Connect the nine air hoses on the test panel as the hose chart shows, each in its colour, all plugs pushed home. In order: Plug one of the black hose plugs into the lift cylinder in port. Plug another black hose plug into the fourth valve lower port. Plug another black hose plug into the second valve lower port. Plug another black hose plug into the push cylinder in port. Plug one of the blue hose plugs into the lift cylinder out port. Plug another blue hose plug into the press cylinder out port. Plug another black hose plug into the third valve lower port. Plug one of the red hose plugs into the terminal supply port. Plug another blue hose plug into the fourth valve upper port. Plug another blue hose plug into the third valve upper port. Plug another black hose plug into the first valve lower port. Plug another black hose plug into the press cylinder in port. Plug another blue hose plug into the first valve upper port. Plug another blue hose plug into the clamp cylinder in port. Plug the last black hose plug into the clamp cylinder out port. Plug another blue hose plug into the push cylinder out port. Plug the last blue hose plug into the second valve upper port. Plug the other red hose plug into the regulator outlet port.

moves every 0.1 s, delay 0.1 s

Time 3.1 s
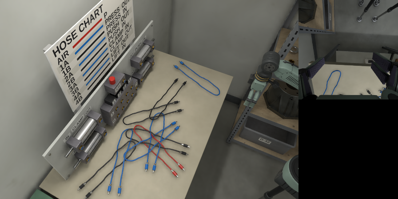C555 R628744428500600500459500409120e702715387

hold
R500497500
R500491500e500491500
R500485500e500484500
R500485500e501484500
R500492500e501491500
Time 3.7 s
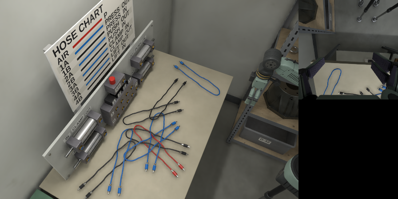C555 R628739428500600500459500409120e702710387

hold
hold
hold
hold
R499499499
R496499495500500501500e501491495
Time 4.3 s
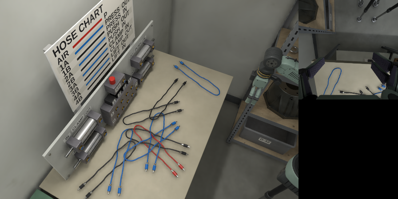C555 R628738428500600500459500409120e702709387

R490498489501500502500e501484491
R481495480502500503500e500486493
R472493471502500505500e498491497
R469492468502500506500e497493499
R468493467502500506500e494500505
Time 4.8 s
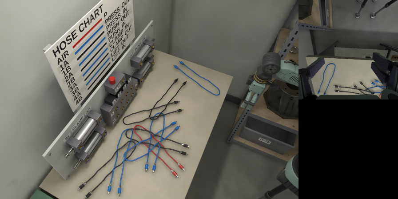C555 R617735417494600503459501409120e701702384

R468493466502500506500
R468493466502500507500
R468492466502500507500
R468492467502499506500e485497510
R467492467502499506500e481497512
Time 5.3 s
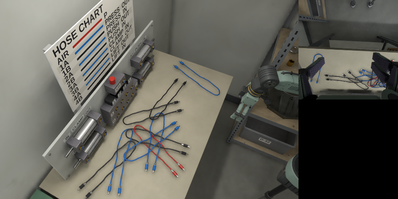C555 R599731399483598509459501409120e695701388

R468493467502500506500e477503517
R469493467502500506500
R468493467502500506500e472498515
R468492467502500506500e469499516
R468493466501499507500e464501516
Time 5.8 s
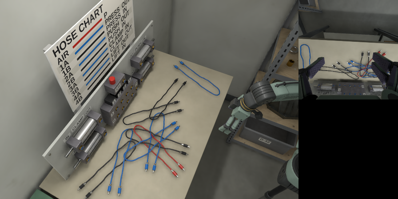C555 R582727381473595513459501409120e681699396

R468493467502499506500e462497513
R469493467502500506500e458497512
R469492468502500506500e458496509
R470493469502499506500e457496506
R477494476502499505500e463500505
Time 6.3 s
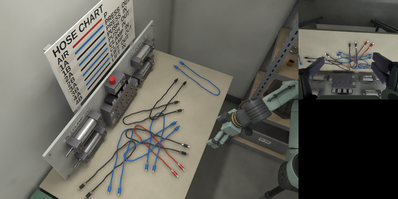C555 R565723364463591517459500409120e658697402

R486496485501500503500e477501503
R493498493500500502500
R498500498
hold
hold
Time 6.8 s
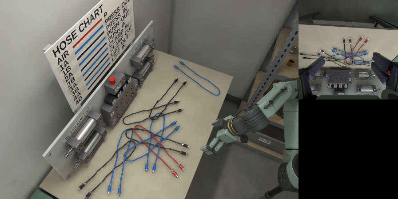C555 R561723360460590518459500409120e652697402

B501500500
B508499498
B520497496
B535495493
B547493491
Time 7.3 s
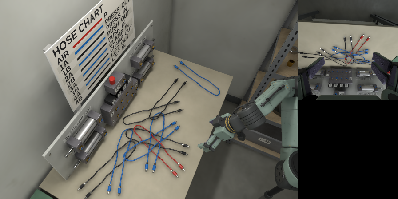C555 R555722365460590518459500409120e646697407

B556492489
B559491489
B557491489
B553492489
B544494491
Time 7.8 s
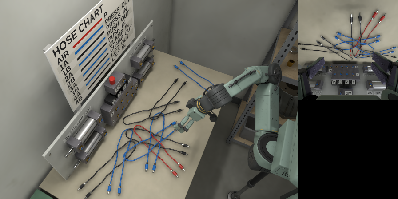C555 R532723388461590520455500411120e625697426

B533495493
B519497496
hold
hold
hold
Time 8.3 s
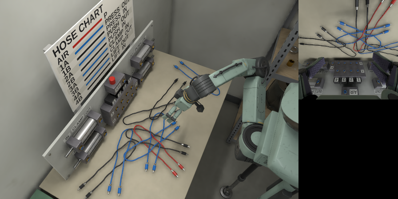C555 R526722395461590520454500411120e619697432

hold
hold
hold
R502500501500500500460
R503500503500501500460
R504500503500501500460
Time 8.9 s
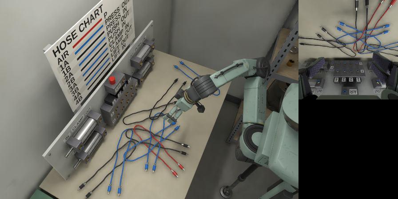C555 R526723395461590520453500411118e620697432

R503500502500500500460
R501500501500500500460
R500500501500500500460
R500500500500500500460
R500500500500500500460
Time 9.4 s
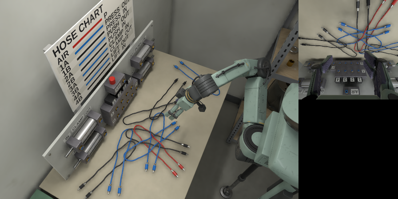C555 R527723396461590521453500412077e621698432

R500500500500500500461
hold
hold
hold
hold
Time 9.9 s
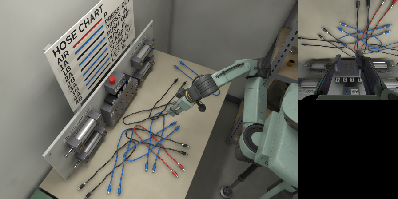C555 R527722396461590521453500412033e621698432

hold
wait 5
R503503507500505499500
R507508516499512498500
R511513529498521497500
R514518540497528496500
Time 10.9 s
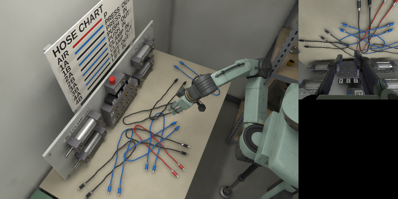C555 R529725401466591524442500418034e624697431

R515519544496530497500e510508502
R514519545496530497500e507511504
R513520546496531497500
R512519545496530497500
R512518545496529498500
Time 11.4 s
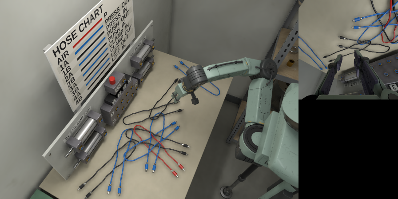C555 R537735425488595530407500462034e628700432

R511518546496528499500e505503500
R511518547496528500500e504503500
R510517547496528500500e501505502
R510517547496527501500e498508504
R510517546496525501500e498508504
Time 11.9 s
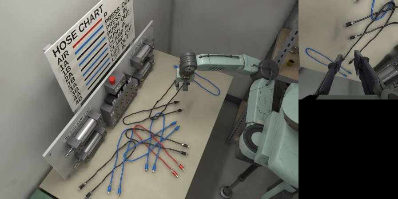C555 R543745450504597523401500514033e630703433

R510517547497525501500e496510505
R510518546497524502500e494509505
R509521538498519502500e498504502
R509522531499513501500e499505502
R507517519500506501500
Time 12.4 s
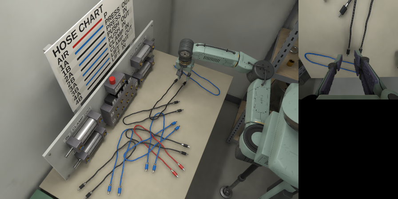C555 R549756473510599514415501553034e628707435

R504511509
R501504502
hold
hold
hold
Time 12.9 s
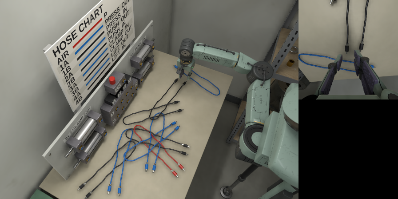C555 R551760477509599514417500556034e629709435

R496509491500503500500
R494518484500505500500
R495524488
R499524496
R500520499e501507502
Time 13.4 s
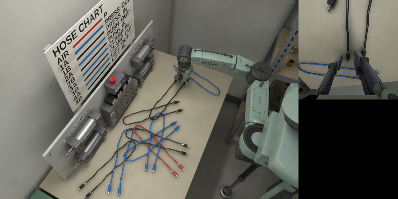C555 R549769472510599513420500560034e629713436

R500515500e500503501
R500509500
R500506500
R500503500
hold
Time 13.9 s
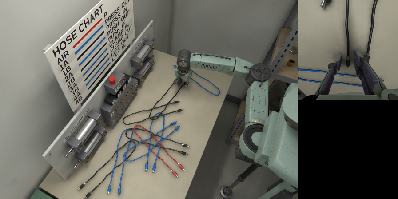C555 R549773472510599513420500560034e629715437

R500502500500500500466
hold
hold
hold
hold
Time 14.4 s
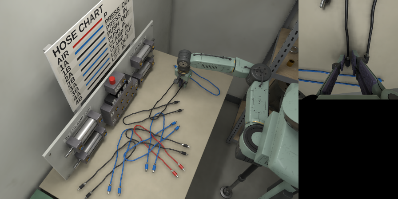C555 R549774472509599514420499560014e629715437

hold
hold
hold
hold
hold
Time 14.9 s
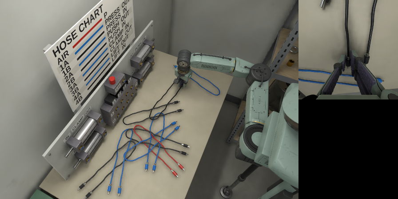C555 R549774472509599514420499560013e629715437

R501492500
R500482500500499499500
R496472501500492500500
R491468502500483500500
R487474504500474500500e493491499
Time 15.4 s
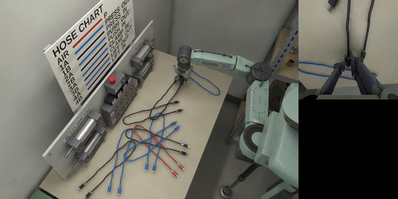C555 R547763473508599515413500549013e628711436

R484485505500467499500e493497500
R483492508501464500500e493503502
R483494510501464500500e494506503
R484493512501463500500e494506503
R484493513501463500500e492506503
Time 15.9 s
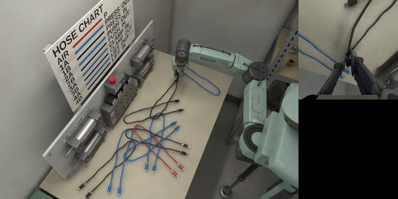C555 R539758477498599517401500486013e624712437

R483493515500463500500e488508504
R482493517500463500500e485507504
R481494518501463501500e483506504
R481494519501464501500e479505503
R480494520501466500500e474505502
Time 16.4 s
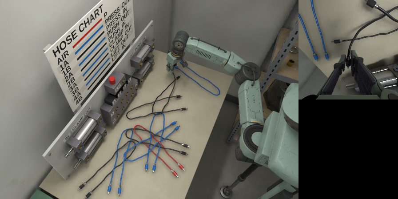C555 R529754487487598512432500427013e615716439

R479496519501469500500e471504501
R480503515501480500500
R484509510
R489509506
R495504503
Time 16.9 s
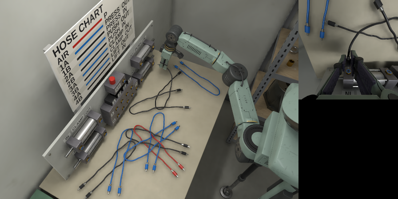C555 R520756494484598508456500410013e602718440

R499501501
hold
hold
hold
hold
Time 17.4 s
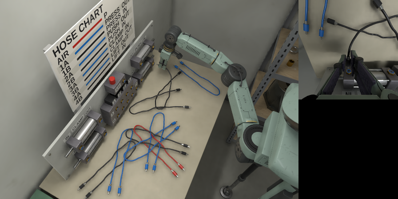C555 R520756494484598508456500410013e602718440

hold
hold
R495500501
R490500502
R489503503500499500500
R491505503
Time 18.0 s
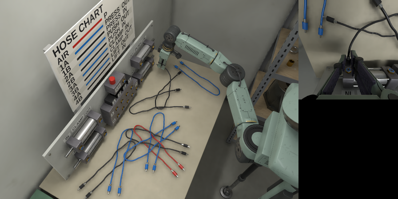C555 R517756495484598508456500410013e597719440

R494503503501500501500
R496500503
hold
R498501501
hold
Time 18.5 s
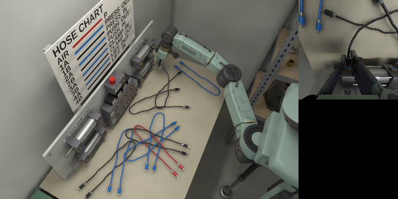C555 R515757496483598508457500410013e596719439

hold
R496500501
R494500503
R492500504
R491500504
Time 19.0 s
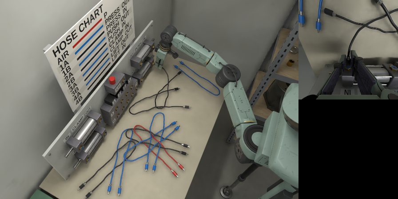C555 R514757497484598508457500410013e593719439

R490500504
R492500503
R495500502501500502500
R498500501
hold
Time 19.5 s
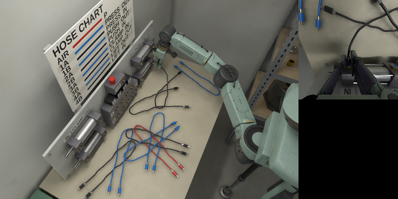C555 R513757497484598508456500410013e592719439

R498500500
hold
hold
R498500501500500501514
R498500501500500501511
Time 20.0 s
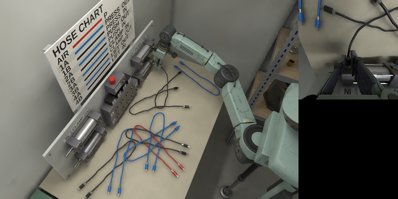C555 R513757497484598508456500410013e592719439

hold
hold
R500499499
R501491499
R505481498e501487498
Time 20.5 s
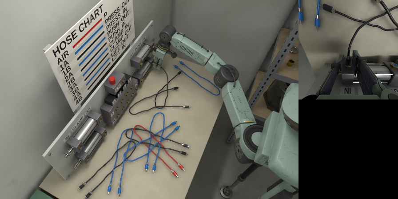C555 R512756497483598508456500410024e592719439

R515475493500503500500e516484499
R527476488500508500509e531486502
R532487486499520499500e539491501
R532497486499532499500e537493500
R527503489498538499500e527494499
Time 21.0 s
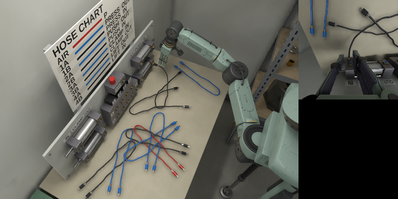C555 R523747492485598512439500421030e608712439

R521504493498540499500e516494498
R516504497498540499500e507494498
R513504500498538499500e501495498
R512504502498538499500e499496498
R512504504498539500500e496496499
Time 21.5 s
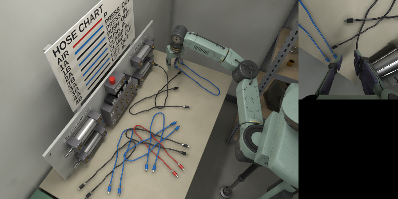C555 R533749489497599516402500482033e612709438

R511503506498538500500e495497499
R512503507498537500500e494499500
R512504509498538501500e495500500
R513507510499536501500e496501501
R513514512499529500500
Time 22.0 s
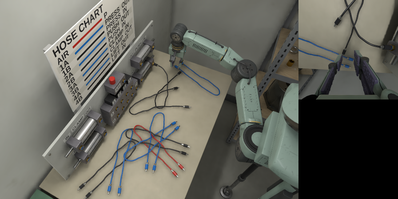C555 R540751493506599511414500551033e610709438

R513522512499520500500
R509520509500509500500
R505512505501503500500
R502505502
hold
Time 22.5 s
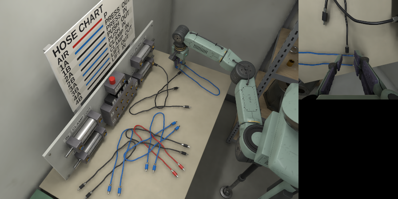C555 R545759497508599508430500571033e611713439

hold
hold
R496510493500500501500
R494521488499500501500
R495526491e505509502
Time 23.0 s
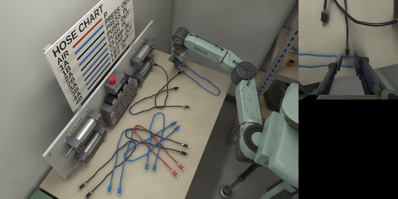C555 R543763495507599508430500571033e612715439

R498525496
R500520500
R501515500
R500511500
R500506500
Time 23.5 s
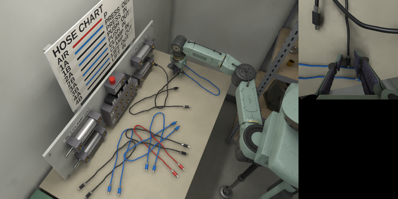C555 R543774494508599508430500571033e614720440

R500503500
R500502500500500500467
hold
hold
hold
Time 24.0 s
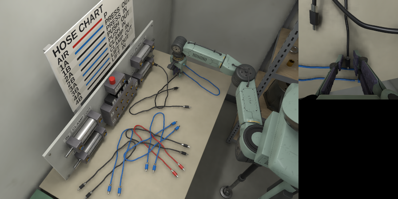C555 R543774494507599508430499571021e614720440

hold
hold
hold
hold
hold
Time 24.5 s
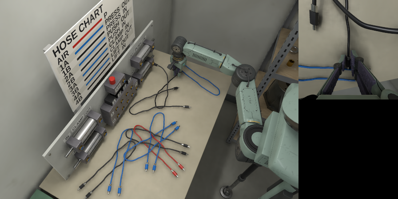C555 R543774494507599508430499571013e614720440

hold
R501492500
R500481499
R498464497500499500500e495481496
R496453493500496500500e494475494
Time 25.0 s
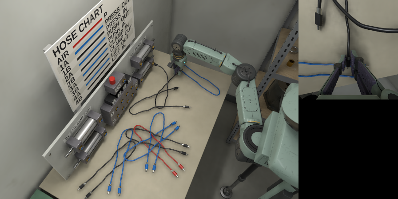C555 R543766494507599508429500571013e613716439

R488456482500487500500e495477494
R480469469500477499500e497485495
R474485460500470499500e499492497
R471496456499466500500e499498499
R469501454499464500500e496503501
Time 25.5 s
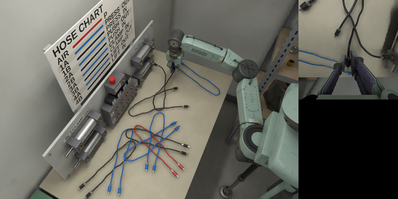C555 R532752477504599511406500534013e612708437

R469502454499463500500e493503501
R469502455499462500500
R469502456500461500500
R468501459500462500500e482505501
R468501461499462500500e479504500
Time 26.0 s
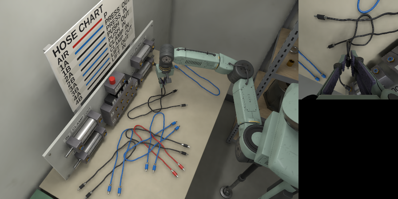C555 R515753454496599511407501464013e605711438

R466502461499461500500e475507500
R466502465499462500500e473508499
R465502468500464500500e470506497
R466503475500469501500e470506496
R472507489500481501500
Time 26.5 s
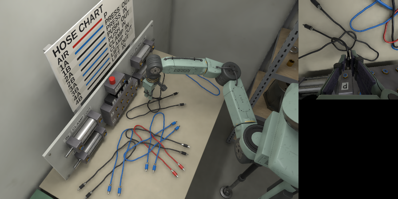C555 R496754436491599506450501413013e589714437

R479511501
R488510504500498500500
R494505503
R498501501500500501500
hold
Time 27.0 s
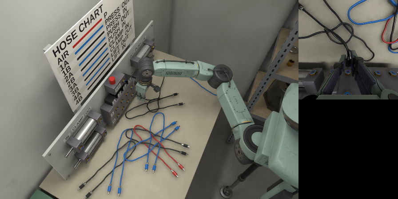C555 R489757437490599505457500410013e584716436

hold
hold
R495500502
R491501504
R490504505
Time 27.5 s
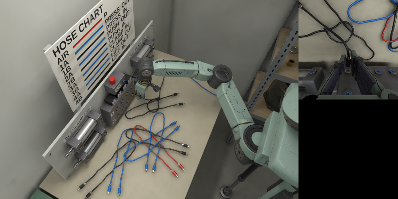C555 R488757437490599505457500410013e582717436

R491506505
R492503504
R492500503
R490500505
R490500505
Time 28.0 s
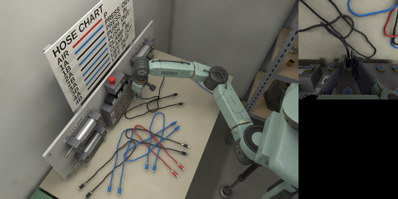C555 R484758439491599505457500410013e578718435

R490500505
R492500504
R495501502e502496500
R498501501
hold
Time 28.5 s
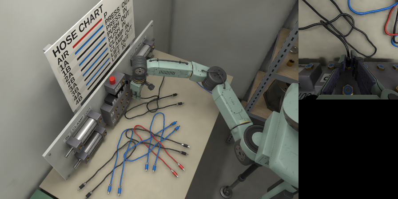C555 R483758440491599505457500410013e577717434

R498500501
hold
hold
R498500501500501501514
R498500501500501501510
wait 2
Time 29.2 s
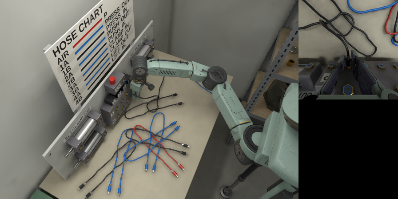C555 R482758440490599505456500410023e577717434

R501495500
R502486499
R509478496500501500500
R519475492500503500500
R526480492501512500510
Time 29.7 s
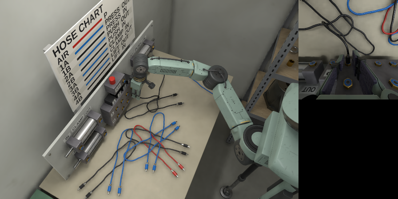C555 R485752439490599505455500411023e580713434

R527492495500525500500e523487503
R524501498499533500500
R523503500499536500500
R523503501500537499500
R522503503500536499500e515491500
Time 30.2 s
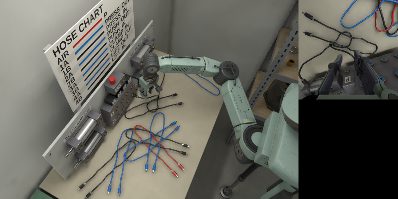C555 R499749437493599510416500445033e591709436

R521503505499536500500e515491500
R521503506499537500500e515490499
R520503507500536500500
R520503510500536500500
R520503511499535500500
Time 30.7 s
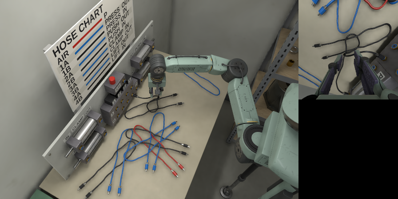C555 R510751440501599512401499510033e599704436

R521503513500537499500e513492498
R521503514500536499500e513492498
R522502516500536500500e515494498
R523503517500535500500e516496499
R524503519500536500500e517496498
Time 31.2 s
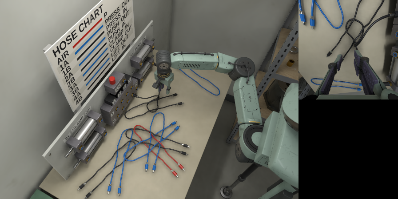C555 R522752447508599508429500570033e607701435

R525507518500533500500e518498499
R526514517500527500500e520502500
R520516512500517500500
R512513506
R505508502
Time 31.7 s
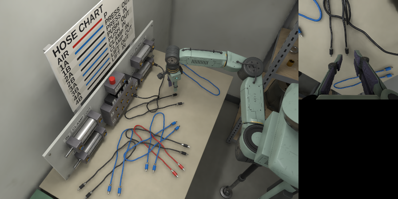C555 R534758455511599504470500595033e616702435

hold
R500500500500500500500
hold
hold
R495511494499494503500
R491522490498489506500
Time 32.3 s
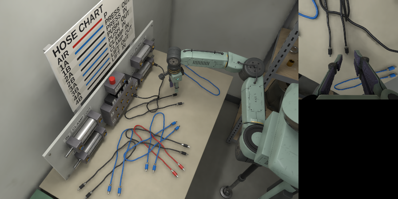C555 R534761455509600503466500594033e617704435

R493527492498492504500
R497525497
R499521499e501506502
R500515500e502504501
R501509500
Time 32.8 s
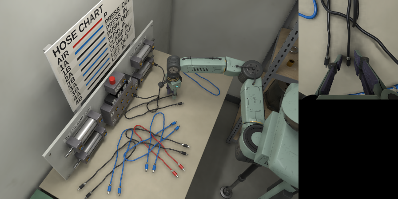C555 R532773453505600502460500592033e618710437

R500506500
hold
hold
hold
R500502501500500500467
hold
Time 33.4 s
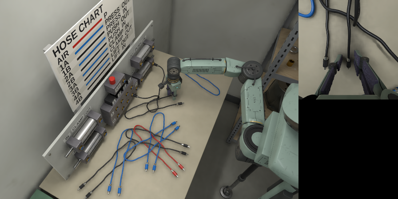C555 R532774453505600503460500592033e619711438

R500502500
hold
hold
hold
hold
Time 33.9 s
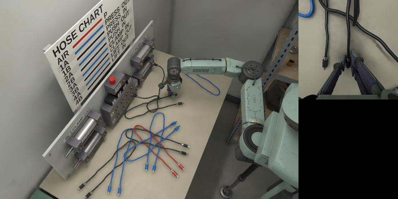C555 R532774453504600503460499592013e619711438

hold
hold
hold
hold
hold
R500492500499499500500
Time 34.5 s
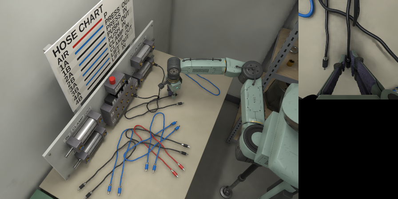C555 R532774453505600503460499592013e619711438

R500482499500495500500
R501471499501483499500
R503466499501470498500e500487496
R504467500501463498500e503489496
R506470500501462498500e505491496
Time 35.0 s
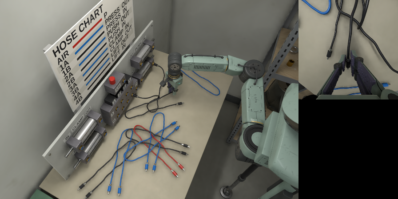C555 R533761452505600505434499575013e619706436

R507471501502461498500e507494497
R507471502502461499500e508496497
R504476500502461499500e507498498
R499479496502461499500e503501500
R494483491502461499500e500502501
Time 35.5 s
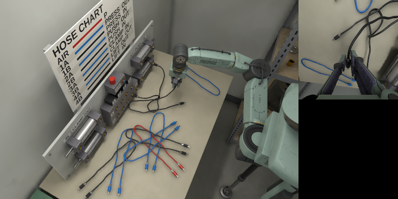C555 R536747452501599511401500511013e623705435

R490488488501461500500e497504502
R487490487501460500500e494506503
R485490488502460501500e492508504
R484490490502461501500e490508504
R481491490501462501500e488507504
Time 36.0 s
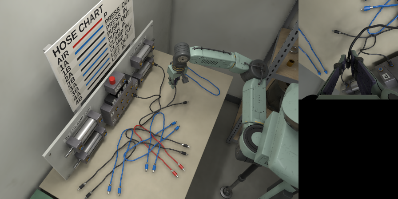C555 R529740446492599512419500442013e620708436

R473497483501467502500
R464503476502472503500
R459511470502483503500
R460516468502494503500e469503501
R461518466501498503500e468501499
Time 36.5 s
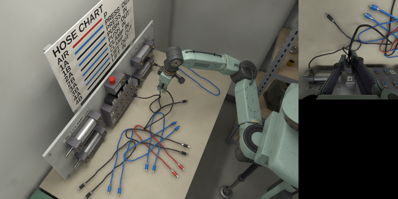C555 R512742435483598509454500411013e605711438

R461518465501500503500e466501497
R460519466501500504500e465503496
R461519467501500504500e465505495
R463520470501500503500e466506494
R467521477501500503500e469506493
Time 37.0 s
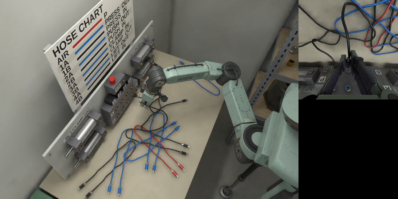C555 R490752417478597511456500410013e586713436

R473519490
R480516502
R488510506
R494505503
hold
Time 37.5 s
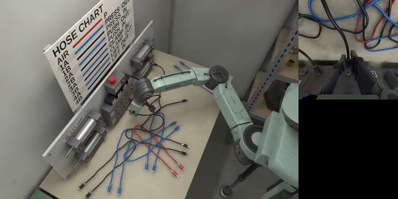C555 R479760414476596511456500410013e578716435

hold
hold
R496498503
R491498505
R489501505
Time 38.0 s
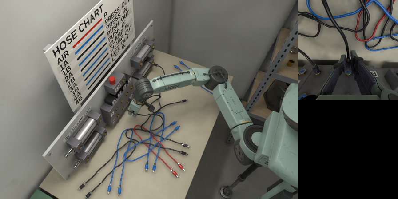C555 R478759415476596512456500410013e577717434

R491504504
R492502504
R492500504
R490500505
R490500505e492497496
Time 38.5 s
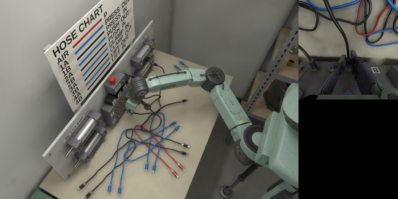C555 R473760417476596511456500410013e573717433

R489500506e493497496
R490501506
R494501503
R498501502
R499501501
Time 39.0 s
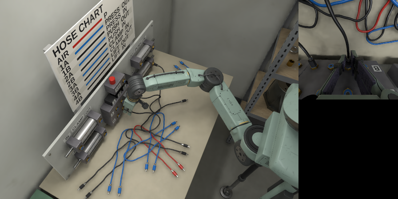C555 R472760417477597511456500410013e572717432

hold
hold
R498500501501500500515
R498500501501500500511
R499500501
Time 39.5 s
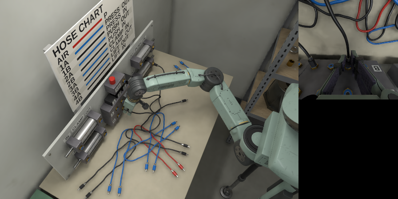C555 R471760418476596512456501410018e572717432

hold
R501495500
R502487499
R508479497499502500500
R521475492499504500500e515484502
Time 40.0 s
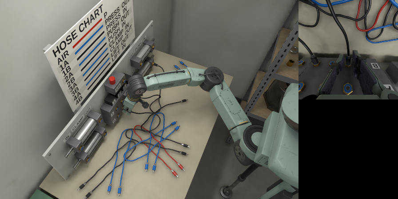C555 R473755417476596512455500411024e573715432

R533479492500512500509e523482504
R540490495500524499500e525484504
R542500501499533498500e525487504
R539503505498537498500e521488502
R535503508498537499500e518489501
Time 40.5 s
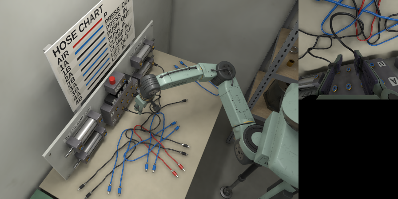C555 R493750416485597520420500440033e586706434

R533503509498537499500e517489500
R532503511498537499500e516490500
R532503514498537499500e517492500
R532502516498537499500e519493500
R531503517498537499500e520494500
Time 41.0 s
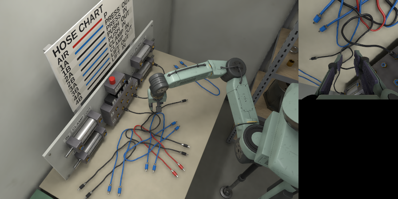C555 R510752422500598522400499504033e596702434

R531502519498537500500e522494500
R531502520498536500500e524495500
R533502522498537500500e526496500
R534503523499537500500e528497499
R535503525499537501500e530497498
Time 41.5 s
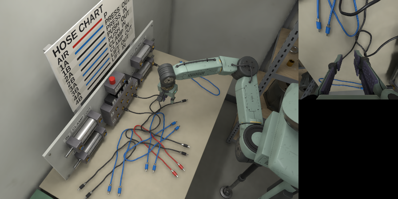C555 R528753433512598514426500567033e610699434

R536503527499536501500e532498497
R535505525499533501500e531499496
R533512522499527501500e530503497
R526516515500517500500
R514513508
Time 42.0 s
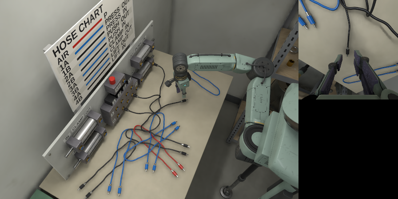C555 R546758445515599505470500596033e626700432

R506509502
R502504500500500500500
hold
hold
hold
R493509496
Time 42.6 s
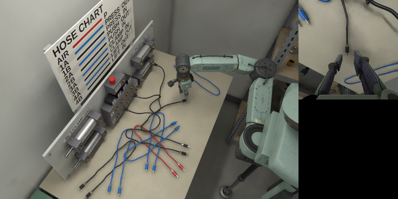C555 R548760445516599505472500596033e628701432

R488518493500499500500
R491524494
R497523498
R500519500
R500515500e500504501
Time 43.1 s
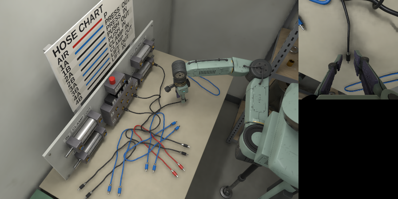C555 R544770443516599505471500596033e625706435

R500510500
R500506500
hold
hold
hold
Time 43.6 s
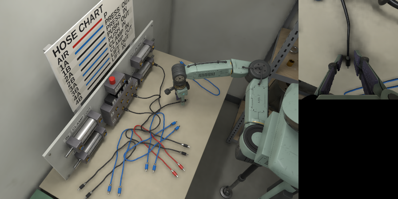C555 R544774443515599505471499596033e625707435

R500502500500500500467
hold
hold
R501502499499500499500
hold
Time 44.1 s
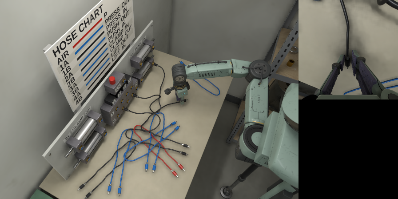C555 R544774443515599506471499596013e625707435

hold
hold
hold
hold
hold
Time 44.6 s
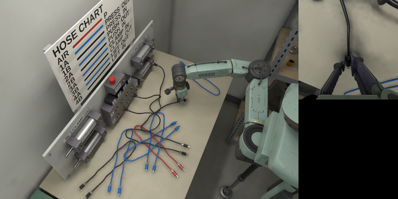C555 R544774443515599505471499596013e625707435

R500493499
R499483497499498499500
R492469491500489500500
R485459483500480500500
R481456478500474500500e485481495
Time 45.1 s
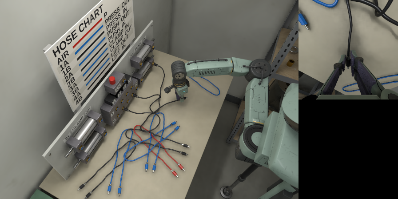C555 R541762439515599507457500590013e622703434

R481457477500471499500e484482495
R482457477500469499500e483486495
R483455479500468500500e485488495
R490453486500468500500e491489495
R499451495500469500500e498491496
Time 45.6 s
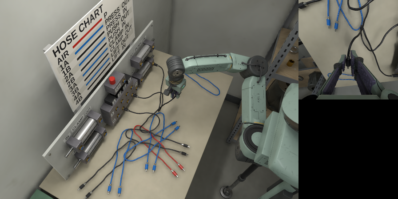C555 R532738429509598515415500552013e615695431

R508451506500470500500e507495497
R514454515500472499500e511498498
R515459524500471499500e510502500
R511467532500469499500e507506502
R502483541500467499500e501510505
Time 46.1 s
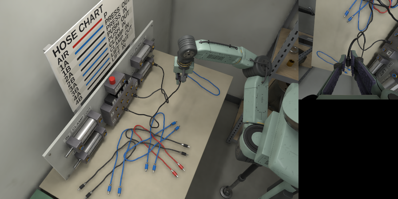C555 R538714438499599517400500498013e619694431

R493498548500467500500e500506503
R487507551501469500500e495507504
R486508552502470501500e488512507
R484509552502471501500e482515509
R484510551501472500500e478513507
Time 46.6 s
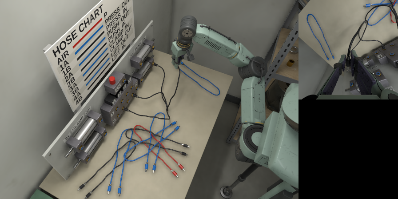C555 R532715464490599514418499443013e614700434

R484510551501472500500e473510505
R484510550502473501500e470507503
R484509547502476501500
R484509542502479500500
R483511529502488500500
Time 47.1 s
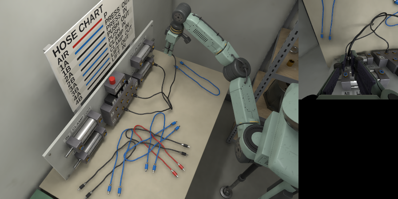C555 R524720489484598507453499412013e595703435

R484513517502496500500
R489510508
R495506504501500500500
hold
hold
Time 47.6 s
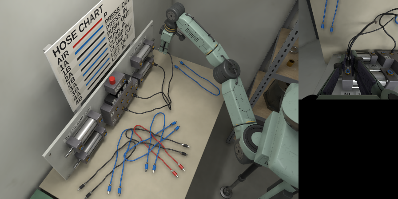C555 R519724494484598508457500410013e588705434

hold
R494500503
R490500506
R489502505
R491504504
R493503504501500501500
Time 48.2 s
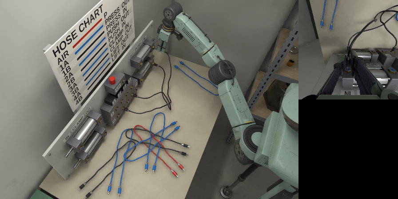C555 R516725496484598508457500410013e580704431

R493500504501500502500
R491500505502500502500
R490499506502500502500
R489499506
hold
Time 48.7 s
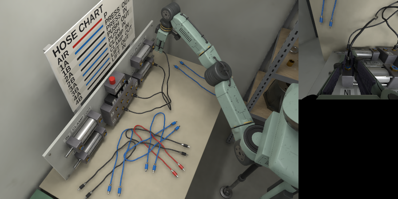C555 R513725497483598508457500410013e574703428

R495500503
R497500502502501503500
R498500502
hold
hold
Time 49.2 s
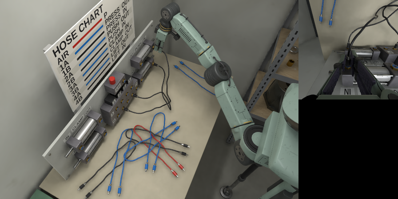C555 R513725497482598509457500410013e577704430

R496500502
R494500503
R492500503
R491500504
hold
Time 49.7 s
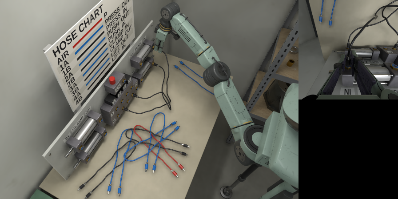C555 R513725497483598508457500410013e574703428

hold
R494501503
R496501502
hold
R496500502
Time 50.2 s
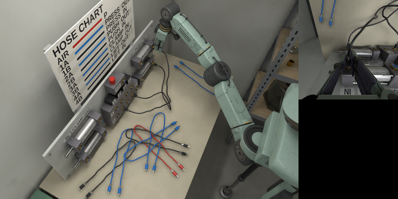C555 R513725497482598509456500410013e577704430

hold
hold
R496500502501500502514
R496500502501500502511
hold
hold
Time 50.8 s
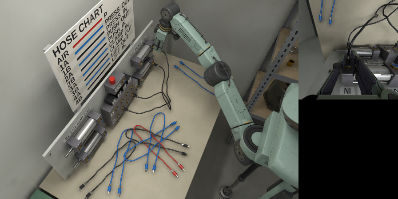C555 R512725497481598509457500410023e577704430

R501494500
R502486499
R509478495
R521474489
R532481485500500500509e552495515
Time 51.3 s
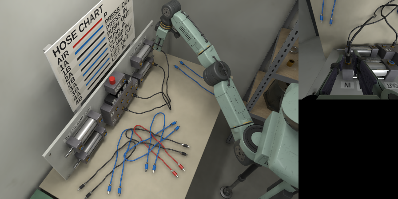C555 R514718496480598510457500410024e580700430

R538493483
R533503484
R520505489
R509504495
R503502498
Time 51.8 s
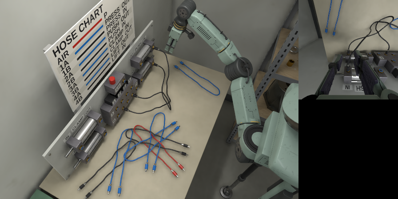C555 R529716489480597511456501410033e603703435

hold
hold
hold
hold
B496503500
B487510501
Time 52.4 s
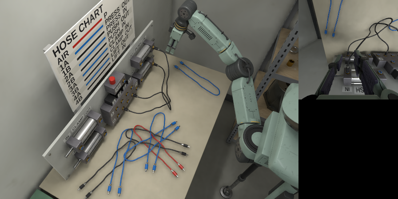C555 R530716488480598510457500410033e603703435

B476519503
B470525504
R501498498 B471524504
B479518502
B491508501
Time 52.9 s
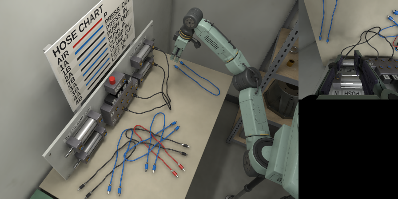C555 R535716470480598510458500409033e609703418

hold
hold
hold
hold
hold
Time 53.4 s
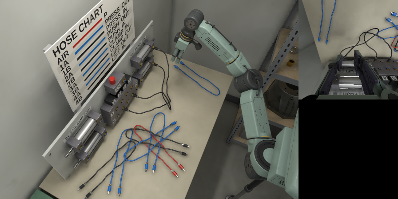C555 R535716470480598510458500409033e609703418

hold
hold
R500500499500501500500
R500504493500505500500
R500508484500512500500
R500513470500522500500
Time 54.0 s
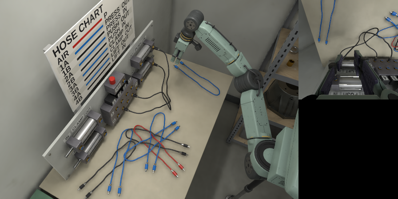C555 R535717468481598511453500412033e612704418

R500518460499530499500e522505502
R498521456498534499500e517502500
R497522456498536500500e509500500
R496522457498536500500e503499500
R495522458498536500500e497497499
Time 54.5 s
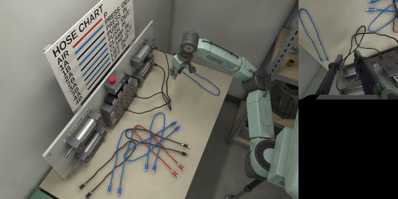C555 R533728446490598519411500453033e620705419

R494522460498535499500e491497499
R494522462498535500500e489496499
R494522463498536500500e488495498
R494521465498536500500e486496498
R494522466498537501500e485497498
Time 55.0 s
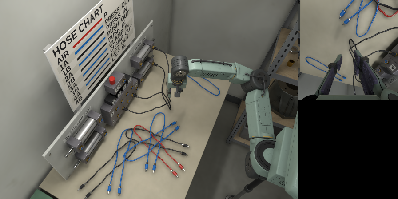C555 R530740425503598519402500517033e614703418

R495522468498537501500e486498499
R497522470499536501500e487498499
R498522472499534501500e490499499
R501526479499530501500e496503501
R505528488499522501500e502507503
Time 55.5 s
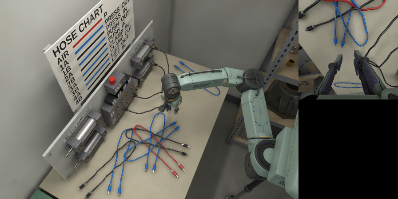C555 R528752409512598512433499574033e609703418

R506522496499513500500
R505512500
hold
R501501501
hold
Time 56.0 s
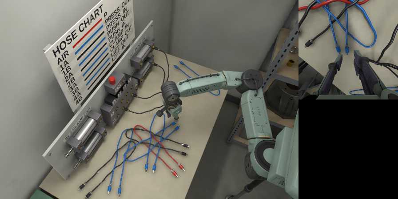C555 R530760407514599509446500584033e610705419

hold
hold
hold
R499500501
hold
hold
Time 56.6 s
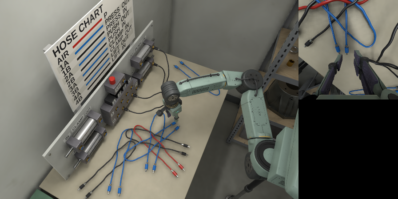C555 R530760408514599509446500584033e610705419

hold
R497510494497498505494
R494520489494497509500
R495525492495498507500
R498524497
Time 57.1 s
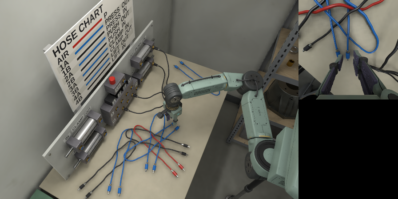C555 R528767405505600504444500583027e613711421

R500520499e501507502
R500514500
R500510501
R500506501
R500503500
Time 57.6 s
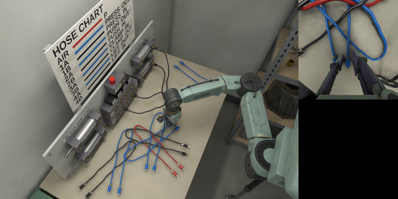C555 R528774405505600504444499583027e613714422

hold
hold
R500502500500500500473
hold
R500502500
hold
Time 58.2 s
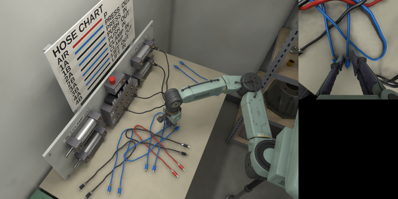C555 R528774405504600504444499583018e614714422

hold
hold
hold
hold
hold
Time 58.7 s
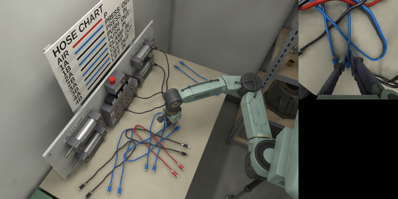C555 R528774405504600504444499583012e614714422

hold
R500493500
R500483500500498499500
R497470504500492499500
R493464509500485499500
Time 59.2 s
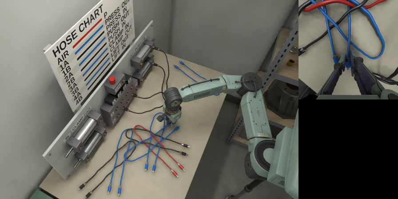C555 R528769405505600504441499581012e613712421

R489472517501475499500e491492497
R487487522502467499500e490499499
R486494526502463499500e490505501
R487495527502462499500e492506501
R488495528503462499500e495506501
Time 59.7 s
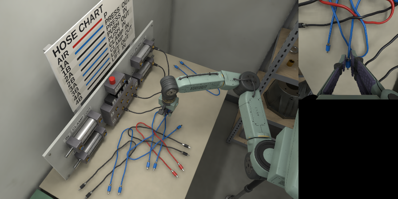C555 R522759416503600508408500539012e608712421

R488495531503462500500e497505501
R489496533503463500500
R489496534503462501500
R488496536502462501500
R488495538502463501500e496505501
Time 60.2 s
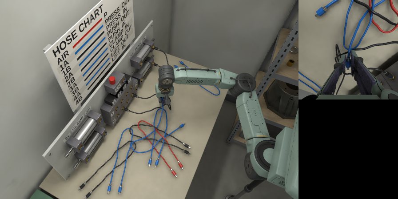C555 R516757433496599512405500470012e606716422

R487496539503463501500e493503500
R486495541503462502500e489505500
R484497540502464502500e483507499
R483500537502469502500e480503497
R484505527502480501500e480503496
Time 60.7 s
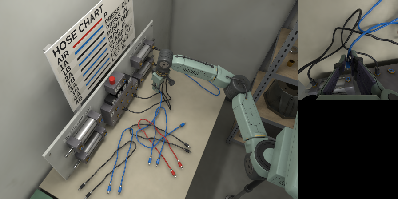C555 R508755455486599508444499417012e598719421

R485508518502489501500
R489507509
R494504504
hold
hold
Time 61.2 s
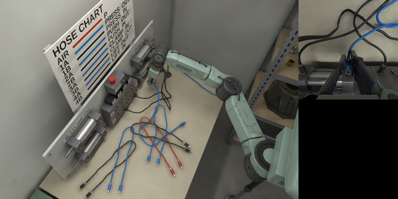C555 R503758462484598508456500410012e592720420

hold
R495499502
R490499504
R489502504
R491505504
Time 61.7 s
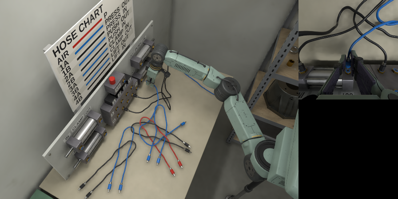C555 R500757463484598508456500410012e588720419

R492503504
R492500504501499501500
R491499505
R490499505501500502500
R490499505
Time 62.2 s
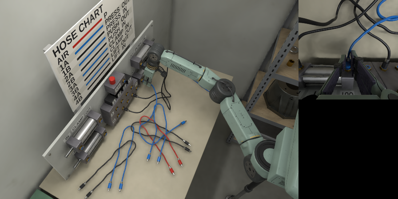C555 R497758464484598508457500410012e582721417

R492499504
R495499502
R497499501
R498499501
hold
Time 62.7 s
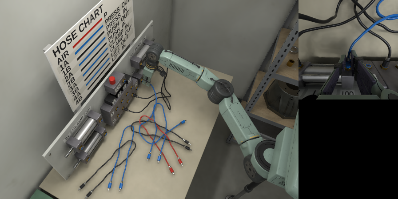C555 R496758465484598508457500410012e583721417

hold
R497499501501500501500
hold
R497499501501500501514
R498499501501500501511
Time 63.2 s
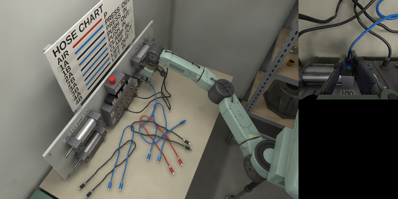C555 R496758465483598508457500410015e582721417

R499500500500500501500
hold
R500496500
R502487499
R507478495
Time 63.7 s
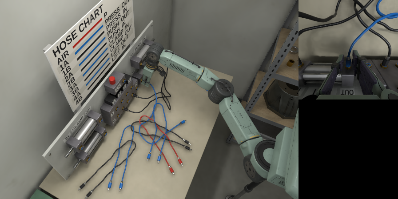C555 R496756465482598509457500410023e583720417

R518474488500498500500e522485505
R524480477500493499510
R523490464500485499500
R517500453499478499500
R510505448499473499500e524506506
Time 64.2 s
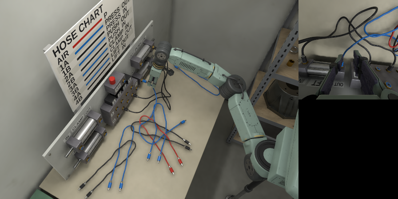C555 R505748450481598506476501403034e599717421

R504505448499472499500
R502505447499471499500
R500504447499470499500
R499504447499470499500e496507501
R498504448499471499500e493505500
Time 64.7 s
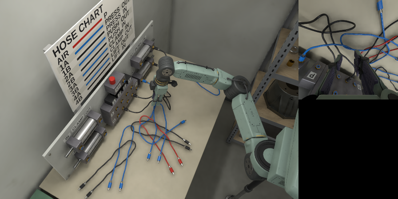C555 R506750422482598496528501404033e602721422

R497505447499471499500e488505499
R495505447499471499500e484506498
R494504447500472499500e479504496
R495504449500473499500e477504495
R494504449500473499500e475504494
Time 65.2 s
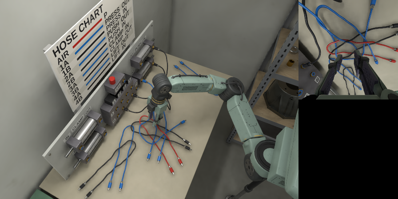C555 R503752393488599489573501432033e593723421

R494504449500474499500e472503492
R493504448500474500500e474494490
R493507452499477500500e477488489
R494513459499482500500e480495491
R495516471500490500500
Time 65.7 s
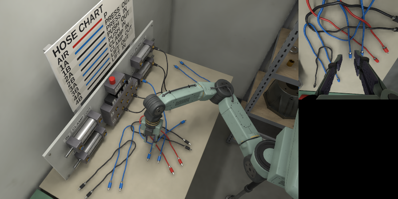C555 R499756367495599485595500469034e580721416

R496513484500496500500
R498508493
hold
hold
hold
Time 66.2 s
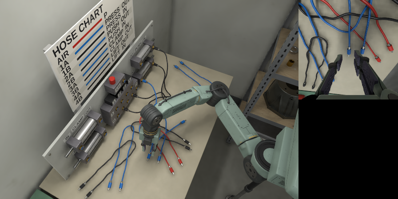C555 R498760363495599485596500473034e577723415

R503510503506503498500
R505520506511505497500
R503524504508504498500
R501524501e500506501
R500520500e502506502
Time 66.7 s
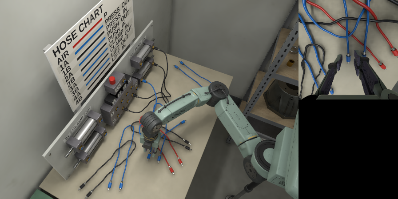C555 R500770365498600495595500468033e576723415

R500514500
R500509500
R500506500
R500503500
R500503500500500500467
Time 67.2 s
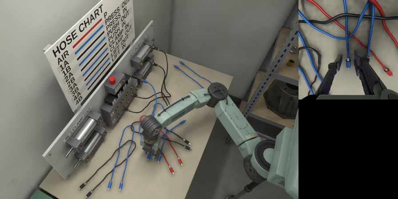C555 R500774365498600496595501468033e576725415

hold
hold
hold
hold
hold
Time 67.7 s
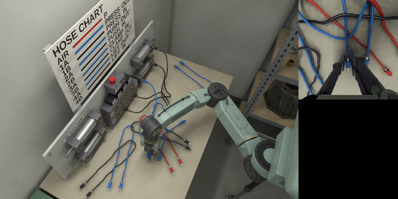C555 R500774365498600496595500468014e576725415

hold
hold
hold
hold
R499493500
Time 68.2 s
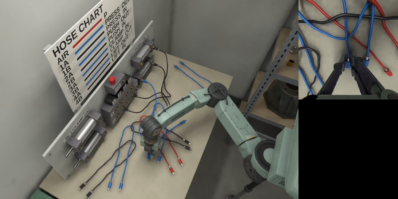C555 R500774365498600496595500468013e576725415

R499483500
R497468501499504500500
R494460503499511500500e498476494
R488469506499521500500
R483483509498530501500
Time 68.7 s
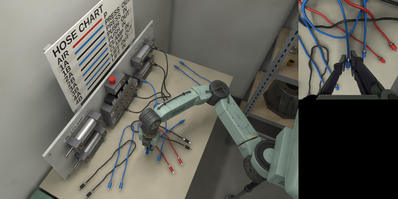C555 R497760366497600495588500453012e576717413

R479493510498535502500
R477495508498536502500e496490495
R476496506499535503500e493489493
R475496506499535503500e492490492
R473497505499536503500e489491490
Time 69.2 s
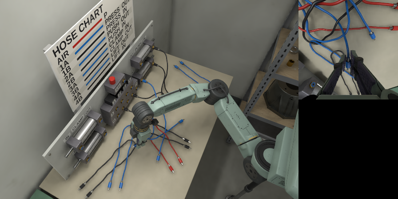C555 R485757370490599496540500408012e572712410

R472496505500536503500e486490488
R470496504500536504500e483490486
R469497504500536503500e481491483
R468498504501534503500e478493480
R468500505501529503500e478497480
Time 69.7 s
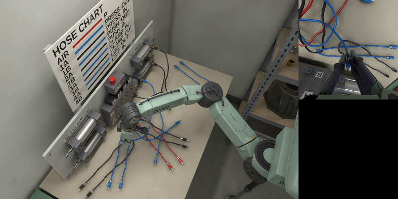C555 R468755373485599504475500403012e562708401

R472504506501520503500e481501484
R479508507501510502500e487505490
R488507505500504501500e492505495
R495505503e498503499
hold
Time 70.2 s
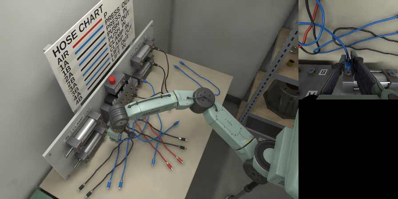C555 R459758376484598508456500410012e555709396

hold
hold
R495499501
R491499502
R490502503
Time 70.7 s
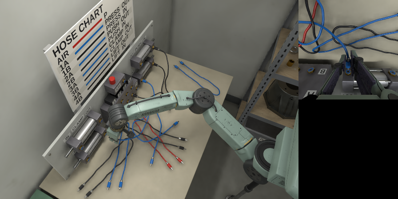C555 R457758377484598508457500410012e553710395

R491504504
R492503504501500501500
R492500504
R490499505
R490499505
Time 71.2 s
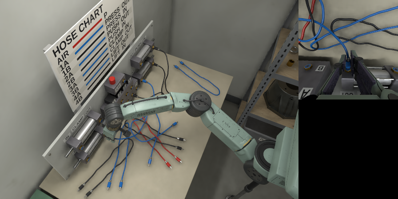C555 R453759378484598508457501410012e550711393

R490500505
R491500504
R495500502501500503500
R497500501
R498500501
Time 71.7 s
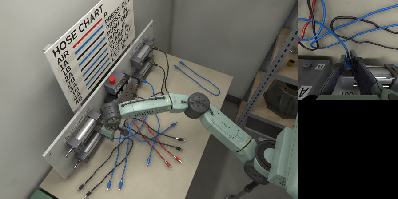C555 R453759379484598508457501410012e550712392

hold
hold
R496500501
R495500502
R493500502
R492500503
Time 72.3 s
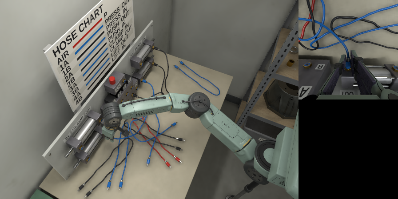C555 R452759379484598508457501410012e549712392

R492500503
hold
R494500502
R497500501
hold
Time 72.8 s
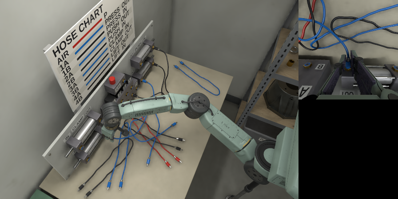C555 R452759379484598508457501410012e550712392

hold
R497500501500500501514
R497500501500500501511
hold
hold
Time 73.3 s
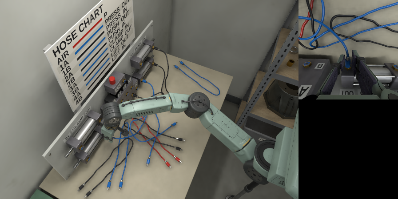C555 R452759379483598508457500410024e550712392

R500498500
R501490499e503492498
R504481498
R516475495500496500500
R529477493500490500509
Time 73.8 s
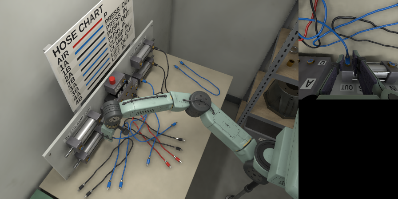C555 R455752378482598508459500409024e552708393

R538486499500479499500e531491526
R541496506500467498500e536500531
R541502510500461498500e535508531
R539503510499460498500e534512528
R537503509499460498500e529513523
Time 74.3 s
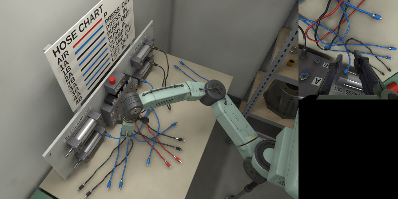C555 R476749380482598498515501401033e571708408

R535503509500460498500e525514519
R534504508501459498500e523514516
R532504507501459498500e519514513
R530503505500460498500e514514510
R528503504500461498500e512512508
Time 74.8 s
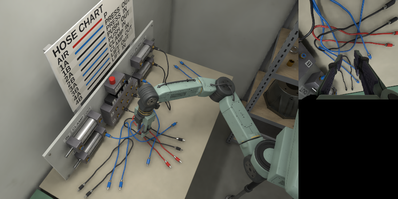C555 R493750384489599488578501437033e583715416

R528503503501460499500e511511507
R527502501501460499500e515499505
R526503498501460499500e514489502
R525503496501461499500e514487501
R525503494501461499500e511495502
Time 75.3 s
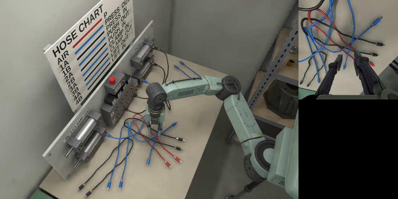C555 R508752383500599486600501507033e591714418

R526502492501461500500e512492501
R527502490501461500500e513494502
R528502489501460500500e513492501
R528503487501460500500e513493501
R530504486501461500500e513498502
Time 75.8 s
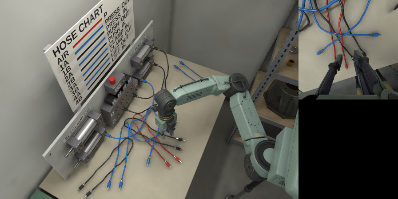C555 R522753378508599492569500572033e598711419

R531509486500467500500e517496502
R528515487500475499500e517497502
R519515491500485499500e511501502
R509511496
R503506499
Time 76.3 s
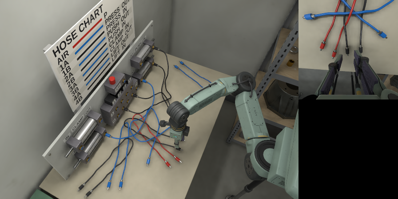C555 R534759372510599497536499593033e604711420

hold
hold
R494510500501497503500
R489521500502494506500
R491526500501495505500e500513504
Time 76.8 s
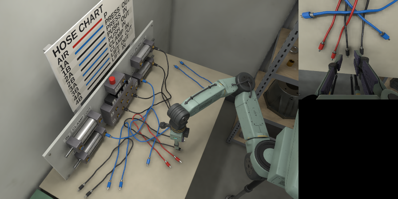C555 R532764372507600498532499595033e604714421

R497525500
R500519501
R500515500
R500510500
R500506500
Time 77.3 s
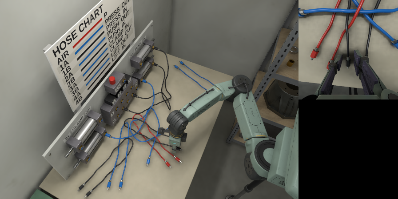C555 R531774372505600499531500595033e604719422

hold
hold
R500502500500500500468
hold
hold
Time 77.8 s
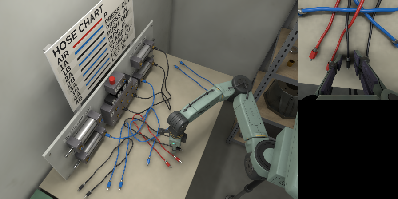C555 R531774372504600499531499595028e604719422

hold
hold
hold
hold
hold
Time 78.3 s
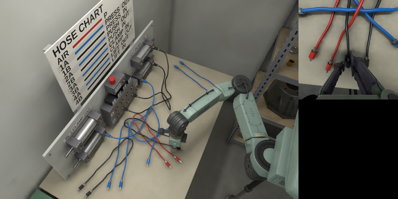C555 R531774372504600499531499595013e604719422

hold
hold
R500493500
R502483502499503499500e504489498
R511472511500515499500e518482498
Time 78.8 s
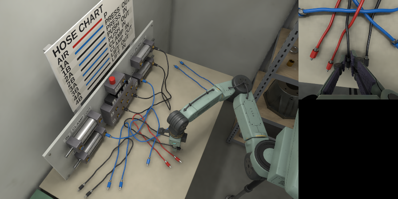C555 R531771372505600498532500595012e604717422

R520467521500528499500e534480498
R526467526499535499500e544482497
R527470526498537498500e545480493
R522475526498537498500e539482491
R514480527499537498500e530484491
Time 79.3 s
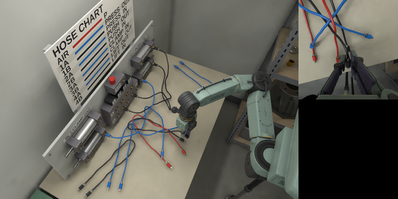C555 R544755385504600493581501559012e625707419

R499488527499537499500e515486493
R486494527499537499500e502485494
R479498527499537499500e492500501
R475499526499538500500e488508505
R474501524499538501500e488501502
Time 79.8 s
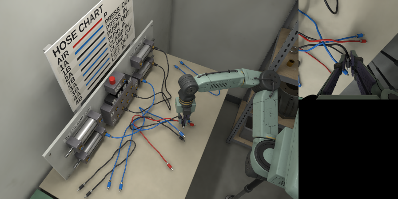C555 R537751400500599488600499492012e626705418

R474501522499537501500e487504503
R473500520499537502500e486505503
R472501519499537502500e486502502
R472500517499537501500e483505503
R471500516500537502500
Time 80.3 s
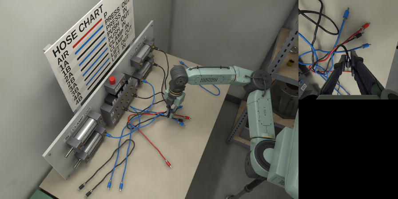C555 R523751410490599489572500430012e618707419

R469501515500538502500e481501500
R468500513500537502500e478505501
R466500512500537502500e475502499
R465500512500537502500
R463500512501537502500e469501496
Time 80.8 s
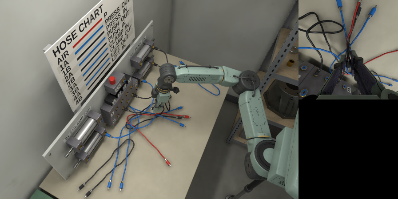C555 R505752418483598498510500400012e605707419

R461501511501536503500
R462509511501533503500
R466514510501528502500
R474516509501517501500
R481515508
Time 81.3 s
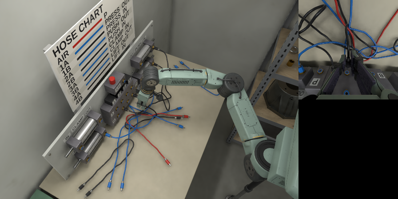C555 R487757424482598508458500409012e588709416

R488510505501501501500
R494505502
hold
hold
hold
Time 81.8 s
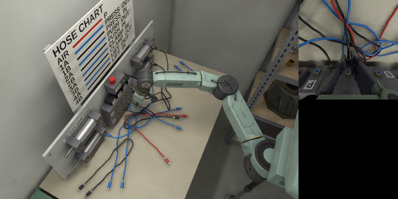C555 R484759425481598509457500410012e585711416

R496499503
R492499504e491498496
R490502504e490498495
R491504505
R492503505
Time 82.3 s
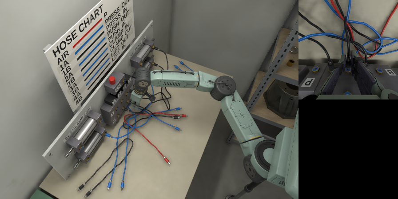C555 R480760427482598509457500410012e581711414

R491500505
R489501505
R489501505
R490501505
R492501504
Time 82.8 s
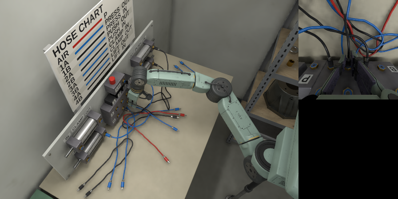C555 R478760429483598509457500410012e577712412

R494501503
R497501502
R498501502
hold
hold
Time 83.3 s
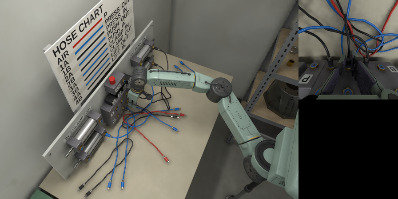C555 R478760429482598509457500410012e577712413

R497501501500500501514
R497501501500500501511
hold
hold
hold
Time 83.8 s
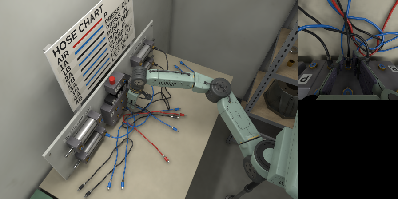C555 R477760429481598509457500410023e577713413

hold
R501495500
R502485499
R509477497500499500500
R520475494500495500500e520483503
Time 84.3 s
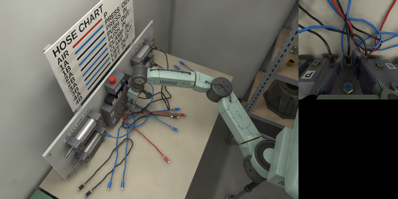C555 R478754428481598509457500410023e578710413

R529480497500485500510e529487508
R532490505500472499500
R531498512500464498500
R528501514500461498500
R526500514500460498500e514511508
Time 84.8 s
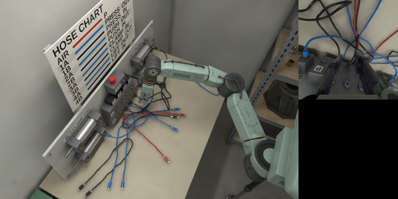C555 R494749431480598500506501400033e593711418

R525500514500460498500e511507505
R522500513500462498500e507506503
R520500511500462499500e503507503
R519499510501461499500e501505502
R517500509501461499500e498504501
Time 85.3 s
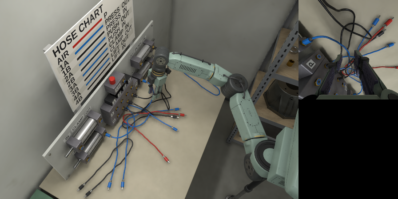C555 R506749437487598488572501430033e597714420

R516500507501461499500e495503501
R515500506501462499500e496500500
R514499504502461499500e501492497
R514499502502461499500e500492498
R514499499501461500500e503495499
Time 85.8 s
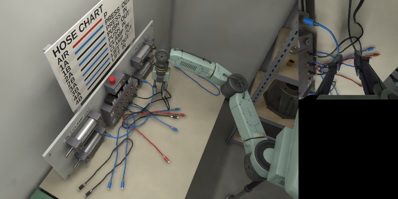C555 R514748440499599485600500496033e596713420

R513500497501461500500e506489498
R515499496501461500500e508490499
R515498494501461500500e510497501
R517500493501461500500e513500502
R517500491501461500500e516500502
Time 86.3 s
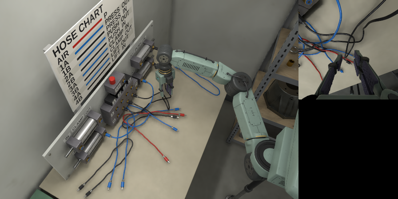C555 R522748437508599490577500563033e602710420

R519502489501461501500e518503504
R520506488500461501500e522505504
R521515490500466500500e525499502
R522525491500474500500e527501502
R518526493500485500500e521508503
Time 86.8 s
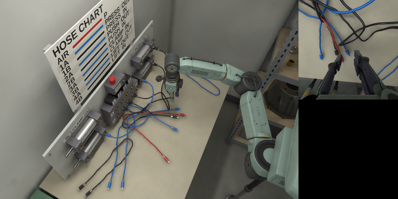C555 R533754431511599499524499597033e614711421

R511519497499493500500e513508502
R504509499e505504501
hold
hold
hold
R500492500
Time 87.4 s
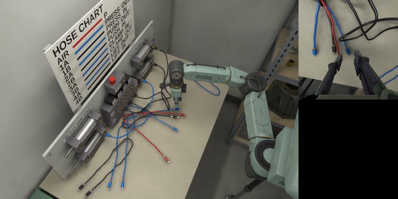C555 R536759430511599498518500598033e618714422

R501485498
R505482489500501500500
R510485481
R514501480e515497498
R515518483e518505500
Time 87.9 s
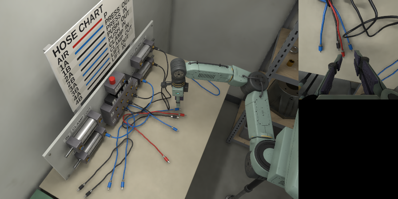C555 R539753425511599499518499598033e622711420

R512520489
R506512496
R502505500
R501502500
hold
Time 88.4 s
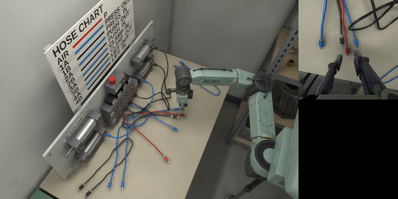C555 R543759421511599498518500598033e626713421

hold
R501511498501496503500
R502522497501493506500
R502527497500495505500e514516502
R501524499500498502500
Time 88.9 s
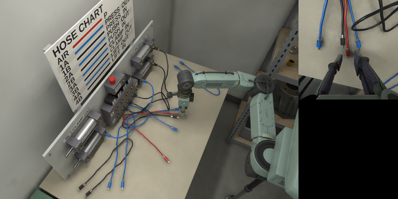C555 R544767420505600500512500599033e630719422

R500520500
R499516500500500500497
R494509501
R488502501
R488500501
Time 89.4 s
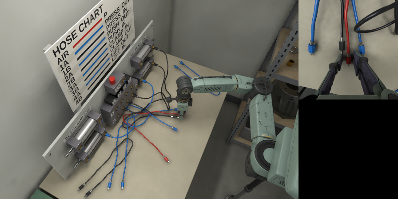C555 R541774420505600500512500599030e628722423

R492500501
hold
hold
hold
R497500501500499500495
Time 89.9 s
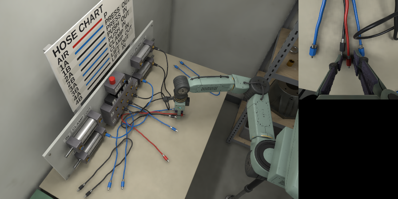C555 R539774421505600500512500599030e626722423

R496501502500498500500
R497502502500498500500
R499503501e500499500
Re501497499
hold
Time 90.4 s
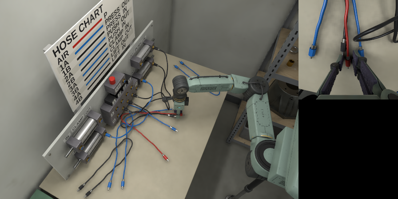C555 R538774421505600500509499600025e625722423

hold
R500502500500500500475
hold
hold
R499502499
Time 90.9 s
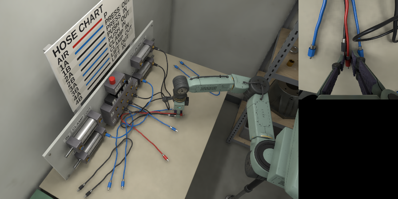C555 R538774422505600501509499600014e625722423

hold
hold
hold
hold
hold
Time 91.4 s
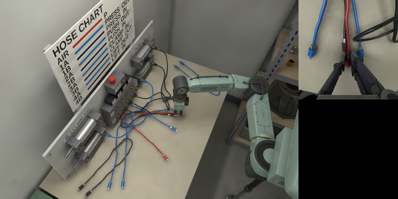C555 R538774422505600501510499600013e625722423

hold
R499493499499501500500
R498483499499504500500
R493475499500517500500
R488473498500531499500e486479497
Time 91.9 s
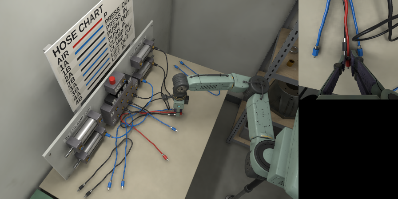C555 R537768421505600499521500598013e623719422

R486475497499538499500e486477496
R488478496499540499500e489479495
R490479495500540500500e492480494
R490480495500539500500e494482494
R491482498499540500500e495485495
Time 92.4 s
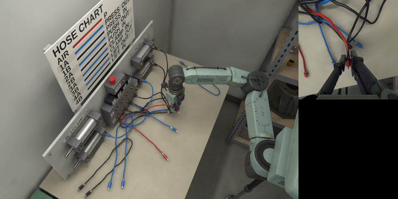C555 R531756419504600495580500560013e618708420

R491485503499540500500e496486495
R490490511499539500500e495487495
R489495517499539500500e494490496
R489498521499540500500e493503501
R489499522499539501500e493508503
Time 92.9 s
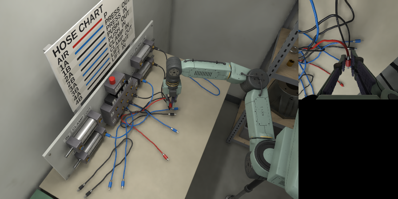C555 R525751425499600491600500490013e614703418

R488500521499540501500e493503501
R487499519500540500500e493496498
R486499517500540501500e491502501
R485499516500540501500e491506502
R484500515500540501500e490501500
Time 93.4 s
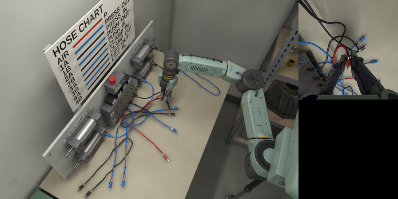C555 R518751435492599492566500425013e609705419

R482499513500540501500e488501499
R481499512500539501500e485505500
R479499512500540501500e482501498
R477500511501539501500e480495495
R476501511501539501500e477494494
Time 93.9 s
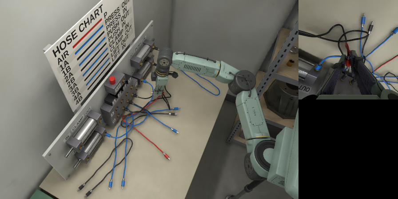C555 R507750442488599500498500400013e600705418

R476507510501535501500e477498494
R476514510501530501500e477503495
R479518509501518501500e479508497
R483517508500507501500e483510498
R489511505
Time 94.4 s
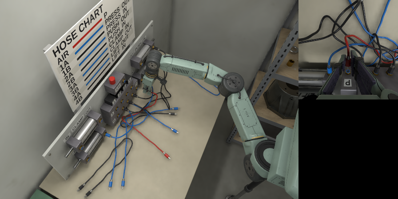C555 R496757448488599506456500410013e588707415

R494505503
R498502501
hold
hold
hold
R496499502
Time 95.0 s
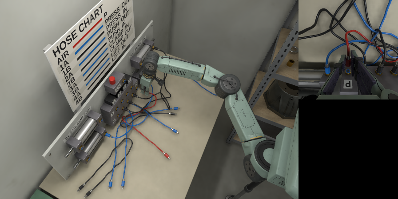C555 R494758448488599506456500410013e587709415

R492500504
R491503504
R491506504
R492504504
R492501503
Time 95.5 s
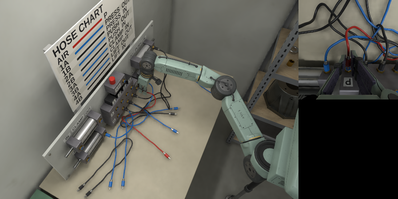C555 R491759450488599506456500410013e581711414

R490501505
R490500505
R490500505
R492500504
R496501503
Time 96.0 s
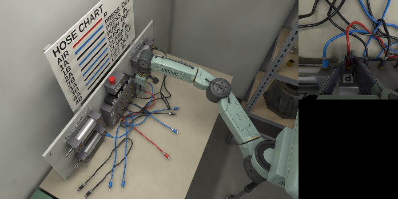C555 R488759451490599505456500410013e575712412

R498501501
R499501501
hold
hold
R498500501501501501514
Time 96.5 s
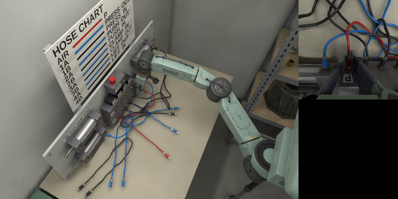C555 R488759451488599505456500410013e577712413

R498500501501501501511
hold
hold
hold
hold
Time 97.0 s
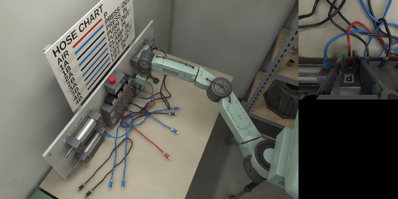C555 R488759452488599506456500410023e578712413

R498499500
R499491499
R502481498500499501500e502488498
R513473494500496500500
R525474492500491500509
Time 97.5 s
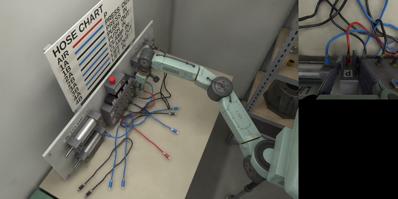C555 R490752450488599506458500409024e580707412

R528485496500479500500
R527494501500467499500e527499509
R524499504499461499500e520503507
R522499505499460499500e517505505
R520499505500461499500
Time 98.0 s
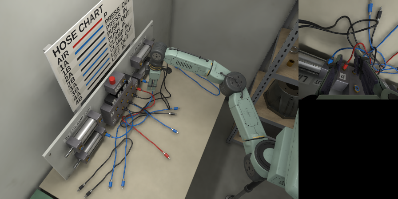C555 R504748451487599499514501401033e593707417

R518500504500461499500
R517500503500460499500
R515499502500461500500e504503502
R513499500500461500500e501501501
R512499499500460499500e499502500
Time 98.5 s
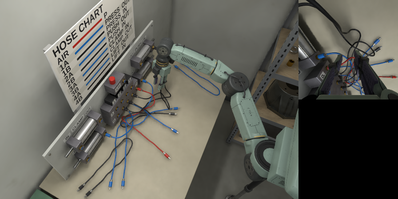C555 R513747452491599491577501436033e596709418

R510500497500460499500e498503500
R509499496501461500500e499502501
R509499494501461500500e500502501
R509499492500461499500e501502500
R509499490500461499500e502502501
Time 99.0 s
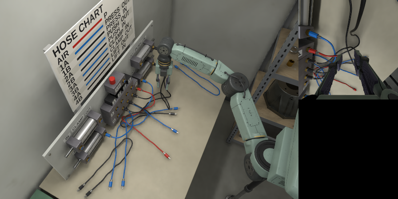C555 R518747449500599488600500505033e596711419

R509499488500461500500e506500501
R511499486500460500500e509500502
R511499484500460500500e510500502
R512499482500460500500e513500502
R513500481500461500500e516491500
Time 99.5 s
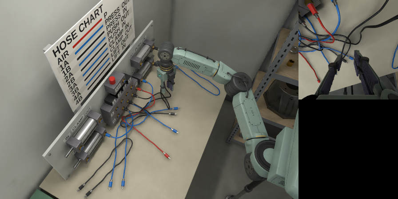C555 R524747441508599492570500571033e602711420

R515503480500462500500e519491500
R517508480500463499500e521500502
R516522484500472500500e521513506
R514533490499483500500e520516506
R511528495499493500500e513515505
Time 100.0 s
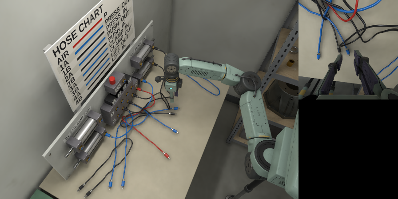C555 R532755432511599498521499598033e613713421

R507515498e507509503
R503506499500500500500
hold
hold
hold
R497510501500501501497
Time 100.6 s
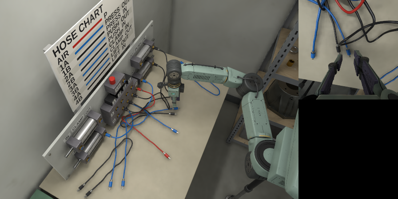C555 R533759431511599499519499598033e615715422

R495521501500501502500
R496527500500501502500
R499524500e503510502
R500520500e502506501
R500514501
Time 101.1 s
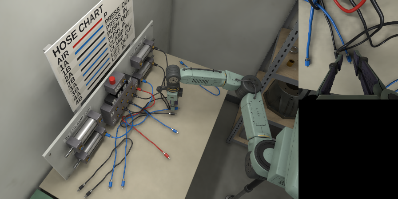C555 R532771431509600498521500598030e616721423

R500510500
R500506499
R500503499
hold
hold
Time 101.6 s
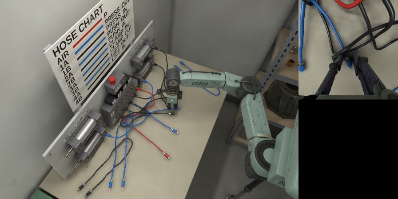C555 R532774431508600499521499598030e616722424

R500502500500500500470
hold
hold
hold
hold
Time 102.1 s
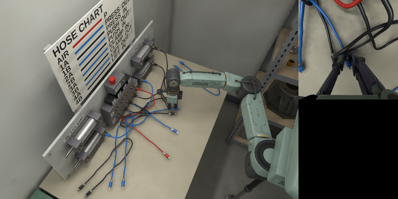C555 R532774432508600499521499598014e617722424

hold
hold
hold
hold
hold
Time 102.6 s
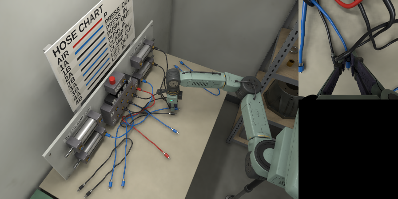C555 R532774432508600499521499598013e617723424

R500501499499500499514
R500501499499500499510
hold
hold
hold
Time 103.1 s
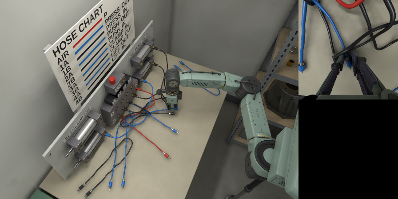C555 R532774431509600499521499598022e616723424

hold
R501501501500500500500
R503499500
R504500500
R502501500
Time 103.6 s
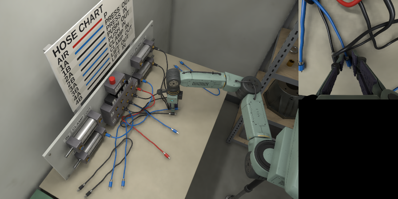C555 R533774431508600499521499598023e617723424

R500502500
R500502500500500500477
hold
hold
hold
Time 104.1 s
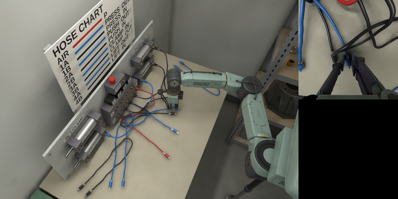C555 R533774431508600499521499598014e617723424

hold
hold
hold
hold
hold
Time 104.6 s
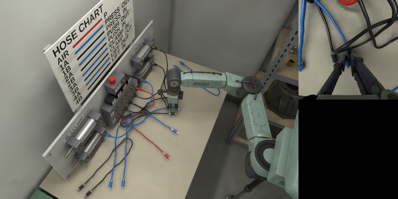C555 R533774431508600499521499598013e617723424

hold
R499501499499500499514
R499501499499500499510
hold
R500502501
R499501501
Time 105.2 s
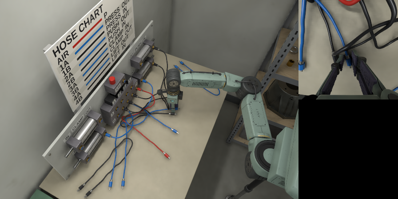C555 R533774431509600499521500598022e617723424

R497500501500500500500
R497500501
R498501501
R499502501
R500502500500500500477
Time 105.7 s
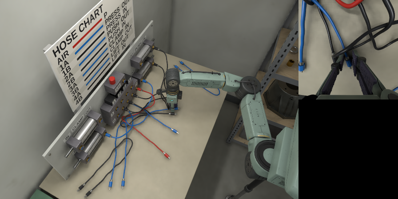C555 R532774431509600499521499598023e616723424

hold
hold
hold
hold
hold
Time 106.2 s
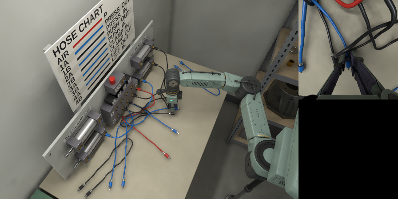C555 R532774431509600499521499598013e616723424

hold
hold
hold
hold
hold
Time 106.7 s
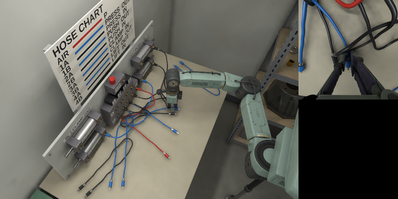C555 R532774431509600499521499598013e616723424

R500493500
R500484499499503500500
R500475496500516500500e500484497
R501472492500530500500e501480496
R503472490500537500500e503481496
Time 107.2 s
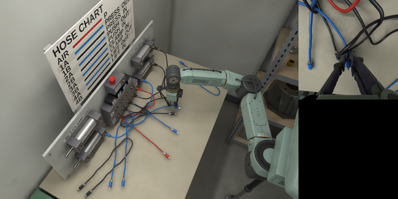C555 R532765429508600497543500590013e616717423

R504477489500537500500e507484496
R505479487499537500500e509483495
R506479487499538500500e510482494
R504481491499538500500e509483494
R500484496499537500500e505483494
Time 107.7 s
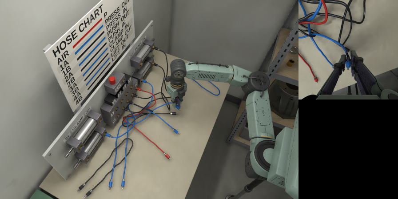C555 R534753423503600492591500542013e621708420

R494487503499538500500e500485495
R489490510500538500500e495487495
R486492513500538500500e491489496
R484492513500538500500e489497499
R483492512500537500500e487502501
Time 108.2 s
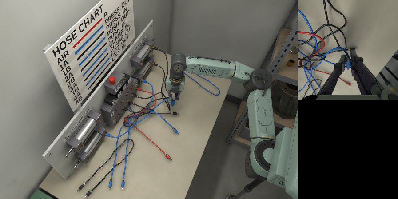C555 R528748427497599490596500473013e618702418

R482493511500538500500e487498499
R481493509500538500500e487496498
R480493507501538500500e485500500
R478493505501537500500
R477493504501537501500e481501499
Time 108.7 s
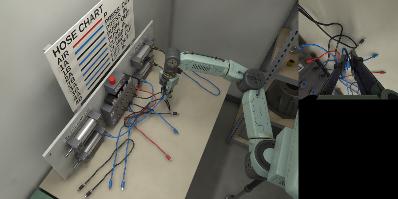C555 R517744432492599494556500417013e609702418

R475492504500538501500e479501498
R474493503500537501500e476495495
R472493502500538500500e473498494
R470493502501537500500e470501493
R468494502501535501500e467498491
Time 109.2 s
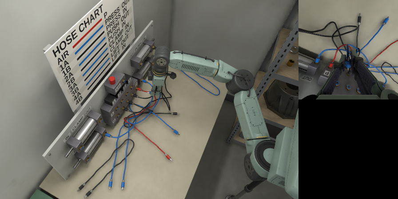C555 R503740434489599501489500401013e595702415

R469497503501530501500e468497489
R474502505501521501500e472499490
R479507506500512500500
R488507505
R494505503
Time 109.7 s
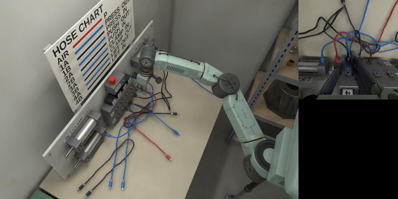C555 R490741436490599504456500410013e581703411

R498501501501500501500
hold
hold
hold
R496500502
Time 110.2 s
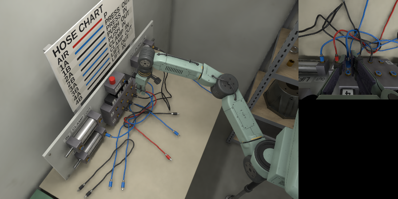C555 R490742437489599505456500410013e581703411

R491500504
R490503504
R491505504
R492503504
R492500504
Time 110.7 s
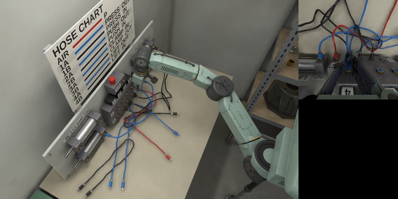C555 R485743439490599505456500410013e575705409

R490499505
R489499505
R490500505
R493500504
R495500502
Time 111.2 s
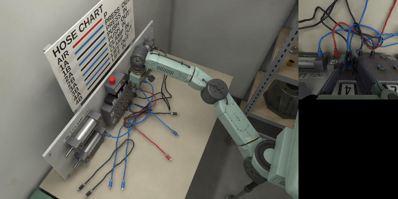C555 R483742440492600504457500410013e569706406

R498500501
hold
R498500501
hold
hold
R498500501501500501514
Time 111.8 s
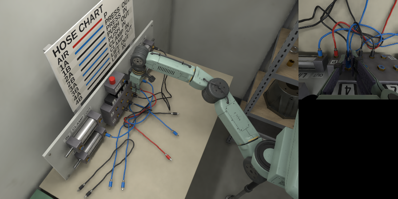C555 R483743440490599505456500410013e571706407

R498500501501500501511
hold
hold
R500499500
hold
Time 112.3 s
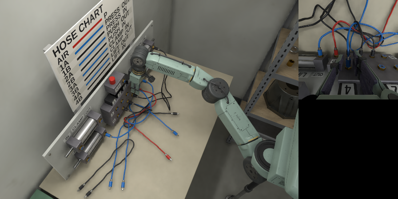C555 R483743440490599506456501410027e571706407

R500494500
R502485499
R509478494500499500500e508486498
R519476486500498500500e523482505
R524482474500492500509e534484511
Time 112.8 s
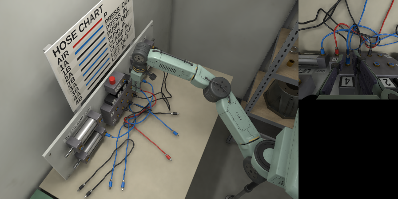C555 R487734437489599506458501409024e575701407

R521495461500484500500e535492513
R512507452499477500500e525499510
R502512448499472500500e512504507
R496512447499469500500e501507504
R492512447499469500500e493510502
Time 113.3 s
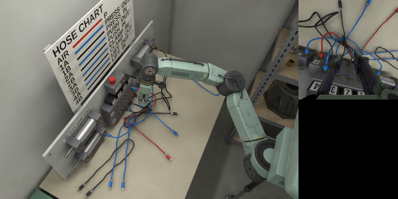C555 R491736412487599501500501400033e586699412

R490513449499470500500e489511500
R489513448499469500500e484510498
R489512448499470500500e481510496
R487511448499471501500e478511494
R486511449499471501500e476512492
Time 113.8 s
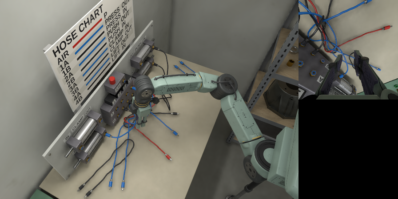C555 R485743385488599494552501415033e577705410

R486512449499471500500e473511489
R486512450499472500500e471510486
R486511451499473500500e470508483
R485510450499473501500e469510481
R484510449499474501500e468510478
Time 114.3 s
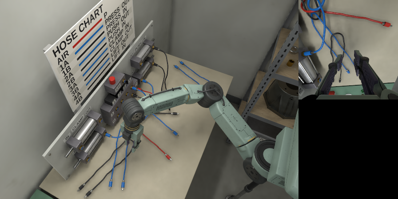C555 R477749358493599487588500453033e561710402

R484511450499475500500e469510475
R485511450499474500500e468508471
R487514454499478501500
R490518460499484501500
R493518472500490501500
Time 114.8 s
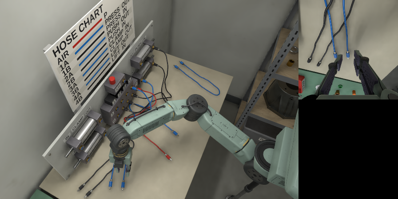C555 R469756332499599484600500493033e545716388

R497513485
R500508495
hold
hold
hold
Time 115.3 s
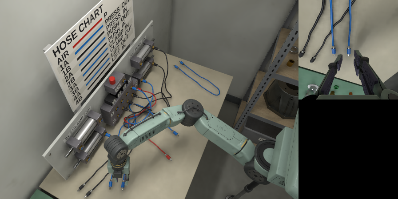C555 R468760329499599484600501497033e543718386

R501508505501501500500
R502518509503502500500e502504505
R501524507e502506505
R500524503501501500500e501508504
R500520501
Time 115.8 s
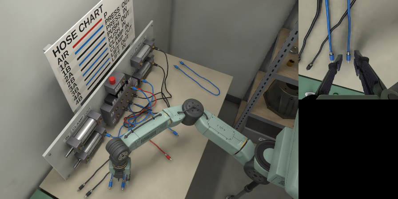C555 R469769331499599487600501495033e544721389

R500514500
R500510500
R500507500
hold
R500502500500500500467
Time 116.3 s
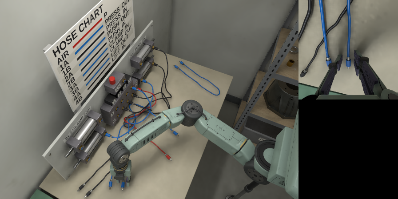C555 R469774331499599487600501495033e544723389

hold
hold
hold
R499502500
hold
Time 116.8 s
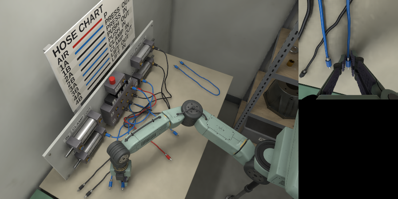C555 R469774331499599487600500495014e544723389

hold
hold
hold
hold
R499493500
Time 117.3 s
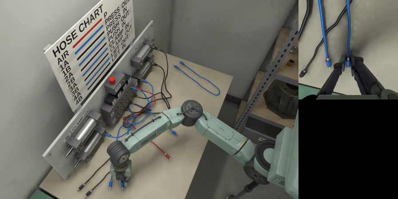C555 R469774331499599487600500495013e544723389

R500481501
R502463504500502500500e503480498
R504453510500506500500e507474500
R508458525499514500500e515477511
R512469541499522500500e525483523
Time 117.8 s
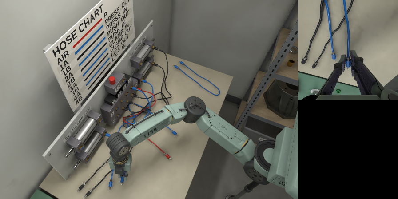C555 R471756336497599487599501484013e548714391

R514481550499527499500e531488528
R516486553500530499500e534489528
R516489553500531500500e535490526
R515489554500532500500e537490524
R515488554499533500500e534491520
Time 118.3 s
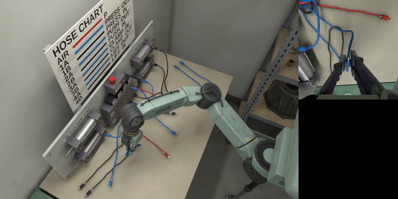C555 R479748364490599489576501435013e566708405

R514488554500533500500e532490516
R513488554500534500500e530488512
R512487555500535500500e527486508
R510487555500535500500e522496508
R508487554501535500500e514502507
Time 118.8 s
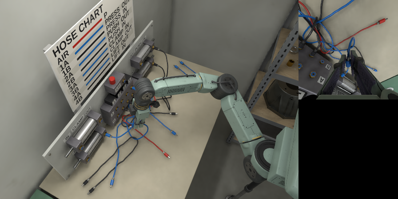C555 R486741394484599497520500402013e582703412

R507488554500535500500e511498504
R506489555501536501500e509492500
R501495551501532501500e503494498
R496503544501527500500e496498497
R490511528501516500500
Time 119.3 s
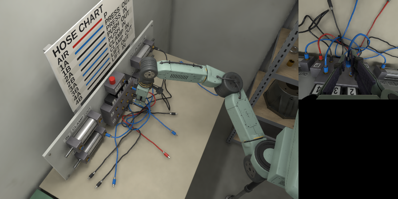C555 R488737421485599506461500408013e584702412

R487514515
R489511506
R493506502
R497502500
R499500500500500500500
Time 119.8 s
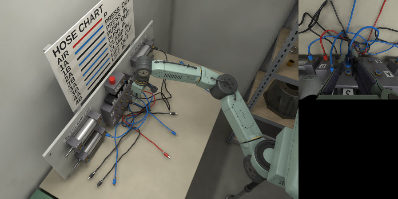C555 R484742426485599508456500410013e580705411

R500500500
hold
hold
R496499501
R493499503
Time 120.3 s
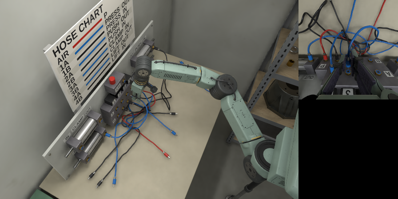C555 R483742426485599508456500410013e579705411

R491502504
R491505504
R492504504501500501500
R492501504501500502500
R490500505501500502500
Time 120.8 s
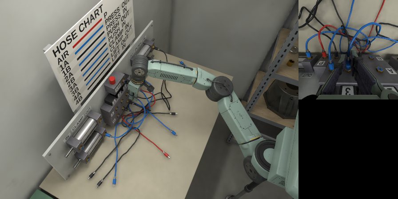C555 R480742428484598508456500410013e575706409

R490500505501500502500
R490500505
R491500505
R495500503
R497501501
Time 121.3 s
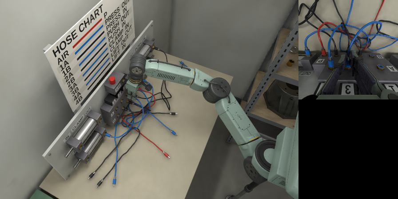C555 R478742428485599508456500410013e573707408

R498501501
hold
hold
R498500502501500501514
R498500502501500501511
R498501501
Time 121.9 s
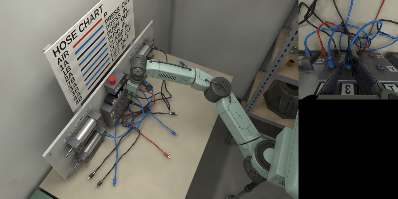C555 R478742429484598509456501410015e574706409

R499501500500500501500
hold
hold
R501494500e502494498
R502485499e501490496
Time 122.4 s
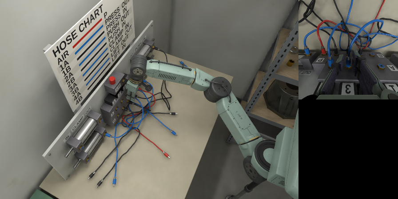C555 R477742429483598509456500410024e574706409

R509478494e506488498
R518476487500499500500e517486503
R521483475500494500509e522489506
R516495461500488499500e519494506
R505507454499483498500e506501503
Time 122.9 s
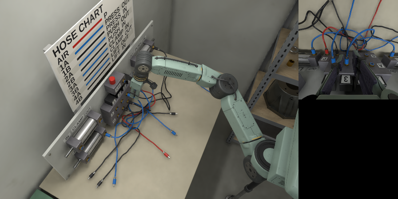C555 R485733421482598508462501408025e582700410

R493512451499480498500e493505499
R485513450499478498500e482508495
R482512452499478498500e477508492
R481511454499479499500e475507490
R480511453500479499500e473508488
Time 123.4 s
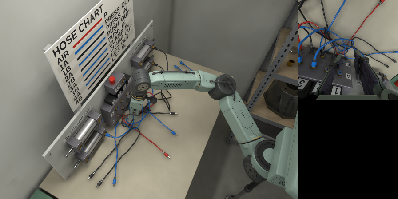C555 R479738395483599501499501400033e574703407

R479512453500478499500e470507485
R479511454500479499500
R479511455500480499500
R478511454500479499500
R477511455500479499500e470506474
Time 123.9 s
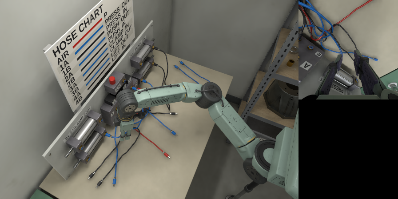C555 R467745370487599495538500407033e557708397

R478510455501480500500e471504472
R478510456501481500500e471506469
R477511456500481500500e471508466
R477510456500480500500e471508462
R476510456501481500500e473508457
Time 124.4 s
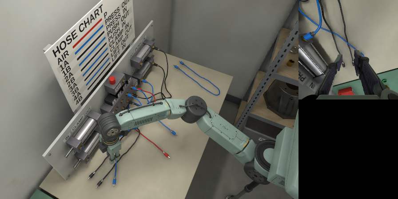C555 R454750346491599491569500428033e540712379

R475513462501484500500e476508456
R475518471501488500500
R481518483501494501500
R489515491500498501500
R495508497
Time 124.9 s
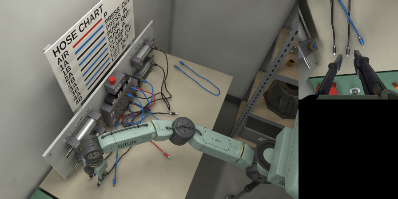C555 R442758330494599491584500445033e530717361

hold
hold
hold
R504510505501505500500
R508521508502508499500
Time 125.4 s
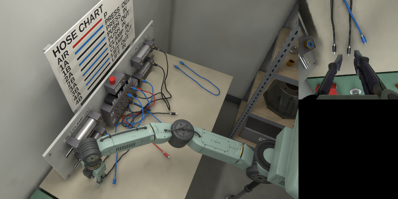C555 R442760330494599491583500445033e531718363

R506526506502506499500
R502524502
R500520500
R500515500e499505502
R500510499e499501500
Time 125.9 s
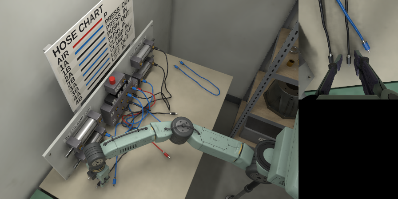C555 R444772332494600494579501439033e531723367

R500506500
hold
hold
R500503500500500499467
hold
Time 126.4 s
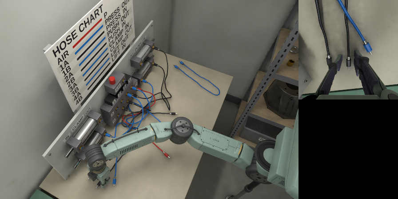C555 R444774332494600494579501439033e531723367

hold
hold
R499502501500500501500
hold
hold
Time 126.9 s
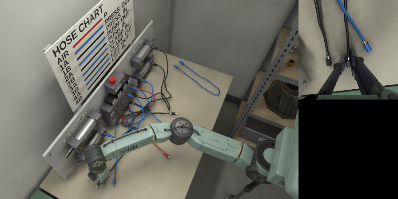C555 R444774332495600493579500439013e531723367

hold
hold
hold
R500493501
R504485502500501500500
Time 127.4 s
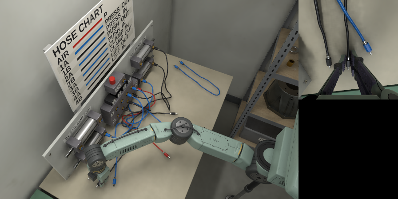C555 R444774332495600494579500439013e532723367

R520478505500506500500
R537477509500511500500
R547479512499514500500e529482547
R550482512499515499500e532482543
R551484512499515499500e532484538
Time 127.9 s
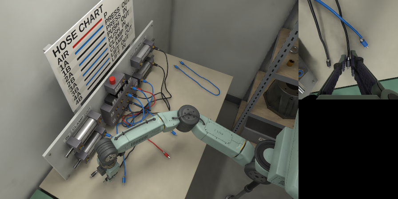C555 R460763335492600495567502426013e544715386

R550485512499515499500e532486533
R550484512499516499500e534487531
R550484512500516498500e535485527
R551484512500516498500e536484524
R548484514499516499500e537486522
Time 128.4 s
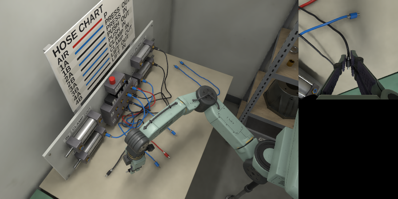C555 R487755341490599497544501410013e563707402

R537486525499519499500e538488520
R522489536500522499500e535490516
R503495544500521499500e524496511
R486499548500519500500e513500507
R477501548500518500500e504502503
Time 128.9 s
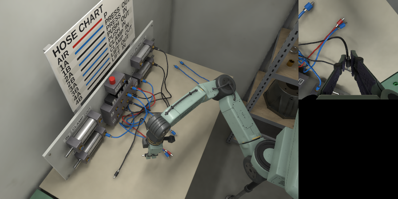C555 R499750358489599499509500400013e579703410

R475502547500518500500e499501500
R475502547501517501500e497502499
R474501547501517501500e494502498
R474502548501517501500e491503497
R474503546501517501500e489502495
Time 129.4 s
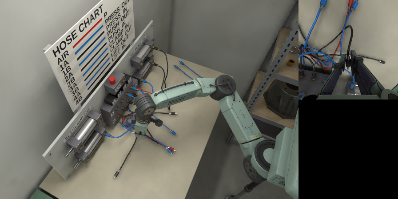C555 R486750384490599502476499403013e576705410

R475507542501515501500
R477512535501512501500
R480515524501507501500
R484515513
R489510506
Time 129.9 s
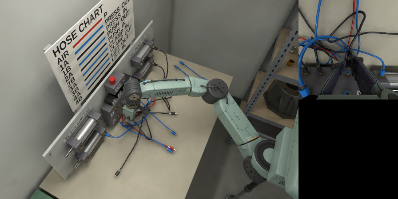C555 R474756403490599504456499410013e569710407

R494505502
hold
R499500500
hold
hold
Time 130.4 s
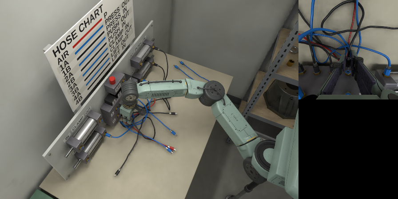C555 R472758404489599505457500410013e568711407

hold
R496499502
R492499504
R491503504
R492506504501500500500
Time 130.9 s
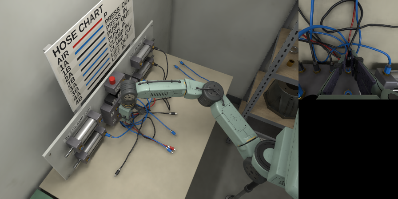C555 R470758405490599505457500410013e565712406

R492503504
R492500504
R491500505
R490499505e493498493
R490500506
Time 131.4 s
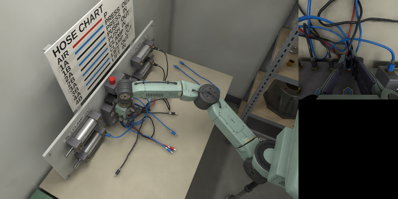C555 R467759406491599505457500410013e561712403

R491500505
R495500503
R497500502
R498500502
hold
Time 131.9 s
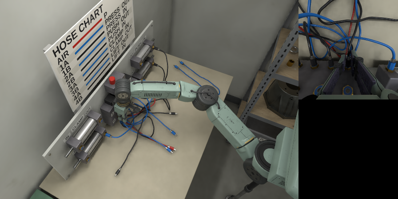C555 R466759406491600505457501410013e561712402

hold
R497500502501501502515
R497500502501501502511
R499500501500500501500
hold
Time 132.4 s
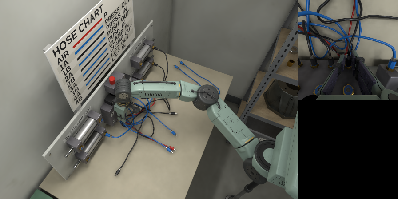C555 R465759407490599505456500410023e561712403

R501495499
R502486499
R508478494500499500500
R519475486500497500500e517483506
R525480475501490500509e523483510
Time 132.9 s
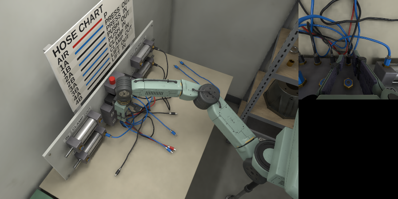C555 R468752405489599505457500410024e565708404

R523491462500481501500e521491511
R513501454500472501500
R502504451500466500500
R494504451500463500500
R491505450499462500500e480508490
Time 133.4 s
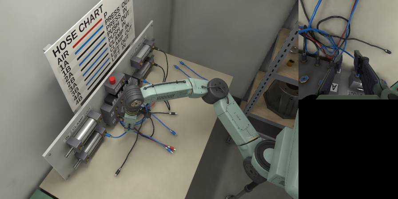C555 R475749383486599501502501400033e567708406

R489505450499463501500e478506487
R487505450499463501500e475509484
R485505450499463501500e471511480
R484504450499464501500e471510477
R484510455499470501500e473511477
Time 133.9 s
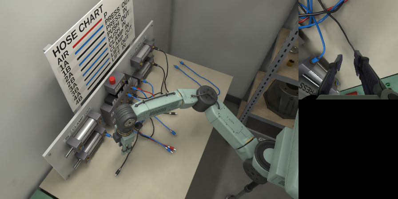C555 R467752356488599490566500425033e553712396

R486519465499479501500e479513482
R490522477499489501500
R494516488500496500500
R498509495500499500500
R499503499
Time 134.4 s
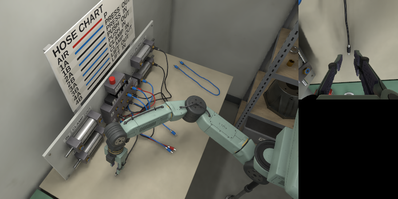C555 R462760342491599487584500446033e546718390

hold
hold
hold
R504508506
R508518512
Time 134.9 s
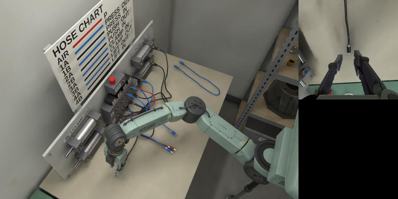C555 R462761343491599487584500446033e547719391

R506523509500501500500
R502524503e503509506
R500520500
R501515500
R500510500
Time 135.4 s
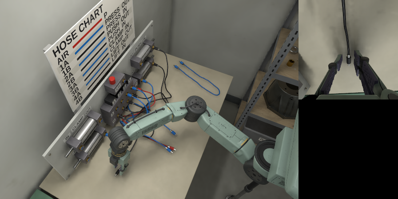C555 R464772345491599487584500445033e549724395

R500506500
R500503500
R500503500500500500467
hold
hold
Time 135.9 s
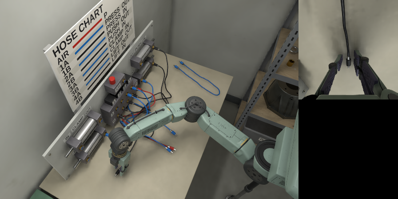C555 R464773345491599487584500445027e549724395

hold
hold
R499502501
hold
hold
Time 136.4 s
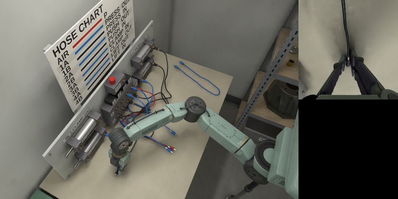C555 R464774345491599486584500445013e549725395

hold
hold
R499493501
R499481501
R500463499500501500500e499480494
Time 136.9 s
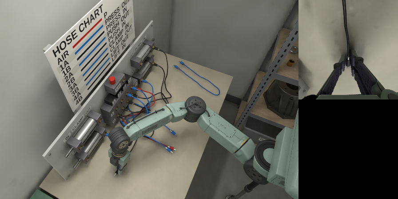C555 R464770346491599487584500445013e549723395

R500452499501505500500e499473491
R497457499500517500500e500474491
R494471499500529500500e500479491
R490486497500537500500e499485491
R489496496500539501500e497489491
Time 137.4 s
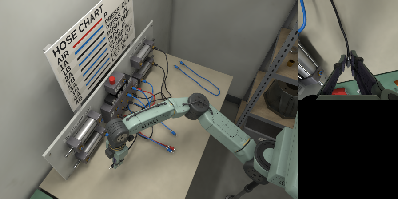C555 R461752345487599491557501418013e548711390

R487500495499539501500e495491489
R485501495499539501500e492492485
R483501495500539501500e488493480
R481502494500539501500e486494476
R478501495500538501500e485496472
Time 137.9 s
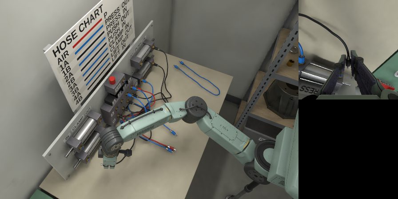C555 R453753342483599502487500401013e543707381

R477502498500533501500
R478507502501520501500
R481512506501508501500
R487510506
R494504503
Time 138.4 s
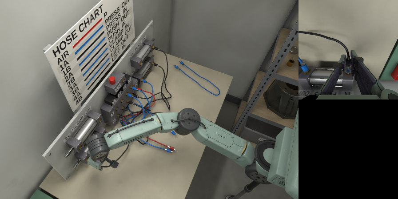C555 R442756344484598508456501410013e536710370

hold
hold
R500501500
hold
R500500500
hold
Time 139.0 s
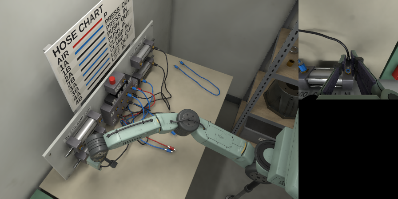C555 R442757344484598509457501410013e536710370

hold
R497499501
R493499503
R491501504
R491504503
R492504503
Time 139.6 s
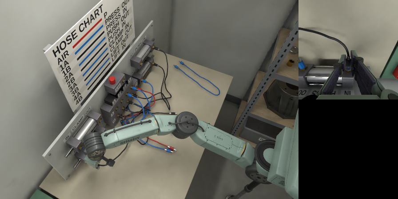C555 R439757345484598508457501410013e534712366

R492501504500501501500
R491500505
R490499506
R489500506501500502500
R490500505
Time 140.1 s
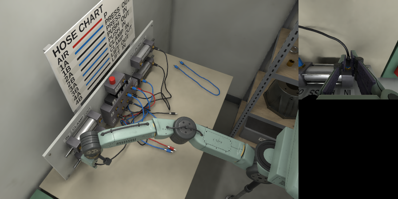C555 R436757347484598508456500410013e532713362

R494500503
R497500502
R498501502
R498500502
hold
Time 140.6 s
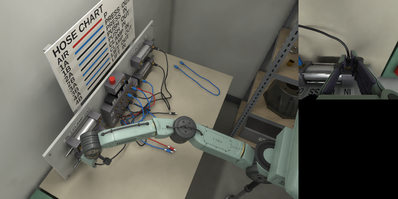C555 R436757347484598508457500410013e532713363

hold
R498500502500500501514
R498500502500500501510
hold
hold
R500497500
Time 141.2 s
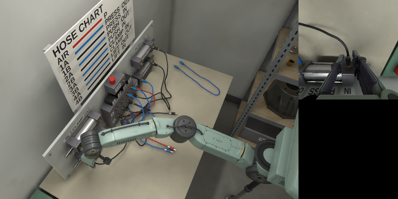C555 R435757347482598509457500410023e532713364

R501488499
R507478497e504485499
R519474494500498500500
R531477497500492500510
R541487507500483499500
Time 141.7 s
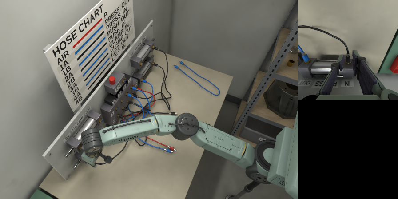C555 R441748345482598509459500409023e537706370

R547495518500474498500e535492555
R547499526499468498500e538497554
R545499530499466498500e538502549
R543499531500465497500e536506542
R541499531500464497500e535510537
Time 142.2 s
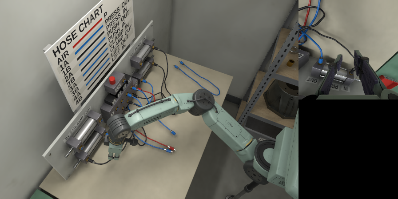C555 R465746356481598499509501400033e558705397

R540499532500463498500e533512533
R539499532500462498500e532514529
R537498530501463498500e528513523
R536499530501462498500e525514520
R535501528501463498500e523513517
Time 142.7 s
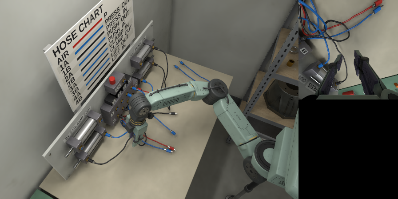C555 R486745372488599490571502429033e575711411

R533504526501464498500e523513515
R533506526501463498500e525503512
R531507523501463499500e526500510
R532508522501463499500e528497509
R532509519501463499500e526498508
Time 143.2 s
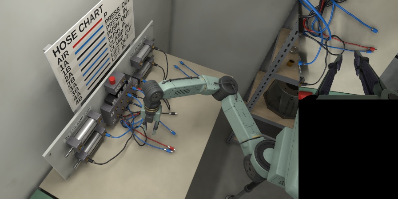C555 R503747385497599487599501489033e589714418

R532509518502463499500e527494506
R532509516501463500500e527496505
R532508514501464500500e530494504
R532511511501466500500e528498504
R530517505501471499500e525505505
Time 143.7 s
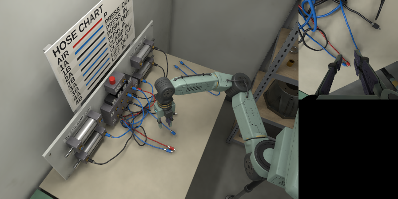C555 R521752394505599491584501554033e605712421

R524519501500480499500e521503503
R514516498500490500500e515497500
R506509498e508495499
R502504499e502496499
hold
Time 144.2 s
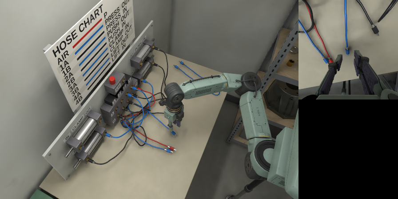C555 R530760394508599493568500573033e612711421

hold
R494510502502497502500
R490520504504495504500
R493525503503496503500
R498524501501499502500e503511503
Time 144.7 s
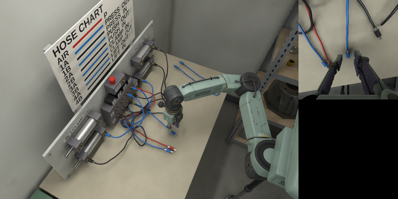C555 R527765395505600496565500576033e611715422

R500520500e503508502
R500515500e501505501
R500510500
R500507500
hold
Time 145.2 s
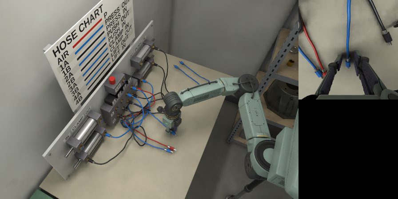C555 R527774395504600497564500577033e611718423

hold
R500502500500500500467
hold
hold
hold
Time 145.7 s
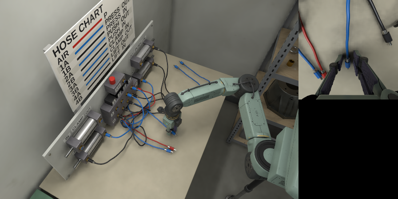C555 R527774395503600498565499576022e612718423

hold
hold
hold
hold
hold
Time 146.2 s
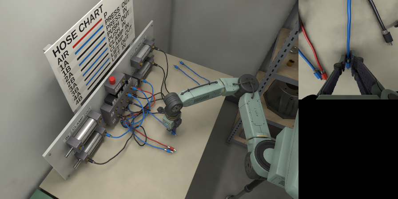C555 R527774395503600498564500576012e611718423

hold
R500492499
R499481499
R498464501499503499500e498483496
R496453504499508499500e495475493
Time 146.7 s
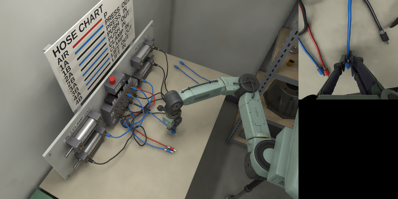C555 R527766395504600497566500575012e611715422

R490457509499519499500e492475492
R484468513498530498500e488479492
R481479515497537498500e487483493
R481487513497538499500e490487494
R482489512497538500500e492490495
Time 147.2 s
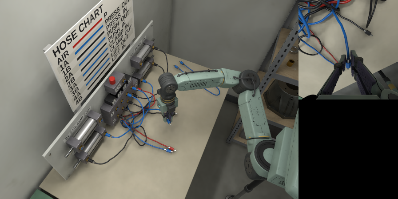C555 R519750402503599490595500530012e606704418

R483489510497538500500e494490495
R483490508497538500500e494499499
R483490506497539501500e494502500
R482490504497538502500e496502500
R482489502497538502500e495504501
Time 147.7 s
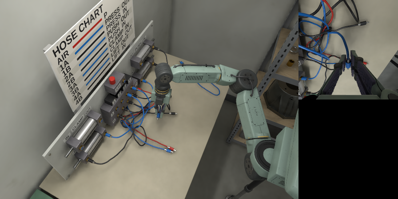C555 R510744406493599485592501460012e602703417

R481489500497538502500e494504501
R480490499497538502500e493504500
R478490497498539503500e492502499
R477491496498539503500e490500498
R476494494499538504500e486505499
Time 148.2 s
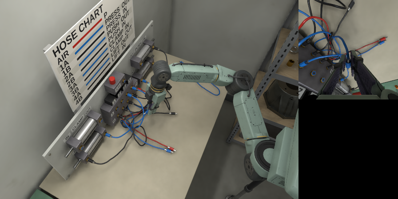C555 R498739405479597490543500410012e598704417

R473496494499538504500e483503497
R471499493500539504500e478503495
R470501493500538504500e475499492
R468506494500536504500e474498490
R469509497501532503500e470505490
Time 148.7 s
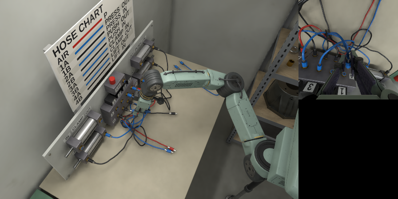C555 R482739402472596507475500403012e585705413

R475512501501520502500e474511493
R481514504501509501500
R488510505
R494505502
R499502501
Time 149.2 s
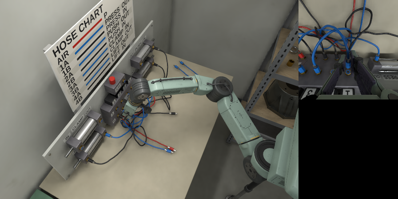C555 R473744403472595514457501410012e576709411

hold
hold
R500500500
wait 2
R495498502
R491497504
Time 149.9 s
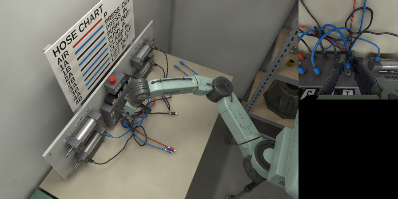C555 R473744403472595514457501410012e576709411

R490500504
R491503504
R492502504
R492500503
R490499505
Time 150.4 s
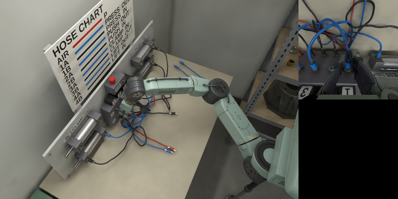C555 R468744405472595514457501410012e571710409

R490499505
R489499505
R490500505
R495500503
R499500501e507497503
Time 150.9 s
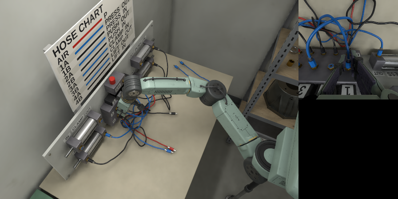C555 R466744406474596513457501410012e569710407

hold
hold
R499499501
hold
R499499501500501501514
R499499501500501501511
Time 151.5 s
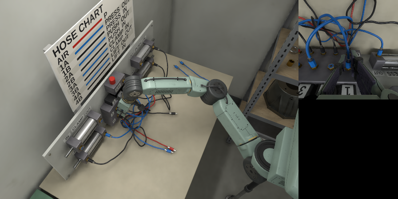C555 R466744406473595514457500410012e570709408

hold
R500500500
R500498499
R501490499
R505482498500499500500
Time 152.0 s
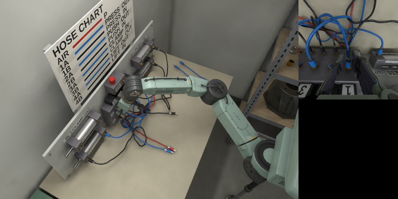C555 R466743406472595514456500410023e570709408

R516477493500496500500
R527479488500491499510e522489508
R534490488500478499500e530497515
R535503489499467498500
R534512491499462497500
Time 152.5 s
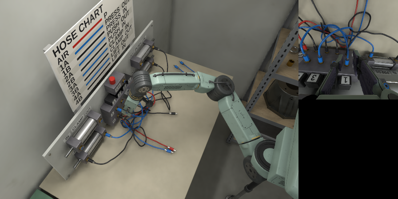C555 R478735402470595508478501402033e582707413

R532513490500460497500
R531512489500459497500e518519512
R529511489500460497500e514517509
R526512488500460498500e508518507
R524512487501460498500e503517505
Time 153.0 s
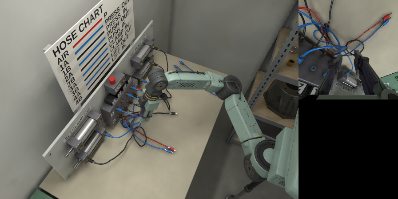C555 R495741396476596488549501413033e591718420

R523512486501461498500e502510503
R522511484501461498500e503500501
R520511483502461498500e505489499
R520511481502461498500e502492499
R520511479502461499500e500491498
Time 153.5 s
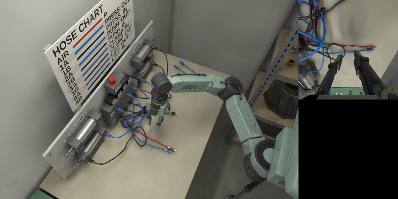C555 R506747387492597479595501469033e594718420

R519511476501460499500e498494498
R519511474502460500500e498490497
R519511473502461500500e496492497
R520511471502462500500e491499497
R520511469501461500500e493493496
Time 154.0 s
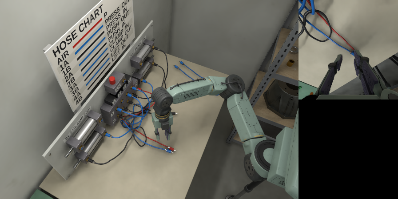C555 R517753373508598483591500541033e592715419

R521510468501461501500e493493496
R523510466501462501500e489502497
R523510468501465501500e488506498
R521509471500468501500e493492495
R515506480500478500500e496488495
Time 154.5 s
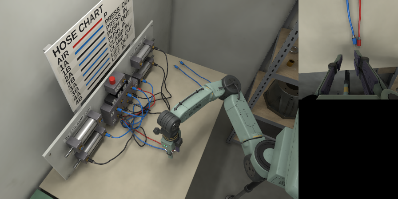C555 R528759356514599494543499590033e587712417

R509503489500489500500e497495497
R503501496499496500500
hold
hold
R500500500500500500500 B504497500
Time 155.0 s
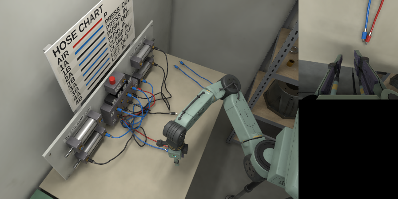C555 R532760351514599496528500596033e587711417

B515491501
B527482501
B535477501
B535477501
B527483501
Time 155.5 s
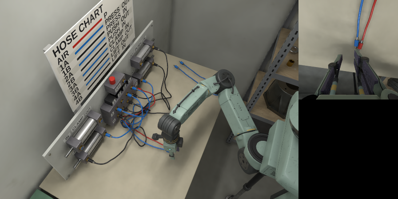C555 R525760363514599496528500596033e578711430

hold
hold
hold
hold
hold
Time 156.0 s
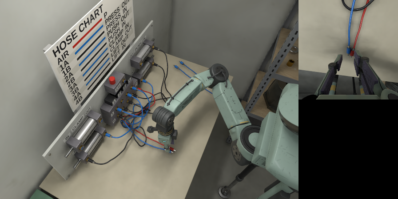C555 R522760367514599496527500596033e577711433

hold
hold
R489500503500502501488
R478502505501503502500
R474509506501503503500e490502497
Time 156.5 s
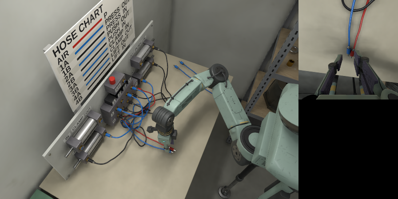C555 R519760369513599496529500596029e574712432

R476517505501503503500
R486522504
R495524501500501501500
R500520500e502507503
R501515501500500501539
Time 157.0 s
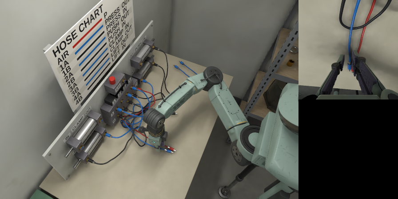C555 R511770371511599497533500595021e571716433

R501509503
R501503505
hold
R502500501
R509500497500500500489
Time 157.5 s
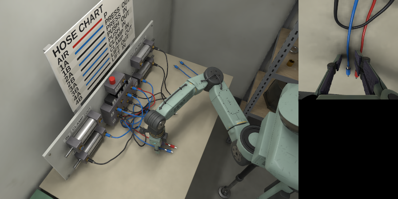C555 R511773372510599497533500595046e573718434

R516500495
R518500494
R515500495
R511500497
R507500498e504496500
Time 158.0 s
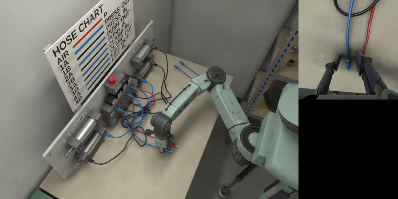C555 R519774369510599497533500595034e577718435

hold
hold
hold
R500500500500501500495
R500501500
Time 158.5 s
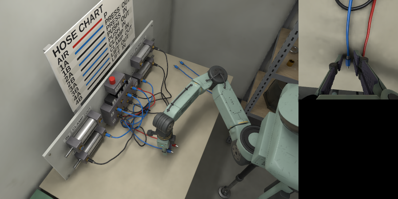C555 R520773369510599497533500595030e578717435

R499502500
R499503500
hold
hold
hold
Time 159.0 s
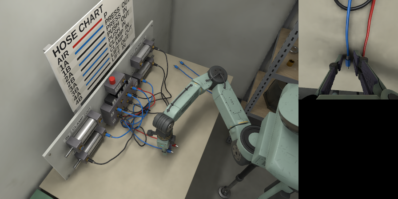C555 R520774369510599497534499594025e577717435

R500502499499500500474
hold
hold
hold
hold
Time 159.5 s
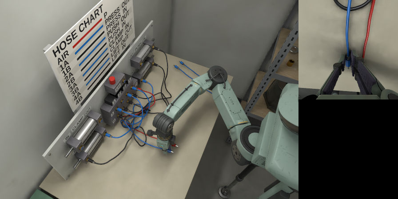C555 R520774369510599497534500594014e577717435

hold
hold
hold
R500493499
R499482500
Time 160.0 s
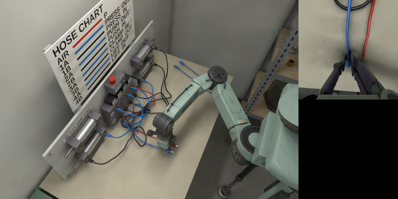C555 R520774369510599497534500594013e577717435

R494466501500506500500e499483495
R489457501500515500500e499474492
R480462501500525500500e497472490
R474475502500533500500e494476489
R471481502500538500500e490485490
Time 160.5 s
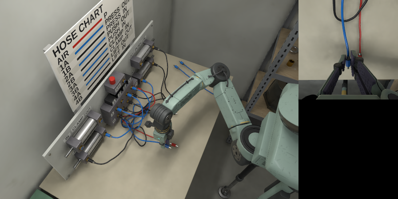C555 R513756370508599494558500581013e576705431

R473484500500538500500e488497494
R474485498500538501500e489494493
R475485497500538501500e488497493
R476484495500539501500e488495492
R476485494500538500500e485499492
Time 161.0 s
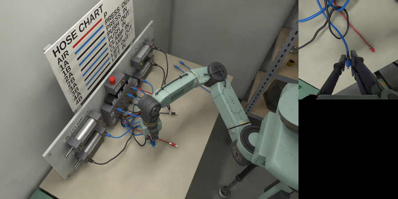C555 R499747369502599489597500523013e569703427

R476484492500538500500e485495490
R476485489500538501500e482498489
R475484487500539501500e480498487
R474484486500539501500e478498485
R474484485500538501500e478495482
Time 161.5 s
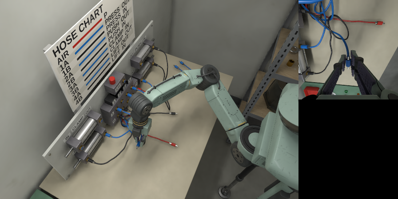C555 R486739364494599490588500453013e559701420

R473484482500538501500e476494478
R472484481500538501500e477490474
R470483480500539501500e473493471
R469484480500538501500
R466485479500538501500
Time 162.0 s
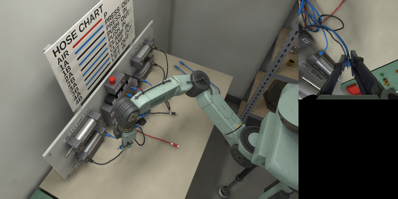C555 R470730354489599496536501407013e544697406

R464484478500539501500
R463484478500538501500
R462485479500536501500
R463488483500532501500e479495444
R470497492500521501500e486500458
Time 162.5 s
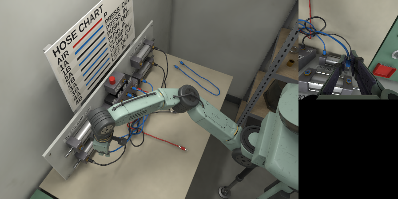C555 R450722344490599504468501405013e530693378

R479506502500508502500
R486508505500502502500
R493505503
R498501500
hold
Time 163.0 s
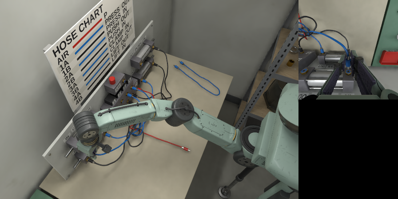C555 R442724344488599505456500410013e528695372

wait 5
R500500499
hold
hold
hold
R495499502
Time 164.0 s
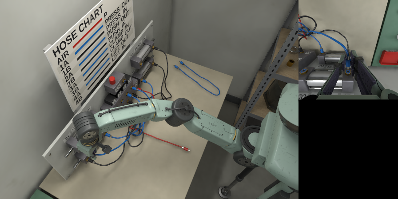C555 R442724344488599506457500410013e528695372

R491500504
R490503504
R491505503
R491503503
R492500504501501501500
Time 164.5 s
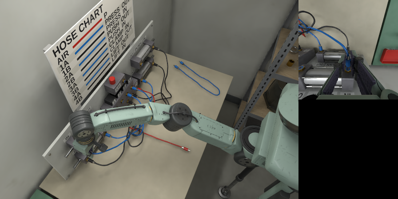C555 R438725346489599505456500410013e525697367

R490500504501500502500
R489499505
R490499505
R491499504
R495499502
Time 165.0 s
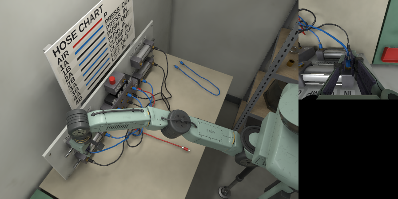C555 R436725347490599506457501410013e523699360

R498499500
hold
hold
hold
R498499501500500502514
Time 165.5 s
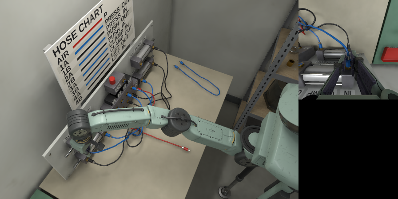C555 R436725347489599506456500410013e524698363

R498499501500500502510
hold
hold
R500500500
hold
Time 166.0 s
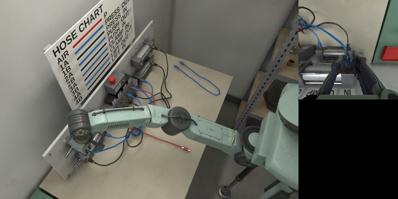C555 R435725347487599506456500410023e524698364

R500495500
R502486499
R511478497500499500500
R524476494501496500500
R533482500501490500510e520481544
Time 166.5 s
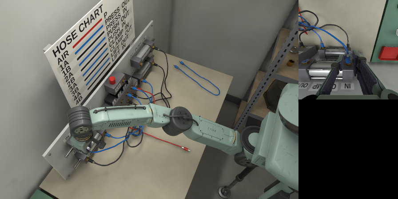C555 R440717346486599506459500409023e527694366

R539494511500482499500e526485558
R542504520499476499500e526499565
R542509530499469499500e526511567
R539510537500465498500
R538512542500462498500
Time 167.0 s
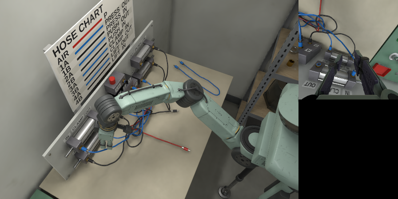C555 R462718357485599501505501400033e542693399

R535513542500461498500e529520548
R533514543500460498500e532517542
R531514542500460498500e530518536
R530514541500460498500e525522531
R529514540500460498500e527519527
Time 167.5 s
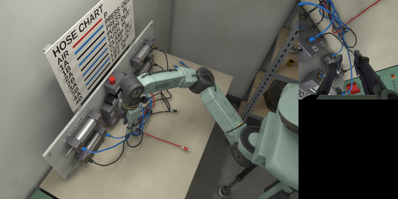C555 R480725379489599491570501429033e558704421

R527514539501460499500e531508522
R526514537501460499500e530503517
R525514534501460499500e527502514
R524514532500461499500e526501512
R524513529500461499500e524500510
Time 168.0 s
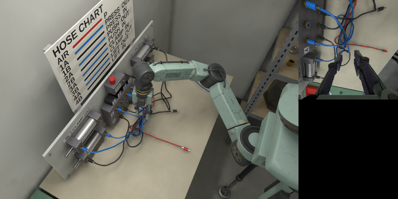C555 R494732398498599488600501496033e574707431

R525513528501461499500e525498508
R525513526501461500500e524496506
R526513523501461500500e524499506
R527513522501460500500e525500506
R528513520501461500500e525499505
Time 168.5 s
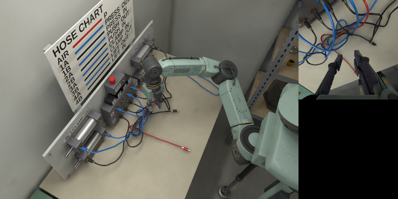C555 R508739411506599491577501564033e588706434

R530513520501460499500e530497504
R531513518500461499500e529501504
R533517517500461500500e530513507
R532522515500464500500e534513506
R528530511500473500500e532508503
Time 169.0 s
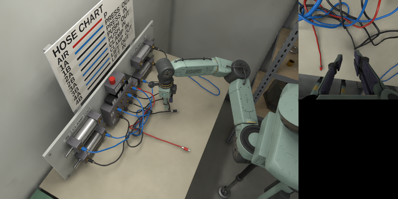C555 R525749421510599498515500599033e605710437

R521534506500484499500e525511503
R513525502
R506513501500499500500
R503505500
hold
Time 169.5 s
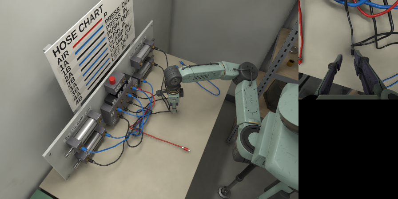C555 R532760422510599500501500600033e613714438

hold
R500501501
R504510508500498501500
R507520515500496502500
R505525512e511515502
R501524504e504509501
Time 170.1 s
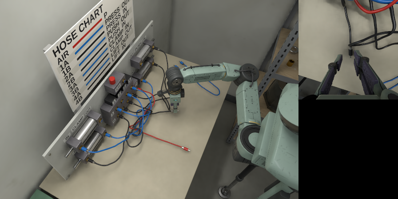C555 R534765426509600500498500600033e617719439

R500520500
R499515500501500500497
R494508500
R488503499
R488500499
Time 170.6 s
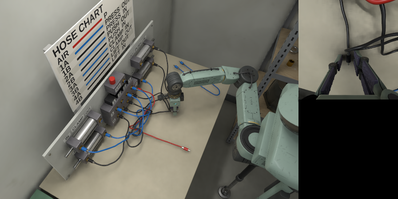C555 R532773427509600501498499600030e615722440

R492500499
hold
R499500500
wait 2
R501500501500500500495
R502501501
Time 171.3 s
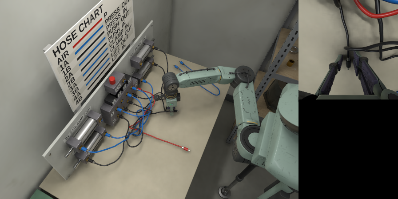C555 R529774427509600501498499600030e613722440

R502502501
R501503500
hold
R500502500499499500500
R500502500499499500475
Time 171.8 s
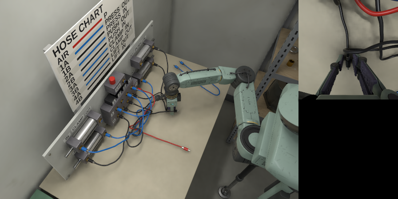C555 R530774427508600501497499600025e613723440

hold
hold
hold
hold
hold
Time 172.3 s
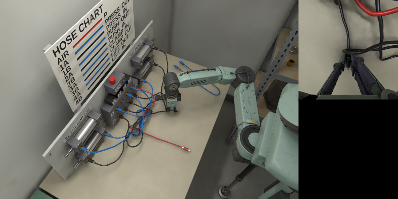C555 R530774427508600501497499600014e613723440

hold
hold
hold
hold
R500492499
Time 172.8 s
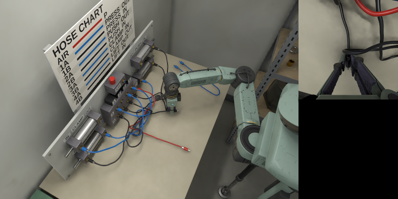C555 R530774427508600501497499600013e613723440

R500481499500501500500e499488498
R499465500500503500500e497479496
R496453500500505500500e493475495
R491448499500511500500e487471493
R485451497500519500500e482467491
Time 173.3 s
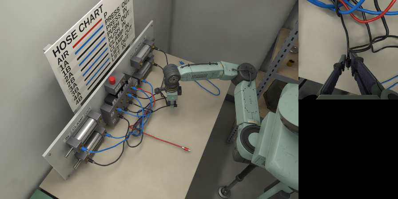C555 R528755426508600500506500600013e611712438

R479464496500529500500e479472491
R475478495500535500500e477478492
R475487494499538500500e480483493
R477490493500538500500e483484492
R478490492500538501500e486483491
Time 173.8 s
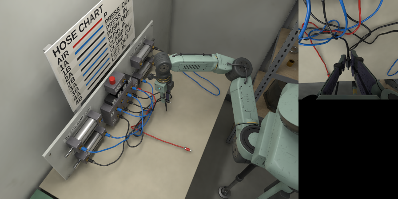C555 R516742424508600494564500577013e599700433

R480490491500538501500e487492495
R480489489500539501500e486498498
R482490487500538500500e488497497
R482489485500538501500e488498497
R482489484500538501500e487503499
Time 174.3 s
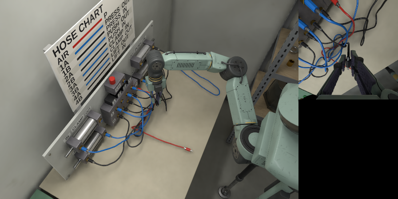C555 R505737417501600491599500517013e592697431

R482490482500539501500e486501498
R482490479499538500500e485499496
R482489476499538501500e485498495
R482489476500539501500e482501496
R480490474500539500500e479500494
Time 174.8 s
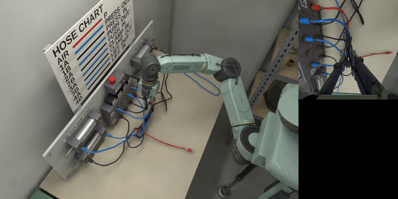C555 R495731406493599492585501447013e583698429

R479490473499538500500e477497491
R478490471499538501500e474499490
R476489470500538501500e472495486
R474490469500538500500e468495482
R473490468500538501500e467493478
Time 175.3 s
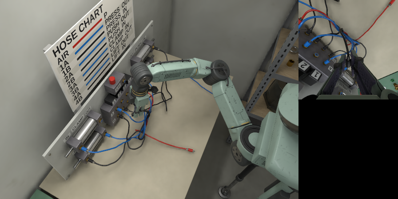C555 R482726391489599497530501405013e568696423

R471490467499538501500e465496476
R469489468499538501500e463494471
R467491471500536501500
R467493476500532501500
R472500488500520501500
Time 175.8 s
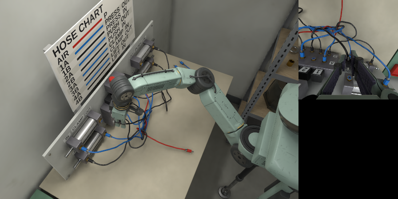C555 R465721375490599505464501407013e549692406

R479508500500508502500
R487508505
R494504503
R498501500500500500500
hold
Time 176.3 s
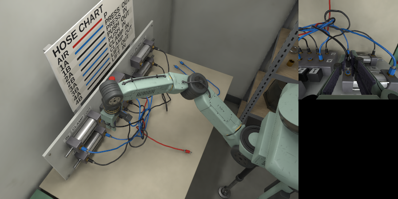C555 R459724376489599505457500410013e545694404

hold
R500499500
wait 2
R495499502
R491499505
R490502505
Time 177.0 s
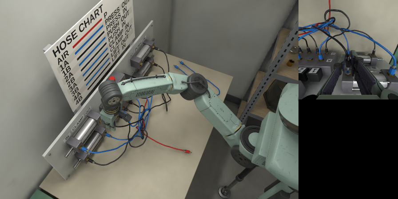C555 R458724376489599505457500410013e543694402

R491504504
R491503504
R491500504e496499493
R491499504
R490498504
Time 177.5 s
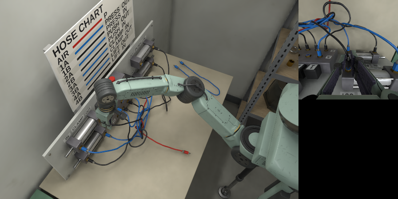C555 R454725379490599505457500410013e541695399

R489499505
R491499504
R495499502
R498499501
hold
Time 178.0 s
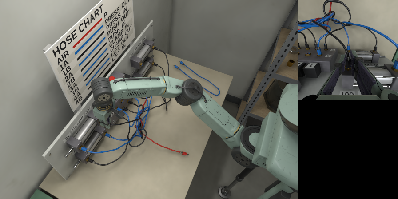C555 R452725379491599505457501410013e540696398

R498499501
hold
hold
hold
hold
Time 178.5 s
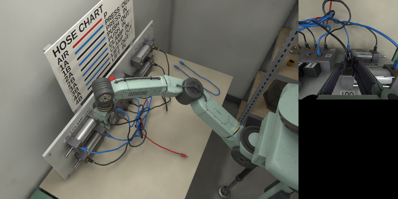C555 R452725379490599505457500410013e540696399

R498499501500501501514
R498499501500501501510
hold
hold
R501496500
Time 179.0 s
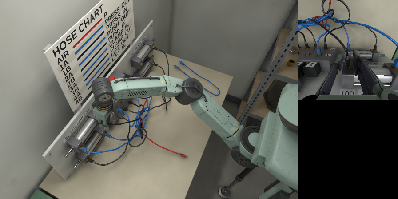C555 R452725379490599505457500410027e540696398

R502487499
R509478497
R521474494e515483504
R533479500500501500510
R540490513500502500500
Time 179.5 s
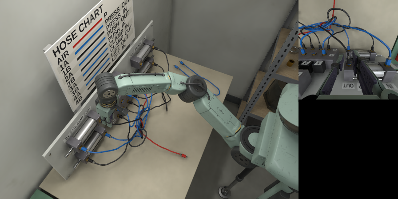C555 R460715378489599505456500410023e546690401

R541499528500503500500e533505539
R536502540500504499500e531511537
R532502546499504499500e531509531
R530502548499504499500e533506527
R529502547500504499500e532505523
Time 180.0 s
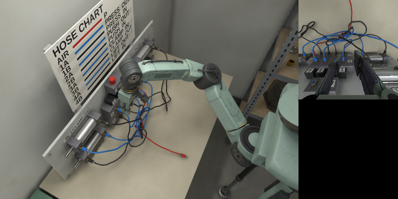C555 R479715398489599506450499413033e564692419

R528502546500504499500e531505520
R528501546500504499500e531504517
R528501546500504499500
R529502547500505500500
R528502546500504500500e531500510
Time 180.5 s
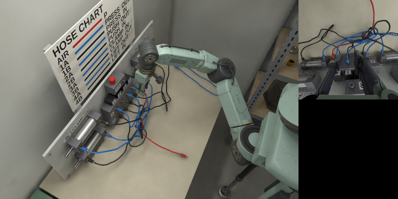C555 R495715423489599506444499417033e582696428

R528501547500504499500e530497506
R529501547501504499500e527501506
R528501546501504500500e524505507
R528501547500504500500e522505506
R528501547500504500500e519504505
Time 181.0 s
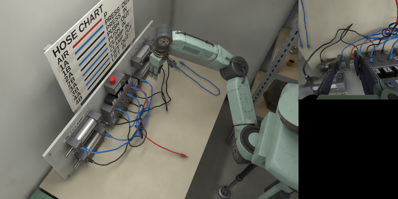C555 R511716448490599507438499422033e596697432

R528502547501505499500e516505504
R528502546501505500500e513504504
R527502546500504500500e512503502
R528501547500504500500e509501501
R528501546501504500500e505501501
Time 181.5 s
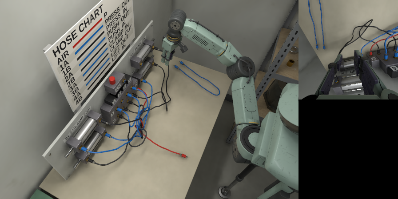C555 R526717473491599507432499427033e603699433

R528502546501504500500e502501501
R527502546501504500500e497500501
R527503546501504499500e493500500
R527506546501504499500e489502500
R526513545501504500500e486505502
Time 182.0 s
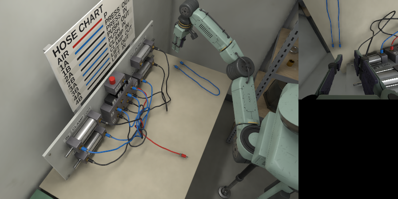C555 R542719498492599508427499432033e601700433

R524521542501504500500e486509503
R521531537501504500500e493513505
R514541527
R508548518
R505552512501501500500
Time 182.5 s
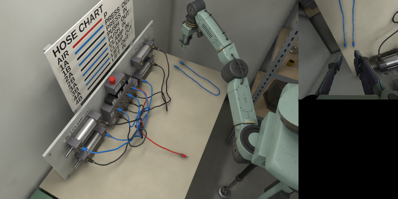C555 R552737514492599508423499436033e600709437

R501550509
R498546509
R496537509e500516504
R496523507
R497510503
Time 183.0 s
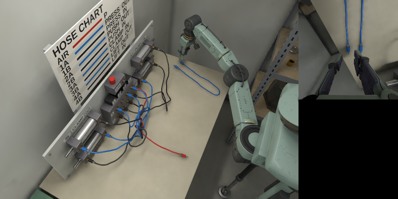C555 R552759519492599509423499436033e604720440

hold
hold
hold
hold
R506510494500496500500
R511521489500493499500
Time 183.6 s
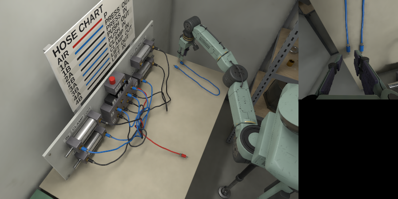C555 R552761518492599509424500435033e606721440

R509527492500495500500
R503525497500498500500
R500521499
R500515500
R500511500
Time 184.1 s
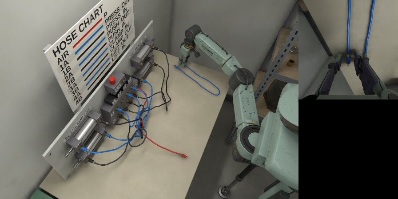C555 R554773516492599509427500431033e614728441

R500506500
R500503500
R500503500500500500467
hold
hold
hold
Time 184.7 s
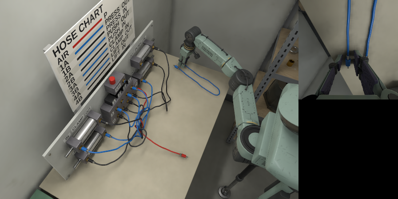C555 R554774516491599508428500431026e614729441

hold
hold
hold
hold
hold
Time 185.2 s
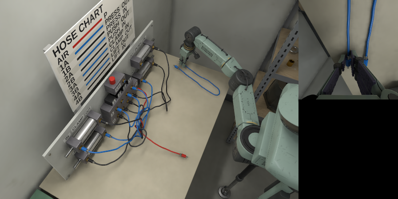C555 R554774516492599508427500431014e614729441

hold
hold
hold
R501493501e500492499
R501482501
R500465500
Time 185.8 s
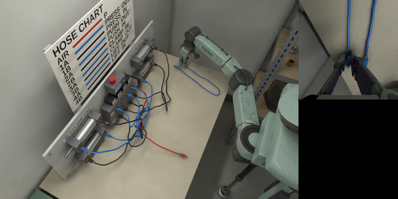C555 R554772516492599509427500431013e614727440

R499453499
R499447498
R499446497e481468495
R498446496500499500500
R496448495
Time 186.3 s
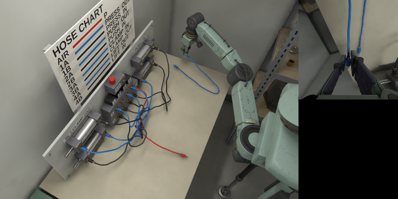C555 R554746515492599509428500431013e605712438

R491451489500498500500
R485455481500497499500
R479463472500495499500
R474472466500494500500e502485494
R470481461500493501500e508490497
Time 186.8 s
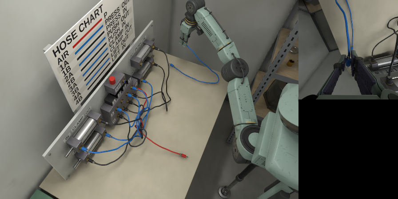C555 R546722505491599509432500426013e598701434

R468489459499492501500e507495498
R467497458499492500500
R466501458499493500500
R467503458500493501500
R466503457500492501500e495501500
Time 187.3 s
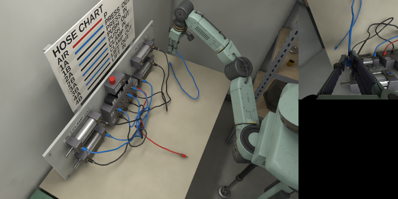C555 R528718484490599508443501418013e600701434

R466503458499492501500e491499498
R466502459499492500500e486500498
R467503464500493500500e482502499
R468504469500494501500e481501498
R473508484e482503498
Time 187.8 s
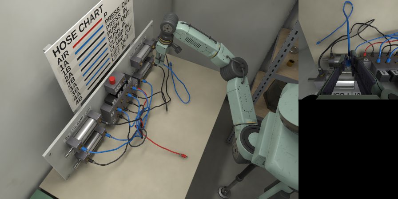C555 R510720463488599507455501411013e592701433

R480511499e484504499
R489509505499499500500
R495505503
hold
hold
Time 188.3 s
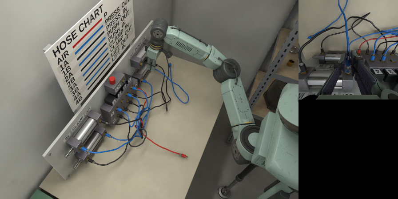C555 R502724462488599506457500410013e587702433

hold
R495500503
R490500505
R489503505
R490505504
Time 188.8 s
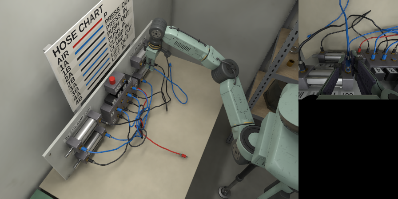C555 R500724463488599506457500410013e583702432

R492503504
R492500504
R490500505
R490500505
R490500505
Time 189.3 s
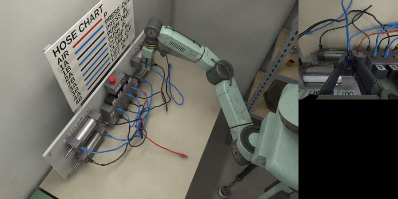C555 R496725465489599505457500410013e577703430

R492500504
R495500503
R497501501502501503500
R498501501
hold
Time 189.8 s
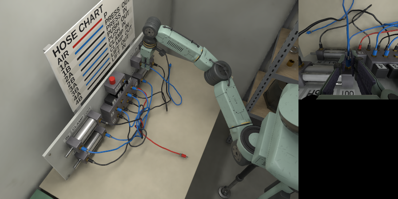C555 R496725465489599506457500410013e578703430

hold
hold
R497500501501500501514
R497500501501500501510
hold
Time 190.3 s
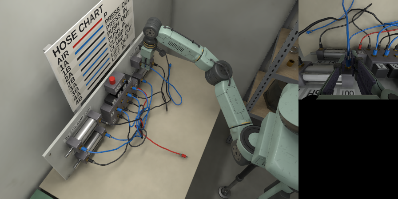C555 R495725465488599506457500410018e577703430

hold
R502494500
R502486499
R511479498500501500500e506487496
R525478497500504500500e522487501
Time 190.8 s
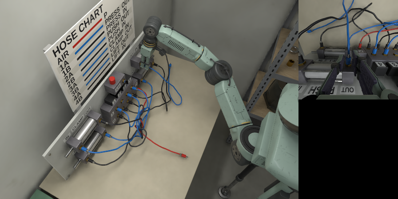C555 R496721465488599506457500410023e578700429

R538484502499508500510e534492506
R546492512499513500500e540497508
R549499520499516500500e540500508
R549502524499518499500e539501505
R545505527499519499500e531502504
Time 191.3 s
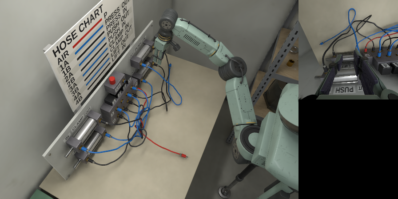C555 R518715470489599509438500421033e599698432

R539508533499521499500e523503502
R533512538499522499500e513504502
R529514543499523499500e504505502
R523519544500522500500e497507504
R514526542500521500500
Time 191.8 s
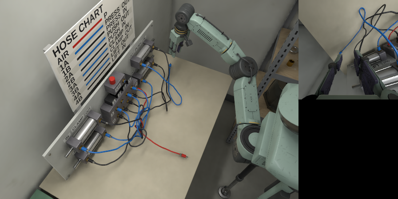C555 R537721489494599510412499452033e605700434

R504534537500518500500
R495541532501514499500
R489545526501510499500
R486547518501507500500
R486547514e491521506
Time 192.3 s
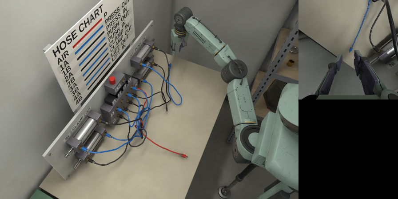C555 R537741507497599511403500477033e596712437

R489544513501501500500e492519504
R492533511e492515503
R495520508
R498509504
hold
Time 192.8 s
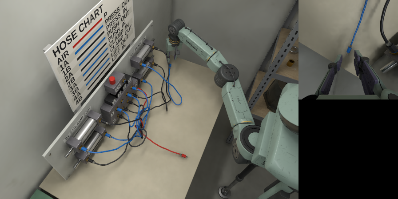C555 R533759513497599511402500480033e592718439

hold
hold
R498510492501501500506
R498521485501502500500
R499526489
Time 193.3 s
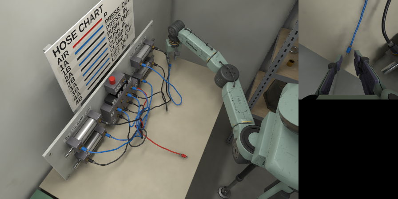C555 R532762510498599512402500481037e597721440

R499525496500501501500
R499520499
R500515500
R501510500
R500507500
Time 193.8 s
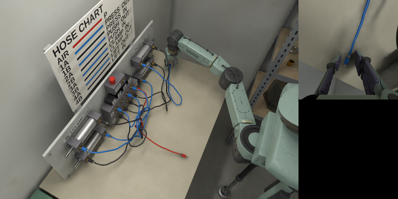C555 R532773509497599513402499482039e601727441

hold
R500502500500500500461
Re500497500
hold
R500502500500500499500
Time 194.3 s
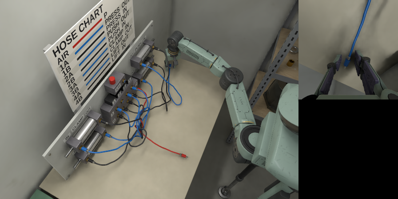C555 R532774508496599513402499482031e601726441

hold
R501502501
hold
hold
hold
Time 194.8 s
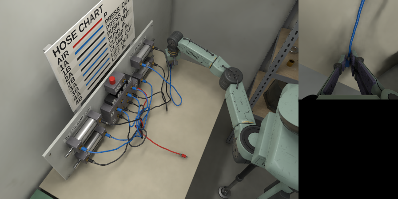C555 R532774508497599512402499482013e600726441

hold
hold
hold
R506495498
R511486495
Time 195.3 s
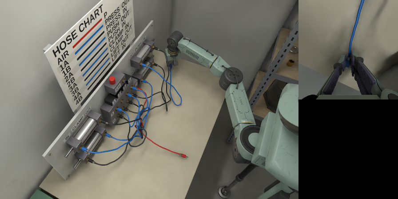C555 R533773508497599513402500482013e601726441

R514469491500497500500
R515456488500494500500
R517451484500491500500e520474495
R519451481500489500500e524474493
R518454476500489500500e524477492
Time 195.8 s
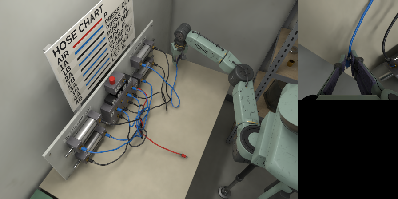C555 R542752501495599514405500470013e613715438

R514456470500489500500e522480492
R508461463500489500500e520482492
R502466457499490500500e517484492
R498470453499490500500e514486492
R495473452500490500500e509487493
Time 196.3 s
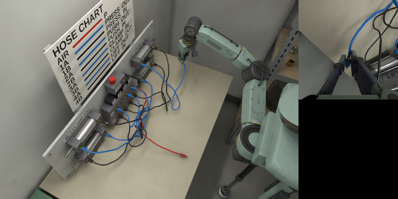C555 R545732480492599514412500452013e624706434

R489476452500490499500e502487494
R481479453499490500500e493488497
R472485455499489500500e484491500
R465490458499489500500e477492501
R461492460500489500500e471492501
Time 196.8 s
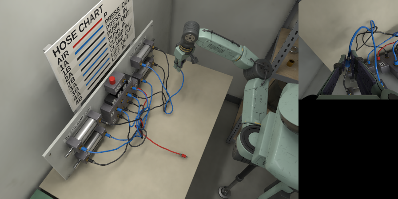C555 R533722456490599512423500437013e620700432

R459494461500489501500e469493500
R459495461500489501500e467493499
R460496462500489501500e467494498
R461501463500489501500e466497498
R460507462500489501500e466500498
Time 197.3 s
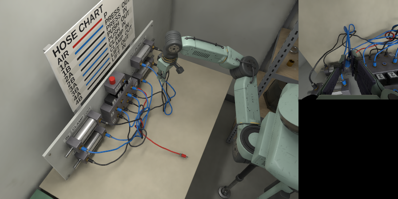C555 R512720436487599511437500422013e602697432

R461514463500489501500e466503499
R462520465500490501500e468506499
R463523467500490501500e468509498
R463525468500490501500e467509496
R466527473500492501500
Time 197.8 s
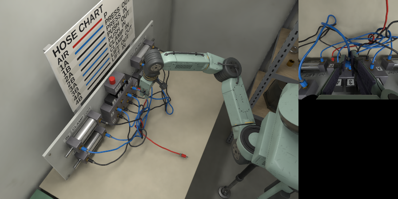C555 R490731417485599508454500411013e583699430

R471527481500494501500
R476523492500496501500
R482518502
R489511505
R494505504
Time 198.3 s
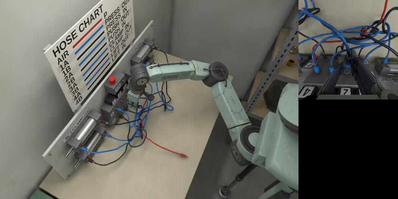C555 R479741413484598508459500409013e573705430

hold
hold
R500501500
hold
hold
hold
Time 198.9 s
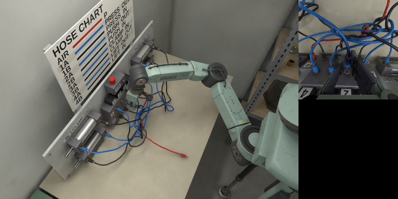C555 R478742414484598508459500409013e573706430

R496499502
R492499504
R490502505
R491505505
R492503504e496499498
R492500504501500502500
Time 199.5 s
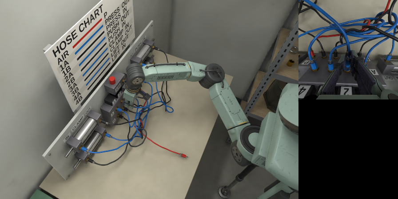C555 R475743416484598507459500409013e569706428

R490500506
R489500506
R488500506
R489500505
R494501502
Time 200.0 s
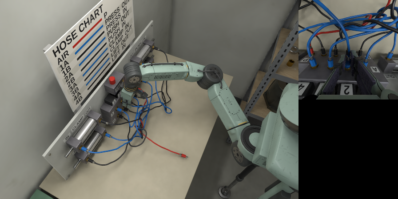C555 R472742417485599507459501409013e567706427

R497501501501500504500
hold
R497501501
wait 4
R495501502
R494501503
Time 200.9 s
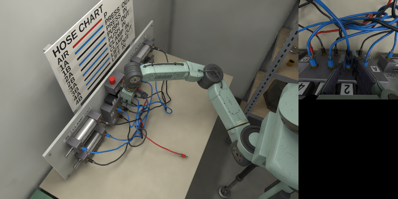C555 R472742417483598508459500409013e568706428

R493501504
R492501504
hold
hold
R495502503
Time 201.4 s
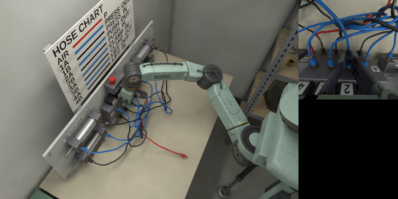C555 R472742417485599507460500409013e567706427

R497502502
R498502501
hold
hold
R497501501500501501514
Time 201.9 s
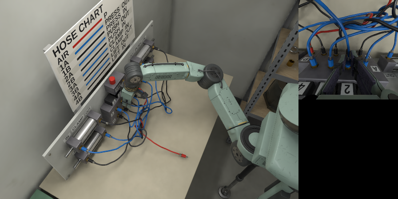C555 R472742417483598508459500409013e568707428

R497501501500501501511
R498501501501500501500
hold
hold
hold
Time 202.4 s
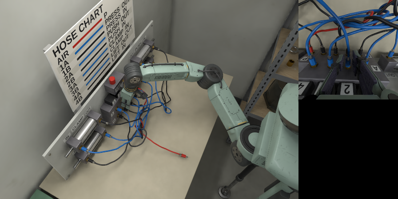C555 R472743417482598509459501409024e568707428

R500495500
R502486499e501491496
R510478495500498500500e508488498
R522475490499494500500e516488502
R531480488500485500509
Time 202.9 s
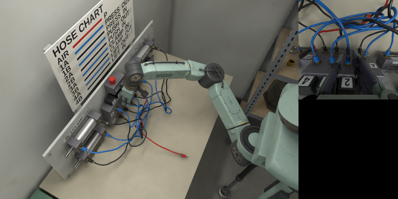C555 R475736416482598508461500408024e572702428

R536490488500472499500
R535499489500464498500
R534502489500460498500e523514513
R532501489500460498500
R531500489500461498500e514515509
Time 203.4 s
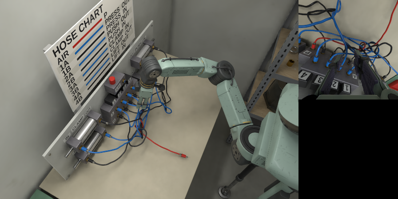C555 R493732410481598498517502401033e585708434

R529502488500460498500e516504505
R526502486500460498500e514500503
R525503485501460498500e512496501
R523507484501461498500e510501502
R522511482501460498500e509499501
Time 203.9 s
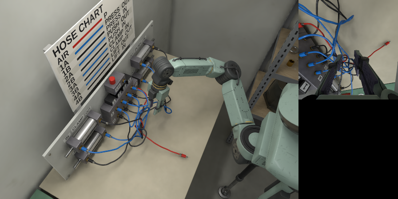C555 R507733402489599489579502439033e593709436

R521514480500460499500e506501501
R520515479501461499500e506500501
R520516477501461499500e499504501
R520516475501462499500e499501500
R520516473501461500500e498501500
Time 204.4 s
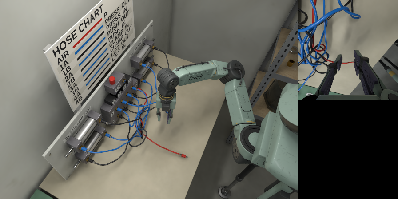C555 R519741390500599487600501509033e595709437

R521516471501461500500e492507501
R522516469501460500500e492501499
R523517467501460500500e491499498
R525516465500461500500e485506499
R525518467500465500500e482512500
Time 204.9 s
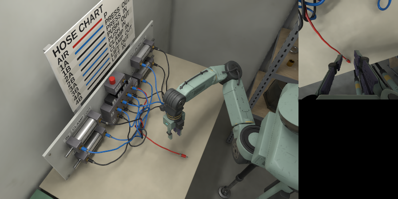C555 R530750373508599493568500574033e590711436

R524523473500472500500
R520522481500482500500
R512515490
R505508496499499499500
hold
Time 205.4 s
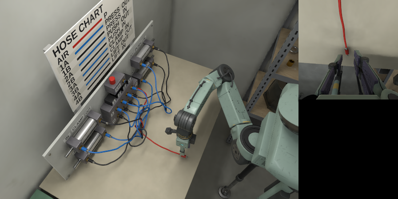C555 R540760363509600497537500593033e585717437

R500501500
R500500500500500500500
hold
R496505500501497502500
R490515500502490505500e494507500
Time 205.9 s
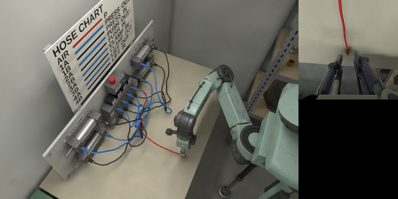C555 R540761363509600497536500593033e585718437

R489522499502489505500e493511501
R494524500e497514503
R498522500500499501500e499512502
R500518500e502507502
R500512500e502506502
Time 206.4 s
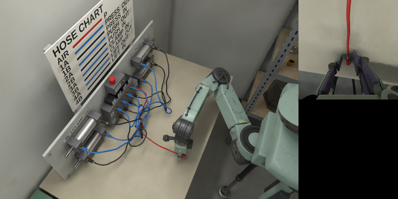C555 R537772362505600499526500596033e583723438

R500508500
R500504500
R500502500500500500467
hold
hold
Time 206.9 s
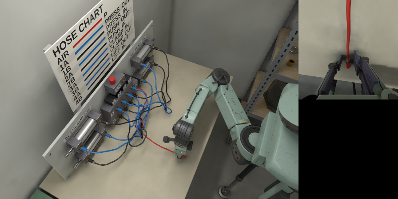C555 R537774363504600500527499596030e583724438

hold
R500502499
hold
hold
hold
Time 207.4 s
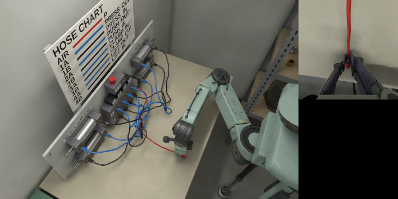C555 R537774363504600499527499596013e583724438

hold
hold
R500493499
R499482501500501500500
R494470509500509499500e506483499
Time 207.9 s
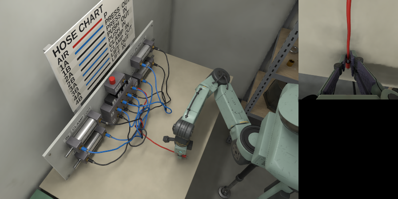C555 R536771363504600499527500596012e583723438

R489463519499518498500e514478499
R484467529499528498500e520480500
R481473535498535498500e523485501
R481478536498538498500e523484500
R483480536498538498500e520484498
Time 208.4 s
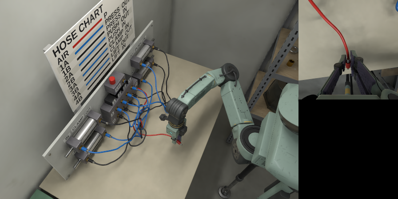C555 R528755378506600493572501569012e593713438

R484479534498538499500e520485498
R485479533498538499500e518484497
R486480530497537499500e516483495
R486480528497538500500e516484495
R487480526498537500500e513483494
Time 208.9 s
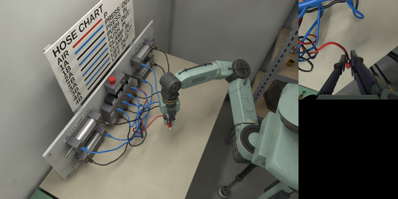C555 R521743395500599484600500505012e602705436

R486479524497538501500e511485494
R486480521497538502500e506496498
R486479520497538502500
R485480519497538502500e501497499
R484479517498538502500e497497499
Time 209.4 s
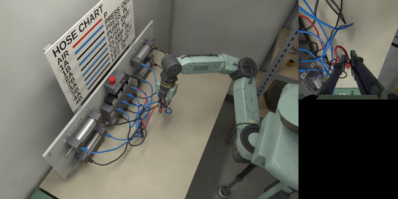C555 R513732407486598483578501438012e606701434

R482480514498537502500e493499500
R480479514498539503500e490499499
R478480513499539503500e488495497
R476479512499539503500e483494496
R474479511500538504500e479493495
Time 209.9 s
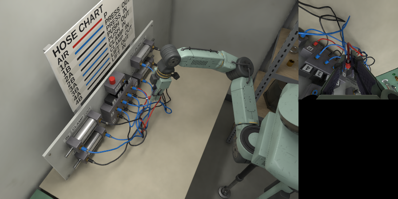C555 R502721415473596495519500402012e599699433

R473481511500537504500e476491493
R472482510501535503500e472491491
R471485510501533503500e469492490
R474495510501523502500
R480504509501511501500
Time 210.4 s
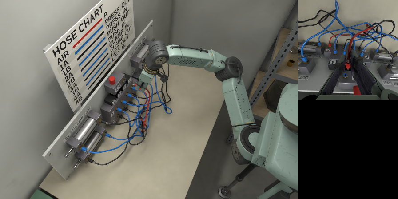C555 R487713420471595512460500408012e585695429

R488505507501504501500
R494504503
R498502501
R500501500500500500500
hold
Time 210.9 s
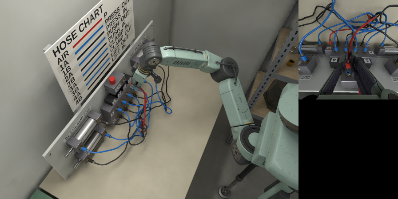C555 R484715422470594514457500410012e582696428

hold
R500500500
hold
R499500500
R495498502
R491496504
R490499505
R491503505
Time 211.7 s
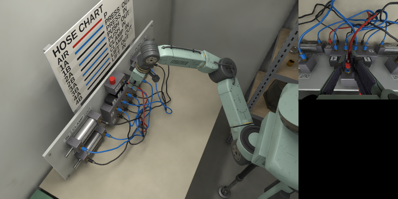C555 R481714424471595514457500410012e579696427

R491502504
R492499504
R491499505
R490499505
R489499505
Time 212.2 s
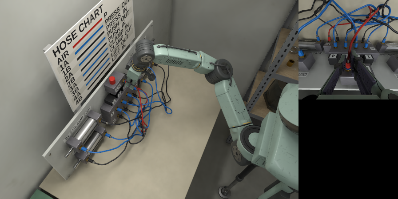C555 R477714425472595514457500410012e575696426

R489499505
R495499503
R499500501e507497501
R500500500
hold
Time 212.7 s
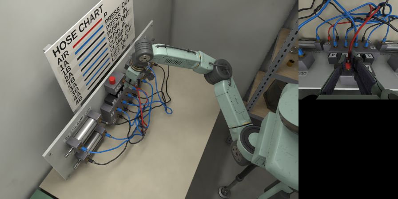C555 R476714426471595514457500410012e575696426

hold
R499499500500500501515
R499499500500500501511
hold
hold
hold
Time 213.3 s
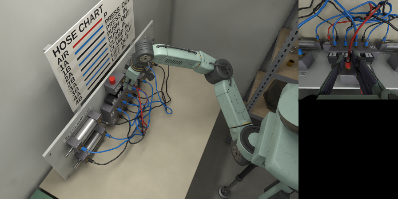C555 R476714426470594514457500410023e575696426

hold
R501495500
R502486499
R508479496
R519476490
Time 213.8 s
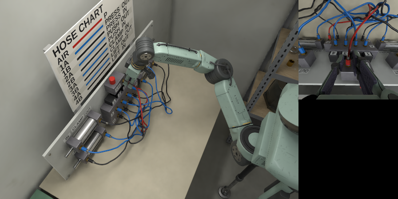C555 R478709425470594514457500410023e576693425

R530482485500500500510e522489502
R538492481e532492506
R542502479500501500540
R544506477500501500540
R544507477500501500540e535503508
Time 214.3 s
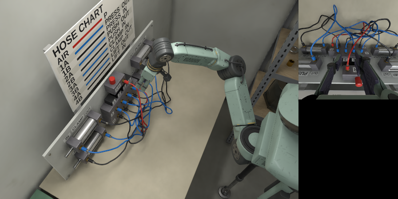C555 R497705415469594515456500410046e592691428

R544506477500501499540e534502506
R544506477499501499540e532503504
R544507477499501499540e531506504
R543507478499500499540e530506503
R539506479499500500539
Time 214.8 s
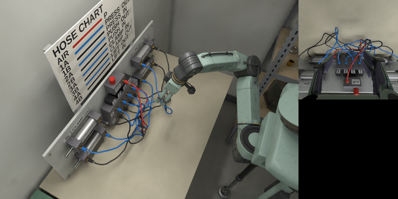C555 R521709402469594516455500411090e610693430

R531505484
R520503490
R509502495
R503501498500500499500
hold
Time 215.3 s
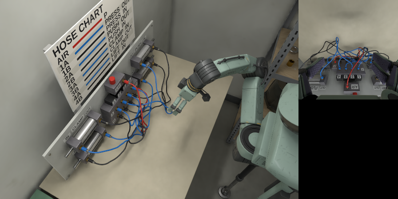C555 R530710397468593516455500411120e616695430

hold
hold
hold
hold
hold
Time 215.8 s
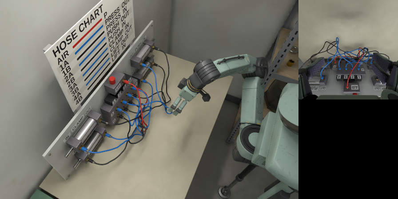C555 R530710397469594516455500411120e616695430

hold
hold
hold
hold
hold
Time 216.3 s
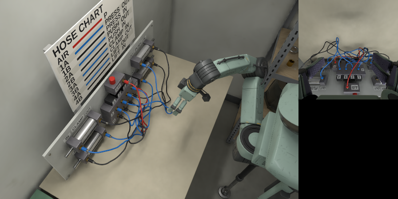C555 R530710397469594516455500411120e616695430

done
